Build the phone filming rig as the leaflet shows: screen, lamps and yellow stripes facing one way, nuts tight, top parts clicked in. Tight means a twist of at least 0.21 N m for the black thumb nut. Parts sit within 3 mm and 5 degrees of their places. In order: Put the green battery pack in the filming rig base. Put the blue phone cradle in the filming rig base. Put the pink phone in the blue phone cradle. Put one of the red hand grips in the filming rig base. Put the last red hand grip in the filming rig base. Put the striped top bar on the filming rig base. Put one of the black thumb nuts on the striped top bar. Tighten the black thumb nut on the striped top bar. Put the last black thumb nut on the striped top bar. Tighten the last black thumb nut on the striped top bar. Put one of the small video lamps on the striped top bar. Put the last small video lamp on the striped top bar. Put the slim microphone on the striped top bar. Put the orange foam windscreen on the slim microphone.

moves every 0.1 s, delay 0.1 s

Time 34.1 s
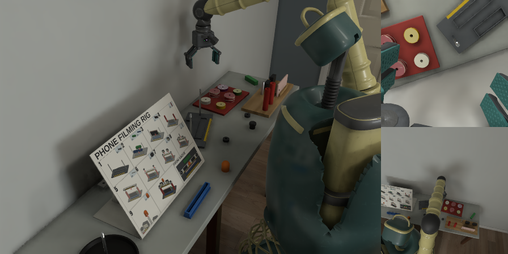C533 R515652602500600500407500463112e617557551

hold
R500499500
R500496500e500496500
R500492500e500492500
R500488500e500488500
R500485500e500485500
R500481500e500481500
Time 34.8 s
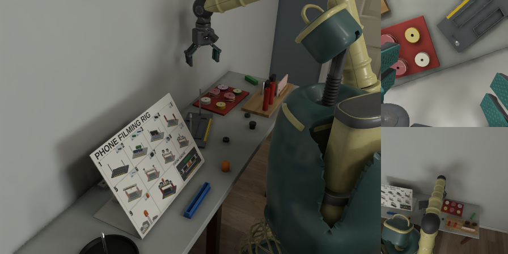C533 R515648602500600500407500463112e617552551

R500478500e500479500
R500475499e501478499
R500474500e501478499
R500475500e501478500
R500478500e500479500
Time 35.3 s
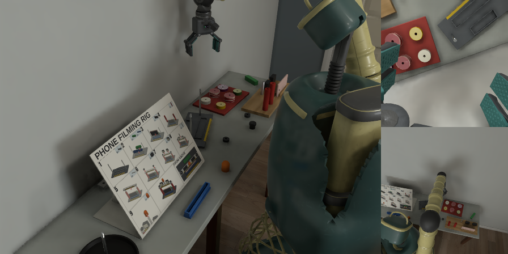C533 R515635603500600500407500463112e618540551

R500480500e500479500
R500480500e500479500
R500479500e500479500
R500479500e500479500
R500479499e500479500
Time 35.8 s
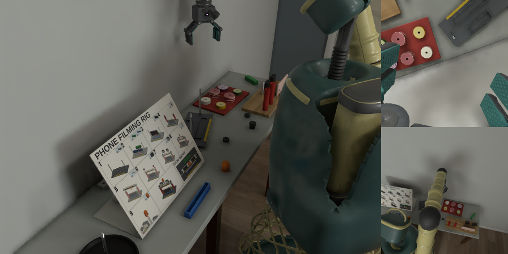C533 R515625603500600500407500463112e618531551

R500480499e500479500
R500478500e500479500
R500478500e500479500
R500480500e500479500
R500479500e500479500
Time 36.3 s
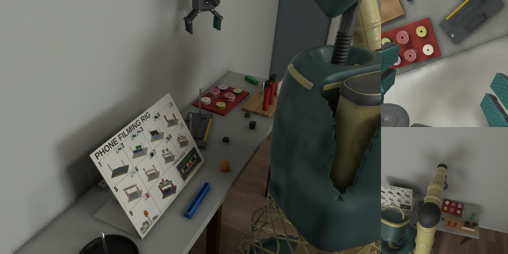C533 R515612602500600500407500463112e618518551

R500479500e500479500
R500479500e500479500
R500479500e500479500
R500479500e500479500
R500480500e500479500
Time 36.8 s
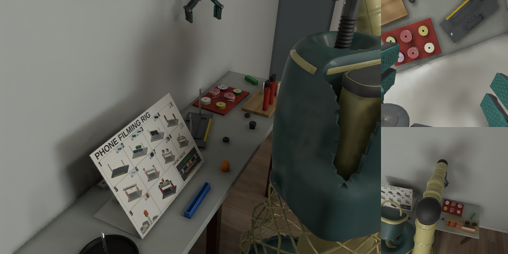C533 R515601603500600500407500463112e618506551

R500479499e500479500
R500478499e500479500
R500479500e500479500
R500479500e500479500
R500479500e500479500
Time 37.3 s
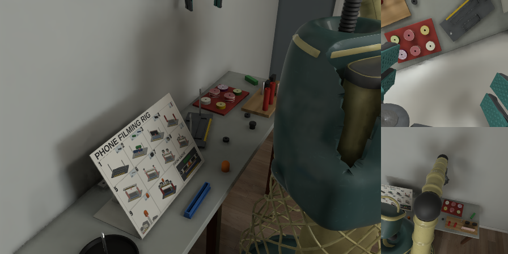C533 R515591602500600500407500463112e618497550

R500479500e500479500
R500479500e500479500
R500480500e500479500
R500479500e500479500
R500478500e500479500
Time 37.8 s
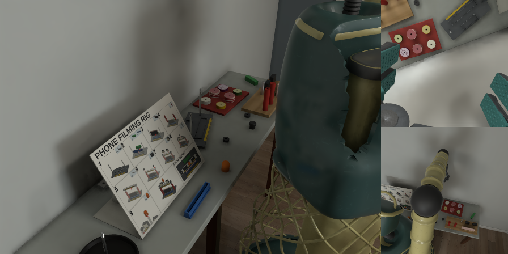C533 R515580602500600500407500463112e618486551

R500479499e500479500
R500481499e499479500
R500484500e499480501
R499487500e499483501
R500491500e499488501
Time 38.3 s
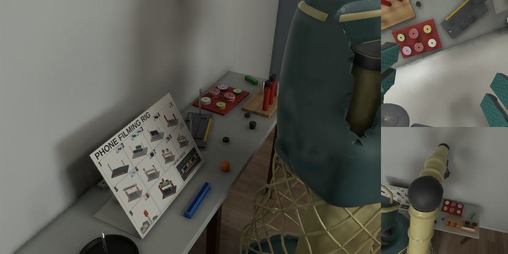C533 R515569602500600500407500463112e617473551

R500494500e500494500
hold
hold
hold
R509503511e513501519
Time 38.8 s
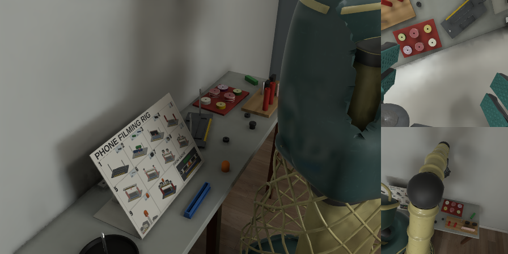C533 R515567602500600500407500463112e617472551

R519508522500499500460e521502531
R527519532500499500460e519503530
R529528534500499500460
R527532532500499500460
R525532530500498500480
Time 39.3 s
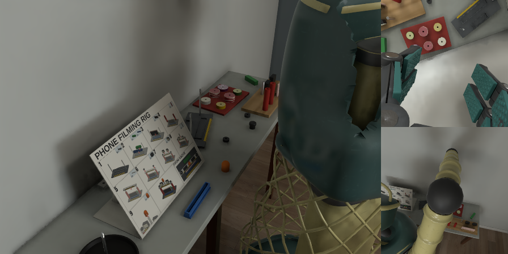C533 R526576616500600499408500462064e625473563

R526533532
R527534533
R527535532501499500500
R526534531501498500500
R526534531e510513527
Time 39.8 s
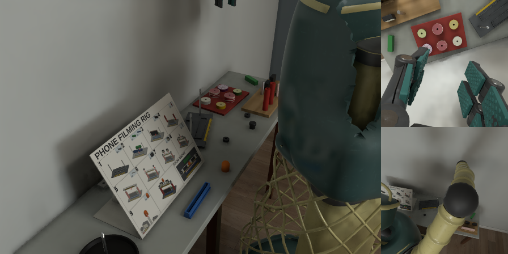C533 R541595633500600499409500460052e630478576

R526534531500499500500
R527534532500499500500
R527534532
R526534530501499500500
R526534531501498500500
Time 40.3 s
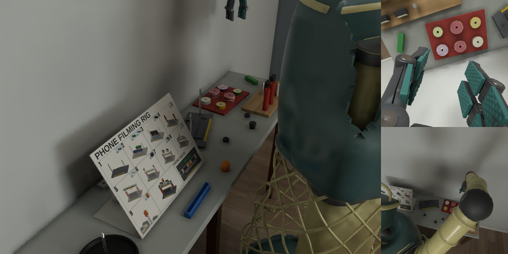C533 R555613650500600499409499458052e635486591

R526535531
R526536531500499500500e509521527
R525537530501499500500e508522527
R524538528501499500500e507523526
R523539526501499500500e504524525
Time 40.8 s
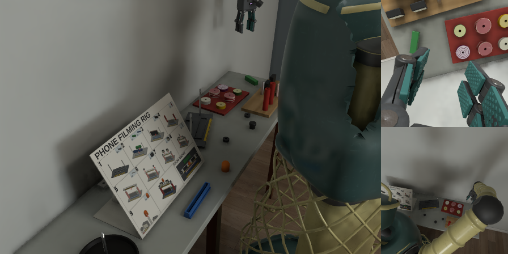C533 R571635668500600499411499455052e641499608

R521541525501498500500e503526525
R520543524e501528525
R518545522500499500500e500530524
R516547519500499500500e499531523
R515549517501499500500e497532522
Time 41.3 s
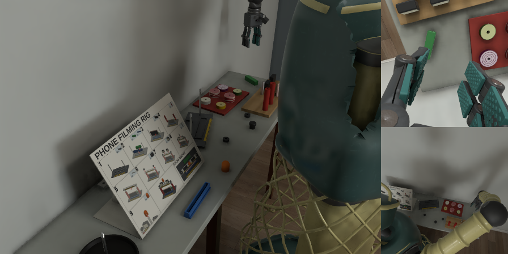C533 R581659680500600499412499453052e642515622

R512550514501499500500e495533521
R509550511501499500500e494535520
R507550508501498500500
R505548505
R502539502
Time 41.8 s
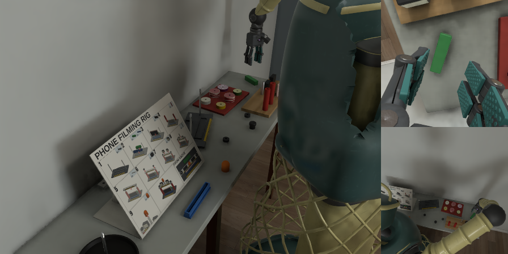C533 R586683685500600499413500451052e640530631

R500526500
R499512500
hold
hold
R500500499
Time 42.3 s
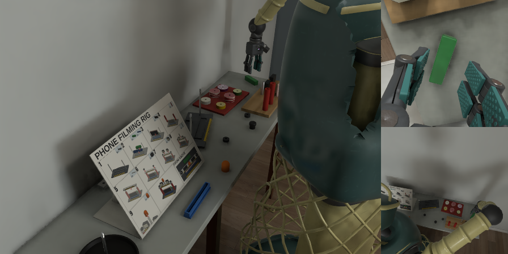C533 R587693686500600500413500451052e637539634

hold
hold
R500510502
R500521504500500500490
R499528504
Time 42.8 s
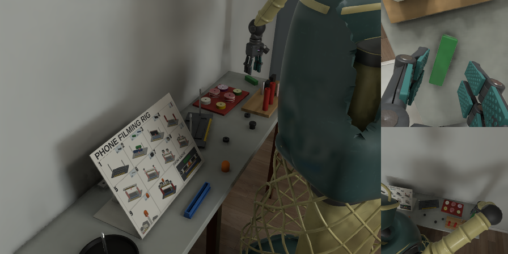C533 R587696686500600500413500451052e637540635

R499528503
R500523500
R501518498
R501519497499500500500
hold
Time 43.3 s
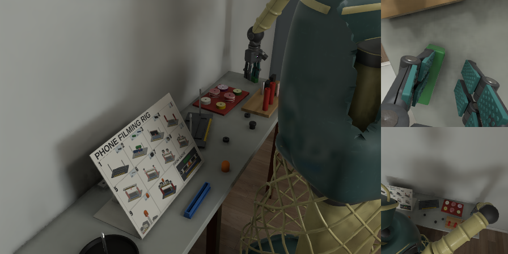C533 R586704688501600501413502451042e633548637

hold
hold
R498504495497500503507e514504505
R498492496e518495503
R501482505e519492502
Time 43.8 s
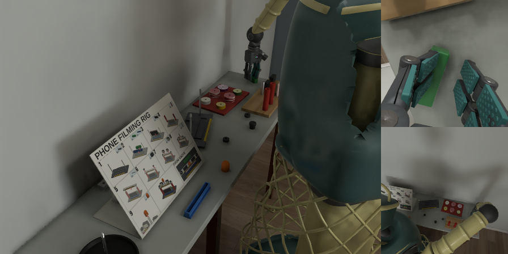C533 R586704688502600500413502450045e632548637

R502477511499501502500e517490500
R504483516500501501500e514497502
R503493518e510505504
R502500512
hold
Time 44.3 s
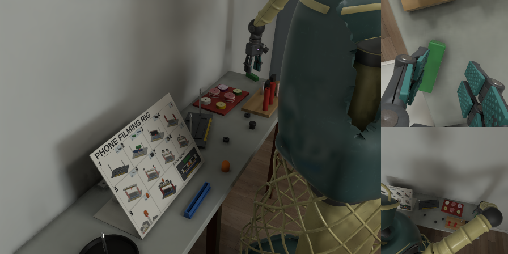C533 R588697695500600499413500451052e639546638

hold
hold
hold
hold
hold
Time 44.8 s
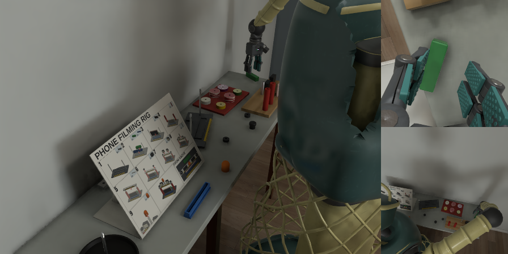C533 R588697695500600499413500451052e639546638

R499500500
R499500500
hold
hold
R504511509500501500490
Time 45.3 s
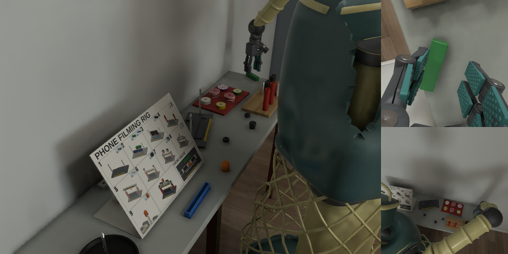C533 R588697695500600499413500451052e639547638

R506521517500502500500
R505528514
R502525506
R500515500
hold
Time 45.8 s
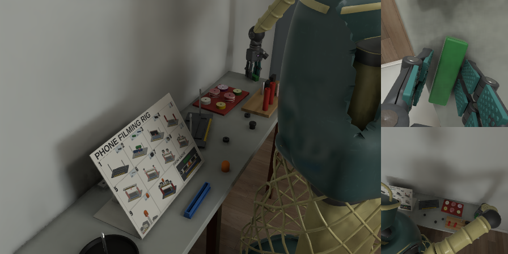C533 R590709700500600499412500453042e638558641

hold
R500500499
hold
hold
hold
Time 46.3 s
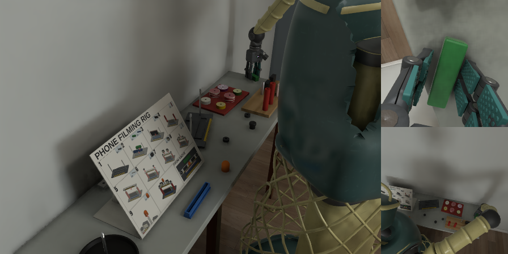C533 R590709700500600499412500453042e638558641

R500498499
hold
hold
hold
R499500500500500500475
hold
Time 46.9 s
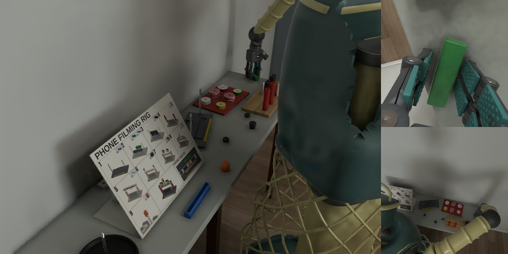C533 R590708700500600499412500453042e638557641

hold
hold
hold
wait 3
R502484496500491500500
R504468492500481500500
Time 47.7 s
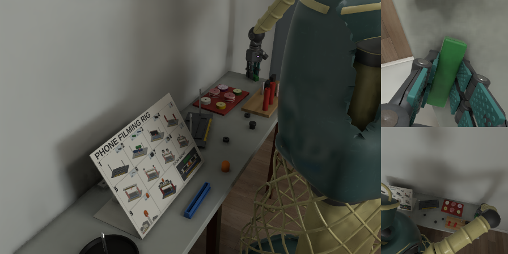C533 R590708700500600499413500451025e638557641

R508458485500473500500e527466494
R512458477500469500500e533464492
R515461471500466500500e536463490
R517464468499465500500
R518466466499465499500
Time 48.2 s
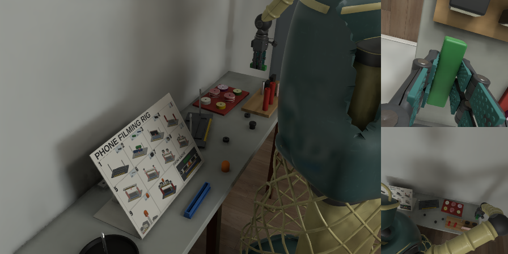C533 R596688689500600500451500413025e652540637

R519466465499466499500
R519467464499466500500
R519467464499465500500e543477484
R519468465499466499500e543480484
R518469467499467499500
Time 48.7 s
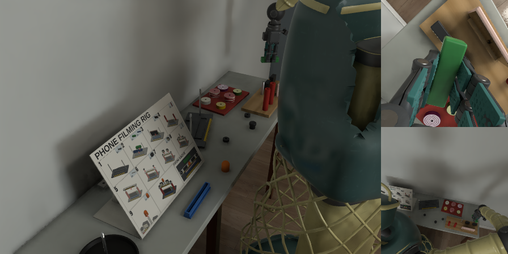C533 R606670670500600500513500401025e672524628

R514474472499473500500
R510482479500480500500
R505491489500489500500
R502497496
hold
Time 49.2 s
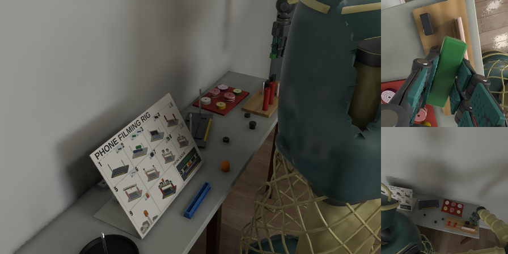C533 R611660659500600500548500412025e687517621

hold
hold
B498500505
B496500515
R499499500500500499500 B493500526
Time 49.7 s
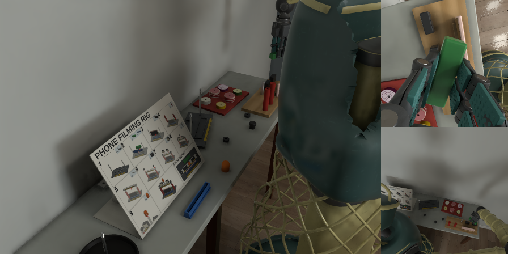C533 R610660659500600500548500413025e687517621

R497499500 B489500536
B486499546
B484499555
R499499498 B481499562
B479499568
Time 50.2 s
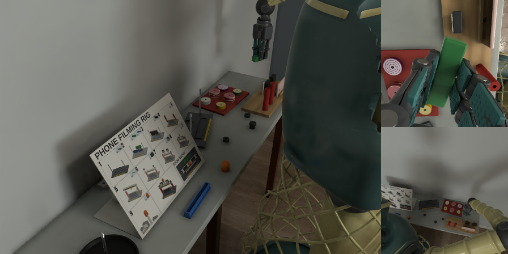C533 R580660647501600500564499423025e662517625

R499499499 B478499574
B477498578
R499499499500499500500 B476498580
B476498580
B476498579
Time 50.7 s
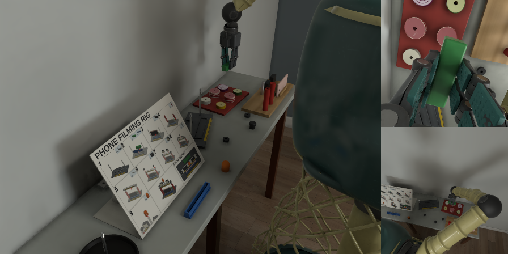C533 R543660622501600500582499443025e631517623

B476498578
B477498574
B479498569
B481499562
B483499554
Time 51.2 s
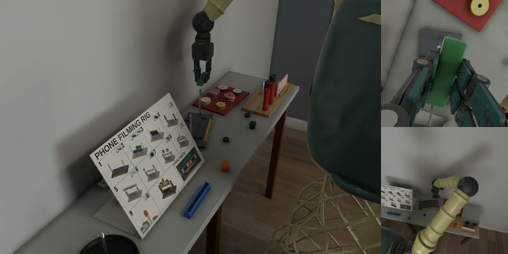C533 R511660583501600500595499470025e592517608

R501500501 B486499547
B489499538
B492499528
R501499501 B495500517
R502499502499501500500
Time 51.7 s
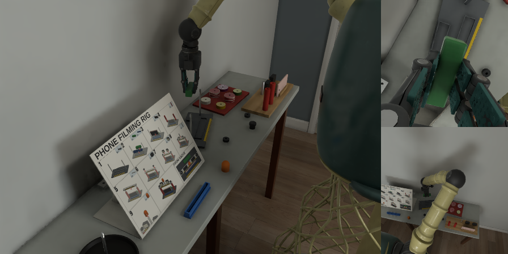C533 R501660564501600501598499482025e578517599

hold
hold
hold
hold
hold
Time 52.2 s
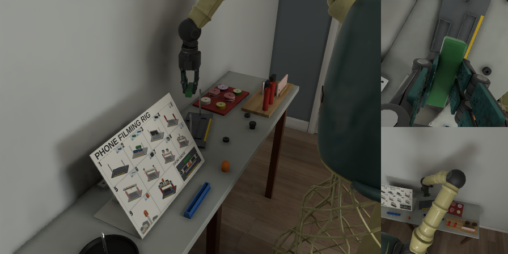C533 R501660565501600499598499481025e579517600

hold
R500502500
R498512502
R497523504
R496535505
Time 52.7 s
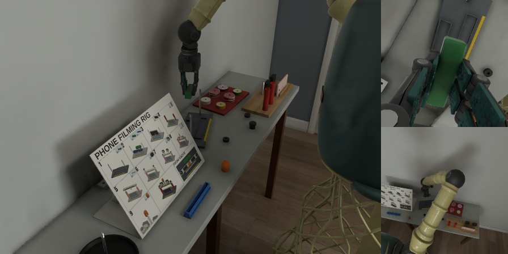C533 R501663565501600500598499481025e577518600

R495542506e477524499
R495545507e476527500
R496544507500501501500e477527499
R496542505e477526497
R497540503e478526496
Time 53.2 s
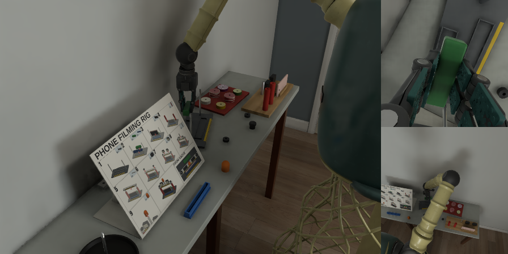C533 R498689569501600499598499480025e563534599

R498533502e482521495
R500524501e487516496
R501511500e494507498
R501502499e498502499
Re499500499
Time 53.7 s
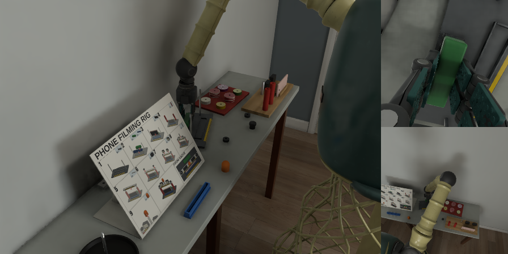C533 R498700570500600499598499480025e557541598

hold
hold
R500502498501501499500
R500503497
R500504498
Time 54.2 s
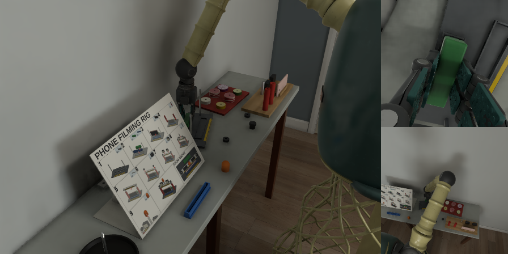C533 R498700569501600500598499480025e557541597

R500504499
R500504500
R500504500
R500504499
R500505499e499504501
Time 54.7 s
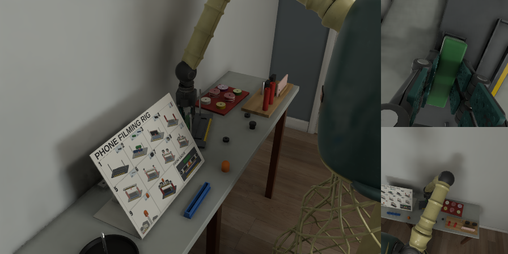C533 R498703569501600500598499480025e555542596

R500505500e499504501
R500505499e499504501
R500503499
hold
hold
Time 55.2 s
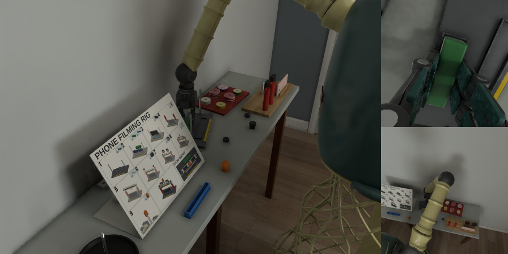C533 R498705569501600500598499480025e554544597

R500499499
hold
hold
hold
R500500499500500500516
hold
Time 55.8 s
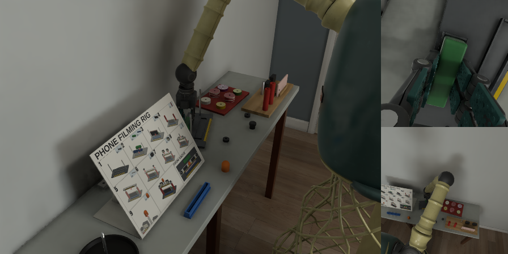C533 R498704569501600500598499479025e554544596

hold
hold
R500494500500499500500
R500481500500497500500
R500467499500493500500
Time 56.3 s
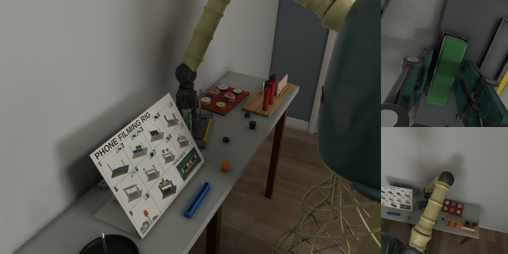C533 R498703569501600500598499481042e556542597

R500456498500485500500e526477513
R500449497500479500500e532477516
R500447496500476500500e533477515
R500447493500475500500e531479512
R500447490500475500500e529480510
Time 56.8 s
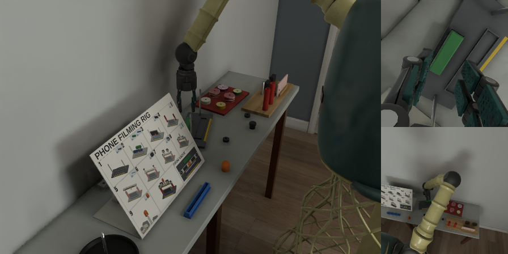C533 R498678567500600501599500514042e571529603

R500448487500476499500e526482508
R500449482500476499500e522483504
R501452476500475499508e517484500
R501456469500475500500e511485496
R501463461500475500500e503488493
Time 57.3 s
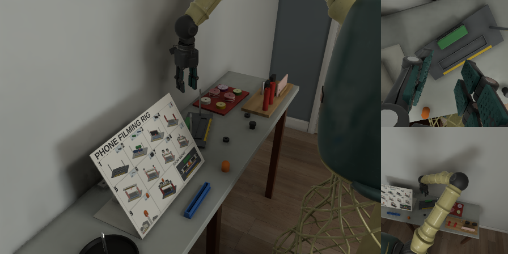C533 R498651558500600501583500556049e582520605

R502474454500475499500
R501484449500476499500
R501495447500476499500
R502504447499476500500e474504482
R503512447499475500500e471509483
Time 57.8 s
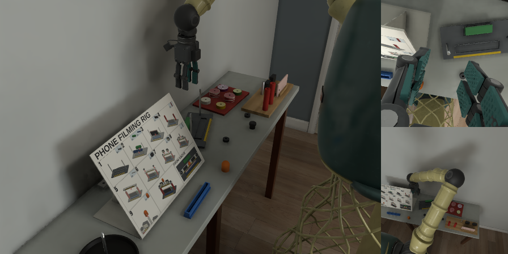C533 R499641533500600501549499587050e574516595

R503516449499475500500e468510479
R502519449499476500500e466511476
R501519449499476500500e466513475
R502520449499476500500e467514473
R502520450499476500500e467515471
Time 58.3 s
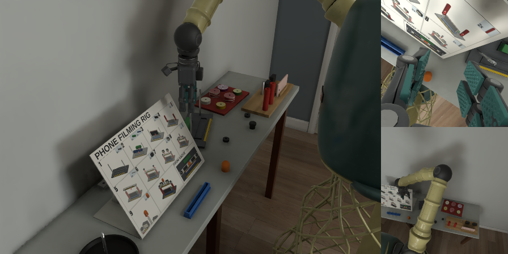C533 R500649508500600501510499599050e559521585

R503521450499476500500e467517470
R502521451500475501500e468518469
R502523451500476500500
R502525452499476500500
R502527453499476500500
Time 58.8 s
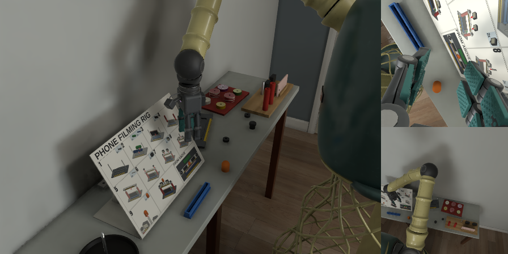C533 R501661481501600501465500594050e541530568

R502529455499476501500e473527466
R502532457499476501500e474530467
R502536461499475500500e476532467
R502540467500476500500e478534469
R501540475500479501500
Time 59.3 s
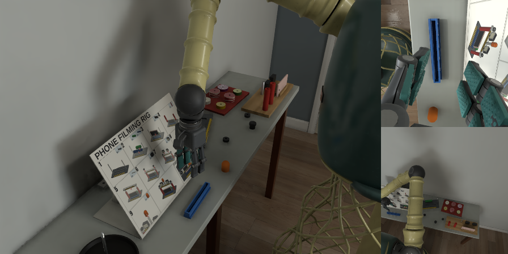C533 R502677457501600500427501568050e526544549

R500534486499483501500
R501524495499489500500
R500511500500495500500
hold
R500500501500500501500
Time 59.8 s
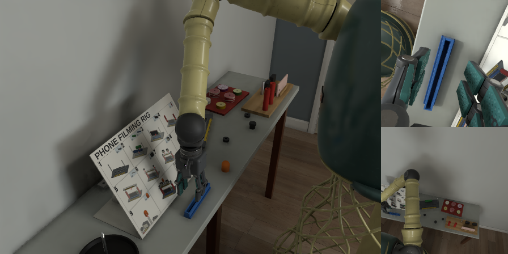C533 R502692450501600500411501546050e520556540

hold
hold
hold
hold
hold
hold
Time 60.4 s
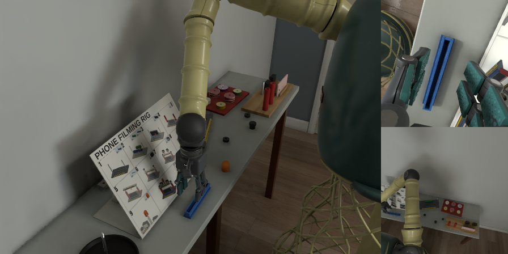C533 R502692450500600500412500547050e520556540

R505508509e500505508
R511517518500499500488
R513524521
R512525518
R508525510e497516503
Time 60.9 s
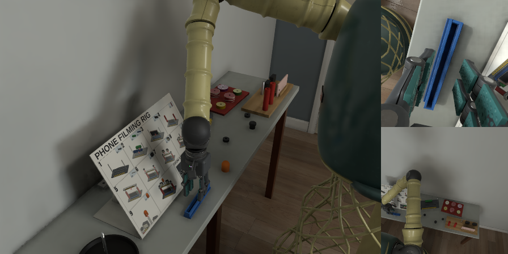C533 R506700457500600500411500546038e520558543

R503522503
R500513500
hold
hold
hold
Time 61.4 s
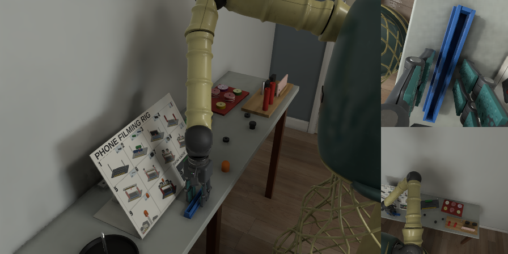C533 R508707459500600500411500546038e519564543

R500500500500500500472
hold
hold
hold
hold
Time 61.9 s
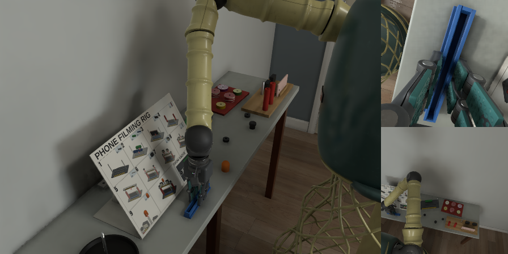C533 R508707459500600500411500546017e519564543

hold
R500481500500507500500
R500462501500515500500e509473511
R500448503500520500500e514464517
R501445505500523499500e517460518
R500444509500525499500e520458519
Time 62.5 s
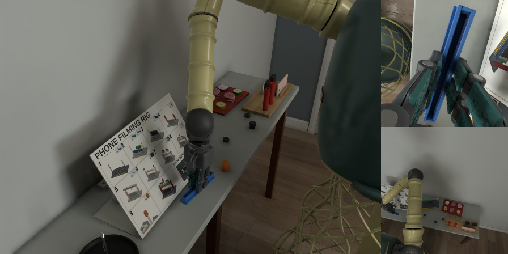C533 R508691460500600500424500565017e522554547

R500445512500526499500e522460520
R501446517500526500500e525461523
R501448523500525500500e528462526
R501451529500525499500e531465530
R501456535500526499500e534469532
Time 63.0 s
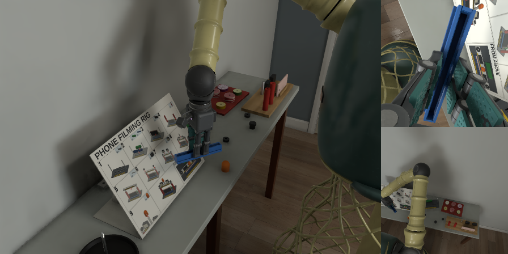C533 R508660471500600499466500594017e539528562

R501463542500526499500e536473535
R502469547501525499500e537477536
R502476551501525500500e537481536
R502484554501525500500
R502491556500526499500
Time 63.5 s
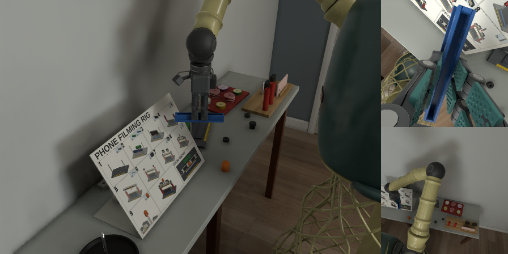C533 R509645493500600500508500600017e555518577

R502496556500526499500
R502498557501525500500e534497531
R502501557501525500500
R503505557501525500500
R503508557501525500500e529502524
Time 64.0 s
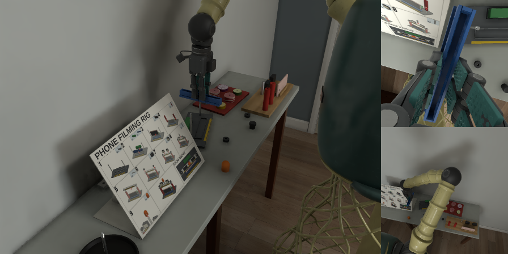C533 R511644523500600499553501585017e574515595

R502514555501526499500e523506522
R502521552501526499500e517508518
R502529548501525500500e509510514
R502535543501525500500e503512511
R501542537501525500500e494515507
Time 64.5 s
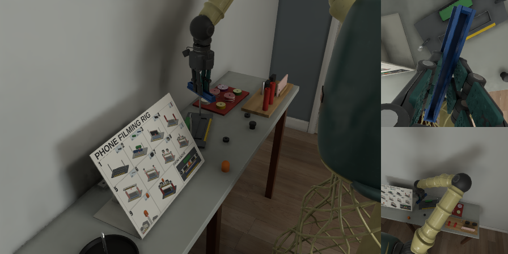C533 R512655551501600499586500552017e586519606

R501548531501525500500e486517503
R501552524501525500500e478518498
R501553518501526500500e473520495
R501555512501525501500e469521492
R501554507500524501500e466524489
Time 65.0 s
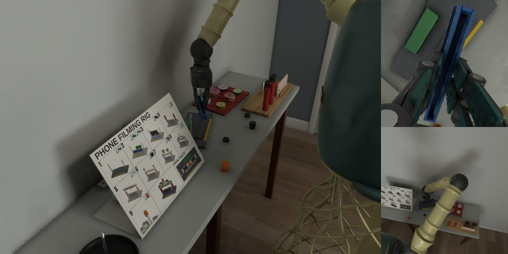C533 R513681565501600500600499506017e578529608

R500546503500520501500e469522488
R500535501501514500500e476518491
R500519499500507500500e486511494
Re495503497
hold
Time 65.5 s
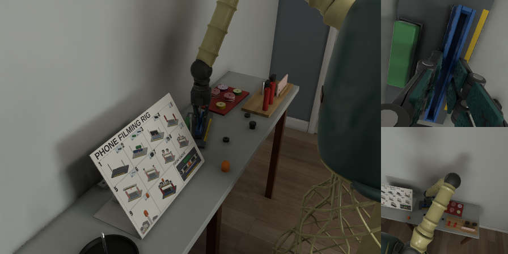C533 R513700566501600499598499480017e564539604

hold
R500500500
hold
R500501500
R501503499501501500500
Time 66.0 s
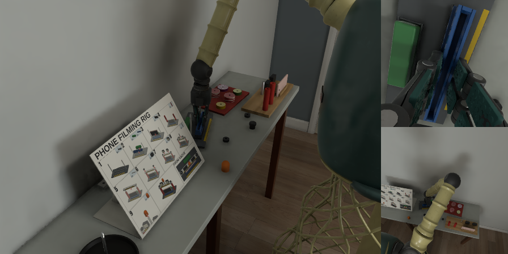C533 R513700566501600499598499480017e564539604

R500505499
R500505499
R500505500e499505502
R500505500
R500506500
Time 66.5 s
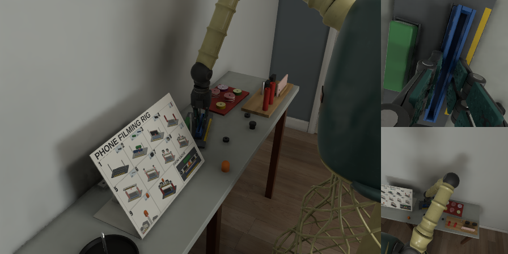C533 R513702566501600500598499479017e562541603

R500506500
R500504499
R500500499
hold
R500500500
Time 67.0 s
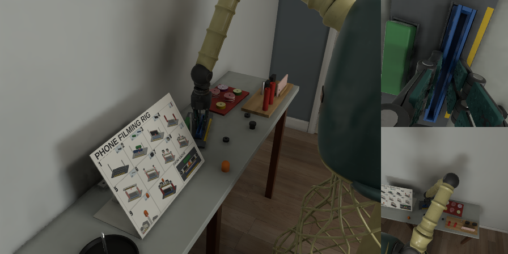C533 R513704566501600500598499479017e561542603

hold
hold
hold
R500500500500500500520
hold
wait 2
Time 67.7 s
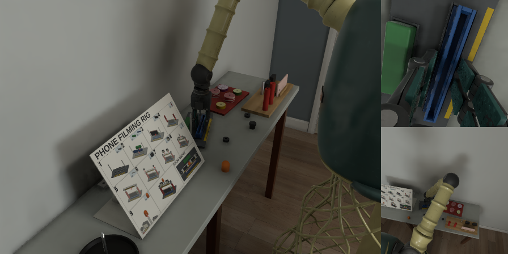C533 R513704566501600500598499479038e561542603

R500498499
R500487499
R500472499
R500461500e523475506
R500456500e528475508
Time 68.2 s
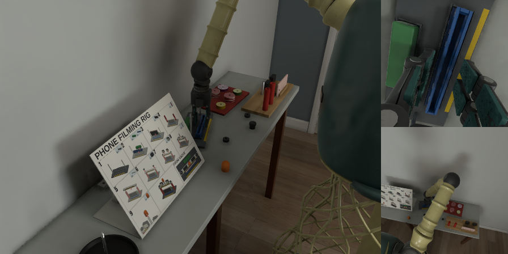C533 R513696566501600500598499479038e567535604

R500456500500500500500e528475507
R500457500e527477506
R500463499e523481505
R499471499e518487503
R500484499
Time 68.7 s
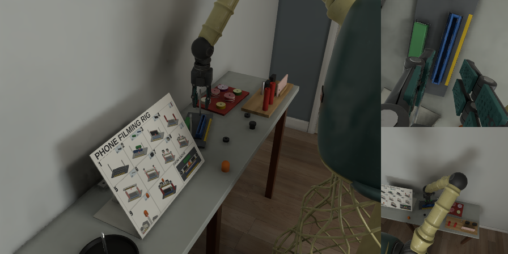C533 R513676566500600500598500479038e579525606

R500494500
hold
hold
R500500499
B500500494
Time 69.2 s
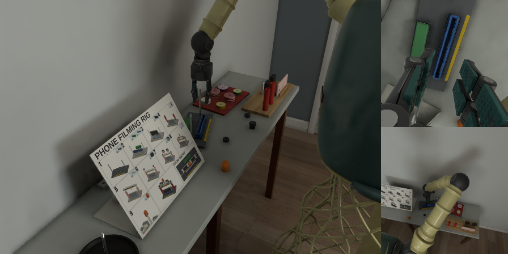C533 R513672566500600500598500479038e581523606

B500500481
R501500501 B500500466
B500500452
R502499501 B500500440
B500500433
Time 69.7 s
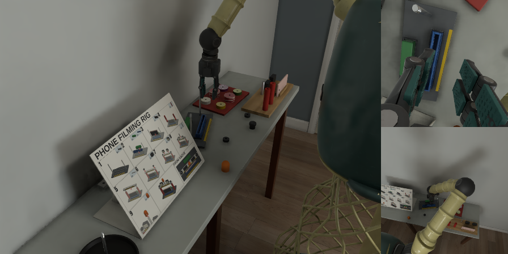C533 R524672578501600500595499470038e596523611

R501500500 B500500429
B500500429
B500500432
R500499499 B500500440
B500500451
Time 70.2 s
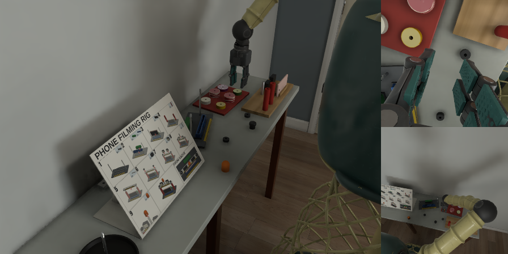C533 R563672606500600500584500445038e644523619

R498499498 B500500465
B500500481
R497500499
hold
hold
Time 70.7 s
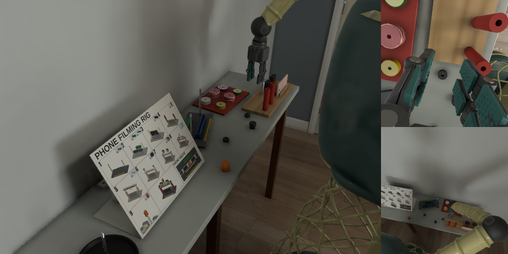C533 R576672612500600500578500438038e655523618

hold
hold
R504494503500513500500
R509490507500528500505
R514491512500537500500e507485491
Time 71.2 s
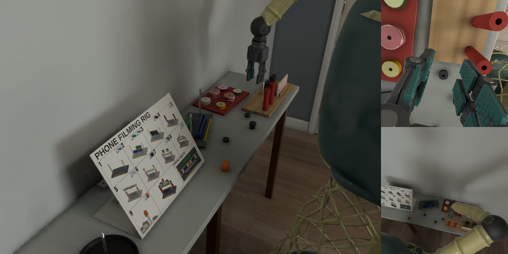C533 R577671613501600500574499432038e655522617

R519497515500541500500e506488493
R521501517500543500497e504489493
R521504518500544499500
R521505517500544499500
R521505516500543500500
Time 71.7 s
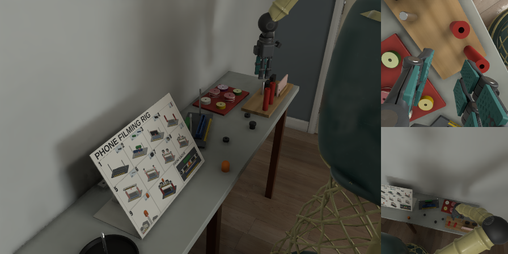C533 R586670621500600500507499400040e657515613

R521506517500543500500e493491493
R521506517500544499500e491493494
R521507517500544499500e488494493
R520507517501543499500e487495493
R520507516501543499500e488497495
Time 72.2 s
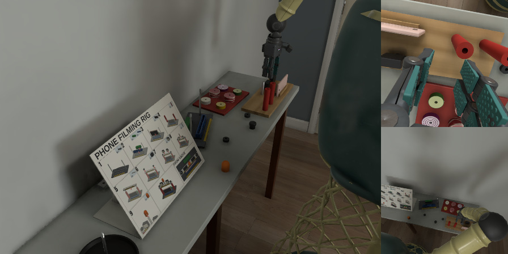C533 R598673630500600499432499427040e653511609

R520507516500543500500e488498496
R521507517500543500500e488499497
R520507517500544499500e489500498
R520507517500543499500e490502500
R519507515501541500500e492503500
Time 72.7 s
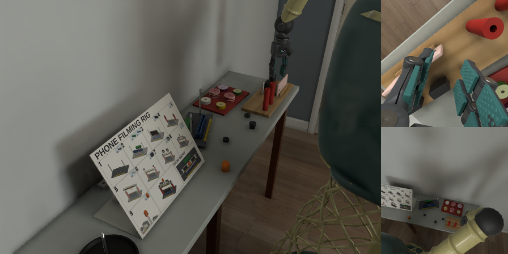C533 R609677639501600499400501500040e648510608

R516506512501534500500e493503501
R512504509500525499500
R506501505500513499500
R502500501500504500500
hold
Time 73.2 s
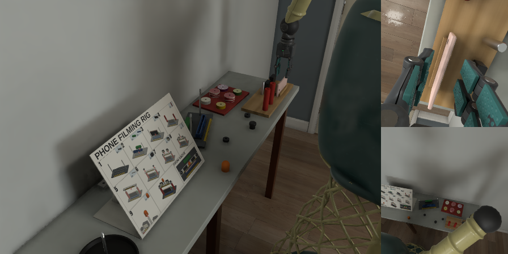C533 R617680645501600499415501552040e645511608

hold
hold
hold
R499500499
hold
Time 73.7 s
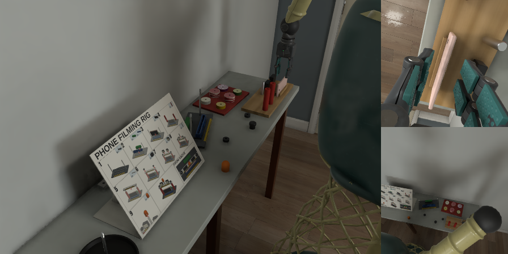C533 R617680645500600499415501552040e645511608

R499499499
hold
hold
R506506510
R511514519501501500486
R512523520
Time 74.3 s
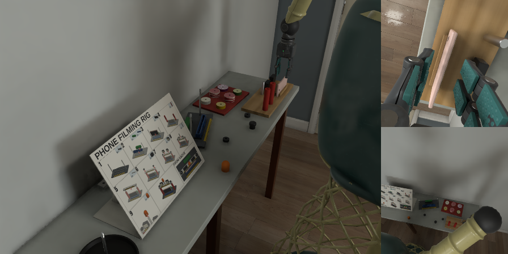C533 R618681648501600499415501552040e646512609

R508527514
R503526506
R501521500
R500512499
hold
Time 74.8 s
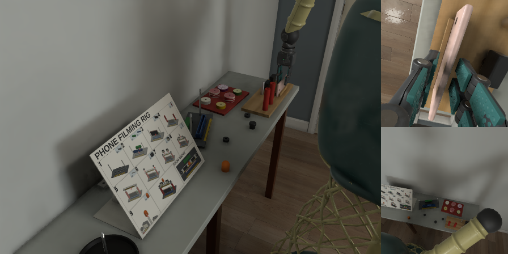C533 R621695653500600500415501553026e645524617

hold
hold
R500499499500500500474
hold
hold
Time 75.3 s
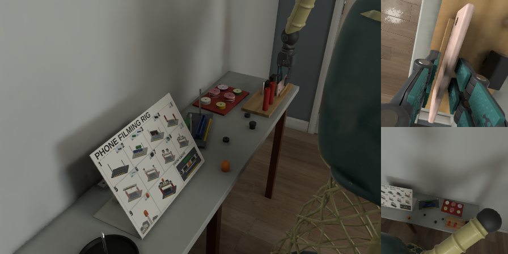C533 R621695653500600500415500553016e645524617

hold
hold
hold
R499486500500499500500
R499471499500496500500
R496457497500486500500e519469483
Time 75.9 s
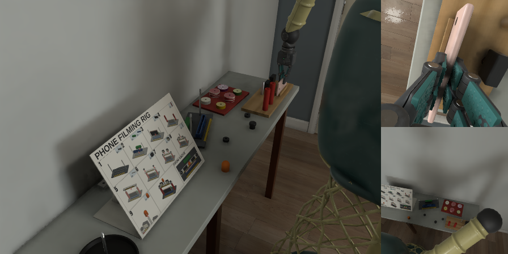C533 R621691653500600500414500552008e646523616

R492451493500476500500e525467481
R485451487500470499500e524468480
R477456481500468499500
R469465474500467499500
R463474469499467500500
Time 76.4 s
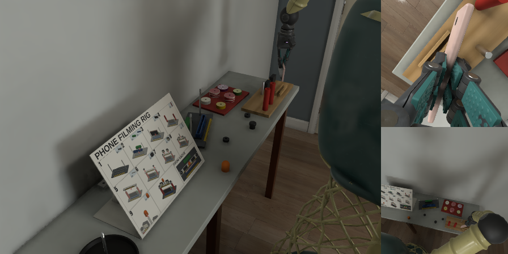C533 R611666645501600501400501500008e656504604

R460483466499468500500
R458489466499468500500e491497496
R458495466500468500500e488501499
R458498465500468501500e485504500
R458499464499468501500
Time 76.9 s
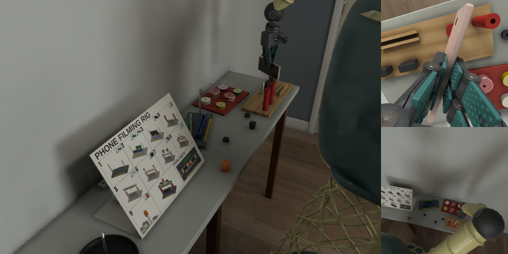C533 R592661629501600501414502448008e651502601

R457499464499468501500
R457499464499468501500
R458500464500468500500e479509502
R458500465500468500500e479511503
R458499465499468501500
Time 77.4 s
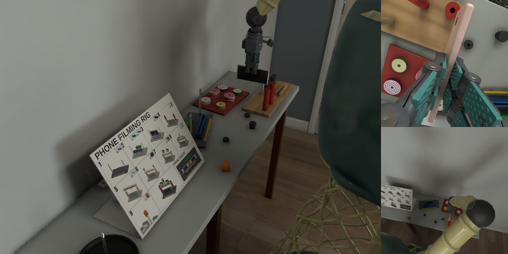C533 R569661610501600501459501409008e639505601

R458499465499468501500
R459500464500468500500
R458500465500468500500e474515502
R458499465499468501500e476518503
R459500465499468501500e474518501
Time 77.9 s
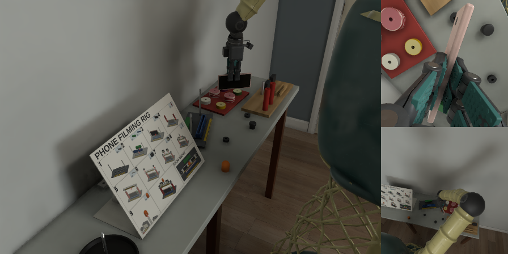C533 R544661589501600500524500403008e622513601

R459502465500468501500e471519499
R458506465500468501500
R459511465499468500500
R462519467500468500500
R466527471500468501500e465534498
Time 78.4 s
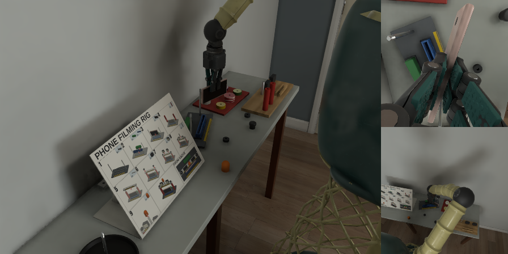C533 R524665573501600500571499430008e608522600

R473537477500468501500e469540502
R481543484499470501500
R490540491499476501500
R497531497500483501500
R500516499501491501500
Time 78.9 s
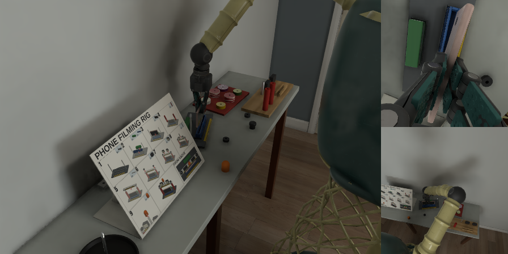C533 R512685564501600499597499475008e592542600

R501505500
R501500500500500500500
hold
hold
R500499500
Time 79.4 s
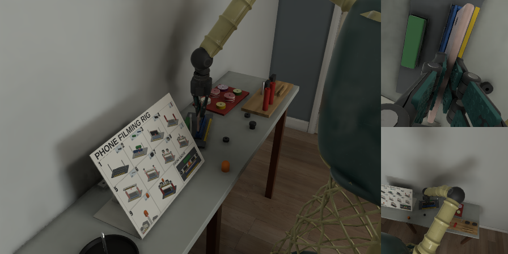C533 R513687563500600500598500480008e590545600

hold
R500500500
R500503501
R500504501
R500504500
R500504500
R500505499e498505501
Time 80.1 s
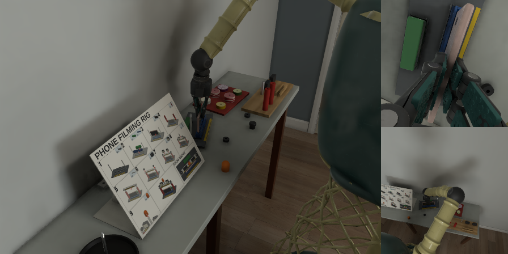C533 R513689564500600500598500480008e589546600

R500504500e499506502
R500504500
R500505500
R500505499
R500504499
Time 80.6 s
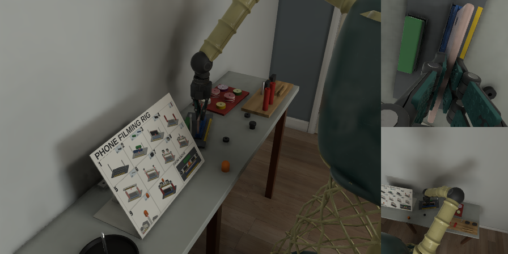C533 R513692564500600500598500480008e588548601

R501504500
R501503500
hold
R500501499
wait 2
R500499500
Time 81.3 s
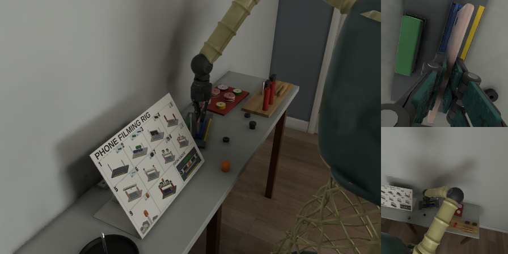C533 R513694564500600500598500480008e588549601

hold
hold
hold
R500500500500500500518
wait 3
R500495499
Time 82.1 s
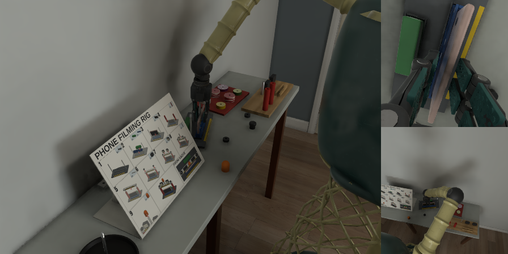C533 R513694564500600500598500480026e588549601

R500483499
R504473502500501500526
R514470509500503500500e522478508
R526473517500505500500e530478513
R535481524500506500500e536479516
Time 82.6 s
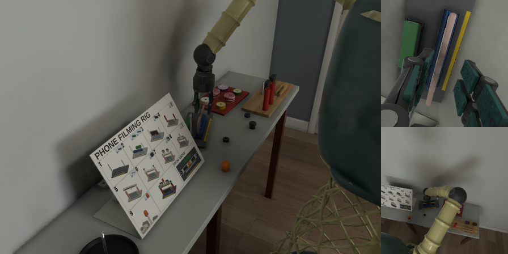C533 R517683566500600500597500477051e593542602

R541488527500507499500e538483517
R544493528500507499500
R544494529500506500500
R544495529500506499500e541489516
R544495529500507499500e543492516
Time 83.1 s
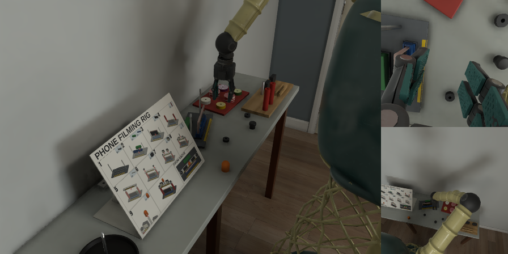C533 R542677582500600500593500464052e618531612

R544496529500507499500
R544496529500506499500
R544495529500506499500e545493511
R544495529500507500500e547495511
R544496529500507500500e548496509
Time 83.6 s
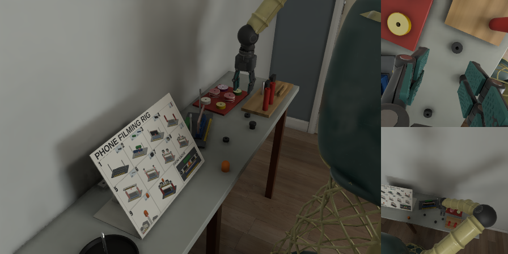C533 R565675598500600500588500453052e643527618

R544496529500507499500e548497507
R544496528500506499500e548499505
R543495529500506499500e549499504
R543495529501506499500e549500502
R540496526501506499500e545501500
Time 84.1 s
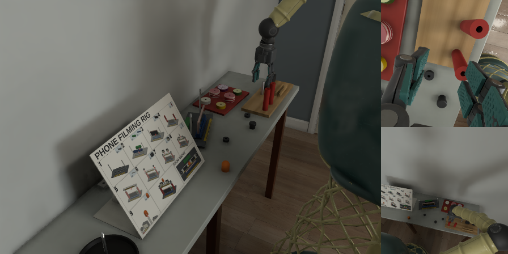C533 R589672614500600499582500443052e671526621

R532497521500505499500
R521498514500504499500
R509499507
hold
hold
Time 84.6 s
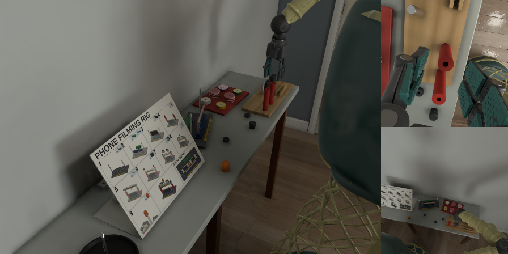C533 R599671620500600499578499438052e682527620

hold
R501510499500500500489
R502521498
R501527498e485512508
R500526499e485514508
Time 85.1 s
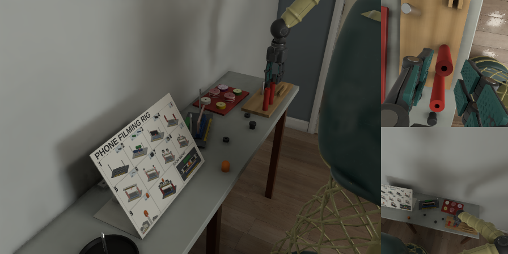C533 R600679620501600499578499438041e678530622

R500522499501499500500e487512506
R500516500
R500508500
hold
R500500499
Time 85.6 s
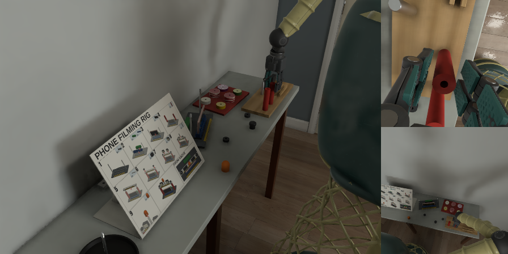C533 R600686620501600500579499439041e673534624

hold
R499500500500500500473
hold
hold
hold
R500499499
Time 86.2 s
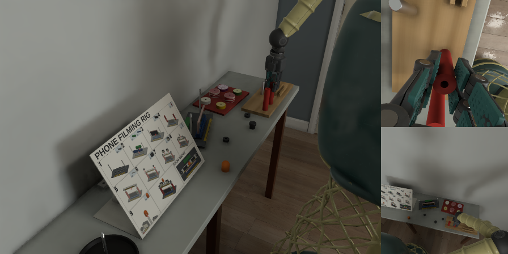C533 R599686620501600500579500439022e673534624

hold
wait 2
R500486500
R500471500500501500500
R498458498500503500500e523480489
R496452495500505499500e523478487
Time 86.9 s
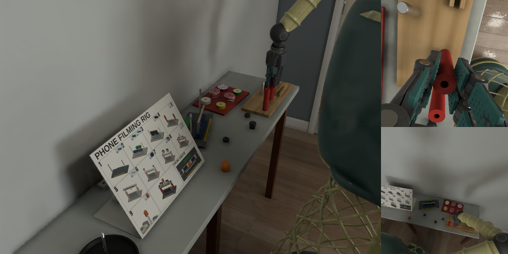C533 R600678620500600500578500438022e677530622

R491449492500505499500e517475484
R486450489500505499500e509475483
R479454483500506500500
R472460478500506500500
R466469473500506500500
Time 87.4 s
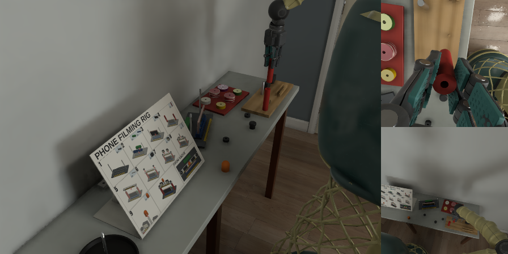C533 R591651613500600501571500429022e681514612

R461478470499506500500e465483490
R459487467499506500500e459488492
R459493467499506500500e454489491
R458497466500506500500e451491489
R457498465500506501500
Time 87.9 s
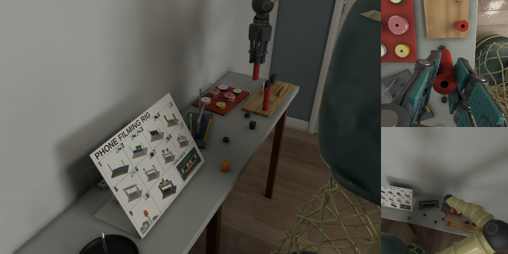C533 R572644598502600500563499422022e663507608

R457500465500506501500
R458499465499506501500
R458500466499505501500e454498484
R457499466500505501500e455500484
R458500466500506500500e456501482
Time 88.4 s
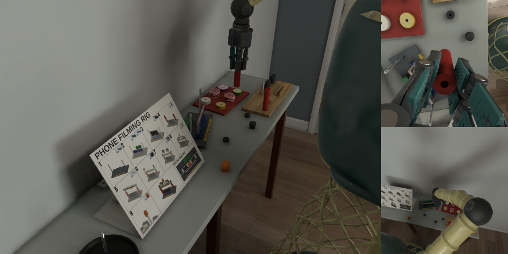C533 R549644579501600500554499416022e636504599

R457499466500506501500e457501479
R457499466500506501500e458502478
R458499466500506501500
R458500466499506501500
R458500466499506501500
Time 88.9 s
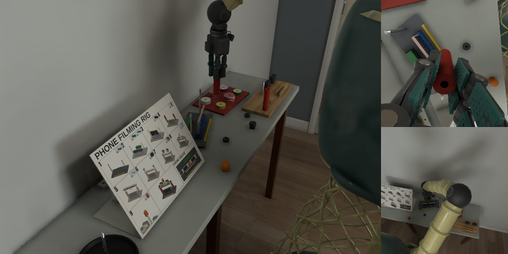C533 R526644561501600501545500411022e613504588

R458500466500506501500e463508476
R458502466500506500500e463510476
R459505467500505500500e463512475
R461509468500505501500e465514475
R472514476500504501500
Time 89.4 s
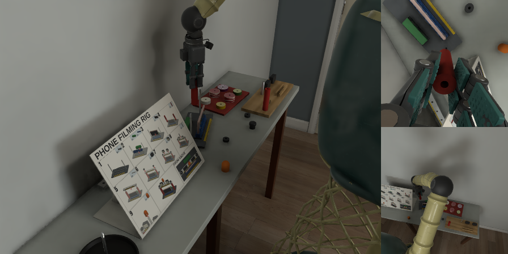C533 R503645543502600500535499406022e592509574

R483516486500503501500
R493511495
hold
hold
hold
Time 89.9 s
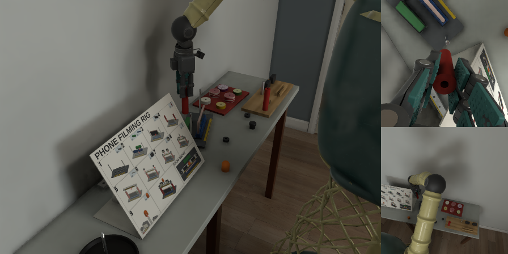C533 R497651538501600500531500405022e582514568

hold
hold
R501500501
hold
hold
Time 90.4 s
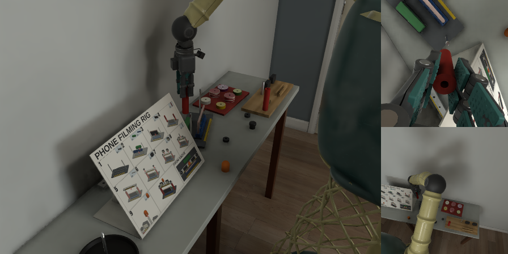C533 R497651538501600500532500405022e582514568

hold
R508500503
R514501505
R513502504
R508503502
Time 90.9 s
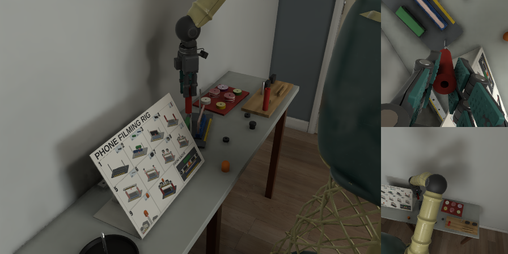C533 R501651540501600500532500405022e584512569

R502504500500501499500
R500506500
R500506500
R500505500
hold
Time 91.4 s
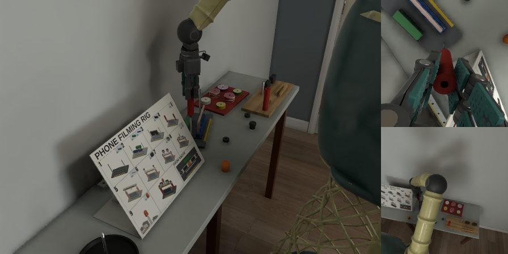C533 R502654540502600500531500405022e584513569

hold
hold
hold
R501513500
R500527499e487515501
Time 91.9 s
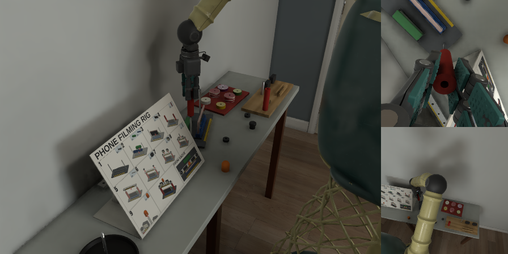C533 R502655540501600500531500405022e583513569

R499535499
R501545500
R500548500
R500537500
R501533499e485521497
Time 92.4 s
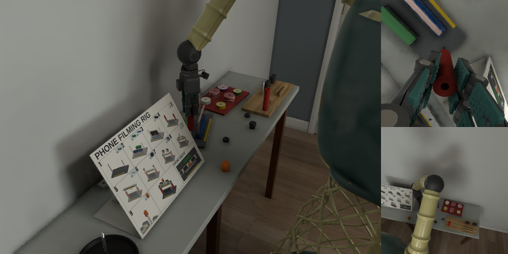C533 R502674540502600500531499405022e575523569

R500533499
R500527500
R500518499500500500519
R500509499
hold
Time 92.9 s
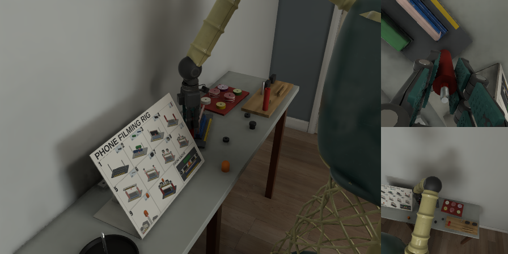C533 R502688540501600499531499405040e568533568

hold
R500497500
R500485500
R502472501501499500511
R509465506
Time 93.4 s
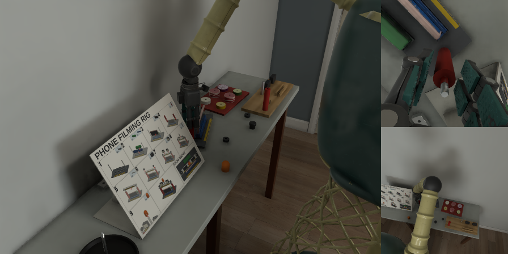C533 R502684540501600500531500405041e569531567

R518467513e526475515
R531479523e530479523
R541492531499499500500e531483525
R545498534
R545499534500499499500
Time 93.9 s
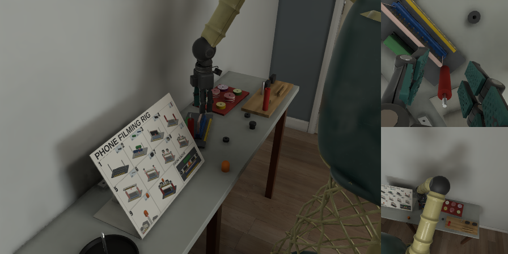C533 R517672551500600500532500405052e583519574

R546499533500499499500
R546500533e532489522
R546500534e533491523
R545500534500499499500
R545499534
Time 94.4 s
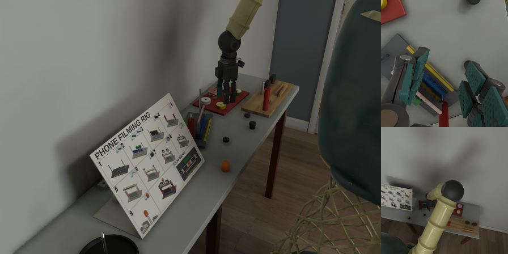C533 R541672569501600500533500406052e600512586

R545499533500499500500
R546499533e538494519
R545500534501499499500e539496520
R545500534501499499500e540497519
R545500534500499499500e542497518
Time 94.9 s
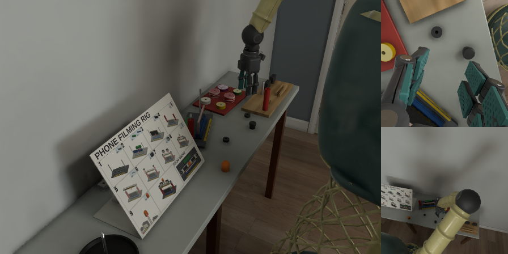C533 R566672587500600500535500406052e621508596

R545499533500499500500e544498517
R544499532e544499515
R537499527501499499500e537500511
R527500520e527501508
R513500511e513500503
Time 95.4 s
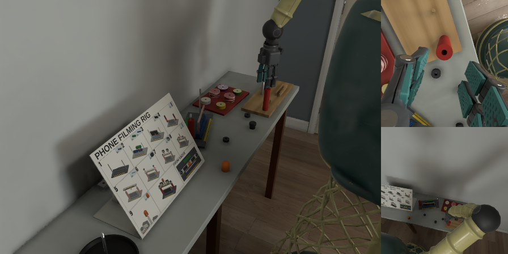C533 R588671603500600499537499407052e644508605

R503500503e503500501
Re498499499
R499500500500500500500
R500500500
hold
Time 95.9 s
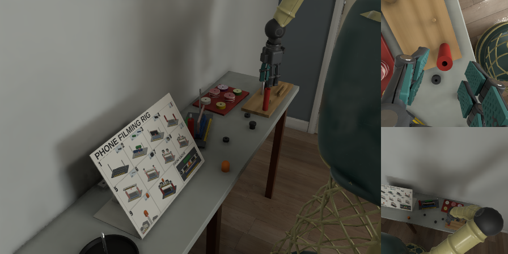C533 R590671605501600500537500407052e648508606

hold
hold
R499499499
R499499499
hold
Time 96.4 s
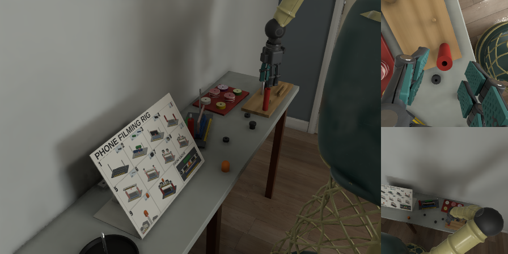C533 R590671605501600500537500407052e649508606

hold
R500511499500500500489
R501521500
R500527500
R500527500
R500522499
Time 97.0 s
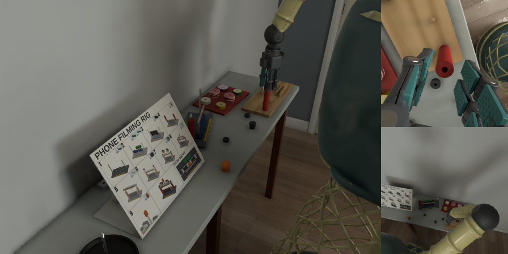C533 R590680605501600500537499407041e638513608

R500516499
R500508499
R500502500
hold
hold
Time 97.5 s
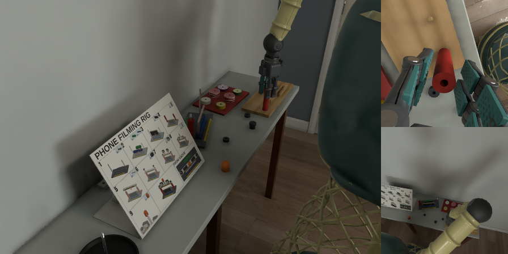C533 R590686605501600500537499407041e632516608

R500500500
hold
hold
R500500500
hold
R500500500
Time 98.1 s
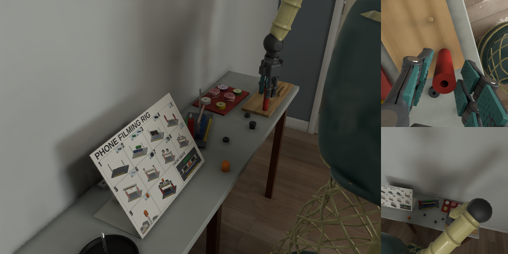C533 R590686605500600500537500407041e632516608

hold
hold
R500500500500500500473
hold
hold
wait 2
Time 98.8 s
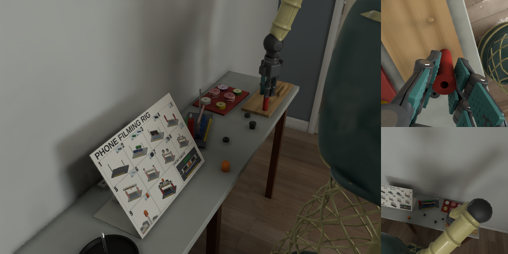C533 R590686605500600500537500407022e633516608

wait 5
R500499499
hold
hold
hold
R500486499
R498473499
R487467497e526486498
R474469495e516490497
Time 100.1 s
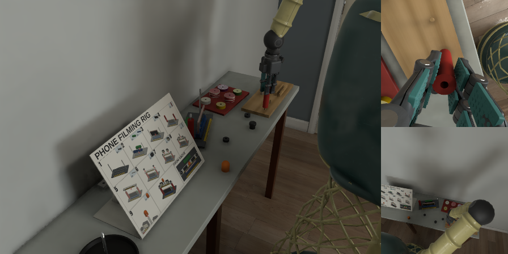C533 R590679605500600500537500407022e640511607

R462472494500501500500e502494495
R455476493e493497496
R453478492500501500500e486500496
R453480492500501500500e482501495
R452481492500501500500e481502494
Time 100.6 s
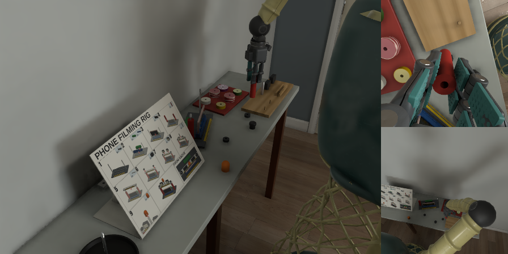C533 R568665601501600500536500407022e636509604

R452482492
R452483492500501501500
R452483492500502501500
R452482492
R452483492e476506494
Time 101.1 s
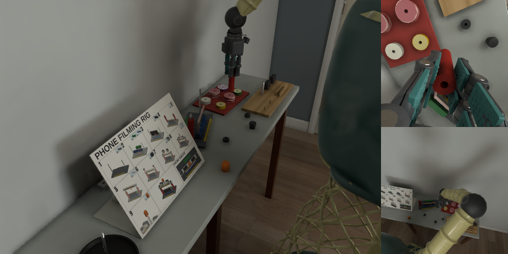C533 R542656597501600500533500406022e623510599

R452484492500501501500e475508494
R451485492e473508491
R451488492500501500500e470510489
R454492492e470512490
R465502494e475513493
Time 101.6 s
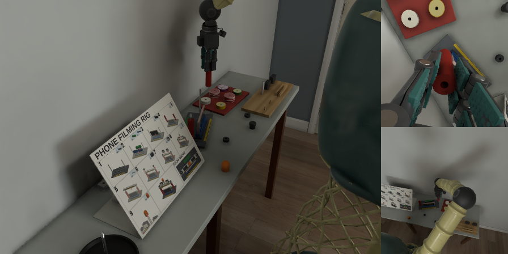C533 R516648593501600500532499405022e608516595

R478509496501501501500e482511496
R491508499e491507499
R498502500500500501500e498501500
hold
hold
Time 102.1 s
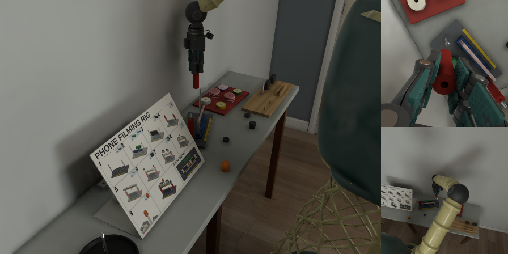C533 R508651592501600500531500405022e603519594

R508501502
R514501505
R513501504
R507502502
R502505500
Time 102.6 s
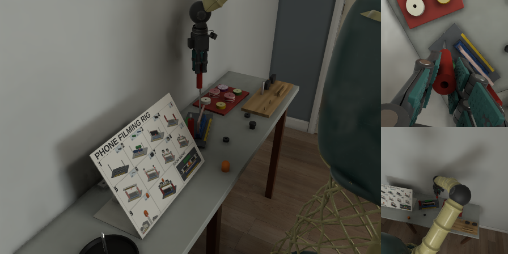C533 R512652594500600500531500405022e606518595

R500506500
R500505500
R501504500
R501503499
hold
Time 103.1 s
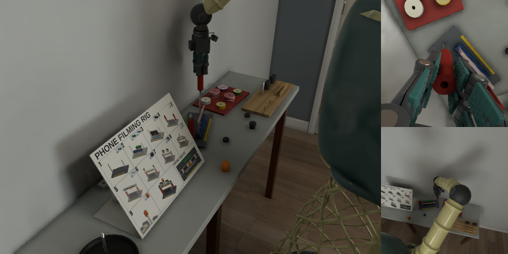C533 R513654594500600500531500405022e605519596

hold
hold
R500513500
R500527500
R500535499e487520504
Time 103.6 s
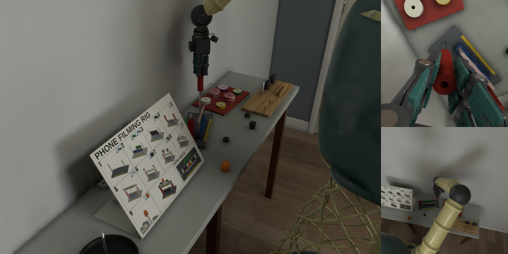C533 R513656594501600500531500405022e604520596

R501546500
R500553501
R500539500
R501534499
R501533498
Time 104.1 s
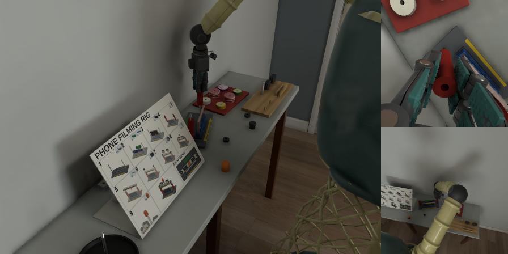C533 R513678594501600499531499405022e594533598

R500527499e489516501
R500520499500500500519
R501510499
hold
R500499499
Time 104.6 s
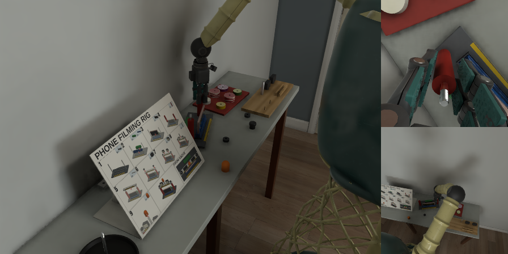C533 R513688594500600499531499405041e591539598

R499497500
R500486500
R500473500
R501463499501499500500
R501458497502498500505e515471494
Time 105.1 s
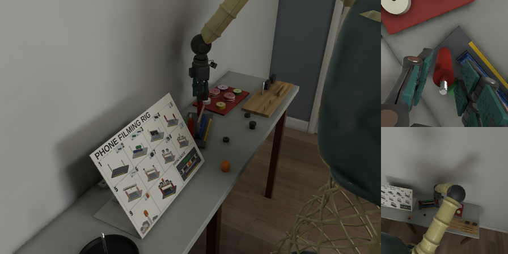C533 R513682594500600500531500405041e593534598

R503454493503498501500e517466490
R506451489503497501500e519462487
R509450485503497501500e520461484
R510450483503497501500e521462483
R510452483503497500500e522465483
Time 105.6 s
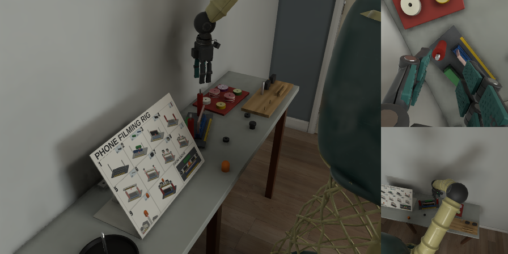C533 R516655589498600506536506407046e605511589

R509454484503497500500e523467483
R508461486502497500500e520474486
R506471489502498500500e515481490
R503485494501499500500
hold
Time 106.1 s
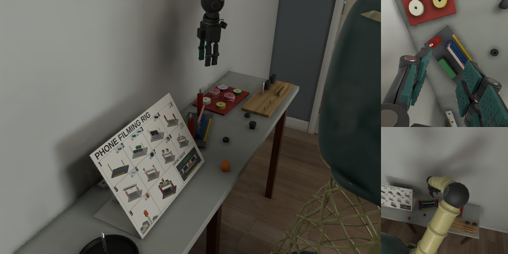C533 R520635581496599511540511409046e614499583

hold
hold
hold
B500500503
B501500512
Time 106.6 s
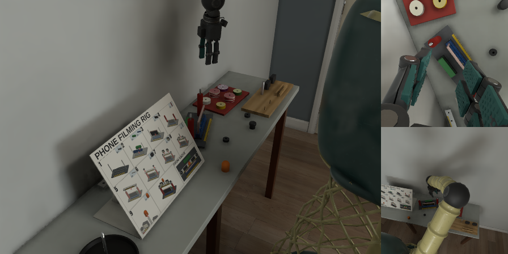C533 R520635581496599510540511409046e614499583

B503500525
B505500539
B506500550
R498500498 B507500560
B508501568
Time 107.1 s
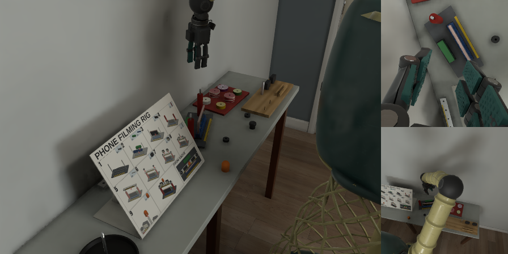C533 R506635569495599510550511414046e599499580

B509501574
R499500499 B509501576
R499500499 B509501576
B509501574
B508501569
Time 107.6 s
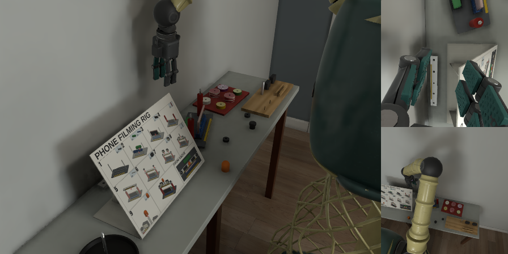C533 R476635530493599508571511431046e563499566

B507501562
B506500552
R501499501 B505500541
B503500529
B502500515
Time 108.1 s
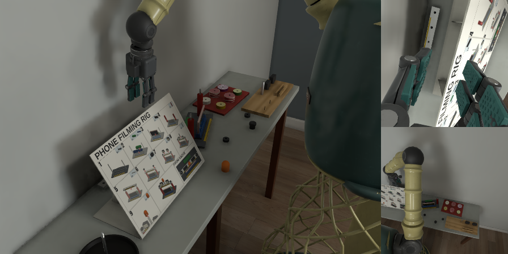C533 R460635493491599506585511448046e536499547

R502500502
hold
hold
hold
hold
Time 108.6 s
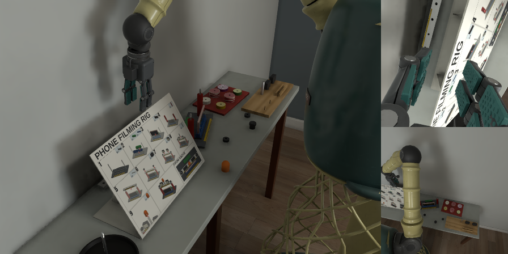C533 R460635491491599506586511449046e536499547

R487501507
R474503514500501499500
R466510518499501499500
R467518517499501499500
R476530512e479527504
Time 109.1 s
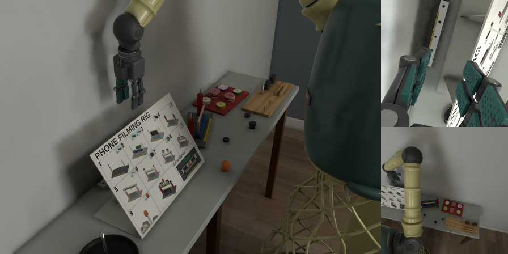C533 R451636496492600506585510449046e531504549

R486540507e478527498
R493547504e478525493
R495549502e479524491
R497550501e480526490
R498549501e481527490
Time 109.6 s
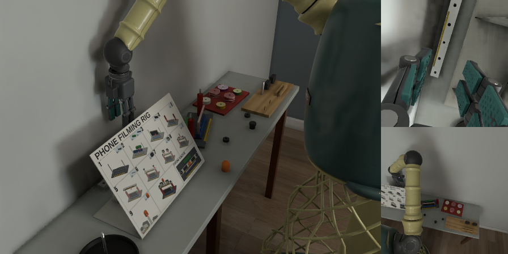C533 R443660500493600505585509448046e518522548

R498549501e481528489
R498548501e481529489
R498548502
R498544501
R499534501
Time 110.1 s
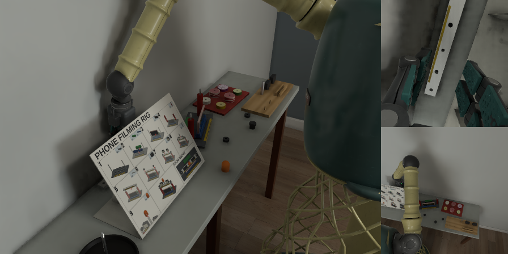C533 R441686501493600505585509448046e508538543

R500522501
R500510500
R500503500
hold
hold
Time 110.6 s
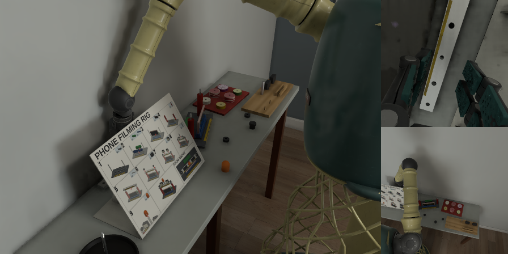C533 R441695501492600505585509448046e506541541

R500510501
R499520501
R498526501e492521499
R497524501
R499522502
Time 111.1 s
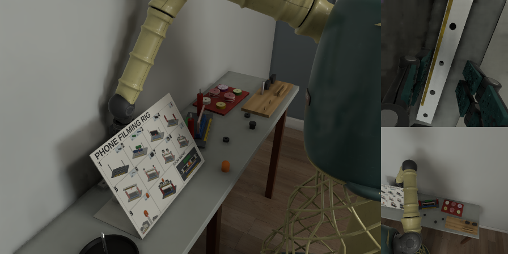C533 R440703502493600505585509448046e503547540

R500518501
R500511500
R499503500500499500500
hold
hold
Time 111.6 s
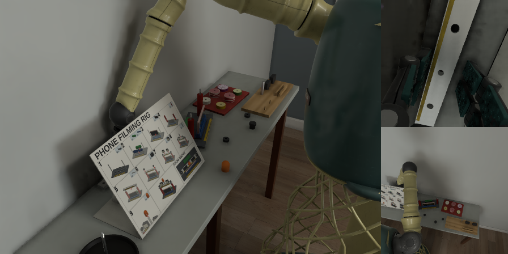C533 R440709502493600505585509449046e501553540

R501500500500500500475
hold
hold
hold
hold
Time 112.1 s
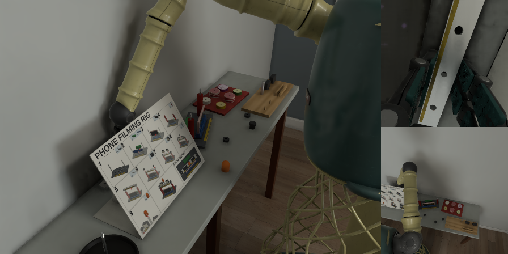C533 R440709502493600505585509449030e501553540

R500500499
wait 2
R501490499
R502479499
R502464499
R503454498e514467509
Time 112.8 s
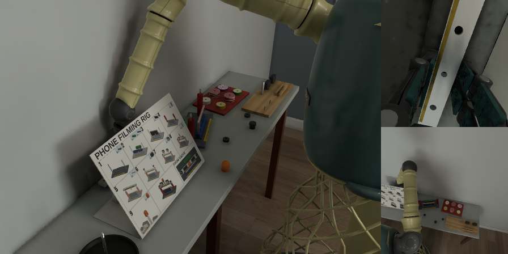C533 R440704502492600505585509449030e502550540

R504448497e516464511
R504448497e518464511
R503448498e519466511
R504448498e520468512
R504448498500500500500e520469511
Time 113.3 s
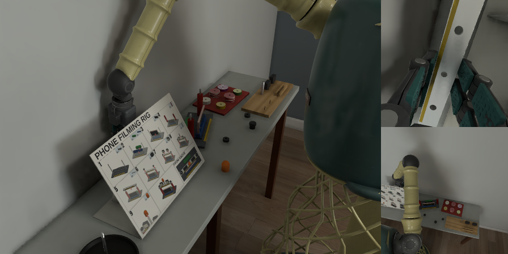C533 R442677501492600505585509449030e511531544

R504448497e520470510
R504448497e521472510
R504448497e521474510
R504449497e521475509
R505450497e521476508
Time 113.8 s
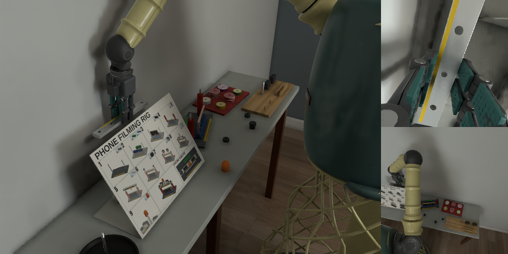C533 R444647500492600505585509449030e525512550

R514458490500502499500e520478503
R524469483499504497500e517480498
R530483477498507496500e512484495
R532493475497508495500
R528500479497507495500
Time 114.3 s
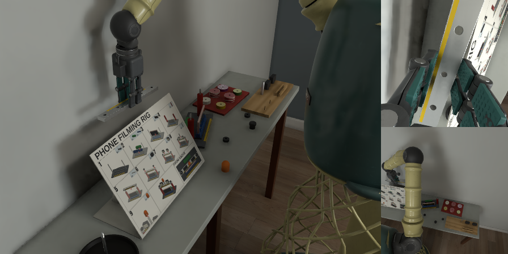C533 R457634491497600503581504441030e533502549

R521501484497505496500
R511500491498503498500
R504499497
hold
hold
hold
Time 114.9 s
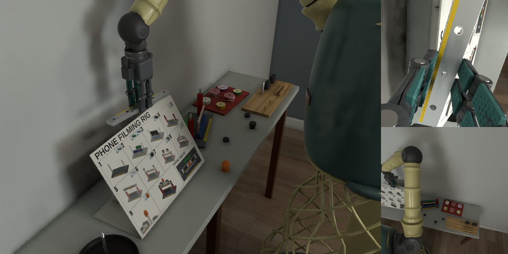C533 R462634486501600500578500437030e534501549

B499500493
B498500481
B496500467
R501498502 B495500454
B494500443
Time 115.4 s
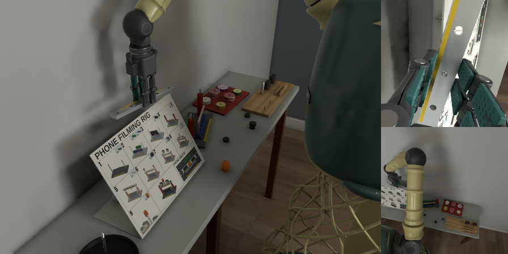C533 R467634501501600500572500430030e544501557

R501499501 B492500435
B491501429
R502498500 B491501424
B491501423
B492501426
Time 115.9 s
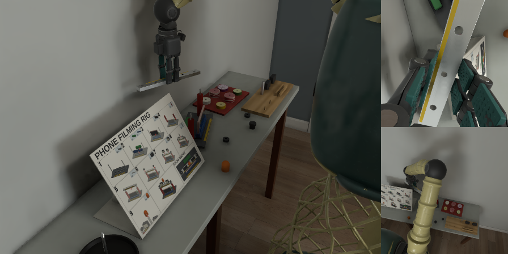C533 R486634539501600500553500415030e569501573

B492501431
B493501438
B494500448
R499499499 B495500459
R498500499 B496500472
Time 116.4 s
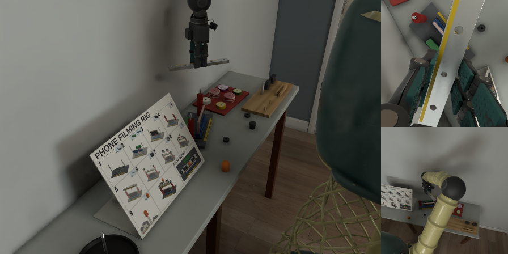C533 R512634570500600500533500405030e603501584

R498500498 B498500486
R498499498
R498499498
hold
hold
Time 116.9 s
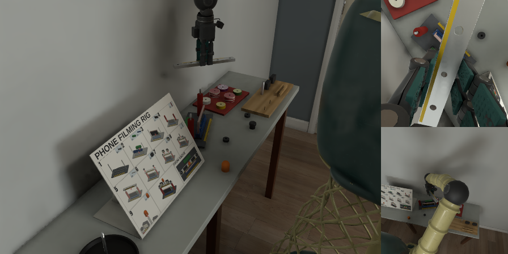C533 R516634573501600500529500404030e610501585

hold
hold
hold
Re503506509
Re508515522
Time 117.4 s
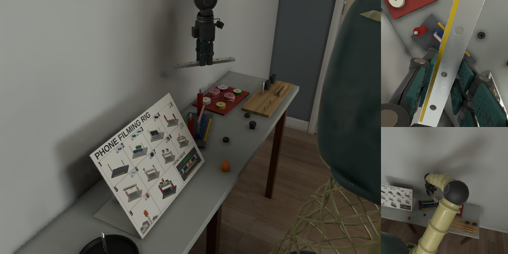C533 R516634573501600500529500404030e610501585

Re511522530
Re511526532
Re511527532
Re510529530
Re510531529
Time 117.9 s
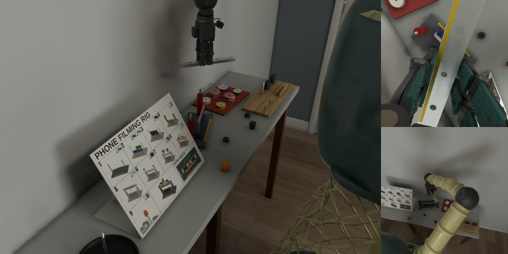C533 R516634573501600500529500404030e615512599

R500500500e509533528
Re508533527
R500500500e507535525
Re507536523
Re504526515
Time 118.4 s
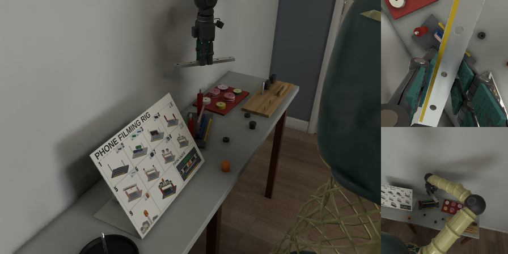C533 R516634573501600500530500404030e620530614

hold
R500499499
hold
hold
R500500500500502500500
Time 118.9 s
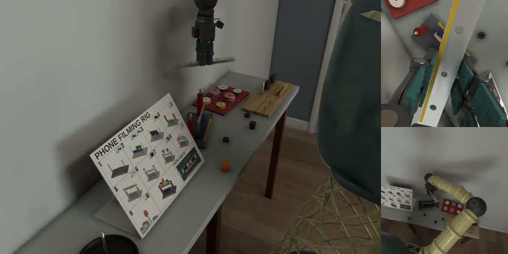C533 R516634573501600500530500404030e621536618

R499501497500511500500
R498503493500521500500e493495494
R497509490500528500500e490495493
R496516489500532500500e487496492
R496519490500533500500e484496490
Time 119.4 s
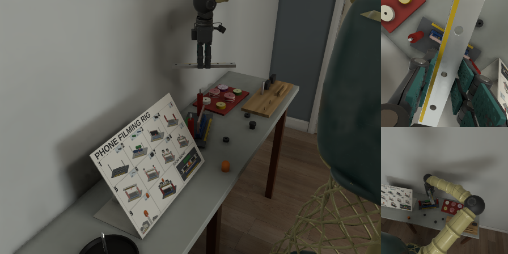C533 R514638570501600500490500401030e616534615

R497520490500533500500e485496490
R497519490500534500500e485496490
R497519490500534500500e484496489
R497519490500534500500e484495488
R497519490500533500500e483496487
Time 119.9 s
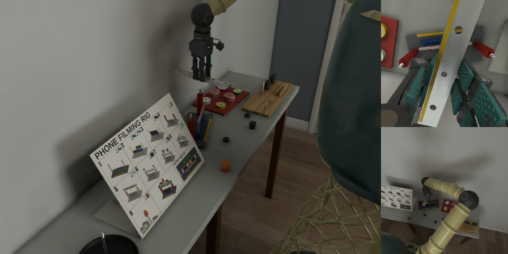C533 R513650565501600500433501426030e608532609

R497518490500533500500e484496487
R497519491500534500500e483496486
R497520493500534501500e483496486
R498520493500533501500e483497486
R499520495500533500500e484498486
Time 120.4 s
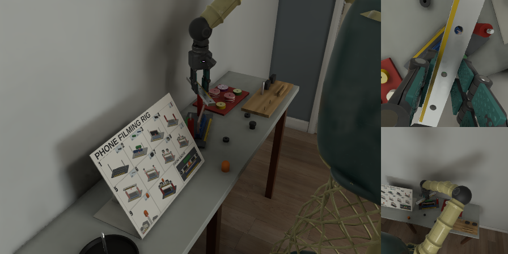C533 R511661561501600499402501480030e598530601

R499520497500532500500e484500487
R499517498500525500500
R500513499500517500500
R501507500500509500500
hold
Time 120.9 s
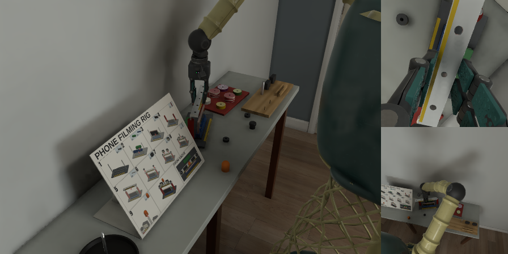C533 R511669560501600499402501521030e592530596

hold
hold
R495500507
R491500515500500499500e501510507
R491501517500500498500
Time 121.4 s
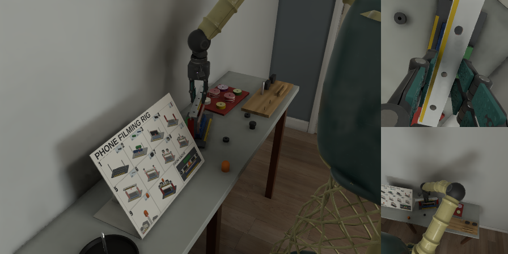C533 R509669563502600499402502521030e592532598

R493502514
R497503507
R499504501
R500505499
R500506500
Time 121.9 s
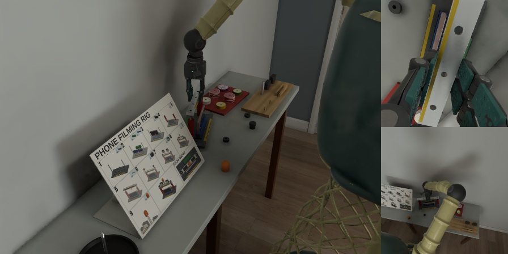C533 R507672567503600499402503520030e591535599

hold
hold
hold
hold
hold
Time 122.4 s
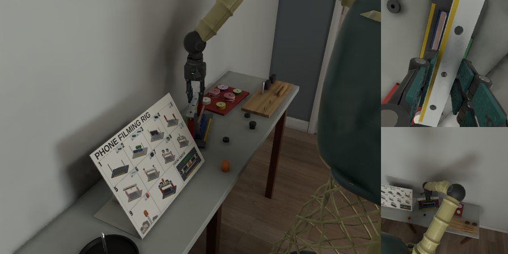C533 R507673567503600499402503520030e591535599

R500501499
R500503499
R500504500
R500504500e499506503
R500505500
R500505500
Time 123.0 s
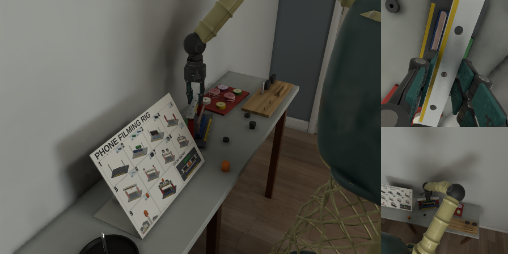C533 R507675567503600499402503520030e590536599

R500505499
R500505499
R500506499
R500507499
R500506499
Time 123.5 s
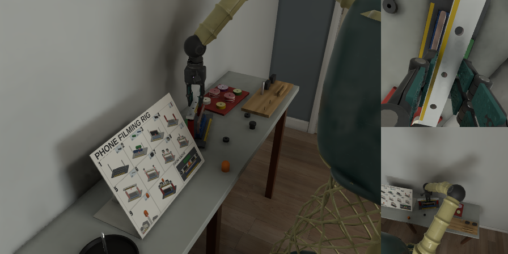C533 R507677567502600498402503521030e590538600

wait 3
R500504500500500500500
hold
R501506500
hold
hold
R500501500
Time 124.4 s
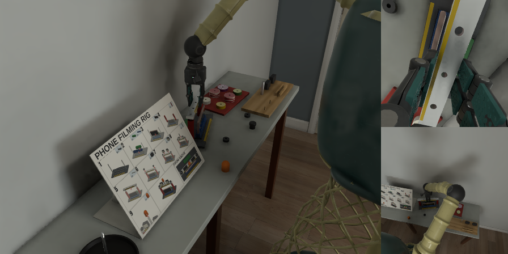C533 R507677567502600498402502521030e590538599

R500496500
R500490500
R500485500e505494501
R501485499501500500500e505494501
R501487500e503494499
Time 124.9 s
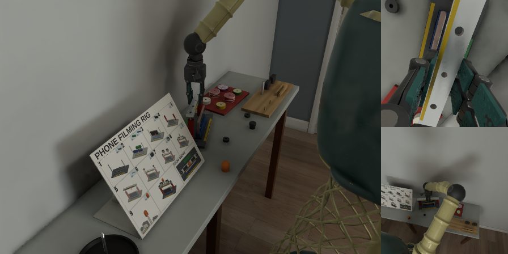C533 R507674567502600498402503521030e591536599

R500492500
R499496499500500499500
R500499499
hold
hold
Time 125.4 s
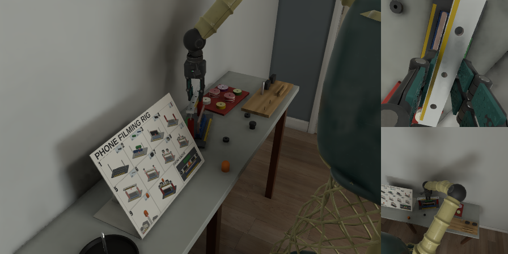C533 R507671567503600499402503521030e592534599

hold
R500501499502500500500
R499503498505500500500
R499504498
R500505499
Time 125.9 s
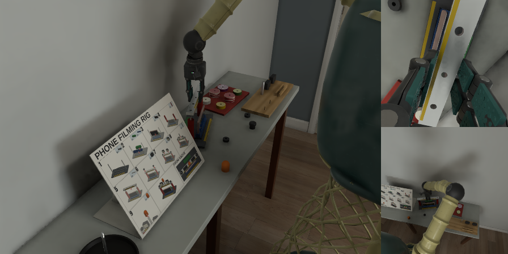C533 R507672567503600503402502521030e589533596

hold
hold
hold
hold
R500499499
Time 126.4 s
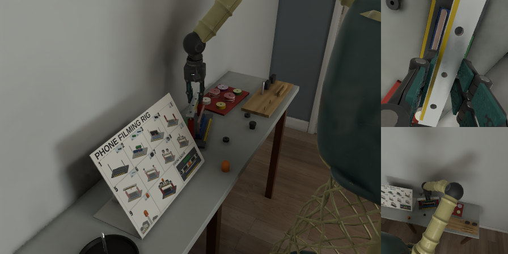C533 R507673567503600503402503521030e589533596

R500501500
R500504500
R500505499
R500505499
R500504500
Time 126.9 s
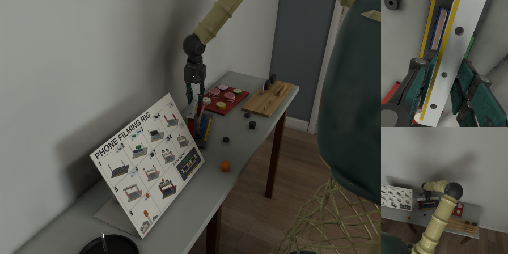C533 R507675567503600503402503521030e588534596

R500504500
R500505500
R500505500e499506502
R500505500
R500504499
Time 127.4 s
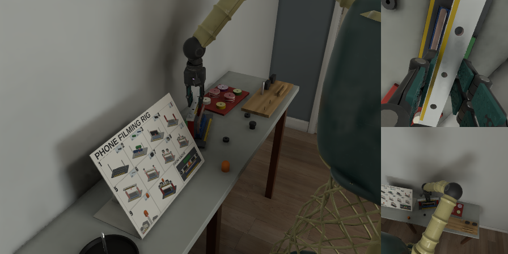C533 R507678567503600503402503521030e587536596

R500502499
hold
hold
R500499500
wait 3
R500500499500500500516
hold
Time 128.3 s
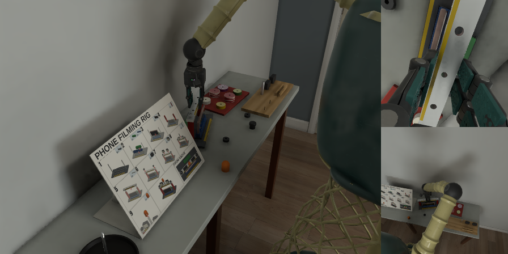C533 R507679567503600503402503521030e586537596

hold
R500500500
R502495501
R505483503500501500500
R514477506500502500504e519483506
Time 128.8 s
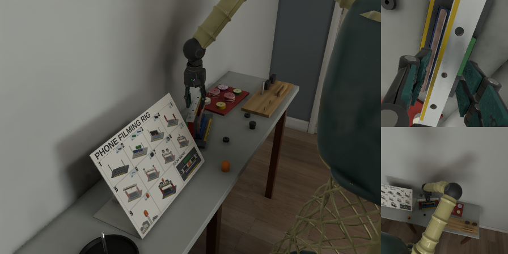C533 R507678567503600503402503521046e587536596

R531485513500503500500e528483513
R543497520499503500500e532486517
R547505523499504501500e533489518
R547509522499504501500e532492518
R547510520499504500500e530494516
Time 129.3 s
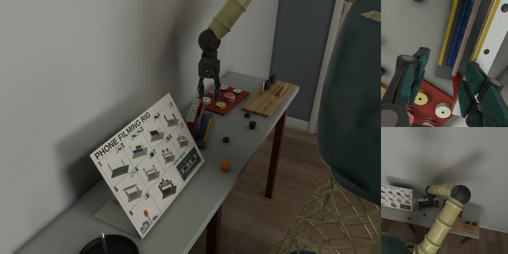C533 R524673575502600503403502526050e601528602

R547510520499504500500e530495515
R547511521499504500500e530496514
R547511522499504500500e530497514
R546512521500504500500e529499513
R543516519500504500500e525502512
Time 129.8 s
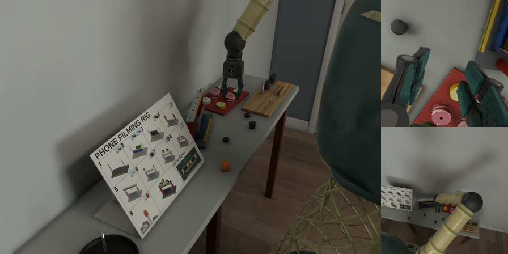C533 R550679586501600500406501533050e618525610

R539525517499504500500e515508511
R530530513499503500500e504513510
R517529507500503500500e494515506
R506522503
R502511500
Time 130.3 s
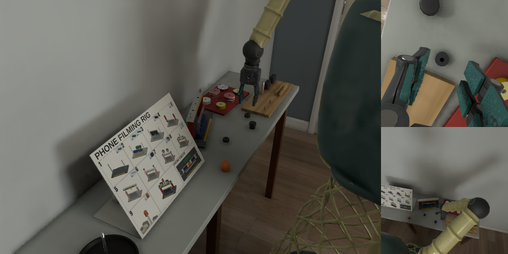C533 R567691594500600499408500539050e625530616

hold
hold
hold
R500510501500505500500
R500521501500509500492
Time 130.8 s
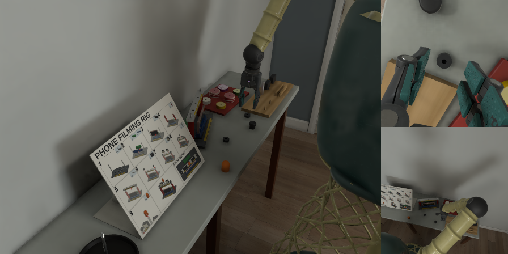C533 R568695594500600500408500540050e621532616

R501527501500509500500e483518502
R501526502500507500500
R501522501500504500500
R500517499
R499509499
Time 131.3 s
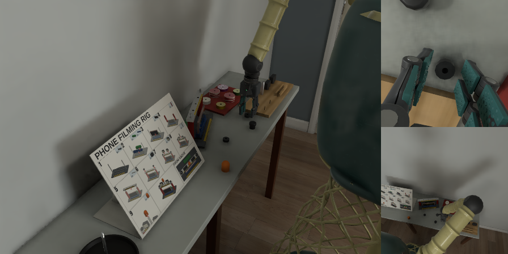C533 R569708595501600499414501551042e613541616

hold
hold
hold
R500500500500500500475
R500500500
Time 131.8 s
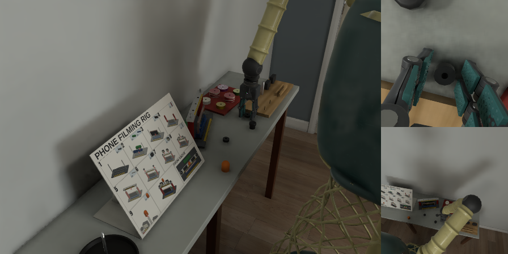C533 R568709595500600500414501551042e613541616

hold
hold
hold
hold
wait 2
R498489499500491500500e508493501
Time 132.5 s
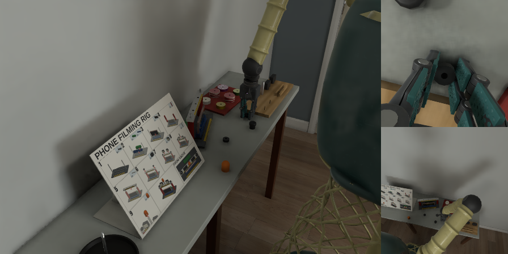C533 R568709595501600500414501551025e613541616

R495478499500480500500e514487501
R490473500500472500500e516486501
R484474500500467500490e516490503
R480476500500465499500e514495504
R478477500500464500500e512498504
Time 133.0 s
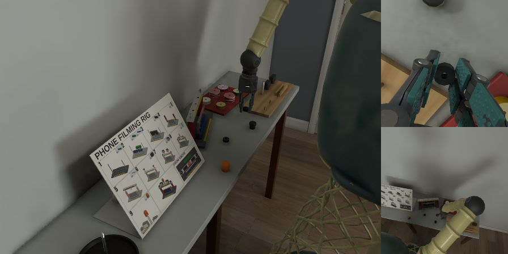C533 R564699594500600500401500515025e619536617

R478479499500464500500e510500504
R477479498500464500500e508502504
R476480499500464500500e506503504
R475481500500464500500e504504504
R475482499500465500500e502506504
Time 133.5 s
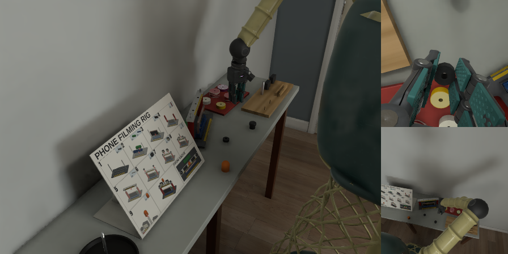C533 R552687594501600500413501451024e624536619

R474482499500465500500e500506503
R474482499500464500500e499506502
R474481499500464501500e499506502
R475482499500464501500e498506502
R475482499500464500500e496506501
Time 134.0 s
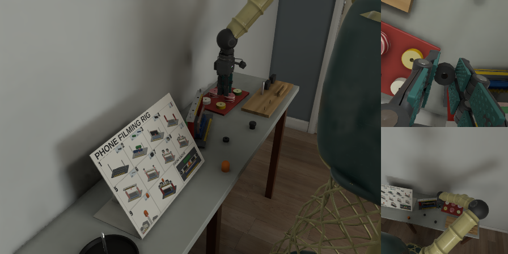C533 R537677594501600500468500405024e624540620

R475482499500465500500e495507501
R474482499500465500500e494507501
R474483499500464500500e492507500
R474485499500464500500e490508499
R472486499500465500500e489509499
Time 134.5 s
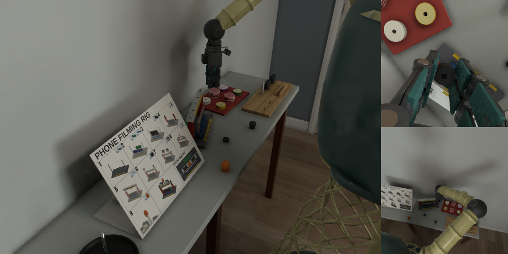C533 R523667594501600500534499406024e620544621

R473490499500466501500e487510498
R480500499500473501500e489512499
R488507500500482500500e493512501
R495507500500490500500
hold
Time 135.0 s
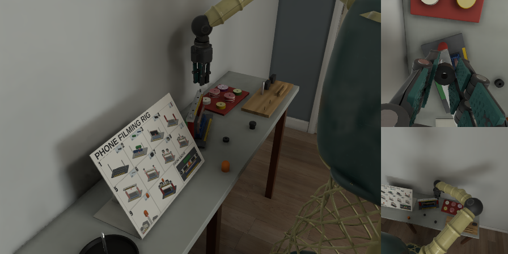C533 R513666594501600499573499431024e615549620

hold
hold
R500501499
R500503499
R500504499
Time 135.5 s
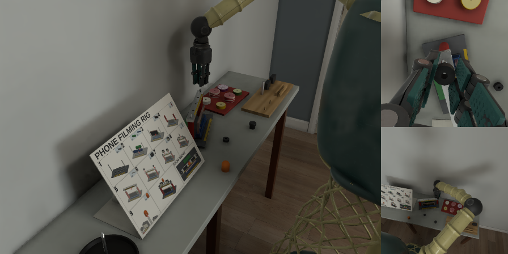C533 R513667594501600500575499434024e614550620

R500505499
R500505500
R500506500
R500505500
R500505499
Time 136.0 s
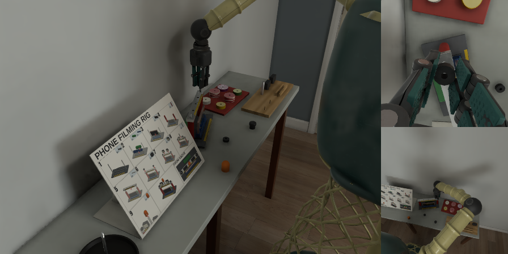C533 R513669594501600500575499434024e613551620

R500505499
R500505500
R500505500
R500505500
R500505499
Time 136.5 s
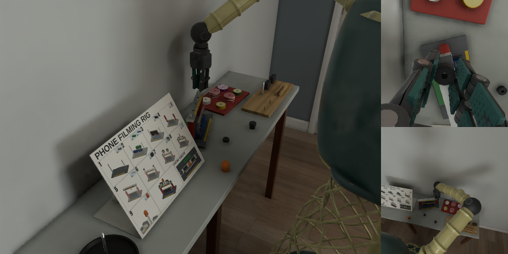C533 R513672594501600499575499433024e613552620

R500505499
R500505499e500506502
hold
R500500500
R500500500500500500500
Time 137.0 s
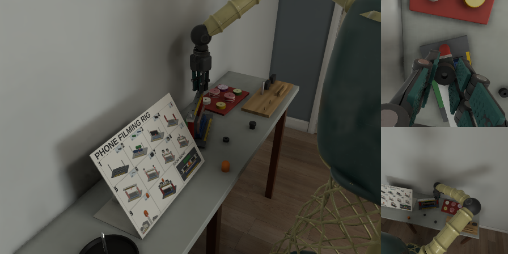C533 R513675594500600500575500433025e612554621

hold
hold
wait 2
R500500499500522500500
R500500499500543500500
R500500499500552500500e491485490
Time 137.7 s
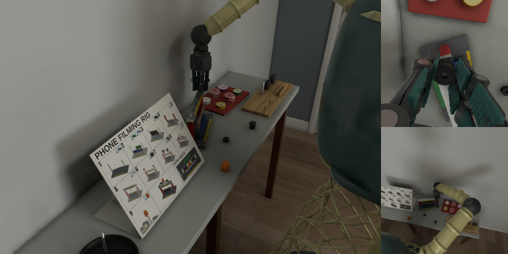C533 R513675594500600500566500425024e612553620

R500500499500554500500
R500500499500555500500e491485489
R500500499500554500500
R500500499500554500500e490484487
R500500499500555499500
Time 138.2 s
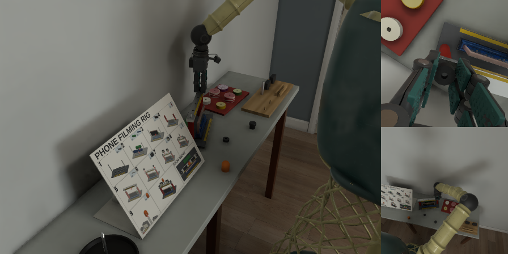C533 R513675594500600500463500407024e606542613

R500500499500555500500e488483484
R500500499500555500500
R500500499500555500500e486482481
R500500499500554500500
R500500499500554500500e484482477
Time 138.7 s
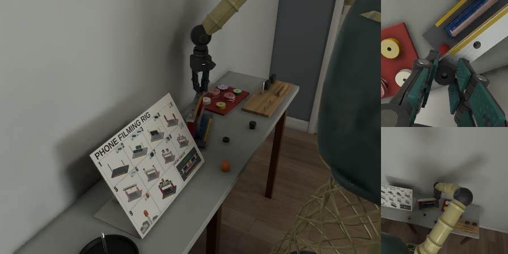C533 R513675594500600500404500473024e600534605

R500500498500555500500
R500500498500555500500e482483473
R500500498500554500500
R500500498500554500500e481486471
R500500498500552499500
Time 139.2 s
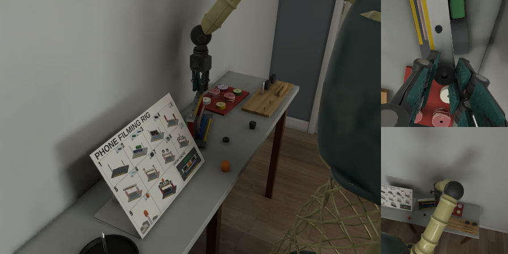C533 R513675594500600500434501575024e589523588

R500500498500534499500
R500500498500513500500
hold
hold
R500500500500500500500
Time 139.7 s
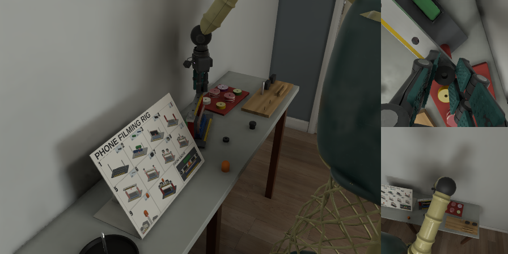C533 R513675594500600500469500595024e585521583

hold
hold
hold
R500500499500500500514
R500500499500500500511
hold
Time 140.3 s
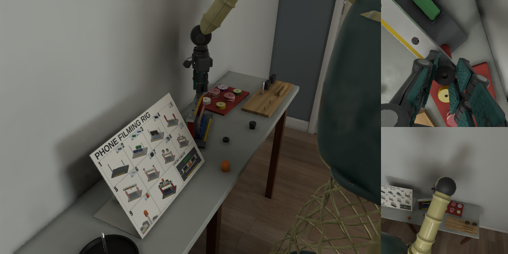C533 R513675594500600500470500595025e585521583

hold
R500499500500499500500
R500499500500483500500
R500500499500462500500e513509521
R500500499500450500500
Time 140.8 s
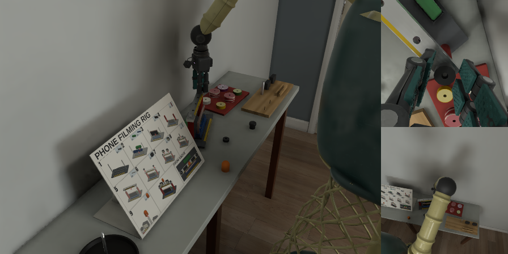C533 R513675594500600500460501592036e586522584

R500500500500447500500e518516530
R500500500500446500500
R500500500500446500500e519518529
R500500500500447500500
R500500500500447500500e516520524
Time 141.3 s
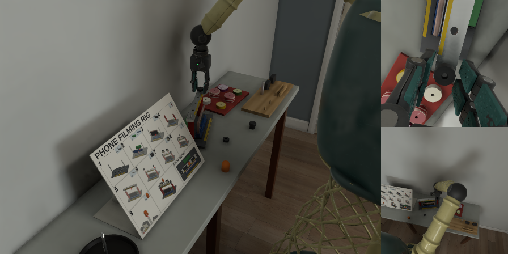C533 R513675593501600500402501519036e596529599

R500500500500447500500
R500500500500447500500e515520521
R500500499500446500500
R500501500500446500500e512520518
R500500500500447500500
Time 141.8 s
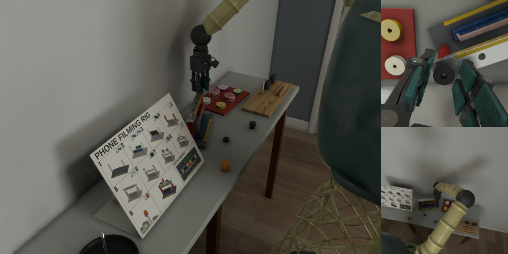C533 R513675594501600500439501421036e605542612

R500500500500447500500e511518514
R500500499500446500500
R500500500500446500500e509518512
R500500500500447500500
R500501500500447500500e508516510
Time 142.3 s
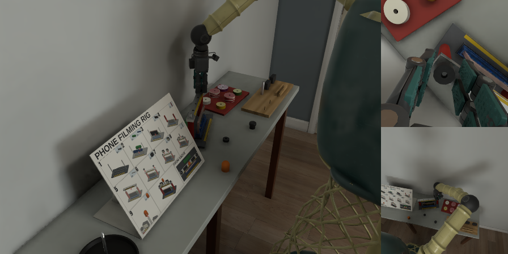C533 R513674594500600500524500403036e610549617

R500500499500446500500
R499500499500446500500e507514508
R500499500500446500500
R500500500500447500500e506514507
R500499500500447500500
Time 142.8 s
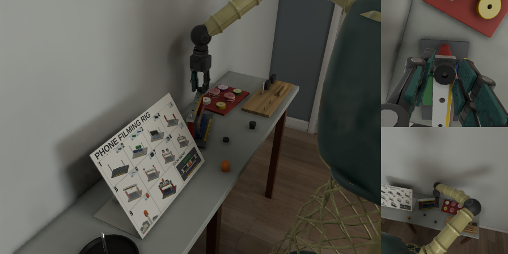C533 R513675594500600500595499467036e613556622

R500501499500448500500e504512505
R500500499500449500500
R500500500500449500500e505511505
R500499500500449500500
R500501500500449500500e504510504
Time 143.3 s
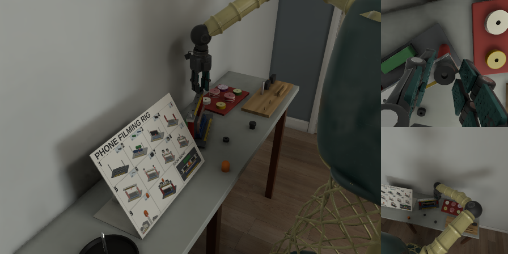C533 R513674593500600499574500567036e616563625

R499500499500459500500
R500500499500479500500
R500499500500494500500
hold
R500500500500500500485
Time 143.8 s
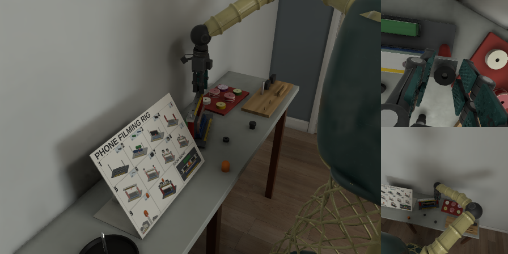C533 R512674594500600499535500594036e617564625

hold
hold
hold
R500500499500510500500e495488495
R500500498500530500500e485465484
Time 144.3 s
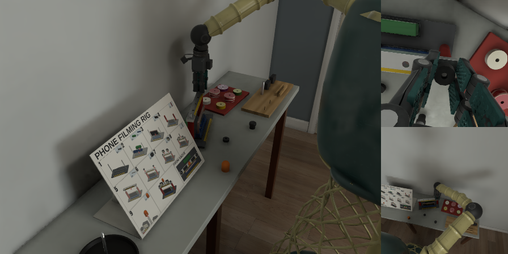C533 R512674594500600499537501593025e616563625

R500500499500546500500
R500500499500552500500
R500500499500554500500
R500500499500554499500
R500500499500553499500e490485489
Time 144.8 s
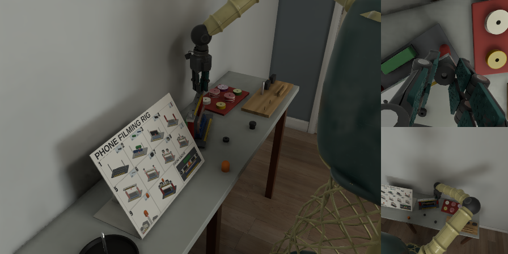C533 R513675594500600499595500532025e609548617

R500500498500554500500
R500500498500555500500e489484487
R499500498500555499500
R499500498500555500500e487483484
R499500498500555500500
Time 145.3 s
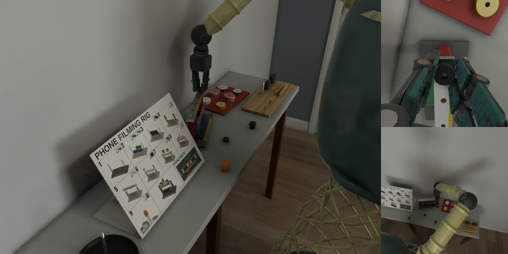C533 R513675594500600499583499445025e605541612

R499500498500555499500e485482481
R499500498500556500500
R499500498500556500500e484481477
R499500498500555499500
R499500498500555499500
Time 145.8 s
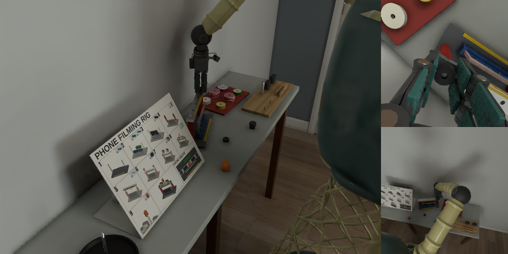C533 R513675594500600500485500401025e596529599

R499500498500555500500e481483472
R499500498500555500500
R499500498500555499500
R499500498500555499500e480488468
R499500498500556499500
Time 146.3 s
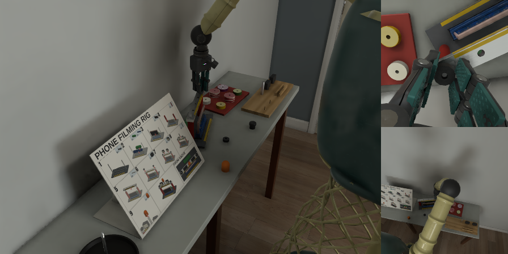C533 R513675594501600499408500462025e585521584

R500500498501555500500e481491468
R500500498501552499500
R500500498500549499500e484496474
R500501498500550499500e485497475
R500501498500553499500
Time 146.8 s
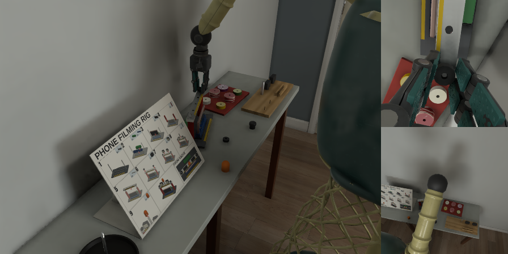C533 R513675594500600500417501556025e577518569

R500501498500555499500
R500501498500554499500e483500469
R500501498500537499500
R501501498500515499500
hold
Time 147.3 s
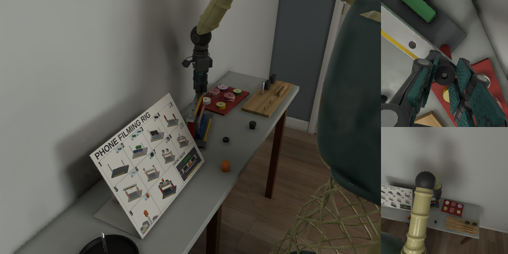C533 R513675594500600500486500599025e570518557

hold
R500500500500500500500
hold
hold
hold
R500500499500499500515
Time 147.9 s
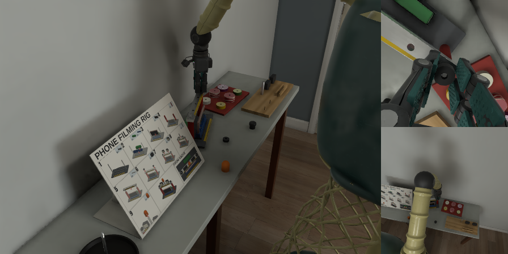C533 R513675594500600500487500599025e570518557

R500500499500499500511
R500500500500500500500
hold
R500500499500494500500
R500500498500474500500
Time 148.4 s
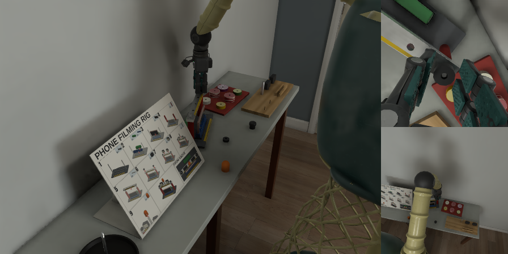C533 R513675594500600500483500599036e570518557

R501500499500455500500
R501500500500446500500e518501532
R500500500500444500500
R500500500500444500500
R500500499499445500500e519506534
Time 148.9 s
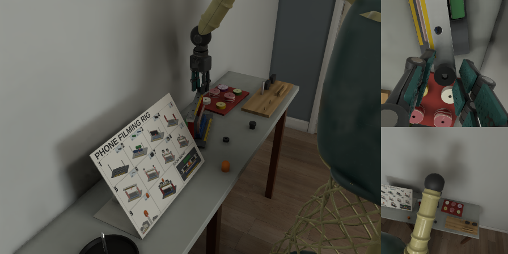C533 R513675594501600500415501553036e577518569

R500500499499445500500
R500500501500445500500e520510534
R500500500500445500500
R500499500500445500500
R500499499500445500500e520515531
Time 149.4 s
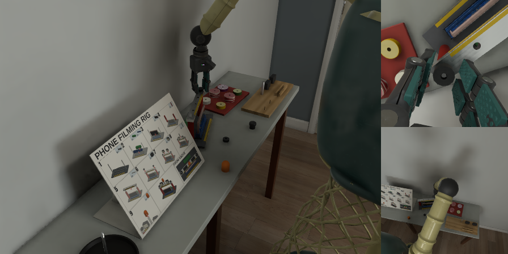C533 R513675594501600500416501445036e589524589

R500500499499444500500
R500500501499444500500
R500501501500445500500e518519527
R499500499500445500500
R500500499500445500500
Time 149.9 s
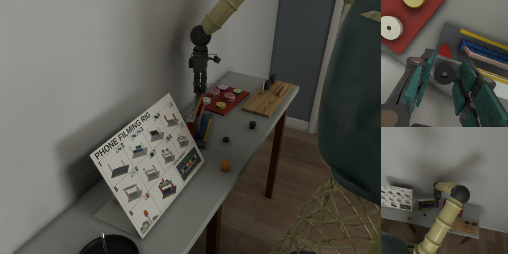C533 R513675594501600500505500400036e599534604

R500500500500445500500e516519521
R500500500499444500500
R500500500499444500500
R500500500500445501500e512518516
R500500499500446501500
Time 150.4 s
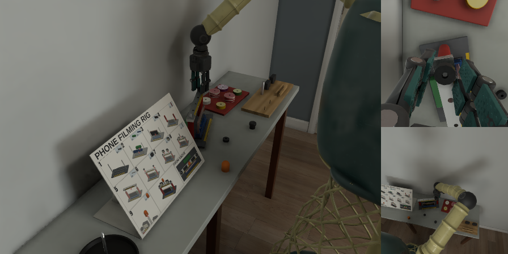C533 R513675594501600500583499445036e605542612

R500500500500447500500e510518513
R500500500500447500500
R500501499500447500500e508516510
R500500499500447500500
R501500500500447500500e507515509
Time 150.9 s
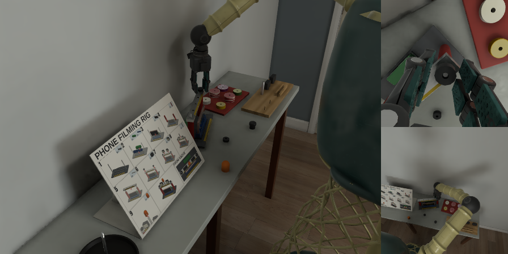C533 R513675594501600500587500549036e611552620

R499499500500447500500
R500500500500448500500e506514507
R500500499500463500500
R500500499500484500500
R500500499500496500500
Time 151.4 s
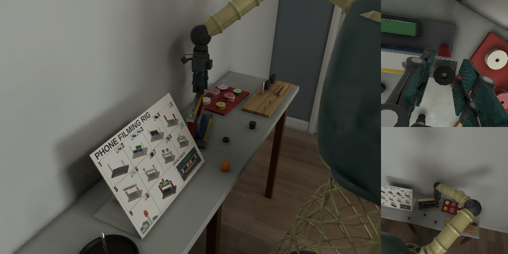C533 R513675594501600500533500594036e614557622

R500500499500500500485
R500500500
hold
hold
hold
R500500499500515500495e492483491
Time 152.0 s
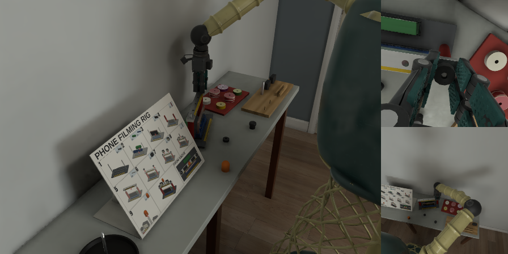C533 R513675594501600500532500595025e613557622

R500500499500537500500
R499500499500550500500
R499500499500553500500
R500500499500553500500e491484489
R500500499500553500500
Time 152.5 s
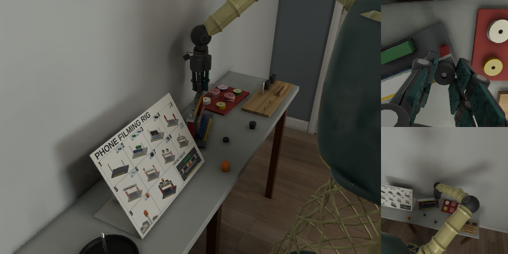C533 R513675594500600499588500547025e608546616

R499500499500554500500e490484487
R499500499500555500500
R499500498500555500500
R499500498500555500500e486480481
R499500498500556500500
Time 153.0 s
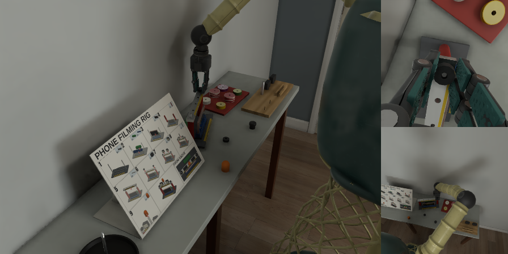C533 R513675594500600499591500459025e603539609

R499500498500556499500e484482478
R499500498500555499500
R499500498500555500500
R499500498500556500500e481483473
R499500498500556499500
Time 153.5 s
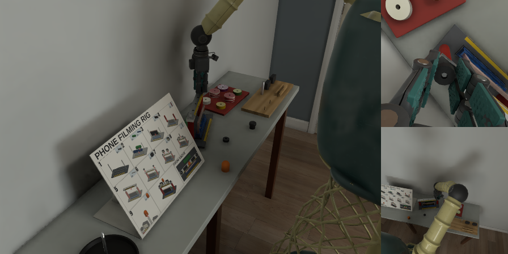C533 R513675594500600500512500401025e595528597

R499500498500555499500
R499500498500555499500
R499500498500556500500e480489469
R500500498501556500500
R500500498500554499500
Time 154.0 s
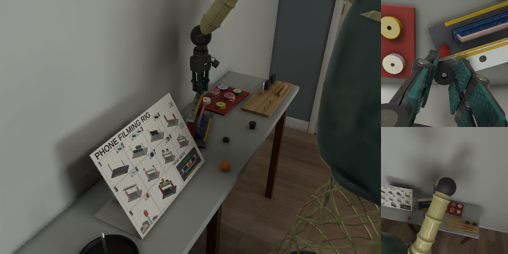C533 R513675594500600499420500440025e584521582

R500500498500550499500e484495472
R500500498500548499500e487497478
R500501498500550499500
R500501498500554499500e483498470
R500501498500556499500
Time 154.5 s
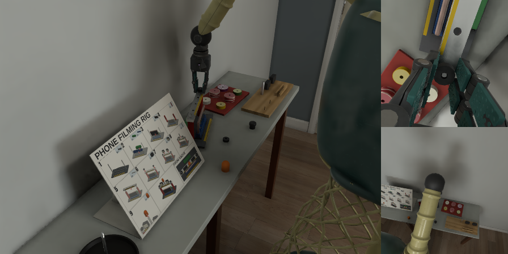C533 R513675594500600499405500530025e576518567

R500501498500555499500
R500501498500555499500e481503467
R500501498500552499500
R500501498500533499500
hold
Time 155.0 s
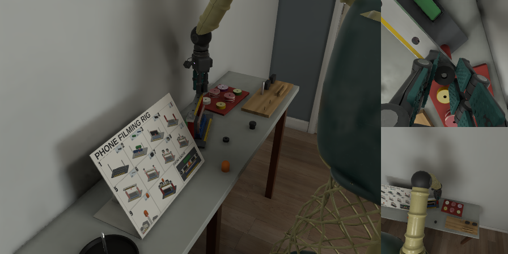C533 R513675594500600500476500597025e567518551

hold
hold
R500500500500500500500
hold
hold
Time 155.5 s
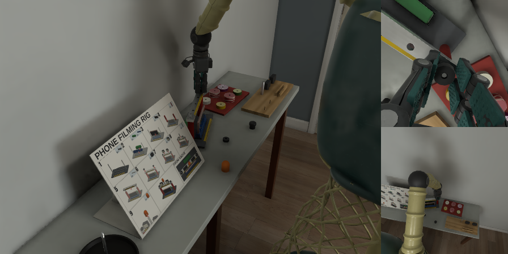C533 R513675594500600500487500599025e565519549

hold
R500500500500499500514
R500500500500500500511
R500500500500500500500
hold
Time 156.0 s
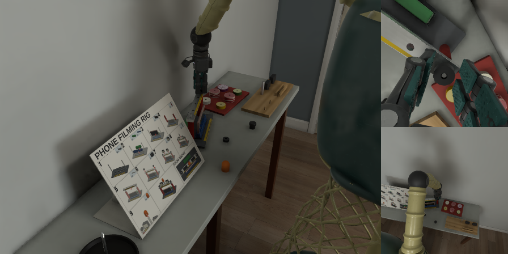C533 R513675594500600500487500599036e565519549

R500500499500491500500
R500500498500470500500
R500500498500452500500
R500500499500445500500
R500500500500444500500e518499534
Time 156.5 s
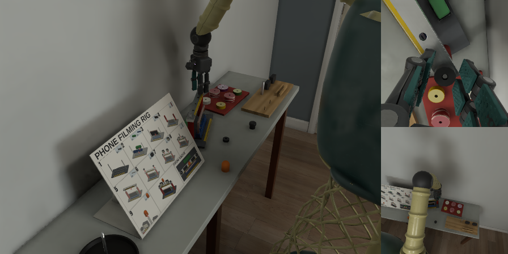C533 R513675594501600500440500580036e568518555

R500500499499445500500
R500500500499445500500
R500500500500445500500
R500499500500444500500e520505533
R500499499500445500500
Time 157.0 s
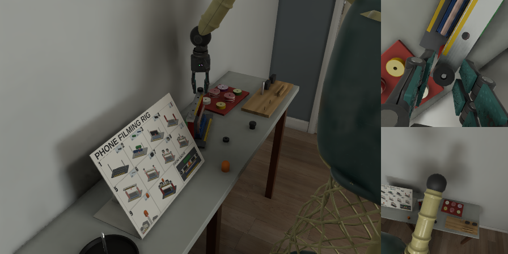C533 R513675594501600500401501489036e578519571

R500500500499445500500
R500500500499445500500
R500500500500444500500e521513533
R500500500500444501500
R500500500500445500500
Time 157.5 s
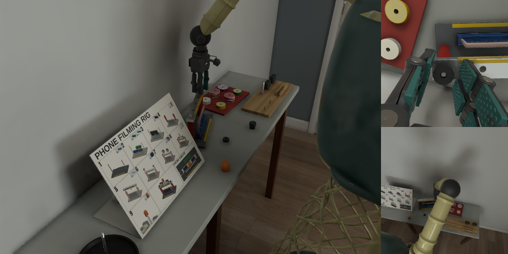C533 R513675594501600500459500409036e589524589

R500499500500445500500
R500500499500445500500e519520529
R500500499499445500500
R500501500499445500500
R500500500500445500500e515520521
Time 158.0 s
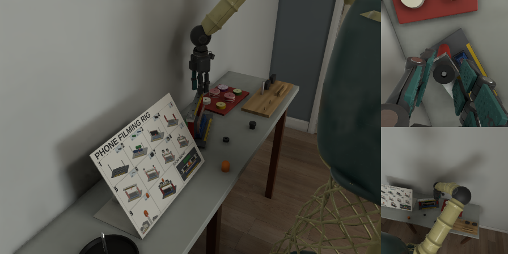C533 R513675594501600500566499424036e600536606

R500500499500444500500
R500500500500444500500
R500500500500445500500e512519516
R500500500500446500500
R500501500499447500500
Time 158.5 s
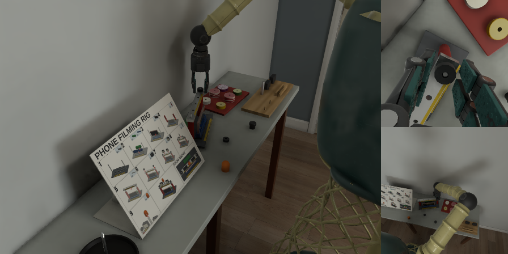C533 R513675594501600500598499517036e607546615

R499500499499447500500e510516512
R500500499500447500500
R500500500500447501500e509515510
R500500500500451500500
R500500500500469500500
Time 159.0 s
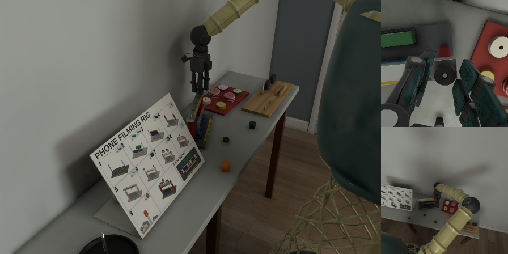C533 R513675594500600499549500587036e611552619

R500500499500489500500
R500500499
R500499500500500500484
hold
hold
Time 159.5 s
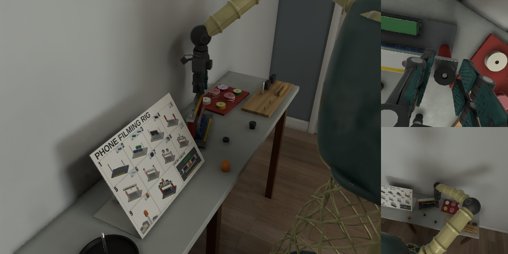C533 R513675594501600500532500595024e612554620

hold
R500500499500504500500e501502501
R500500499500522500500e499498499
R500500499500542500500
R500500499500551500500e493486492
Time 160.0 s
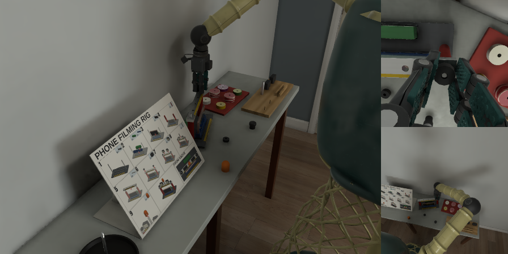C533 R513675594500600499552500585024e612554620

R500500499500553500500
R500500499500553500500e492485490
R500500499500553500500
R499500499500554500500e490484487
R499500499500555500500
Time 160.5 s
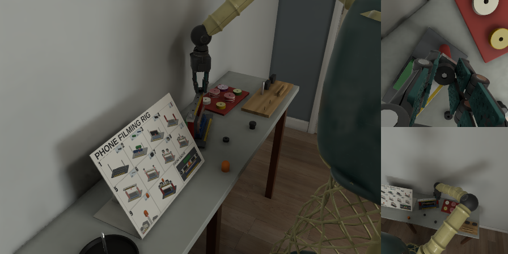C533 R513675594500600499600500493024e606544614

R499500498500555500500e487482484
R499500498500556499500
R499500498500556499500e484481480
R499500498501556500500
R499500498501555500500e483482476
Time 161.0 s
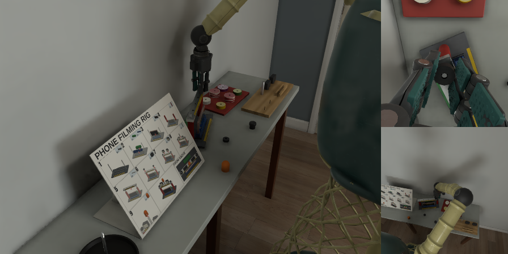C533 R513675594500600499554499416024e601536607

R499500498500555500500
R499500499500556500500
R499500499500556499500
R499500498500556499500e479485470
R499500498501556499500
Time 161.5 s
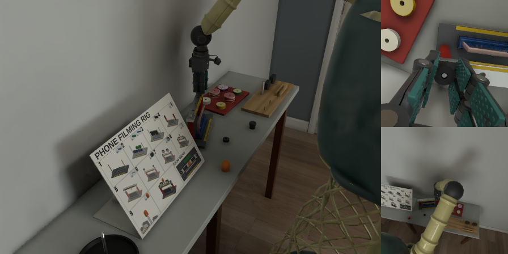C533 R513675594501600499446500416024e589525590

R499500498501556500500
R499500498501555500500e480490468
R499500498500555499500
R500500499500556499500
R500500498500556499500
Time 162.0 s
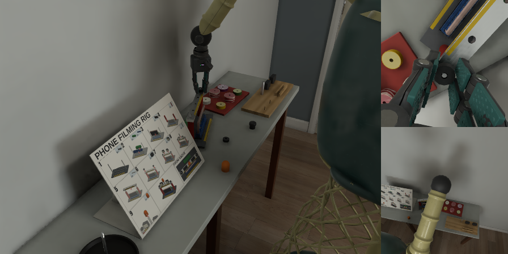C533 R513675594500600499400500504024e579519573

R500500498501555499500
R500500498501555499500e481499467
R500500498500555499500
R500500498500556499500
R500501498500555499500
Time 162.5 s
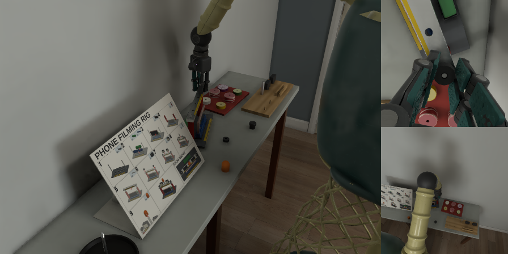C533 R513675594500600500444500583024e571518560

R500500498500539499500
R500500498500517499500
hold
hold
R500500498500499500515
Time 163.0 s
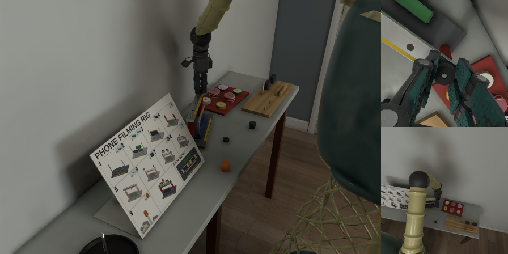C533 R513675594501600500487500599024e566519550

R500500498500499500512
hold
hold
R500500500500492500500
R500500500500472500500
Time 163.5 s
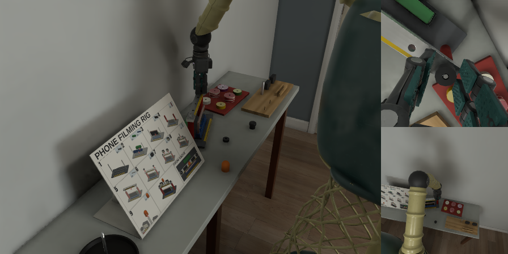C533 R513675594501600500485500599036e566519550

R500500500500453500500e515497530
R501500501500445500500
R500500501499445500500
R500500500499445500500
R500500499500445500500e519503533
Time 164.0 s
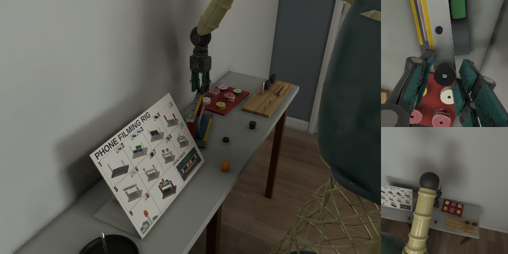C533 R513675594501600500414501551036e573518563

R500500499500444500500
R500499500499444500500
R500499501499445500500
R500500500500445501500
R500500499500445501500e520512533
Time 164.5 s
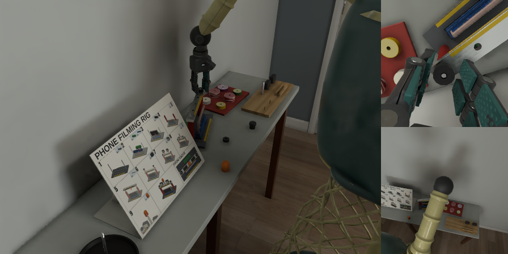C533 R513675594501600500418501443036e585522583

R500500499500445500500
R500500501500445500500
R500500501500445500500e520518531
R500500500500445500500
R500500499500445500500
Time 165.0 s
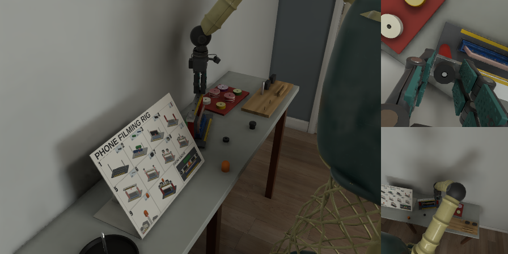C533 R513675594501600500497500400036e593528596

R500500499500444500500e517520525
R500500500500444500500
R500500500499445500500
R500500500499445500500e515520520
R500500499500444500500
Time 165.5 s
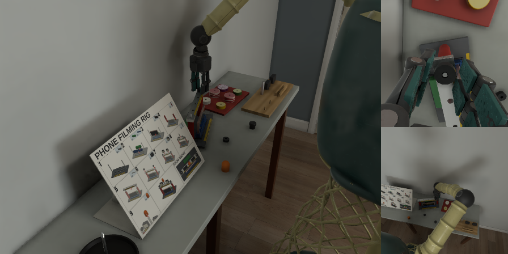C533 R513675594501600499584499446036e602538609

R500500500500445500500e512519516
R500500499500446500500
R500500500500447500500e510518513
R500500500500447500500
R500500500500447500500e509516510
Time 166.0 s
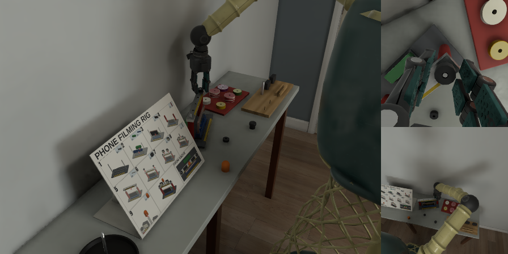C533 R513675594501600500590499543036e608548617

R500500499500447500500
R500500500500449500500
R499500500500467500500e505510506
R500501499500487500500
hold
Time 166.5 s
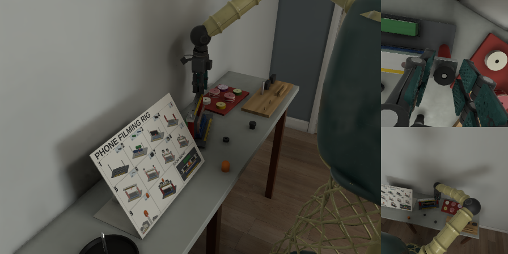C533 R512675594501600500532500595036e612556621

R500499500500500500480
hold
hold
hold
hold
hold
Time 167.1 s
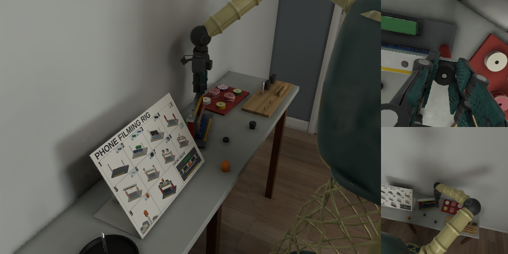C533 R513675594501600500532500595024e612556621

R500500500500522500500
R500500499500544500500
R500500499500552500500e494486492
R499500499500553500500
R500500499500553500500e493486491
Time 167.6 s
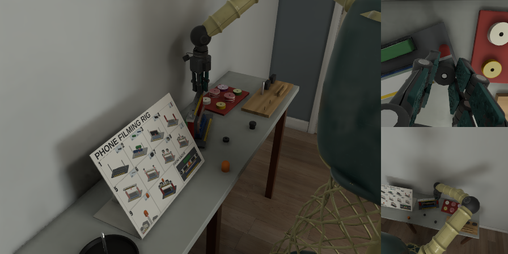C533 R513675594501600500586499551024e609550618

R499500499500553501500
R499500499500553500500e492484489
R499500499500553500500
R499500499501552500500e489483486
R499500499501552500500
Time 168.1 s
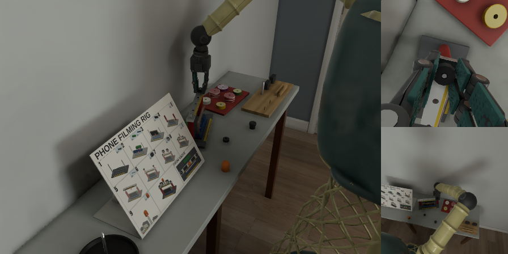C533 R513675594501600499594499466024e605543613

R499500499500553500500
R499500499500553500500e485482480
R499500499500552500500
R499500499500552500500e484482477
R499500499501553499500e483483476
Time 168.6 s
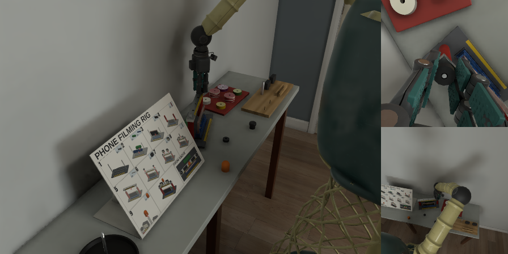C533 R513676594500600499515499401024e597531601

R499500499500553499500
R499500499500553500500
R499500499501553500500
R499500499501553499500e481487471
R499500499500552499500
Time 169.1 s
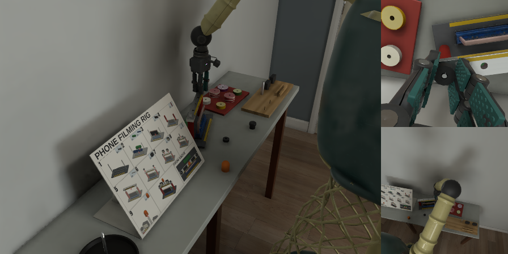C533 R513676594501600499425500434024e587524587

R499500499500552500500
R499500499501553500500
R499500499501553499500
R499500499501552499500
R500500498500547500500e484496473
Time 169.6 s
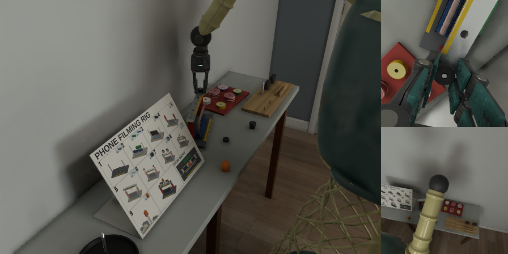C533 R513676594501600500401501514024e579520574

R500500498500541500500
R500500499500535500500
R500500498500529500500
R499500498500519500500
R500500498500511499500e497501495
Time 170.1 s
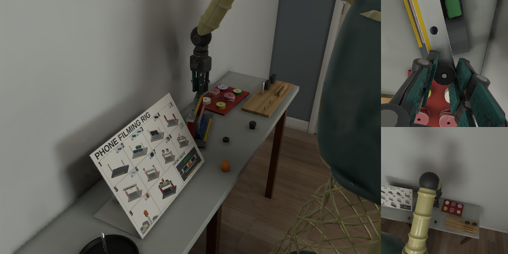C533 R513676594500600500429500570025e573518563

R500500498500508499500
R500500498499508500500
R500500498499507500500
R500500498500507500500
R499500498500507500500
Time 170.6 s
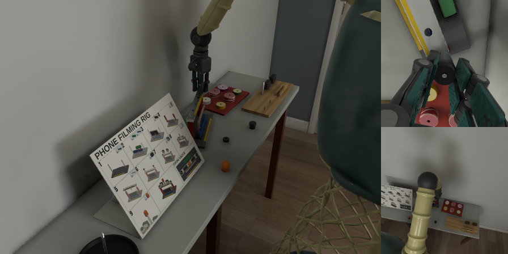C533 R513676594501600500437500578024e571518560

R499500498500506500500
R500500498500505500500
R500500498499505500500
R500500498499505500500
R500500498500505500500
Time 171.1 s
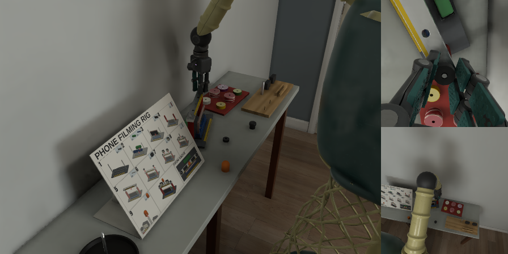C533 R513676594501600500442500581024e571518560

hold
hold
R500500499500500500500
hold
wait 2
R500500499500500500518
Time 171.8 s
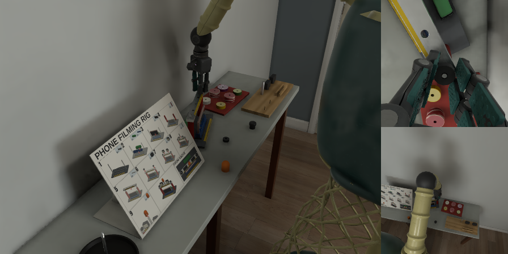C533 R513676594501600500443500582024e571518559

hold
hold
hold
R500499500
R500493500499502500500
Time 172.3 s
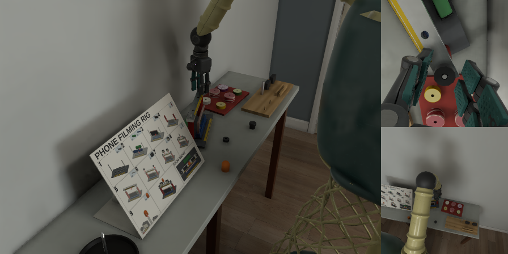C533 R513676594501600500443500582042e570518559

R500485499499503500500
R500482499
R500485499
R500492500
R500497500
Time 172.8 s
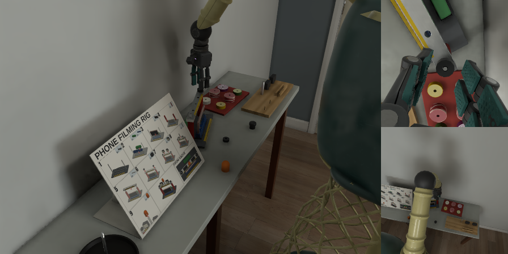C533 R513669594500600500446501584042e573514557

hold
hold
Re502500504
Re508500515
R500500501e513501524
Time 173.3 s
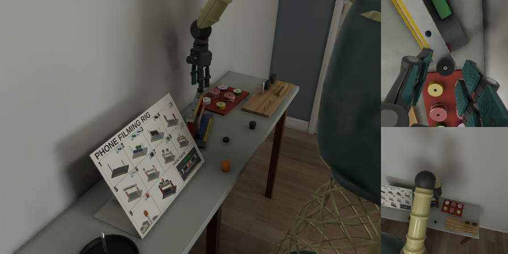C533 R513668594501600500446501584042e574513558

Re515502528
Re516503529
Re516504529
Re516506529
Re517507530
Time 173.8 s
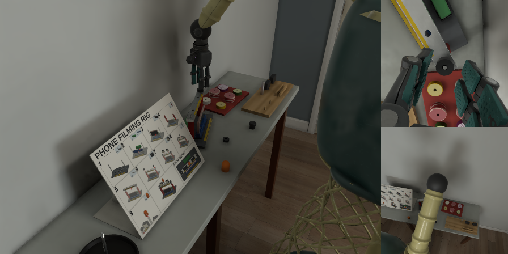C533 R513668594501600499445501584042e581514572

Re518509530
R500500500500500500500e518511531
Re518513531
Re519514531
R500500500e520517532
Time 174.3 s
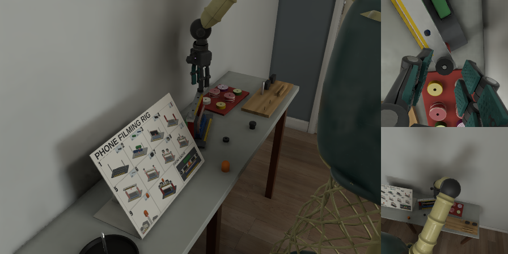C533 R513668594501600500445501584042e591519587

Re521520533
Re521522532
Re520524531
R500500500e514517521
Re506507508
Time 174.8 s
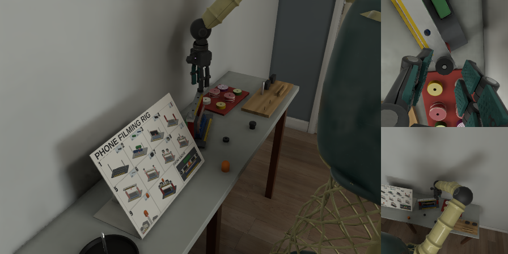C533 R513668594501600499445501584042e603532606

hold
hold
hold
R506494490500486500508e507497503
R512491478500470500500e512496505
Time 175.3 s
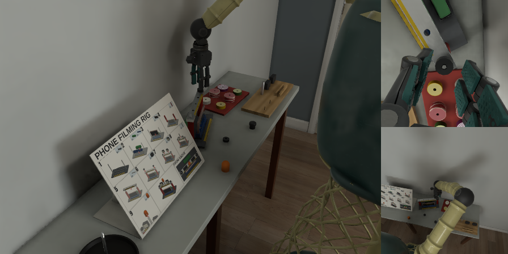C533 R513668594501600499443501582042e603532606

R517499468501461500500e510499506
R520511462500456500500e504506506
R521519459500454500500e499509505
R521521460500454500500e496511504
R522520459500454500500e494512503
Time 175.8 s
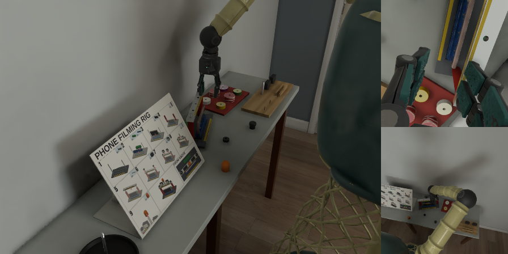C533 R523672575500600500402500519050e606533608

R522519459499454500500e493512502
R522520460499454500500e490513500
R520521461500455500500e486513498
R519525463500455500500e482516496
R517528467500456499500e480519495
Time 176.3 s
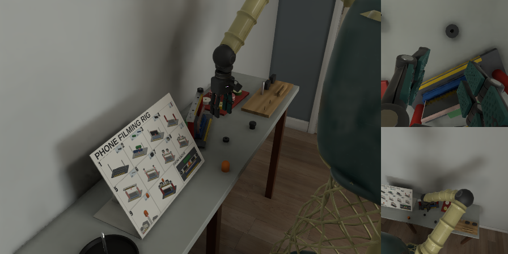C533 R534683554500600500421500438050e601539609

R512528478500464499500
R506523488499474500500
R502514496499486500500
hold
hold
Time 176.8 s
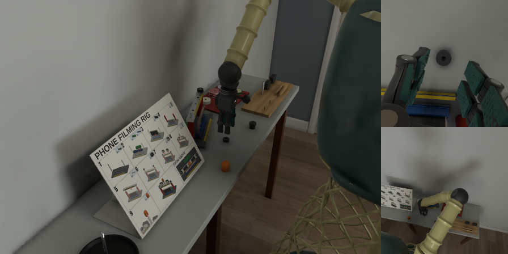C533 R538694546501600499461500408050e593547606

hold
R501510500e497508501
R502521500500500500492e493515501
R502527500e490520500
R501526500e490519499
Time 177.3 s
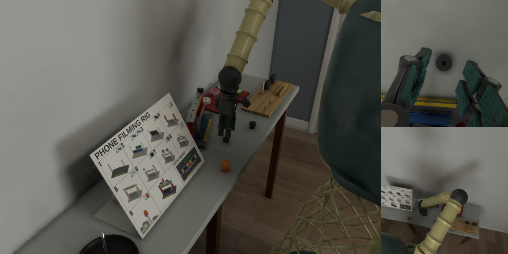C533 R539702546501600499461499408042e590553607

R501522499e491516499
R501516500e494512499
R500509500e497507500
Re499503500
hold
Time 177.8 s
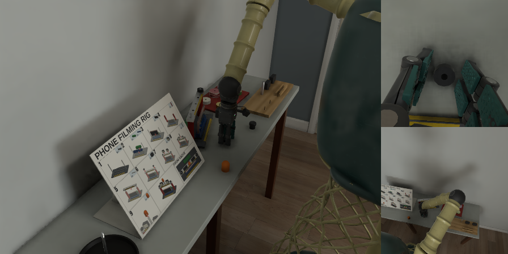C533 R539709546501600499461500408042e587559606

hold
R500499499500500501474
hold
hold
R500500500
hold
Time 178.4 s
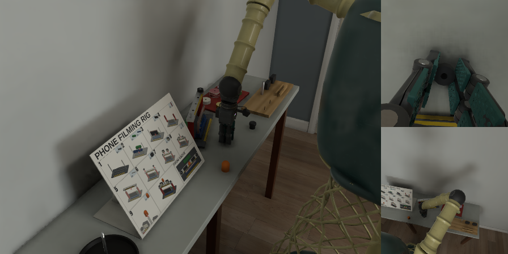C533 R539709545500600499460499408024e587558606

hold
R499486500501492500500
R498472500501482500500e507478498
R493463498500474499500e511475500
R489463498500469499500e510476498
R483463498500466500500e508479497
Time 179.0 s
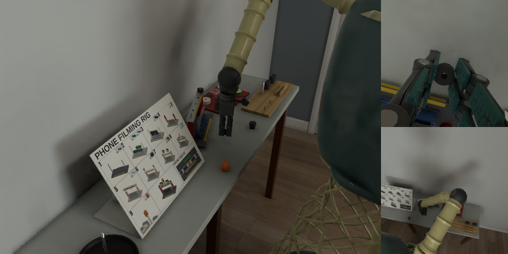C533 R537695545500600500495500400024e591548605

R478465496500466500500e506485498
R474467495500466500500e503491498
R472471495500466500500e501496498
R470472496500466500500e499499498
R470472495500466500500e498501499
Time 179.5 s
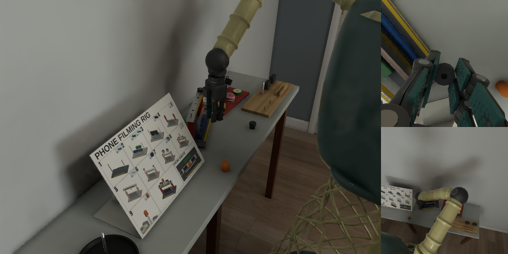C533 R523678543500600499555499417024e593543605

R469472495500466500500e496502498
R469473495500466500500e494503497
R468476494500467500500e492505496
R469480495500469500500e490508495
R477494496500475500500e490511497
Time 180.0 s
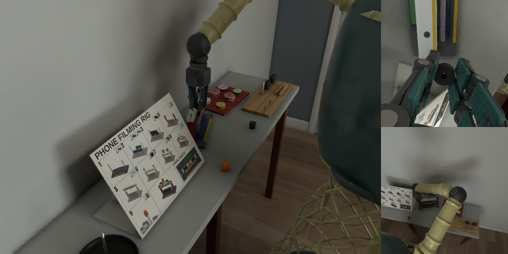C533 R507665541501600499591499459024e590545603

R486506498500483501500e491512498
R494509499500491501500e495508499
Re499503500
hold
hold
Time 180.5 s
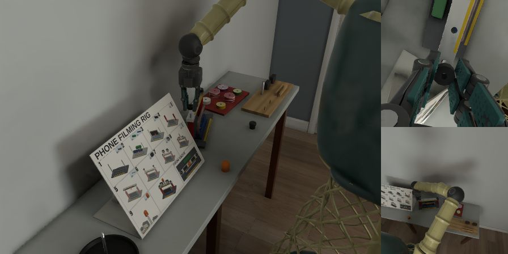C533 R502666540501600499598499480024e587549602

hold
R500502499
R500504499
R500506499
R500506500
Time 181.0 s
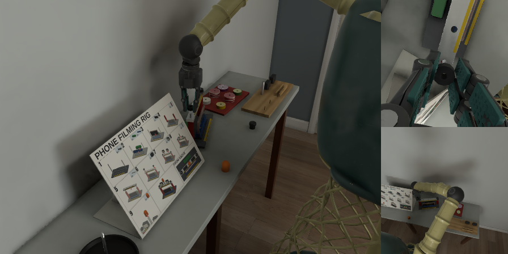C533 R502668540501600499598499480024e586550602

R500506500
R500505500
R500505500
R500505500
R500506499
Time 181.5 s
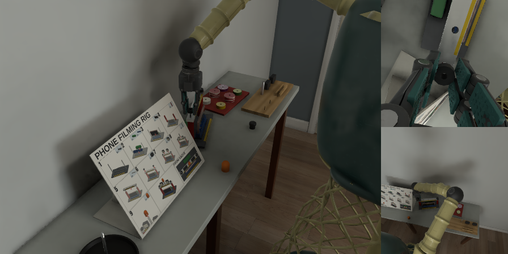C533 R502671540501600499598499480024e585551602

R500505499
R500505500
R500500500
hold
R500498499
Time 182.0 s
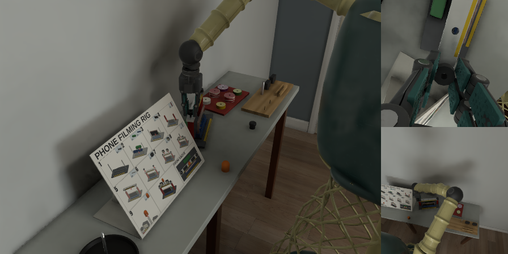C533 R502672540501600499598499480024e585551602

hold
hold
hold
R500498500
R500496500
R500496500
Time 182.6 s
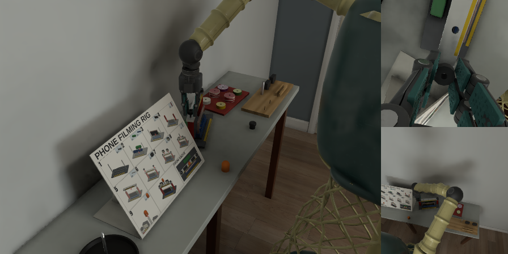C533 R502672540501600499598499480024e585551602

hold
hold
hold
R500501500
R500503500
R500504500501500500500
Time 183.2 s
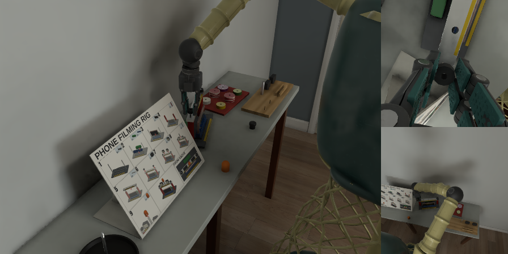C533 R502671540501600499598499480024e585551602

R500504500
R500504499
R500505499
R500505500
R500505500
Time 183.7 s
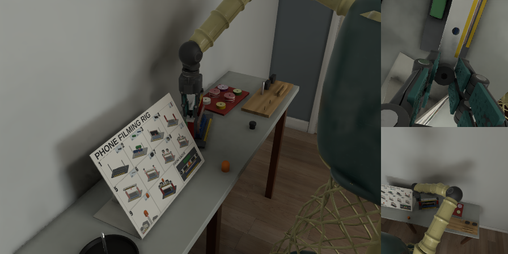C533 R502673540501600500598499480024e584552601

R500504500
R500500500
R500500499
hold
hold
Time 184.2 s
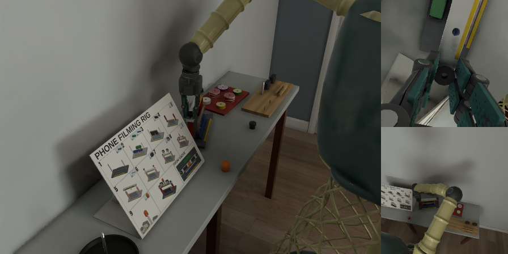C533 R502674540501600500598499480024e584552601

hold
hold
R500500499500522500500
R500500499500545500500e497488492
R500500499500554500500
R500500499500555500500e496484488
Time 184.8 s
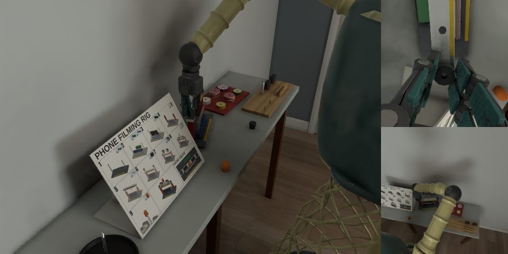C533 R502674540501600500581499441024e583549599

R500500499500555500500
R500500499500555500500e494482484
R499500499500555500500
R499500499500554500500e493481481
R499500500500554500500
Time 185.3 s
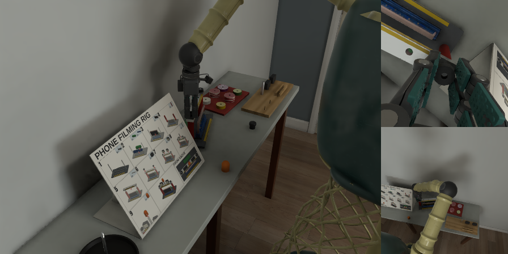C533 R502674540501600499492500400024e580539591

R500500500500555500500e493480477
R500500500500555500500
R500500500500554500500e491480472
R500500500501554500500e491480470
R500500500501555500500
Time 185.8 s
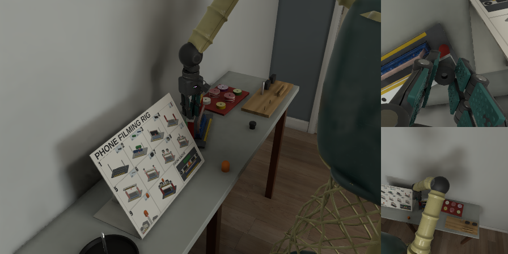C533 R502674540500600499407500463024e574527575

R500500500500555500500
R500500499501554499500e490483464
R500500499501554499500
R501500500500551500500
R501500500501532499500
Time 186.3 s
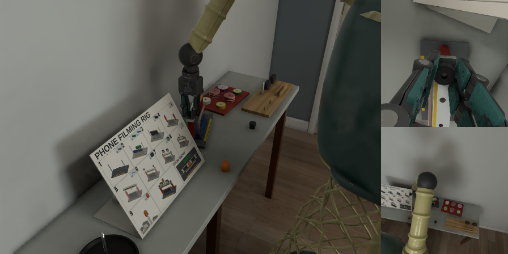C533 R502675540500600499414500551024e570519560

R501500499501512499500
hold
hold
R500500500500500500500
hold
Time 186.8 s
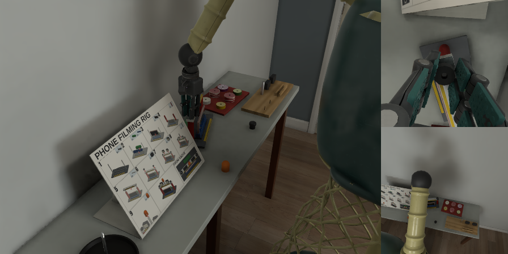C533 R502675540501600500426500568024e568517552

hold
hold
R500500500500499500514
R500500500500499500512
hold
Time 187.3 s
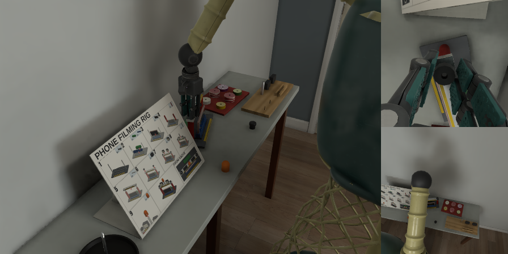C533 R502675540501600500426501567038e568517553

hold
R500499499500499500500
R500499499500481500500
R501500500500459500500e507510530
R501501501500447500500
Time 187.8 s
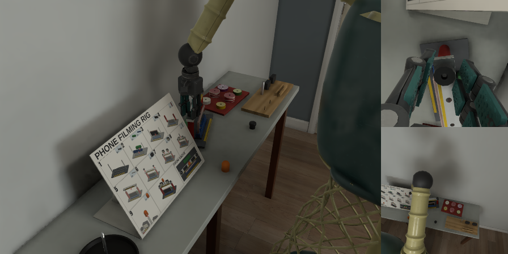C533 R502674540501600500410501543036e570519558

R500501501499444500500
R500500500499444500500e510519538
R500500499500445500500e511521538
R500500500500445500500
R500500500500445500500e509522531
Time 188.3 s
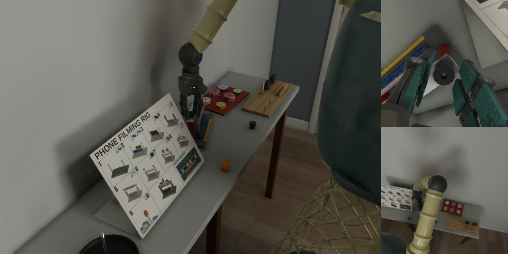C533 R502675540501600500417501444036e575529578

R500500500500445500500
R500500499500445500500e508522527
R500500499500445500500
R500500500500445500500e508521522
R500500500500445500500
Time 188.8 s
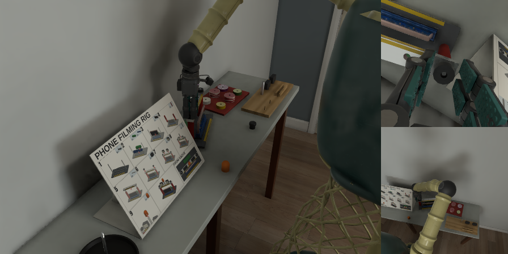C533 R502674540501600500506500400036e580540591

R500500500500446500500e507520518
R500500500500447500500
R500501500500448500500e505518514
R500500500500447500500
R500500499500447500500e505516512
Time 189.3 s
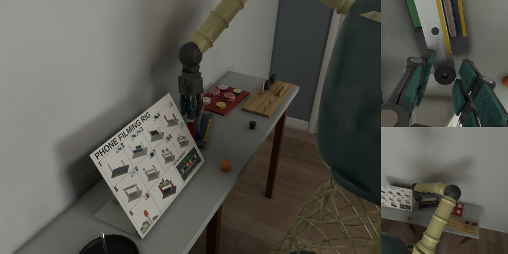C533 R502674540501600500581499442036e582548598

R500500500500447500500
R500501499500447500500e504515510
R500500500500447500500
R500500500500447500500e505513509
R500500500500456500500
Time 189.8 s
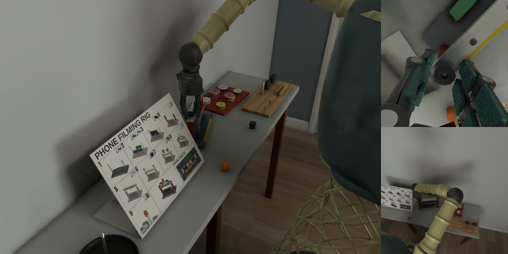C533 R502674540501600500589499545036e585557604

R500500499500476500500
R500500499500492500500
R500500499
R500500500500500500485
hold
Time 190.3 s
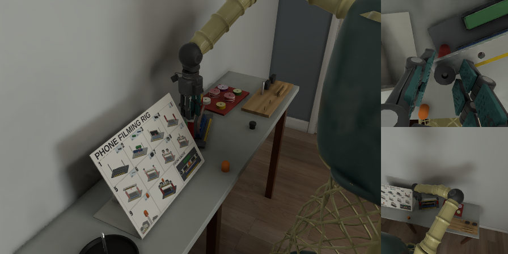C533 R502674540501600500577500564036e585558604

hold
hold
R500500500500509500500e501500501
R500500500500529500495
R500500499500545500500e497490494
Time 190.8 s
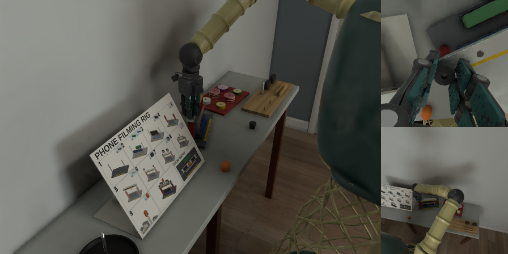C533 R502674540501600500588500548025e585557604

R500500499500552500500e497490494
R500500499500553500500
R500500499500553500500e496486491
R500500499500553500500
R500500499500553500500e495487489
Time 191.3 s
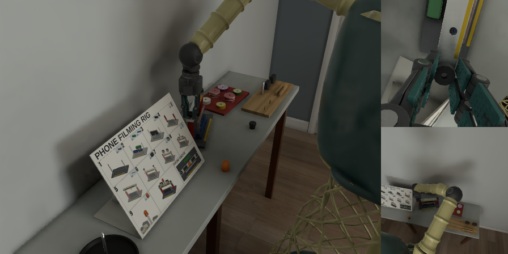C533 R502674540501600499589499454025e583550600

R499500499500553500500
R499500499500553500500e495484487
R499500499500553500500
R499500499500554500500e494482484
R499500499500555500500
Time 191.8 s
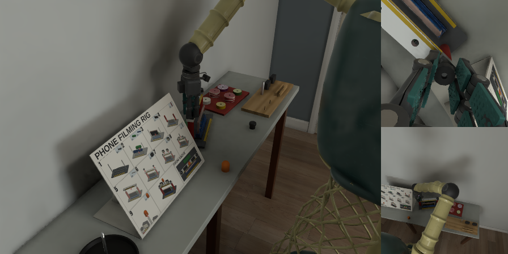C533 R502675540500600499510499401025e580541592

R499500499500555500500e493481480
R499500499500555500500
R499500499500556500500e492480476
R499500499500556500500
R499500500500556500500
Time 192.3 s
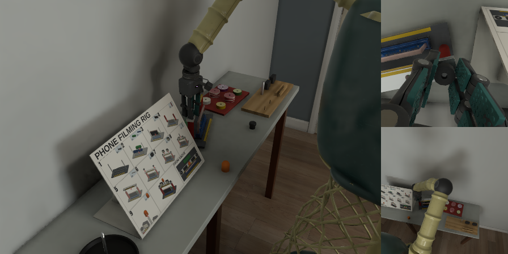C533 R502675540500600500426500433025e577532583

R499500500500555499500e490480468
R500500499500555499500e491482468
R500500499501555500500e490482464
R500500499501556500500
R500500499501554499500
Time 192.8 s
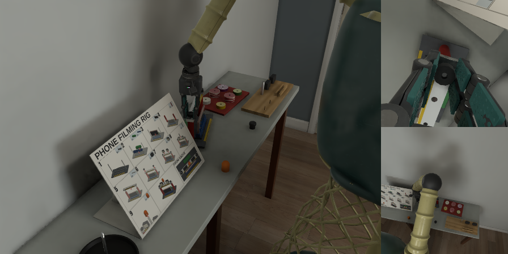C533 R502675540500600499404500529025e572522566

R500500500500537499500e493491474
R500500500500515500500
R501500500500503500500
hold
R500500499500500500514
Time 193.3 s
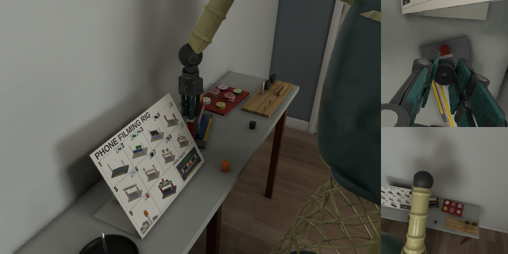C533 R502675540500600499426501567025e569518555

R500500499500500500511
hold
hold
R500500500500498500500
R500500500500481500500e504506516
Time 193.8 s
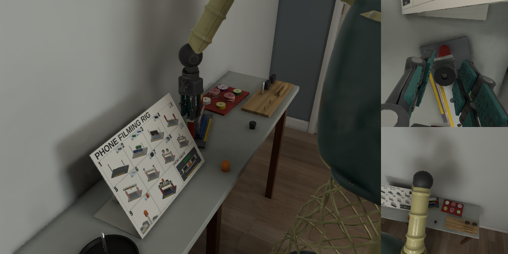C533 R502675540500600500425501566036e569518554

R500500500500459500500
R500500501500447500500e509515537
R500499501500445500500
R500500500500445500500e510520537
R500500500500445500500
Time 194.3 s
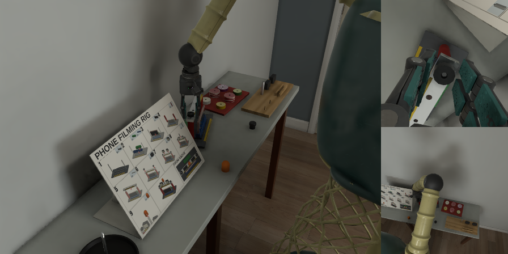C533 R502675540501600500400501492036e572523568

R500500500500445500500e510522534
R500500500500445500500
R500501500500444500500e509523529
R500500499500444500500
R500500500500445500500e508521523
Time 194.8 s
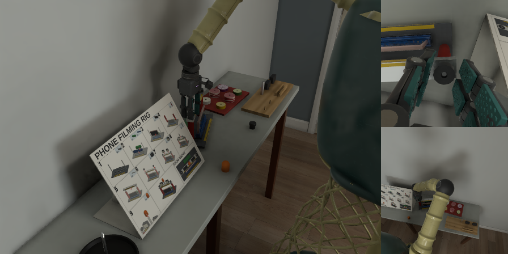C533 R502675540501600500466500406036e578537588

R500500500500445500500
R500500500500446500500e507520519
R500500500500446500500
R500500499500447500500e506518515
R500500499500447500500
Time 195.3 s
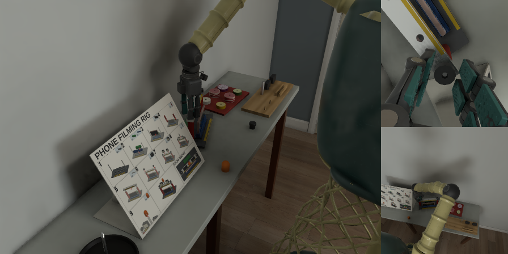C533 R502675540501600500553499415036e581545596

R500501500500447500500e505516512
R500500500500447500500e505516512
R500500500500448500500
R500500500500447500500e504514509
R500500499500447500500
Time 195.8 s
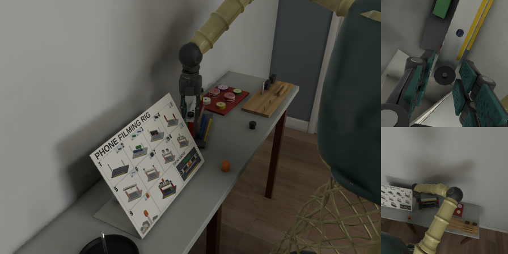C533 R502675540501600500600499497036e584553602

R500500500500447500500e504513508
R500499500500456500500
R500500500500476500500
hold
R500500499500499500500
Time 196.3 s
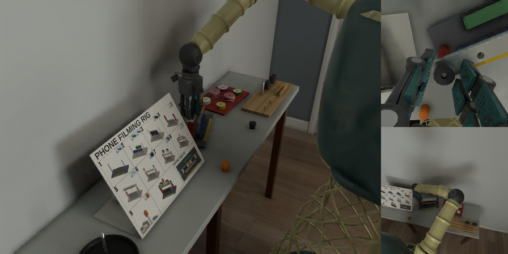C533 R502674540501600500577500563036e585559605

R500500499500500500485
hold
R500500500
hold
R500500500500508500500e501501501
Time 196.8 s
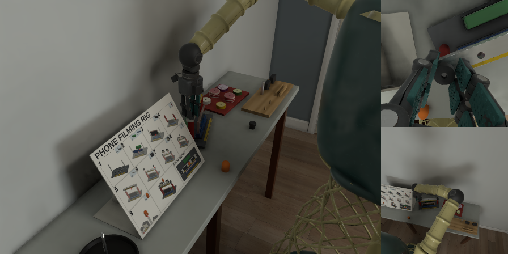C533 R502675540501600500577499563025e585559605

R500500500500528500495
R500500500500546500500e498491495
R499500499500553500500
R499500499500553500500e496488492
R499500499500553500500e496488492
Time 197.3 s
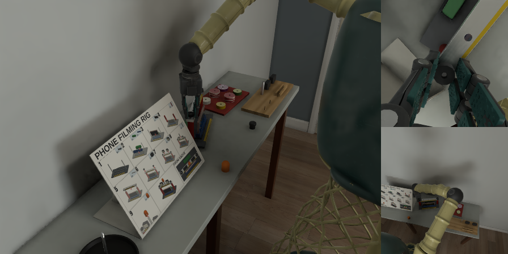C533 R502675540501600499600499492025e584554602

R499500500500553500500e496487491
R499500500500553500500e496486490
R499500500501553500500e495486489
R499500499500553500500
R499500499500553500500e494482485
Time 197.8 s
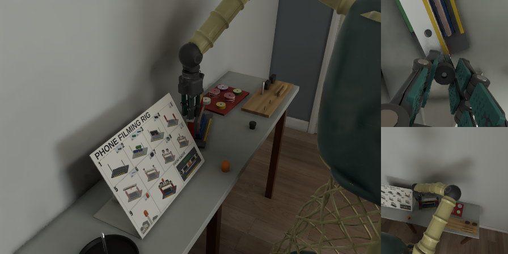C533 R502675540501600499556499417025e582548598

R499500499501554500500
R499500500500555500500e494481483
R499500500500555500500e493482482
R499500500500555500500e492480478
R499500499500555500500e491479475
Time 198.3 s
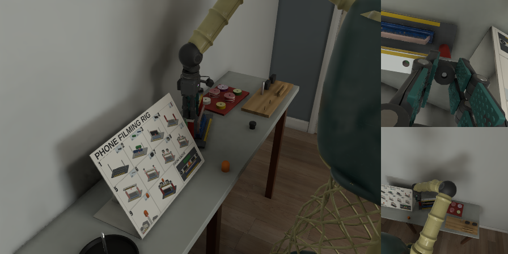C533 R502675540501600499460499408025e579538589

R499500499501555500500e491479473
R499500499501556500500
R500500499500556500500e490479468
R500500499500556500500
R500500499500555499500e490481464
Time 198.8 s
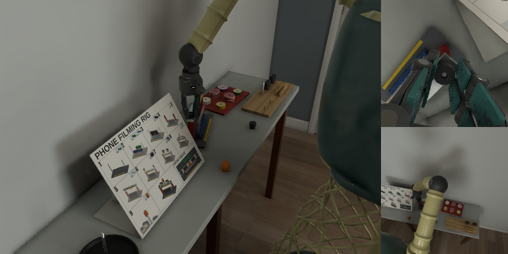C533 R502675540500600499400500498025e573525571

R500500499500555499500e490484463
R500500499501554499500e490485464
R500500499501537500500
R500500499500515500500
R500500499500503500500
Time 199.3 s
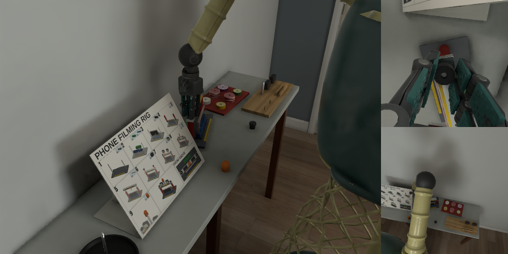C533 R502675540500600500425501566025e569519558

hold
R500500499500499500514
R500500499500499500511
hold
R500500500500500500500
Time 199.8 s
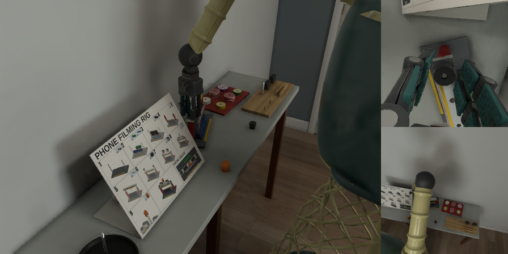C533 R502675540501600500425501567036e569519557

R500500500500499500500
R500500500500482500500
R500500500500459500500e508511528
R500500501500447500500
R501500501500445500500e510519538
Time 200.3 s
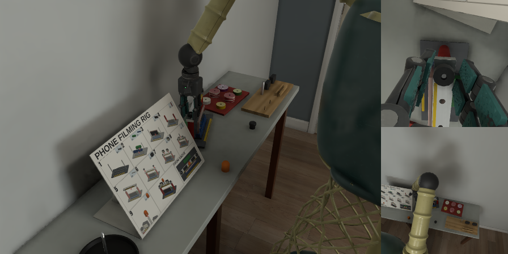C533 R502675540501600500403501523036e572523566

R500499500500445500500
R500500500500445500500e510522535
R500501500500444500500
R500501500500444500500e509523530
R500500500500445500500
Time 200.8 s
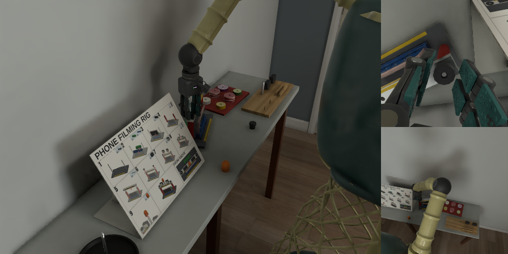C533 R502675540501600500424500435036e576531581

R500500500500445500500e508522524
R500500499500445500500
R500500500500445500500e507521520
R500500500500445500500
R500500500500446500500e506519516
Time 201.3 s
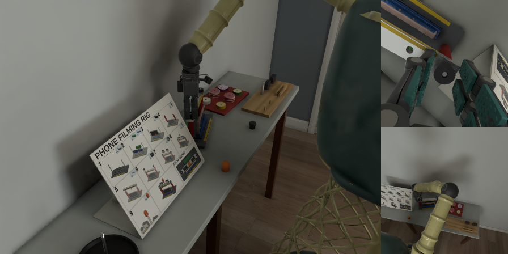C533 R502675540501600500526500403036e581544595

R500500499500447500500
R500500499500448500500e504518512
R500500500500448500500
R500500501500447500500e505515511
R500500500500447500500
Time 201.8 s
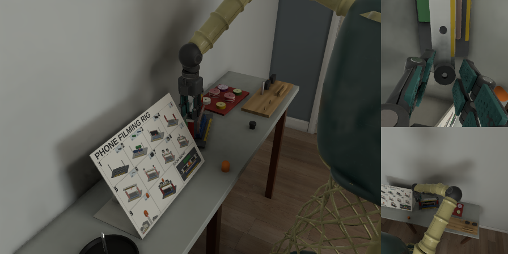C533 R502675540501600500591499459036e583551600

R500501499500447500500e503514508
R500500499500447500500e504515509
R500500500500447500500
R500500500500455500500e503508505
R500500500500476500500
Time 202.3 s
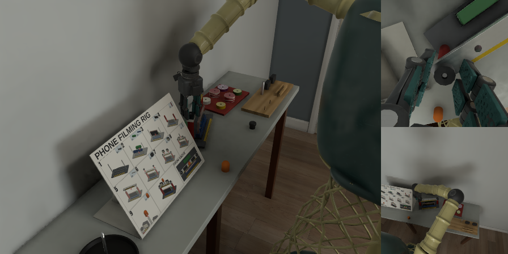C533 R502675540501600500581500558036e585559605

R500500499500493500500
hold
R500500500500500500485
hold
hold
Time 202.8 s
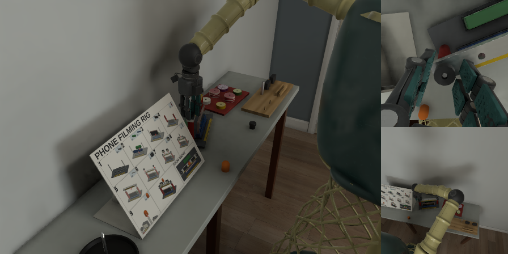C533 R502675540501600500577500564025e586560605

hold
R500500499500509500500
R500500499500529500496e498495497
R500500499500545500500
R500500499500552500500e497489494
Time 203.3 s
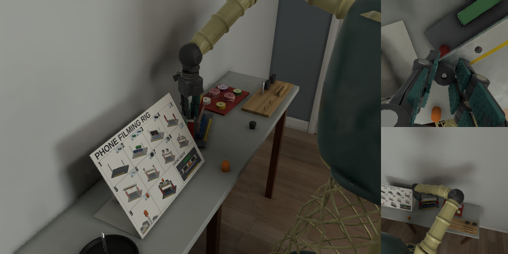C533 R502675540501600500592499539024e585559605

R500500499500553500500e498489494
R500500499500553500500e497487492
R499500499500553500500e496487491
R499500499500553500500
R499500499500553500500e495485489
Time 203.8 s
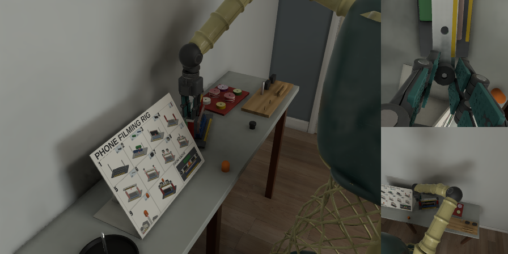C533 R502675540501600499578499437024e583550600

R499500499500552500500e495486489
R499500499500553500500e495484487
R499500499500554500500e494483485
R499500499500555500500
R499500500500555500500e493480481
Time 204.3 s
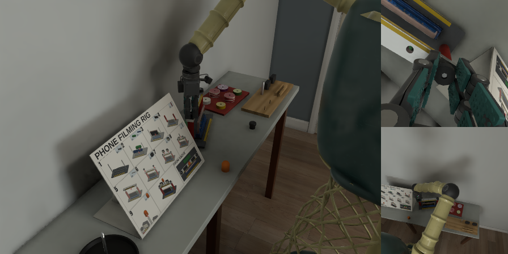C533 R502675540500600499500499400024e581544594

R499500500501555500500e492482480
R499500500500556499500
R499500500500556500500e491478473
R499500499501556500500
R499500499501555500500e490478468
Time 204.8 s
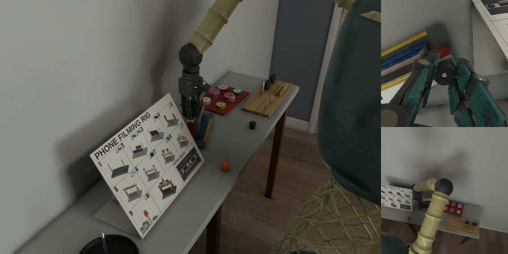C533 R502675540500600499409500458024e576531580

R499500499501555499500
R500500500500556499500e490480465
R500500500501556500500e490481464
R500500499501554500500
R500500499501537500500
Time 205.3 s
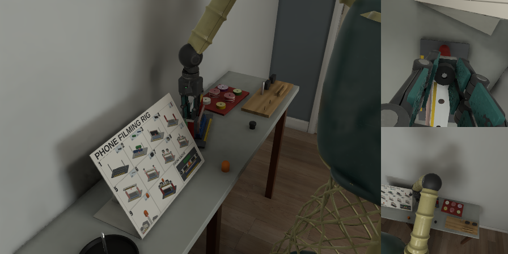C533 R502675540500600499417501556024e571521562

hold
R500499500500503500500
R500499500500500500500
R500499500500499500514
R500499499500499500512
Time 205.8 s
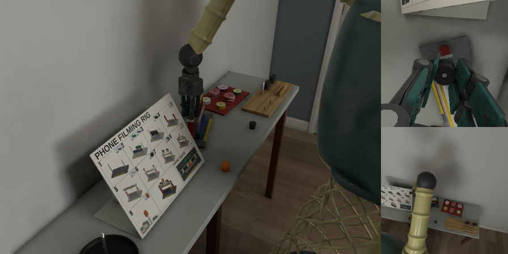C533 R502675540501600500426501567024e570519559

hold
hold
hold
hold
R500500500500499500500
R500500501500482500500
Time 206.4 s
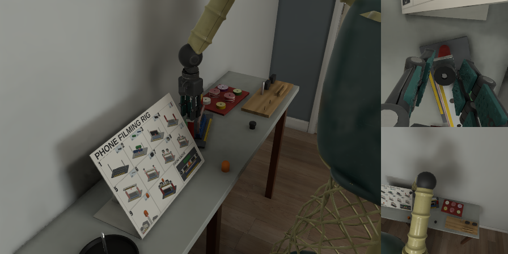C533 R502675540500600500425500567036e570519559

R500500501500459500500e507513530
R500500500500447500500
R501501501500445500500e510520537
R500501500500445500500
R500500499500445500500e510523534
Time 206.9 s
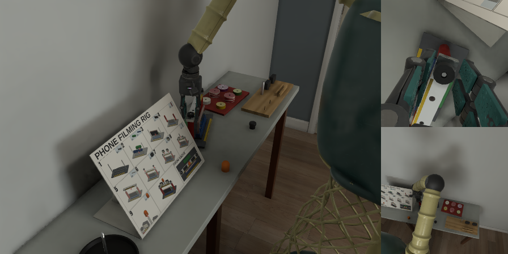C533 R502675540501600500400501492036e574528576

R500500499500445500500
R500500500500444500500e509523529
R500500500500444500500
R500500500500445500500e508522523
R500500500500446500500
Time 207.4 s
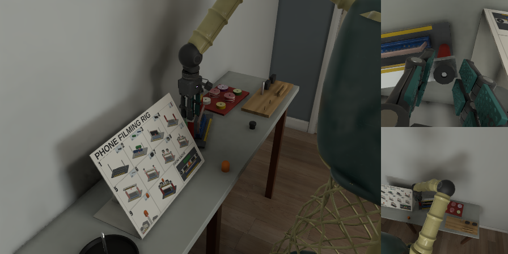C533 R502675540501600500456500410036e579540590

R500500500500447500500e506520518
R500500500500447500500
R500501499500447500500e505518514
R500500499500447500500
R500500500500447500500e505516512
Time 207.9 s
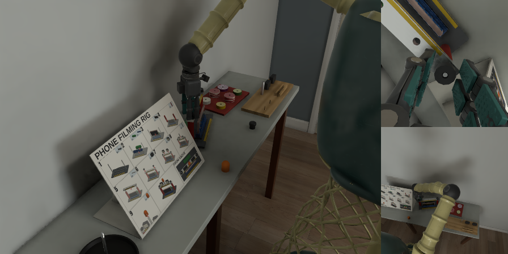C533 R502675540500600500543500410036e582547597

R500499500500447500500e505516512
R501501500500447500500
R500501500500447500500e503514508
R499500500500448500500e504515509
R500500499500448500500
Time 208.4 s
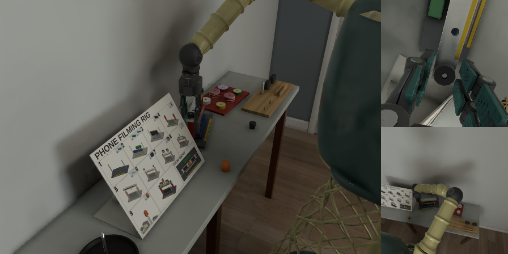C533 R502675540501600500599499486036e584555603

R500500500500447500500e503511506
R500500499500453500500
R500500500500473500500
hold
hold
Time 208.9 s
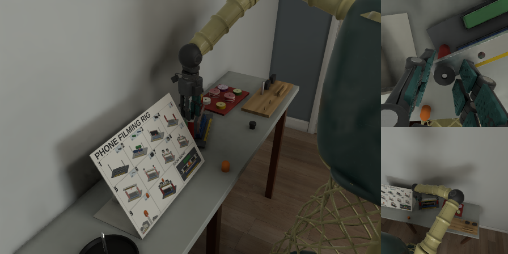C533 R502675540501600500577500563036e586560605

R500500499500500500484
R500500500e501503502
hold
hold
R500499500500507500500
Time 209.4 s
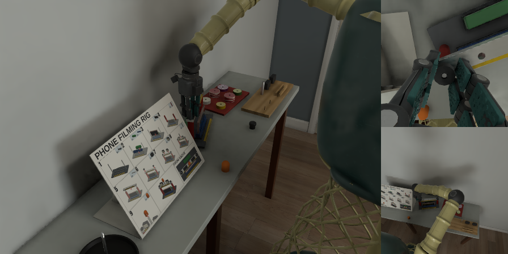C533 R502675540501600500577500564024e586561606

R500500500500526500500e499496498
R500500500500544500500
R500500500500552500500e498487494
R500500500500553500500e498488494
R499500499501553500500e497488493
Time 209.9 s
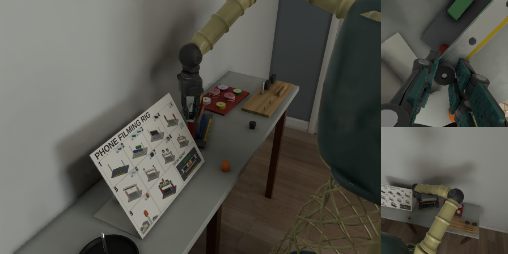C533 R502675540501600499600499504024e585556603

R499500499501553500500
R499500499500553500500e496486491
R499500500500553500500e496487491
R499500500500553500500e495486489
R499500500500553500500e495484488
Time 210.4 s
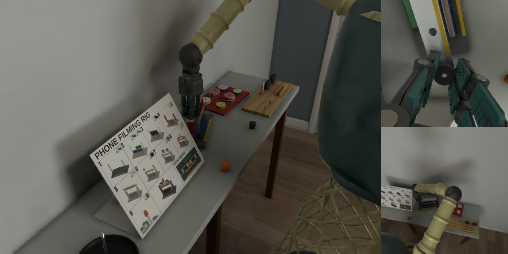C533 R502675540501600499558499419024e582549598

R499500500500553500500e495482486
R499500500500553500500e494482484
R499500500501553500500e494482483
R499500500501554500500
R499500500500556500500e492479478
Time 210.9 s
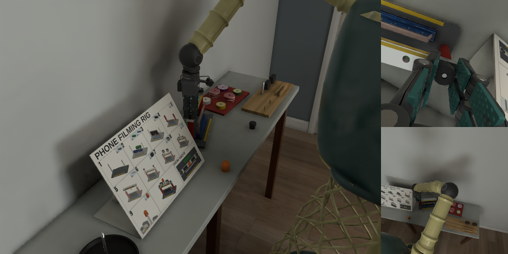C533 R502675540501600499464500407024e579539590

R499500500500556500500e492479477
R499500500500556500500e491479474
R499500500501555500500e491479472
R499500500501555500500
R500500500500556500500
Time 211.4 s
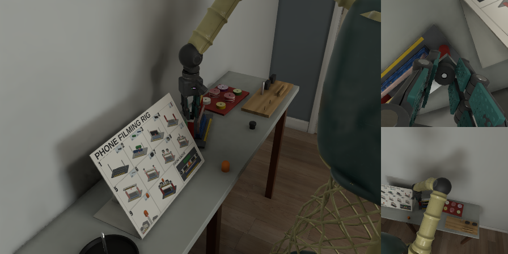C533 R502675540500600499401500483024e575528576

R500500499500556499500e490480464
R500500499501555499500e490482463
R500500499501541499500
R500500499501519500500
hold
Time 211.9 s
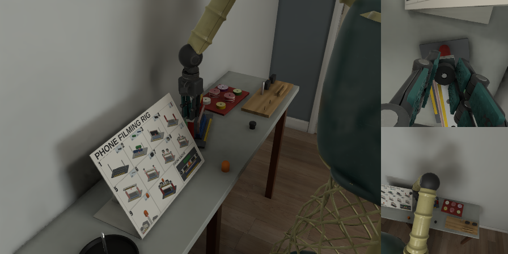C533 R502676540501600500425501566024e570521561

R500499500500500500500
hold
R500499499500500500514
R500499499500500500512
hold
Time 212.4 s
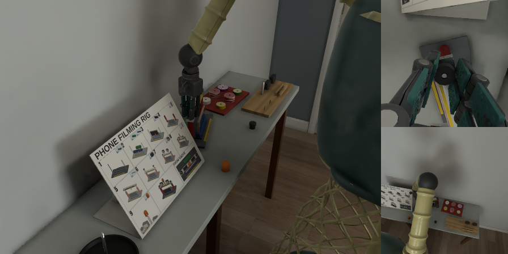C533 R502675540501600500426501567031e570520561

R500500500
hold
R500500500500487500500
R500500500500466500500e506511525
R501500500500452500500
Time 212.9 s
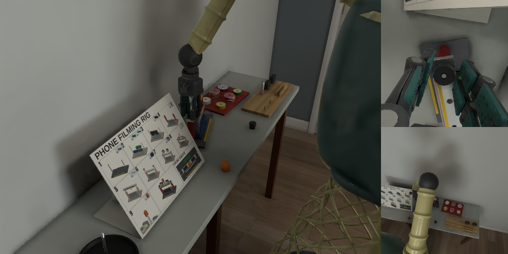C533 R502675540501600500417501555036e571521562

R500500502500449500500e510518535
R500501500500449500500
R500500499500449500500e509521531
R500500499500449500500
R500500500500449500500e508521527
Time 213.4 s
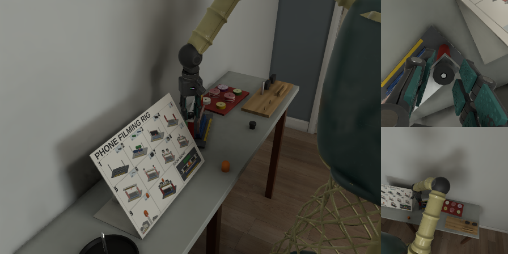C533 R502675540501600500410501456036e576532582

R500500501500448500500
R500500501500449500500e508520522
R500500499500449500500
R500500499500449500500e506519518
R500500500500449500500
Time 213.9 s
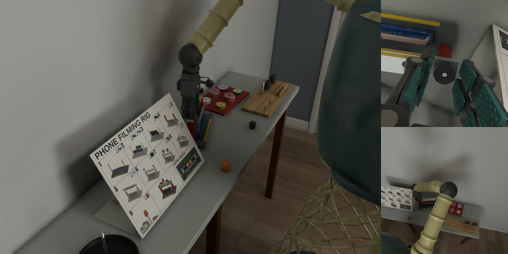C533 R502675540500600500476500403036e580541591

R500501500500448500500e506518515
R500501500500448500500
R500500500500449500500e505517513
R500499500500449500500
R500500500500449500500e504515510
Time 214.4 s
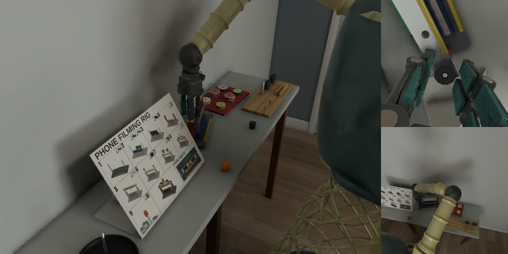C533 R502675540501600500572499431036e583551600

R500500499500448500500e504515509
R500500499500448500500e504514509
R500500500500449500500
R500500500500449500500e503512507
R500500499500448500500
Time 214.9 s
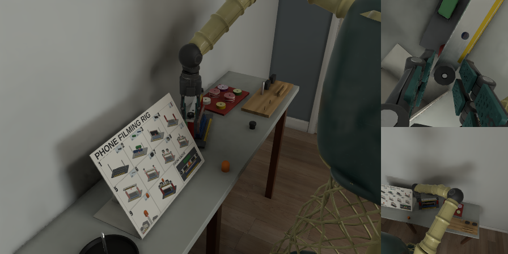C533 R502675540501600500599499510036e585557604

R500500500500448500500e503512506
R500500500500449500500
R500500500500449500500e504510506
R500500500500462500500
R500501500500482500500
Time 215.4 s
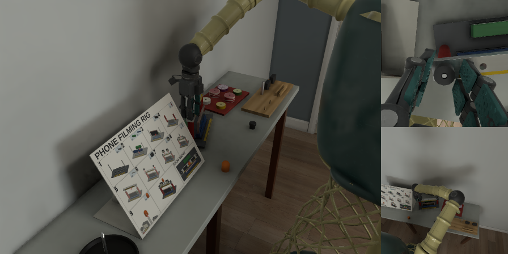C533 R502675540501600500550500586036e586562607

hold
R500499499500500500480
hold
hold
hold
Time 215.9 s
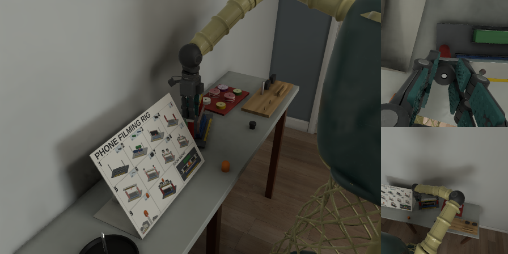C533 R502675540501600500543500590024e586563607

hold
R500500500500514500500e500499500
R500500500500535500500e499496498
R500500500500548500500
R500500500500552500500e498492496
R500500499500552500500
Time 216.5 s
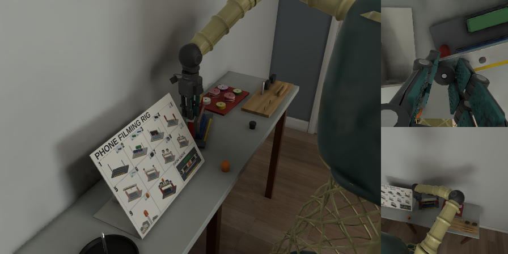C533 R502675540501600500577500564024e586561606

R500500499500552500500e497489494
R500500499500552500500e497490494
R500500499500552500500
R499500499500552500500e496488492
R499500499500552500500
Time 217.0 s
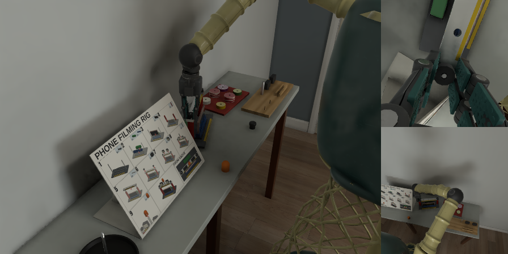C533 R502675540501600499596499473024e584555603

R499500499500552500500e495487490
R499500499500553500500e495486489
R499500499500553500500e495486489
R499500499500552500500
R499500499500552500500e494484486
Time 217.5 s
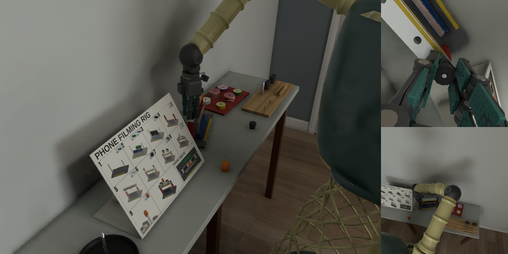C533 R502675540500600499522499402024e581546596

R499500500500552500500
R499500500500552500500e493483483
R499500500500552500500
R499500500500553500500e492482479
R499500500500553499500
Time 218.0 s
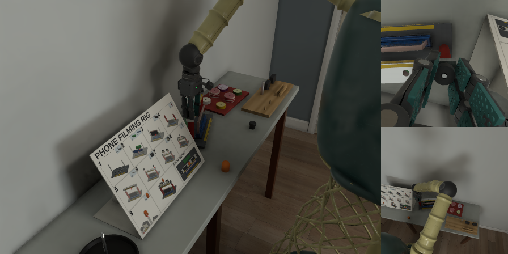C533 R502675540500600499432500426024e578536587

R499500500500549500500e492482477
R500500499501543500500
R500500499501537500500e493486479
R500500499500532500500
R500500500500524500500
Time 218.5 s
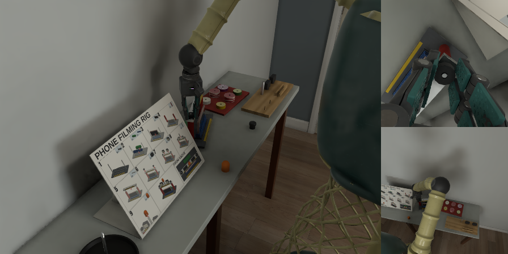C533 R502676540500600500401500490025e575529578

R500500500500514500500
R500500499500508500500
R500500499500508500500
R500500499500508500500
R500500499500508500500
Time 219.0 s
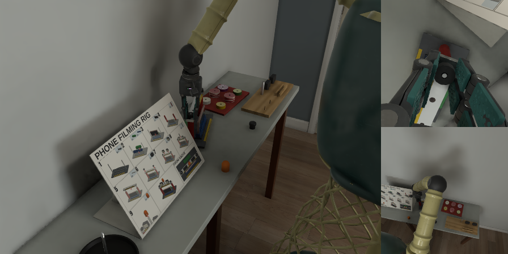C533 R502676540500600500401500515024e573526573

R500500499500507500500e499500499
R500500499500507500500
R500500499500506500500
R500500499500506500500
R500500499500506500500
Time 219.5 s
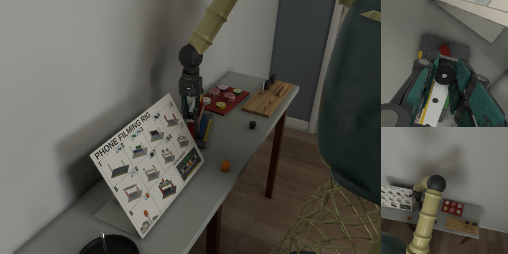C533 R502676540500600500402500522024e573526573

R500500499500506500500
hold
R500500499500504500500
hold
hold
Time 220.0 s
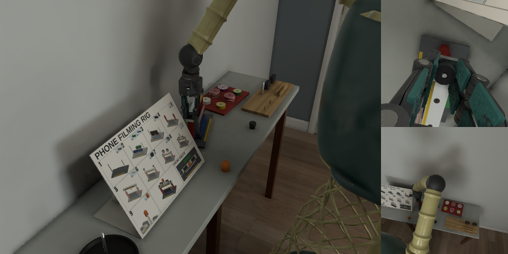C533 R502676540500600500404500526024e573525572

R500500500500500500500
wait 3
R500500499500500500518
hold
hold
R500499500
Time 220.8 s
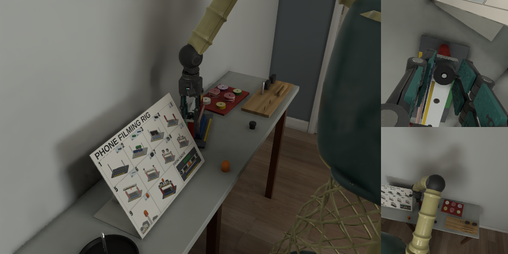C533 R502676540500600500403500526043e573525571

R501498501500501500500
R503489505500503500500
R508480510500503500500
R519481523500503500500e523485517
R529491535500502499506e527488524
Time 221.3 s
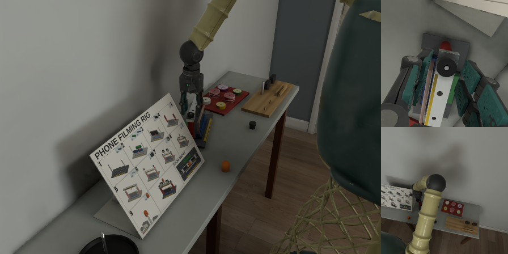C533 R503671542500600500404500529043e576522572

R534499543501502499500e528490525
R535502544501502499500e527492523
R535503543501503499500e527493522
R535503543e527494521
R535505543501502500500e527496521
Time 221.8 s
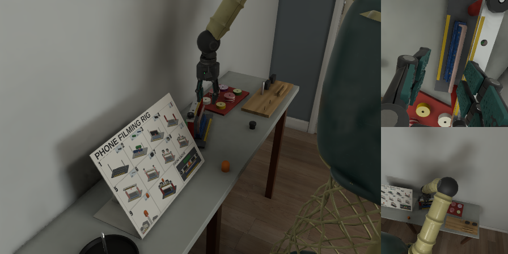C533 R521670563501600501406501533049e591516585

R535506543501503499500e527497521
R535506543501503499500e527498520
R534505543502502499500e527499520
R535505542502502499500e527500519
R535506542501503499500e528501519
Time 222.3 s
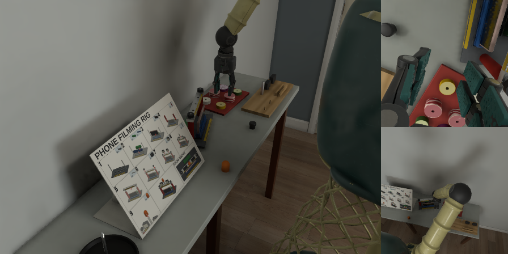C533 R542673589502600503407501538049e609515598

R534506543501503499500e529502519
R534507543e529503518
R535507543502502500500e529504517
R535506543502503499500e530504517
R535506543501503499500e530505517
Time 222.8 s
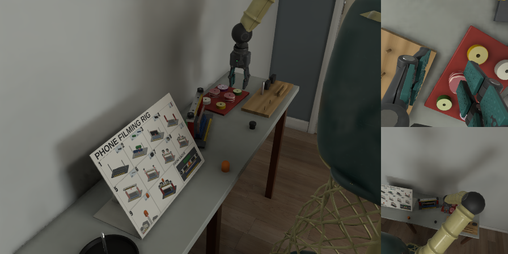C533 R561676612502600504409500542049e626518609

R534506543501502499500e531507516
R534507543502502499500e531508515
R535506542502503499500e531508514
R535506542e531509514
R534506542501502500500e531510513
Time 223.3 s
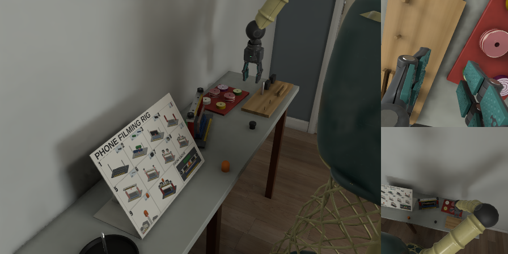C533 R578680633504600506411501546049e641521616

R534507543501503499500e532512513
R535507543502503499500e530512511
R535507543502502499500e529513510
R535506542501502499500e529514510
R534506541501502499500e529515509
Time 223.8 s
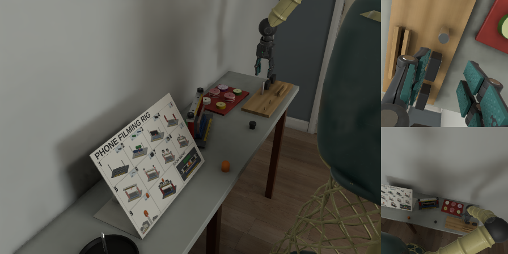C533 R597683656505600507413501549049e659528623

R534507541502503499500e526515508
R528506535
R521503526
R511501514501501500500
R503500504
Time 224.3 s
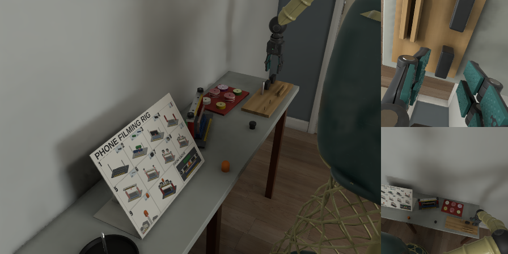C533 R613687675506600508415501552049e672536627

hold
hold
R499509500495500502489
R498519501491500505500
R499527501e516533512
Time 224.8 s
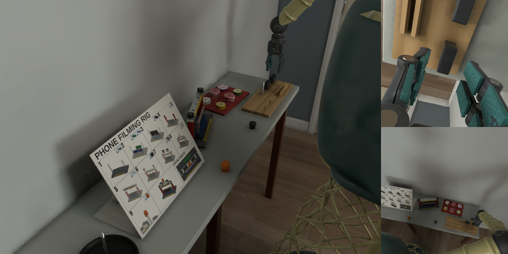C533 R614688676505600506415501553046e674539628

R500529501498500502500e501525509
R499525499
R498518497
R498507496
R498501497
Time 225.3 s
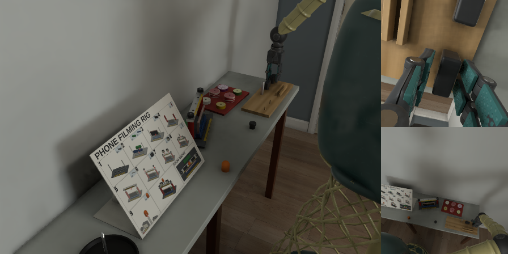C533 R614702677501600500415501553038e675551632

hold
hold
hold
hold
R501500500
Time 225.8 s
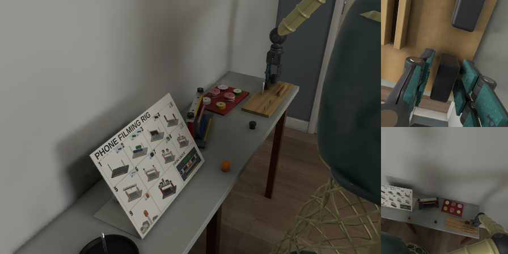C533 R613703677501600500415501553038e675551632

R500499500
hold
R500499499
hold
hold
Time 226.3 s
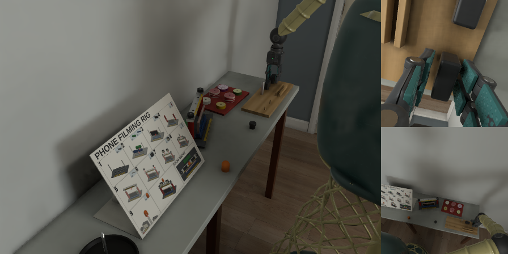C533 R614702677501600500415501553038e675552632

R500500500500500500475
hold
hold
hold
hold
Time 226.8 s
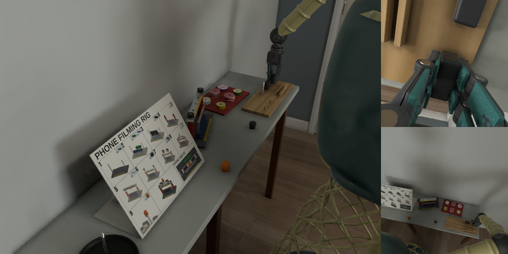C533 R614703677501600500415501553021e675552632

hold
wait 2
R499498498
R498498497
R498498498
hold
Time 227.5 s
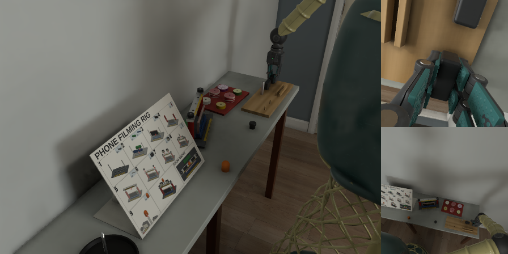C533 R614703677501600500415501553021e675551632

hold
hold
R499484498500497500500
R497469496500492500500e517485494
R490460488500483500500
R484460479499475500500
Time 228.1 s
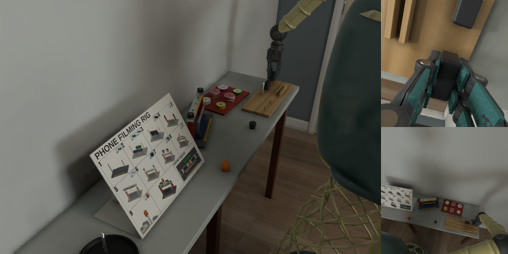C533 R613696677501600500413500548021e678548631

R475466472499471500500e504481492
R470474467500470500500e497485494
R467480463500470499500e491489496
R466484461500470500500e487492498
R467488461499470500500e484493498
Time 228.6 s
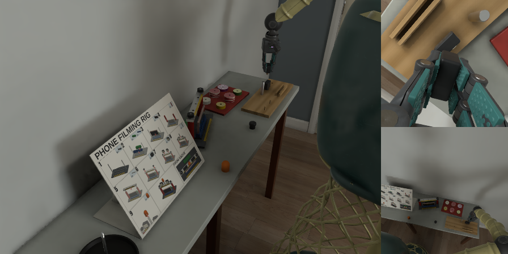C533 R600680662501600500400501499021e679539627

R467490461499470500500e482494499
R466492460499470500500e480496499
R465492460500471500500e478496499
R466492460500471501500
R466492460499470501500
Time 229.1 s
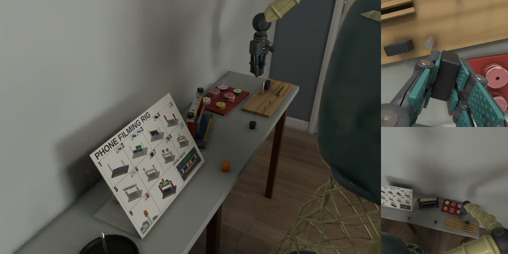C533 R582675641501600500416501446021e668535626

R466493460499470500500e473499498
R466493461500471500500e473501498
R466493461500471500500e472500497
R466493460499470500500e470500496
R466493460499470501500e469500495
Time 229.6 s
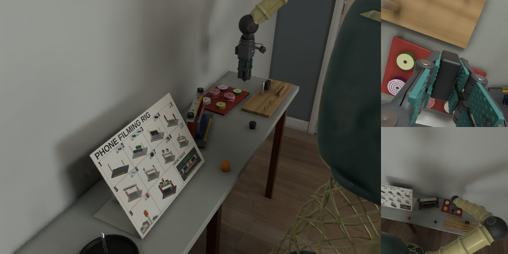C533 R563672620501600500457501410021e653534625

R466493460499470501500e469501494
R466493461500471500500e469502494
R466493461500471500500e468504493
R466493461500471501500e468503492
R466493461499470500500e467504491
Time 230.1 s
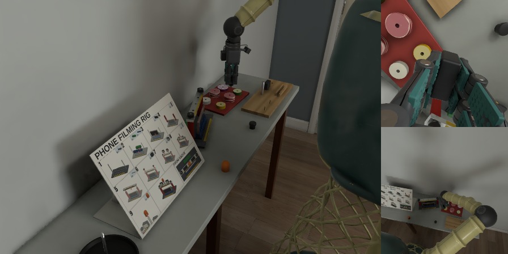C533 R545668599501600500511500401021e635534621

R466493460499470500500e466505490
R466493460500471500500e467506490
R466494460500471501500
R466494461500470501500
R467496460499470500500e466508486
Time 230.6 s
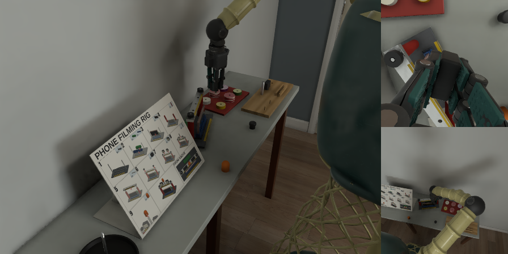C533 R524664576501600500566499425021e612537614

R466496461500471500500e467512487
R466499461500471501500e466514486
R468503463500472501500e466514484
R476509471499478500500e473515488
R485513482499485500500e482515493
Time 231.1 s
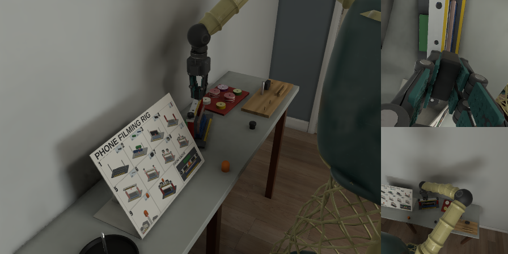C533 R507664555501600500595499470021e594544606

R494510493500492501500e491509497
R499503498
hold
R501499499500500500500
R500500500
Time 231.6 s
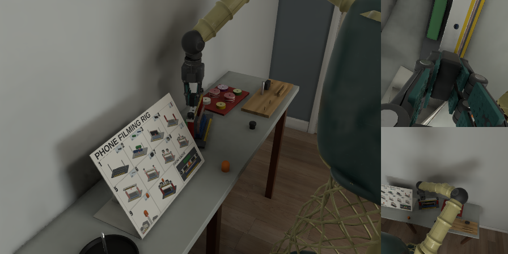C533 R504667552500600500598500480021e592546606

R500503501
R500505501
R500505500
R500505499
R500505499
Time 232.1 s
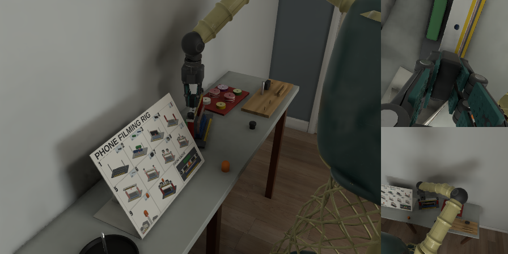C533 R504669552501600500598499480021e591547605

R500505500
R500505500
R500505500
R500505500
R500504499
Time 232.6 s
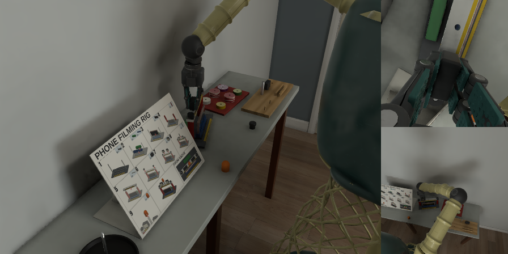C533 R504672552501600500598499480021e590549605

R500503499
hold
R500500500
hold
R500499500500500499500
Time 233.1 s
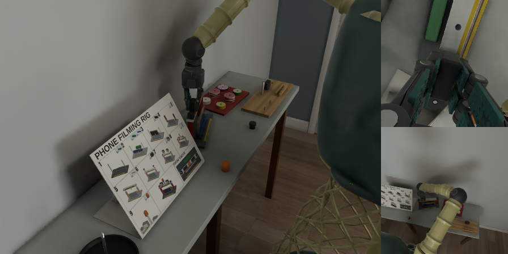C533 R504674552500600500598500480021e590549605

R500498500
R500497500
hold
hold
R500499500500500500500
hold
hold
hold
R500500500500500500500
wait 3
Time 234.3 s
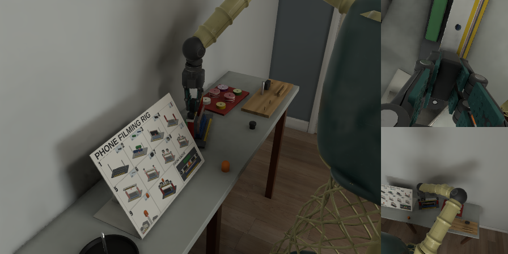C533 R504673552500600499598500480021e590549605

R500500500500500500517
hold
hold
hold
R500496499
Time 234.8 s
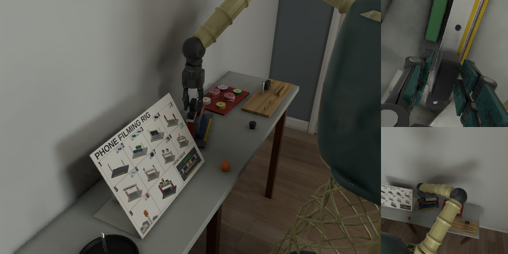C533 R504674552500600499598500480038e591549605

R500483499500500499500
R501470501500502499510
R507468508500510499500e517480504
R515474516500520499500e523481508
R524488527500527500500e528483511
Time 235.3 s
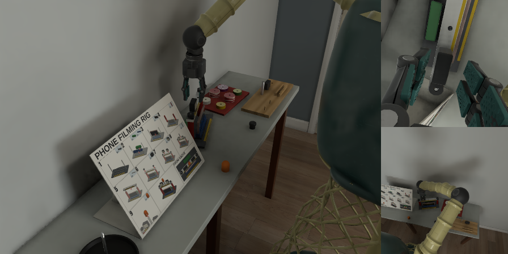C533 R506662554501600500595499470048e594543606

R530499533500531500500e530486513
R533506535500533500500e531490514
R532508536500533499500e530491513
R532509536500533499500e529492512
R532509536500533500500e529491511
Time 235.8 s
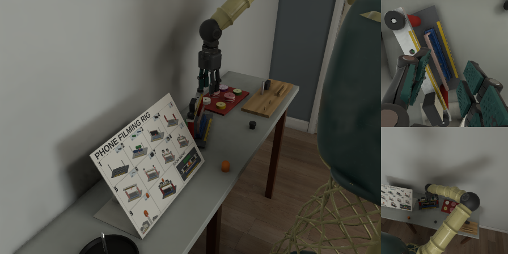C533 R522663572500600499562499422048e611536612

R533509535500532500500e528492509
R533508535500532499500e528493509
R533509535500533499500e528494508
R532509535500533500500e527494507
R532509535501532500500e526495506
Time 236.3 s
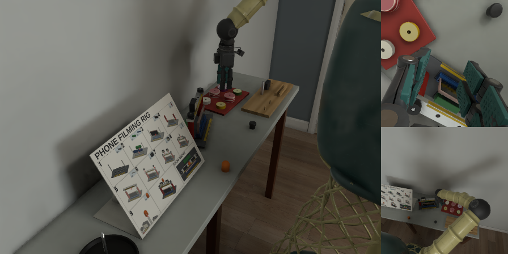C533 R540668591500600499506499400048e627532617

R532508536501532499500e526495506
R533509535500533499500e525497505
R532509535500533500500e524496504
R532508535500532499500e524497504
R532508535501532499500e523498504
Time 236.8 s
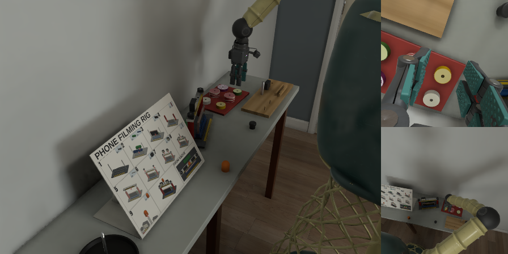C533 R558673611500600499447499415048e641530621

R532509535501533499500
R532509535500533500500
R532509535500532500500e521499503
R532508536501532499500e519500503
R533508535501532499500e517501502
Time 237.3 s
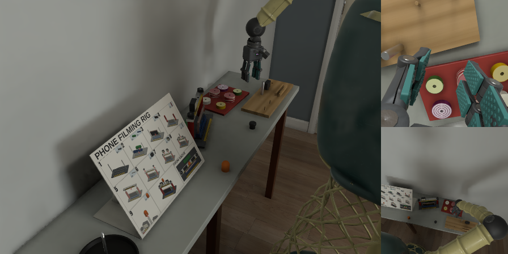C533 R577678632500600499406500467048e656529623

R532509535501533499500e516501502
R532509535500533500500
R532509535500532500500
R532509535501532499500e511502501
R530510533501531499500
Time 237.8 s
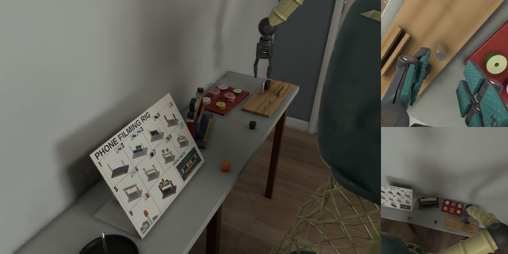C533 R595683651500600499404500527048e665531624

R523512525501525500500
R516511517501518500500
R508507507500509499500
hold
hold
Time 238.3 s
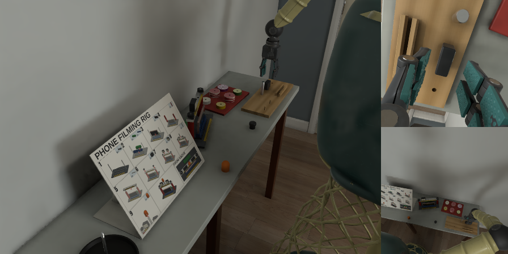C533 R602688659501600499415501553048e666533625

R499498499501500500500
hold
R499502499500500500490
R499512499500499500500e498510505
R500521499
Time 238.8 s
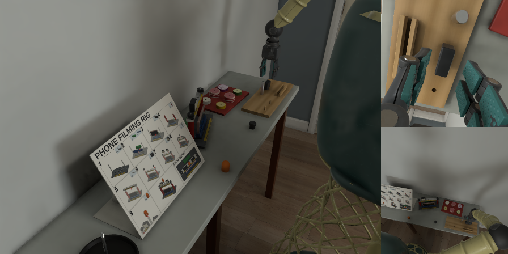C533 R602688659501600500415501553039e665533625

R500526499
R500526499
R500522499
R500516499
hold
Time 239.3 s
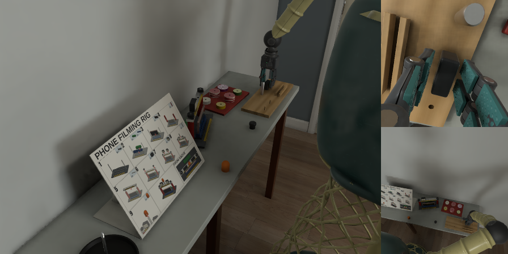C533 R602702659501600500415501552038e658542629

R500502499
hold
hold
R500499499500500500475
hold
hold
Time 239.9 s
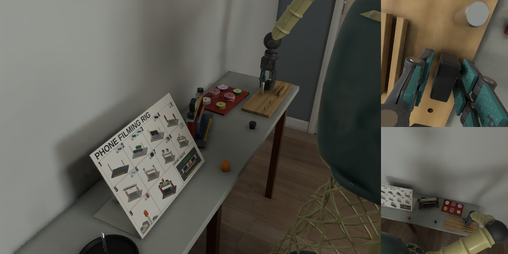C533 R602702658501600500415501552032e658542629

hold
hold
hold
R499484500500495500500e513493498
R498469499500490500500e523485495
R495458495500479500500e528481493
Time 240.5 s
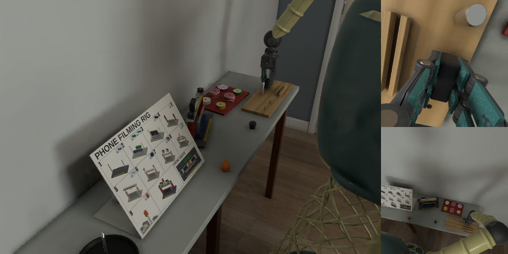C533 R602698659500600500412500548021e660541629

R490456490500469500500e526483493
R480462483500464500500e516486494
R471471476500463499500e503491496
R466482470500464499500e491497498
R463488468499464500500e485500500
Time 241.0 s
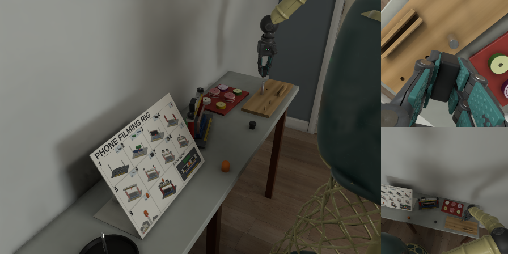C533 R592679650500600500400501491021e670533625

R462491467499463500500e481503501
R462491467499463500500e480502500
R463491467500464500500e479502500
R462490467500464501500e478503500
R462490467499464501500e477503499
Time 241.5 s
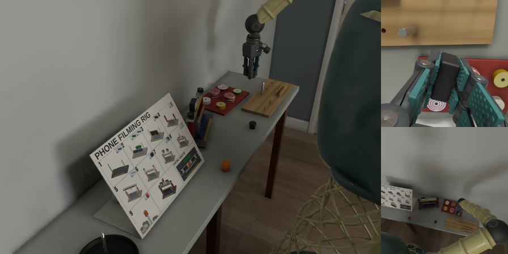C533 R570674631501600500434501425021e657533625

R462491467499463500500e476504499
R462491468500463500500e475506499
R462491468500464501500
R463491468499464501500
R463491467499464500500e472505496
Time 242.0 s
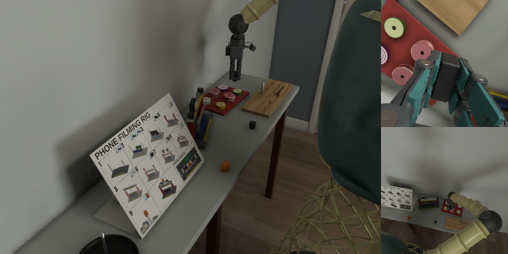C533 R550669614501600499496500400021e642535624

R462491467500464500500e471507496
R462491467500463501500e471507495
R463491467500463501500e471507494
R463491468500464500500e470508493
R462491468500464500500e469509492
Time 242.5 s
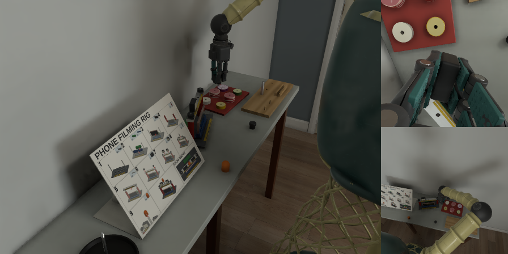C533 R531665598501600500555499416021e629538621

R462492467499463500500e468510491
R463495467499464501500e468511490
R465500469500466501500e469512490
R475510478500472501500e475516494
R486517488500480501500e484516498
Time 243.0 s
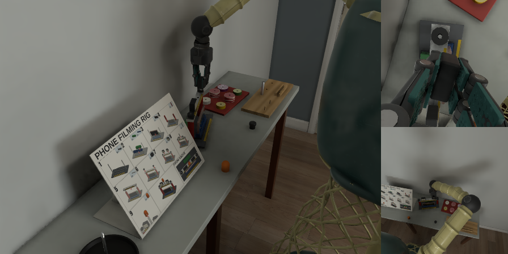C533 R511664581501600500596499471021e609545616

R496513496500490501500
R500504500
hold
hold
hold
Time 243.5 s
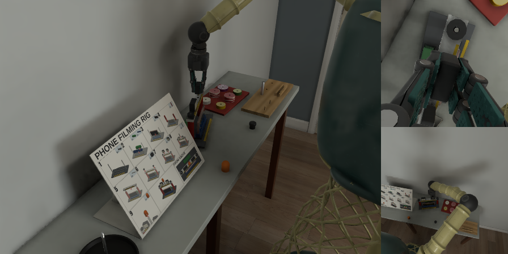C533 R510668580500600500598500480021e607548616

R499502500
R500504500499500499500
R500505500
R500505500500500500500
R500505500
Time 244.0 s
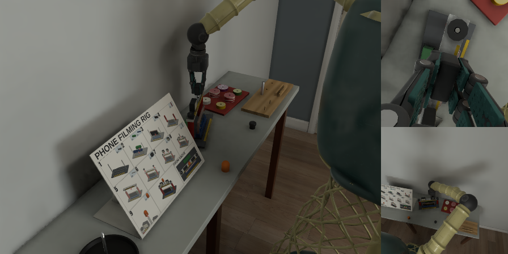C533 R510669580501600499598499480021e606549616

R500505499
R500505499
R500505500
R500508500
R500499500
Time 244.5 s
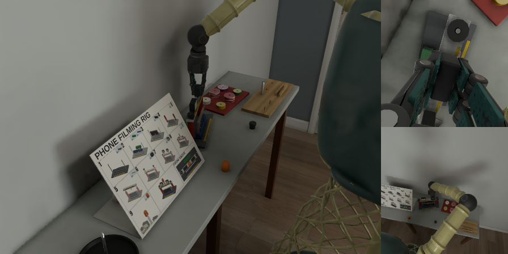C533 R510671580501600499598499480021e606549616

hold
R500494499
hold
hold
hold
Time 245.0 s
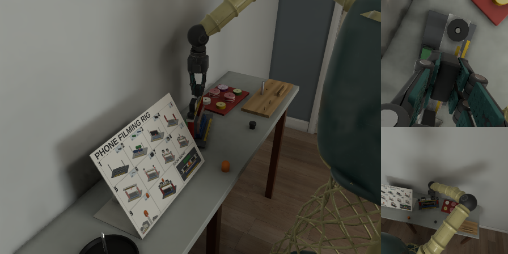C533 R510671580501600499598499480021e606549616

R500497499
R500494499
R500495500
hold
hold
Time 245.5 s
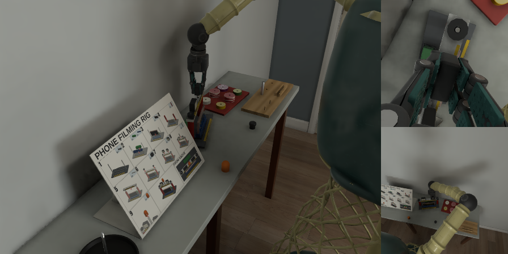C533 R510669580501600499598499480021e606548615

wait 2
R500501500
R500503500
R500505500
R500505500
R500504500
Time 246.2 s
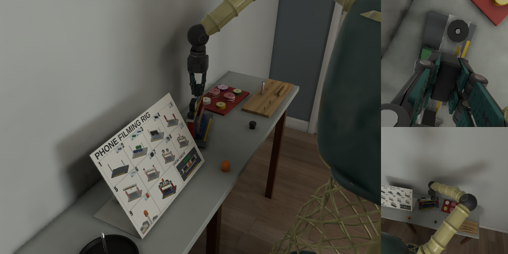C533 R510671580501600499598499480021e606549615

R500504499
R500505499
R500505499
hold
hold
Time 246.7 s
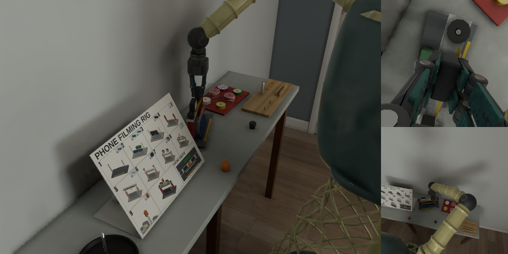C533 R510673580501600499598499480021e605550615

hold
R500499500
hold
hold
R500499500500500500517
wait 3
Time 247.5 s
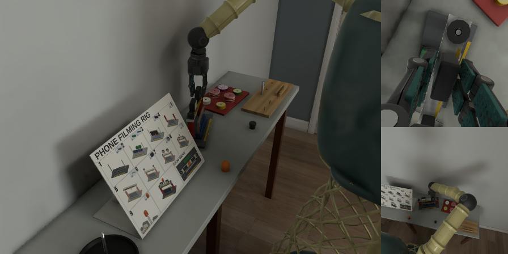C533 R510673581501600499598499480039e605550615

R500492499e504498502
R500479499e508491501
R504470504500500500504e514485502
R513469510e523483506
R524478519500499500500e532487511
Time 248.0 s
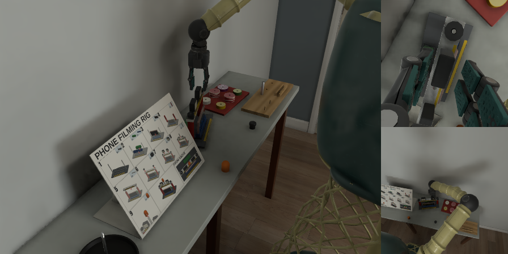C533 R511664582501600499598499480042e608546616

R536495527e538495516
R541507532e541502518
R543511533500499500500e543504518
R543511532e543505516
R542510532e544505515
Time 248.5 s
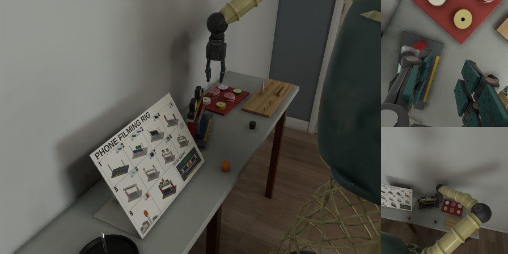C533 R531663597500600499598500481042e629544624

R542511532500499499500e542507513
R542512532e543508512
R543512533e544508510
R542511532501499500500e544508508
R542510532e545511507
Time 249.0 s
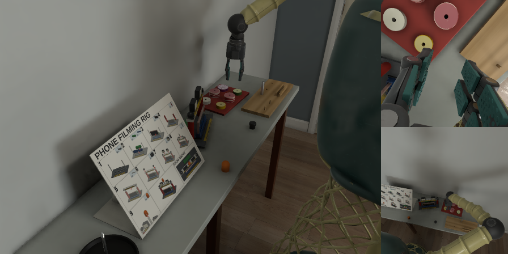C533 R554670614500600499598500483042e653548631

R542510532500499499500
R543511532
R543511532e545513502
R542510532501499500500
R542511532
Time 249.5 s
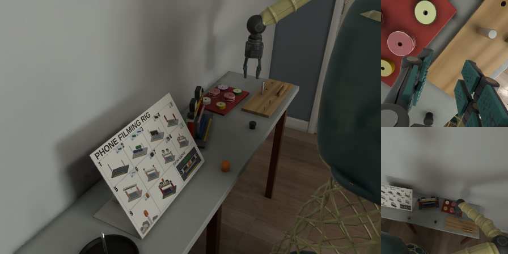C533 R577675632500600499599500484042e678554633

R537510529e536513498
R529508522500499499500
R519505514
R508502506
hold
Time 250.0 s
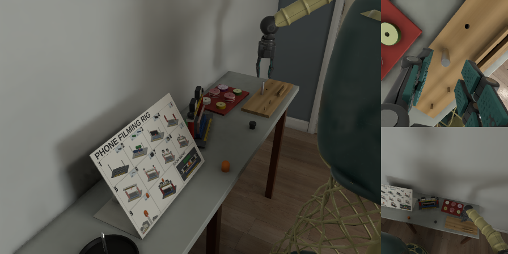C533 R593680644500600499599500486042e695560632

hold
R499510498501500500490
R499521498
R499527498e490509504
R500527499e490511504
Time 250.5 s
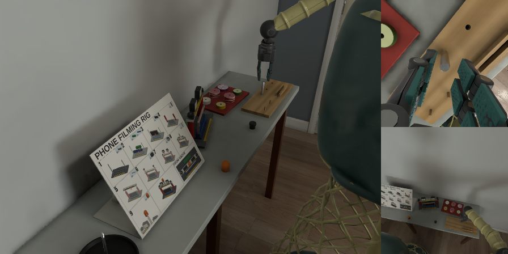C533 R593685643500600500599500486032e693561632

R500522500e491508503
R500516500e492507503
R500508499
hold
hold
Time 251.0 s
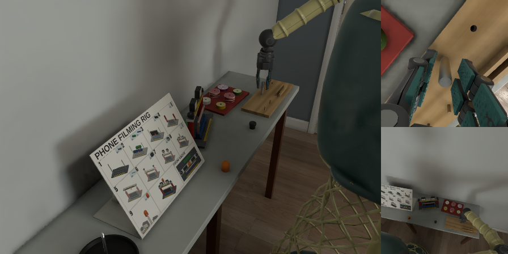C533 R593695643501600500599499486032e689565634

hold
R499500499500500500474
hold
hold
hold
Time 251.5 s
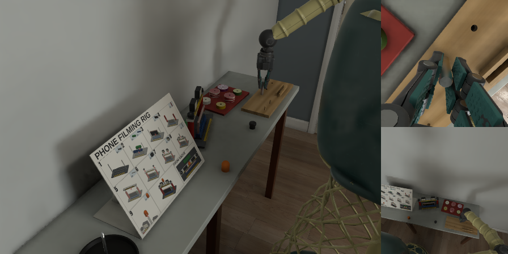C533 R593695643500600500599500486011e689565634

hold
hold
R500485499
R498470497
R489461490500501500500e504486496
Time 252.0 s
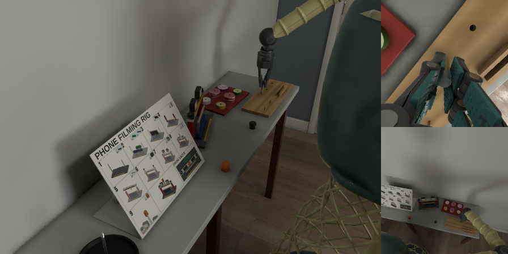C533 R593691643500600500599500486011e690564634

R479461481e493483497
R471465475e481481498
R467470471e474482499
R465474468e469482499
R464477467500501500500e466482498
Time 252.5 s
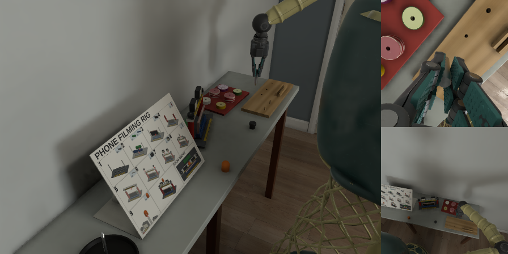C533 R580673632501600500599499485011e685555632

R464480467e464483497
R463481466499501500500e463485496
R462482466e462485495
R463483466e461486494
R462484466500501501500e461487493
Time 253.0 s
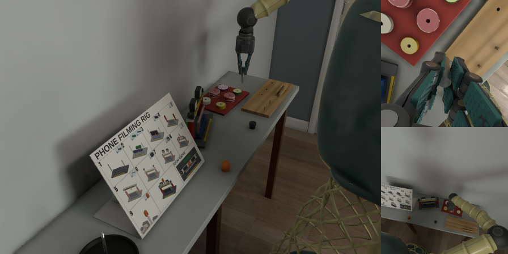C533 R558661612501600500599499483011e661544630

R462485465e460488491
R462485465e460489490
R462484465e461490489
R462485466500501500500e460490487
R462487466e460492486
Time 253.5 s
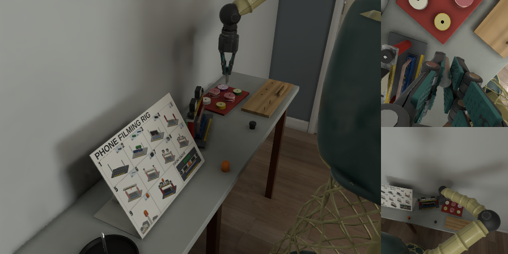C533 R539654596501600500598499482011e643539626

R462489465e460493485
R462491465e459494483
R462494464499501501500e459497482
R462498465e459500481
R463507467e458506482
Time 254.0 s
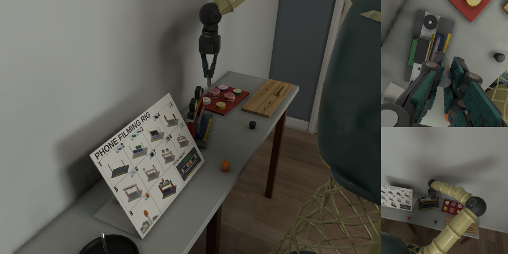C533 R517650575501600500598499481011e616535615

R468517470500501500500e459511483
R479524480e470513489
R490524491e483513496
R498515498
hold
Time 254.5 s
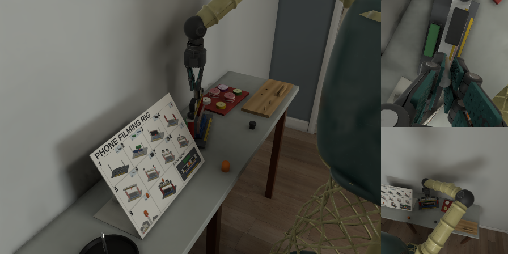C533 R507659566501600500598499480011e602540610

hold
hold
R500500500
R500502501
R500504501
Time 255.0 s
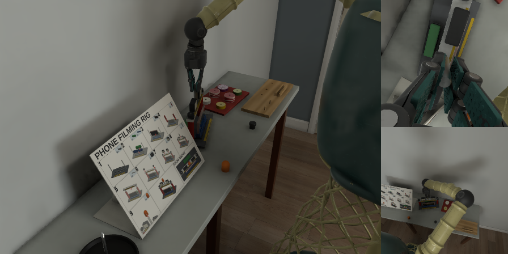C533 R507660567501600499598499480011e602541610

R500505500
R500505499
R500505500
R500505500
R500504500
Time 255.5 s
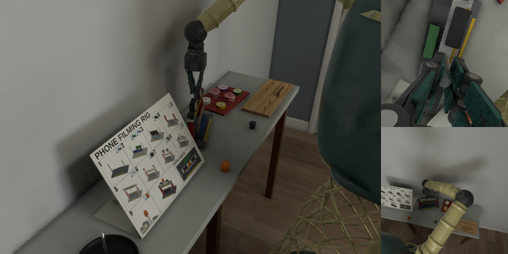C533 R507663567501600500598499480011e601542610

R500504500
R500505500
R500505499
hold
hold
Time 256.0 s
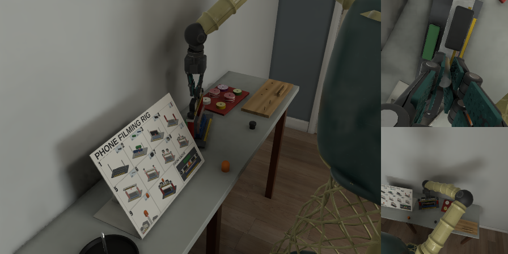C533 R507665567501600500598499480011e600543610

R500500500
hold
hold
hold
R499498500
hold
hold
R500500500
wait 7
R500500500500500500521
hold
hold
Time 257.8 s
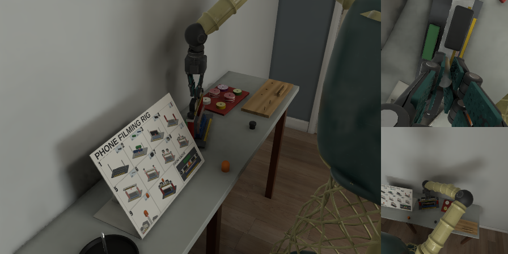C533 R507665567501600499598499480012e600543610

hold
R500496499
R500483499
R501472496500500500524
R507476482e505485496
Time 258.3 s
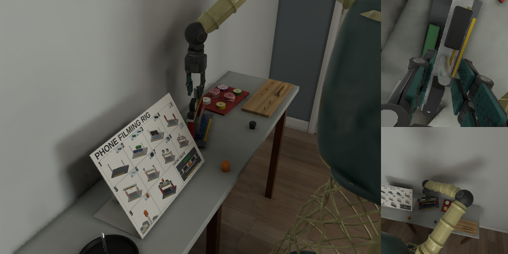C533 R507661567501600499598499480032e602539609

R513489467500499500500e499488493
R516503456e490490488
R518513452500499500500e484493485
R519519450500498499500e480497484
R519519451e478499482
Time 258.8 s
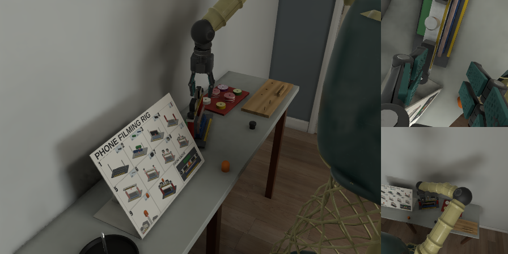C533 R514659549500600500598500481056e598535605

R519520452500499500500e476500480
R519521452e475501479
R519522452499499500500e473503477
R519523452e471505474
R518525454499498500500e470508472
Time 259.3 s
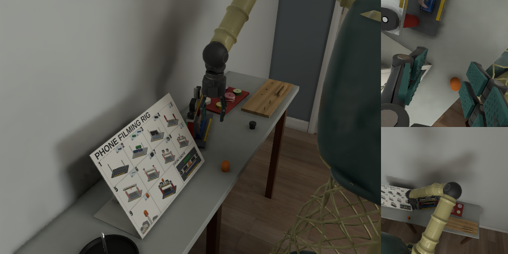C533 R524670524501600500598500483056e585535593

R517528456e469512471
R516533460500499500500e468517472
R514535466500499500500e469521473
R509533478e476522480
R504525489
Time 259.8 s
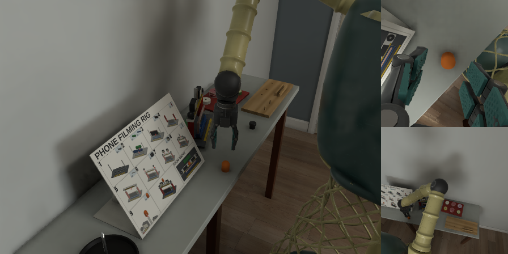C533 R533686501501600500599499485056e568542578

R502514496
hold
hold
R500501501500499500490
R501510503
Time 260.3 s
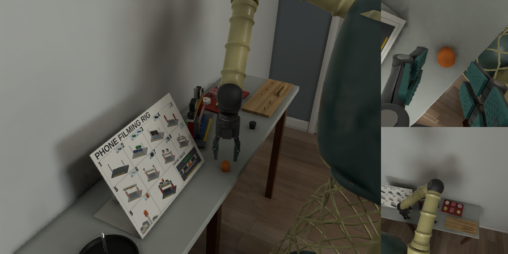C533 R534693498501600500599499485056e563547574

R502520504
R502526503e493519501
R501527501e492522500
R500523500
R500517500
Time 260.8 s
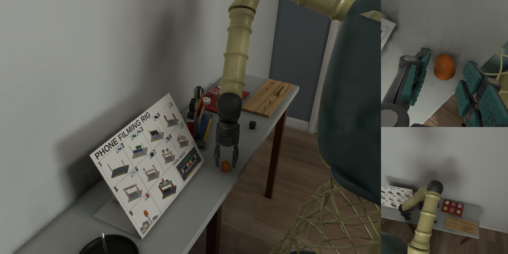C533 R534704500501600500599499486046e560554574

R500509499
R500503500
hold
hold
hold
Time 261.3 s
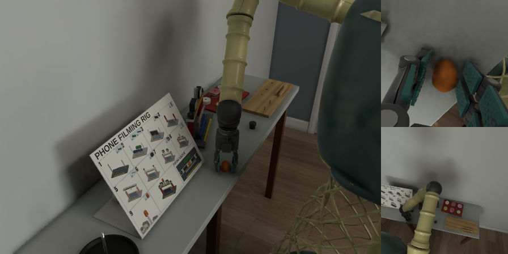C533 R534708500501600500599499486046e558558573

hold
R500500500500500500473
hold
hold
hold
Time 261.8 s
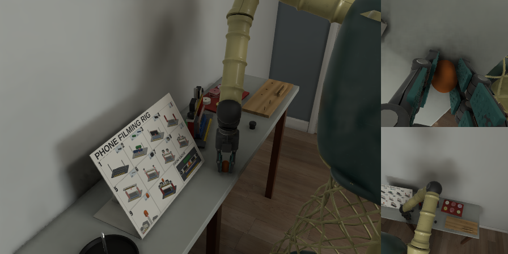C533 R534708500501600500599499486026e558558573

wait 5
R499482503
R497465508500501500500e516473512
R493456518e525468522
R489456527500501500500e529470525
R486458534e532473528
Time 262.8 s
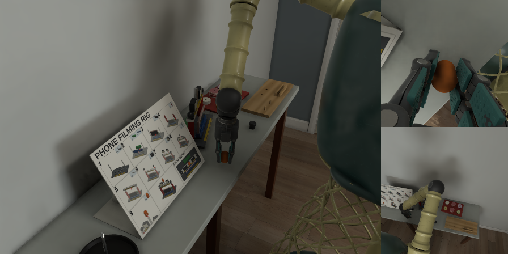C533 R533696503500600500599500485026e564549577

R485462537500501499500e533478529
R484464540e533483528
R483466542500501500500e533485527
R482467542500502500500e531488524
R482468542e529492522
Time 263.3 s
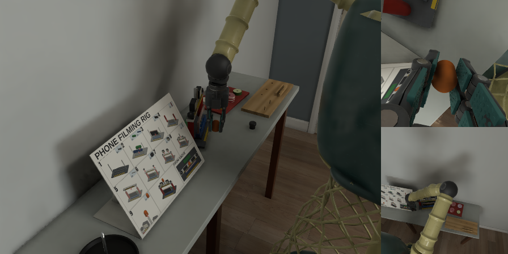C533 R524674526500600499599499483026e586536595

R482468542e528492520
R483468542500501500500e527493518
R483468543e525494516
R482470543501501500500e522496514
R482472544501501500500e519498512
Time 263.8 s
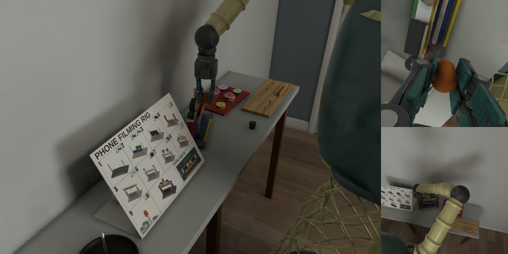C533 R514657549501600499598499481026e600533605

R482476542e515501510
R486489534500501500500
R491502523
R495506511
R498502502501500500500
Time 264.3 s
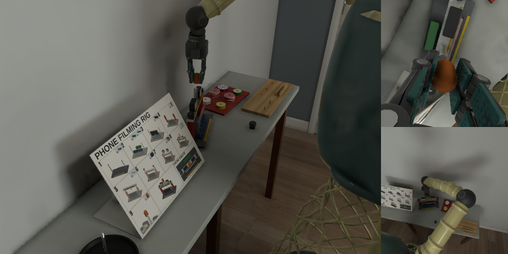C533 R507650567501600499598499480026e605535609

hold
hold
hold
R499503500
R500505499
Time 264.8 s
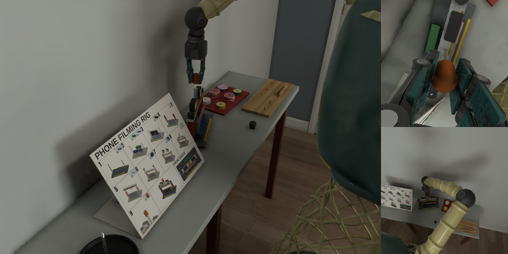C533 R507651567501600500598499480026e604534608

R500505499
R500504500
R500505500
R500506500
R500505500
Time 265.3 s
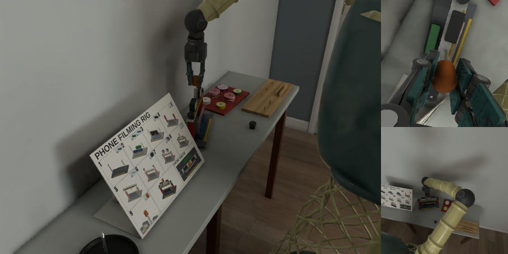C533 R507653567501600499598499480026e603536608

R500505500
R501505499
R500505499
R500505500e500505503
R500505500
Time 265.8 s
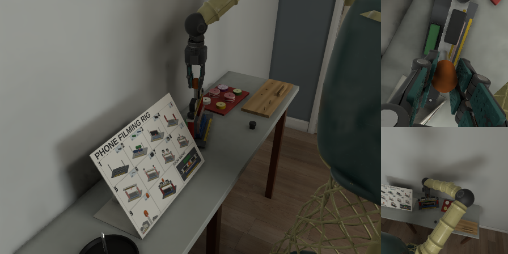C533 R507656567501600500598499480026e602537608

R500505500
R500505500
R500505499
R500505499
R500505500
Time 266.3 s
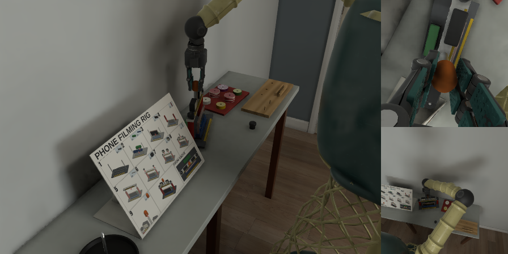C533 R507659567501600500598499480026e601539609

R500505500
R500505500
R500505499
hold
hold
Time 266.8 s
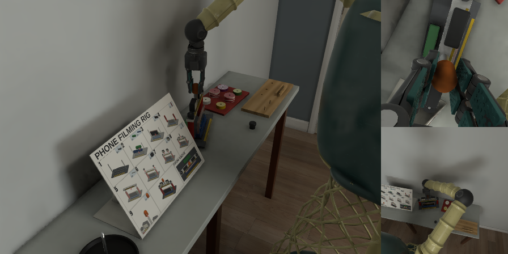C533 R507662567501600500598499480026e600540609

hold
R500500500
R500499500
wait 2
R500499499500500500520
hold
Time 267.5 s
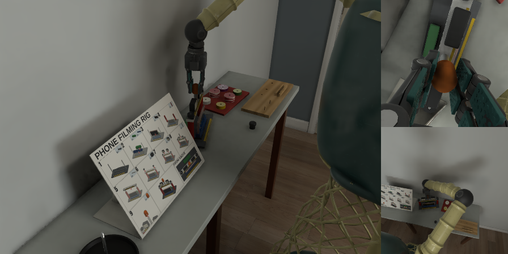C533 R507662567501600499598499480027e601540609

hold
hold
R500493500
R500481500e507491500
R500470500e511486500
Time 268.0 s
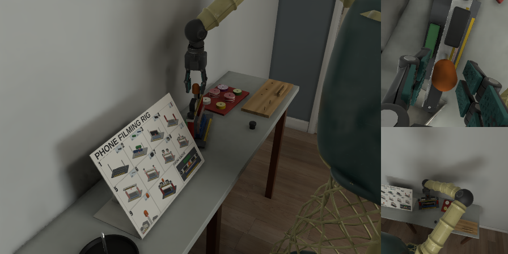C533 R507660567501600499598499480046e602538609

R501466501e512485500
R509468505500500500524e518484503
R520469512e529483508
R531472518e539485512
R538478522e544488514
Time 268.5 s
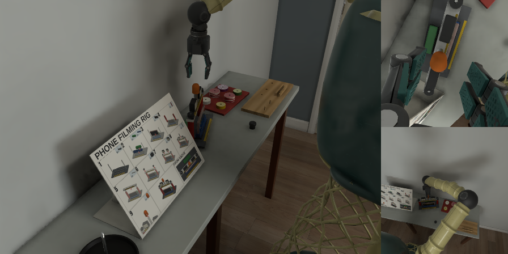C533 R511644569500600499598500480069e611531610

R540483523e545491515
R540485523e546492514
R535487521e541495511
R528491516e532498508
R518494510e520499505
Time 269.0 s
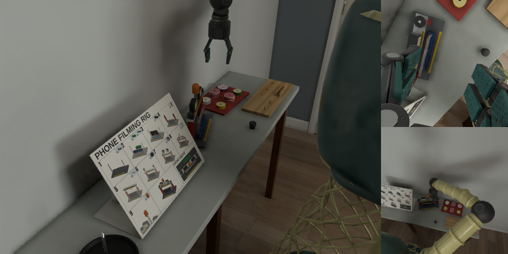C533 R533634582500600499598500480070e638526618

hold
hold
hold
R500500500
hold
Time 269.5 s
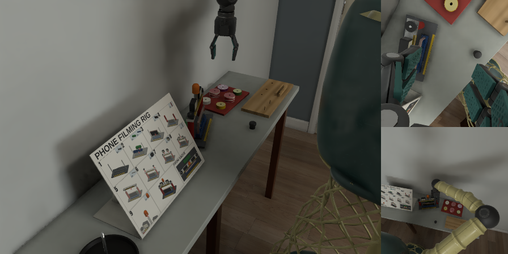C533 R536633583500600499598499480070e640526618

hold
R500500501
hold
R501500500
hold
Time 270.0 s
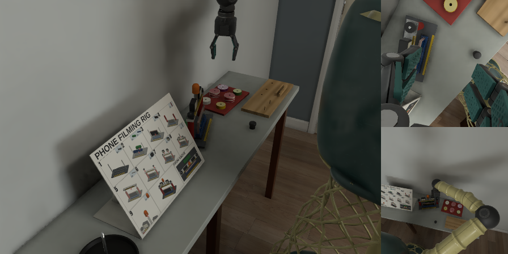C533 R536633584501600499598499480070e641526618

hold
hold
hold
hold
hold
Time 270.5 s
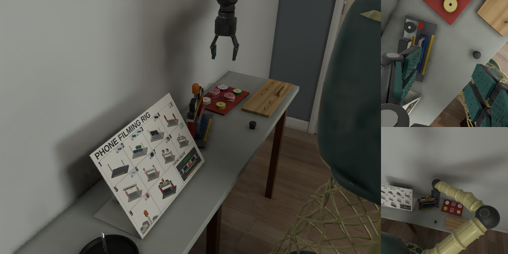C533 R536633584501600499598499480070e641526618

hold
hold
hold
hold
hold
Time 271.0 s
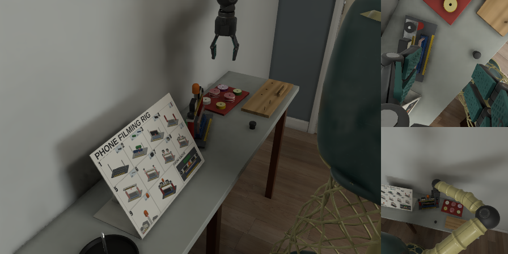C533 R536633584501600499598499480070e641526618

done
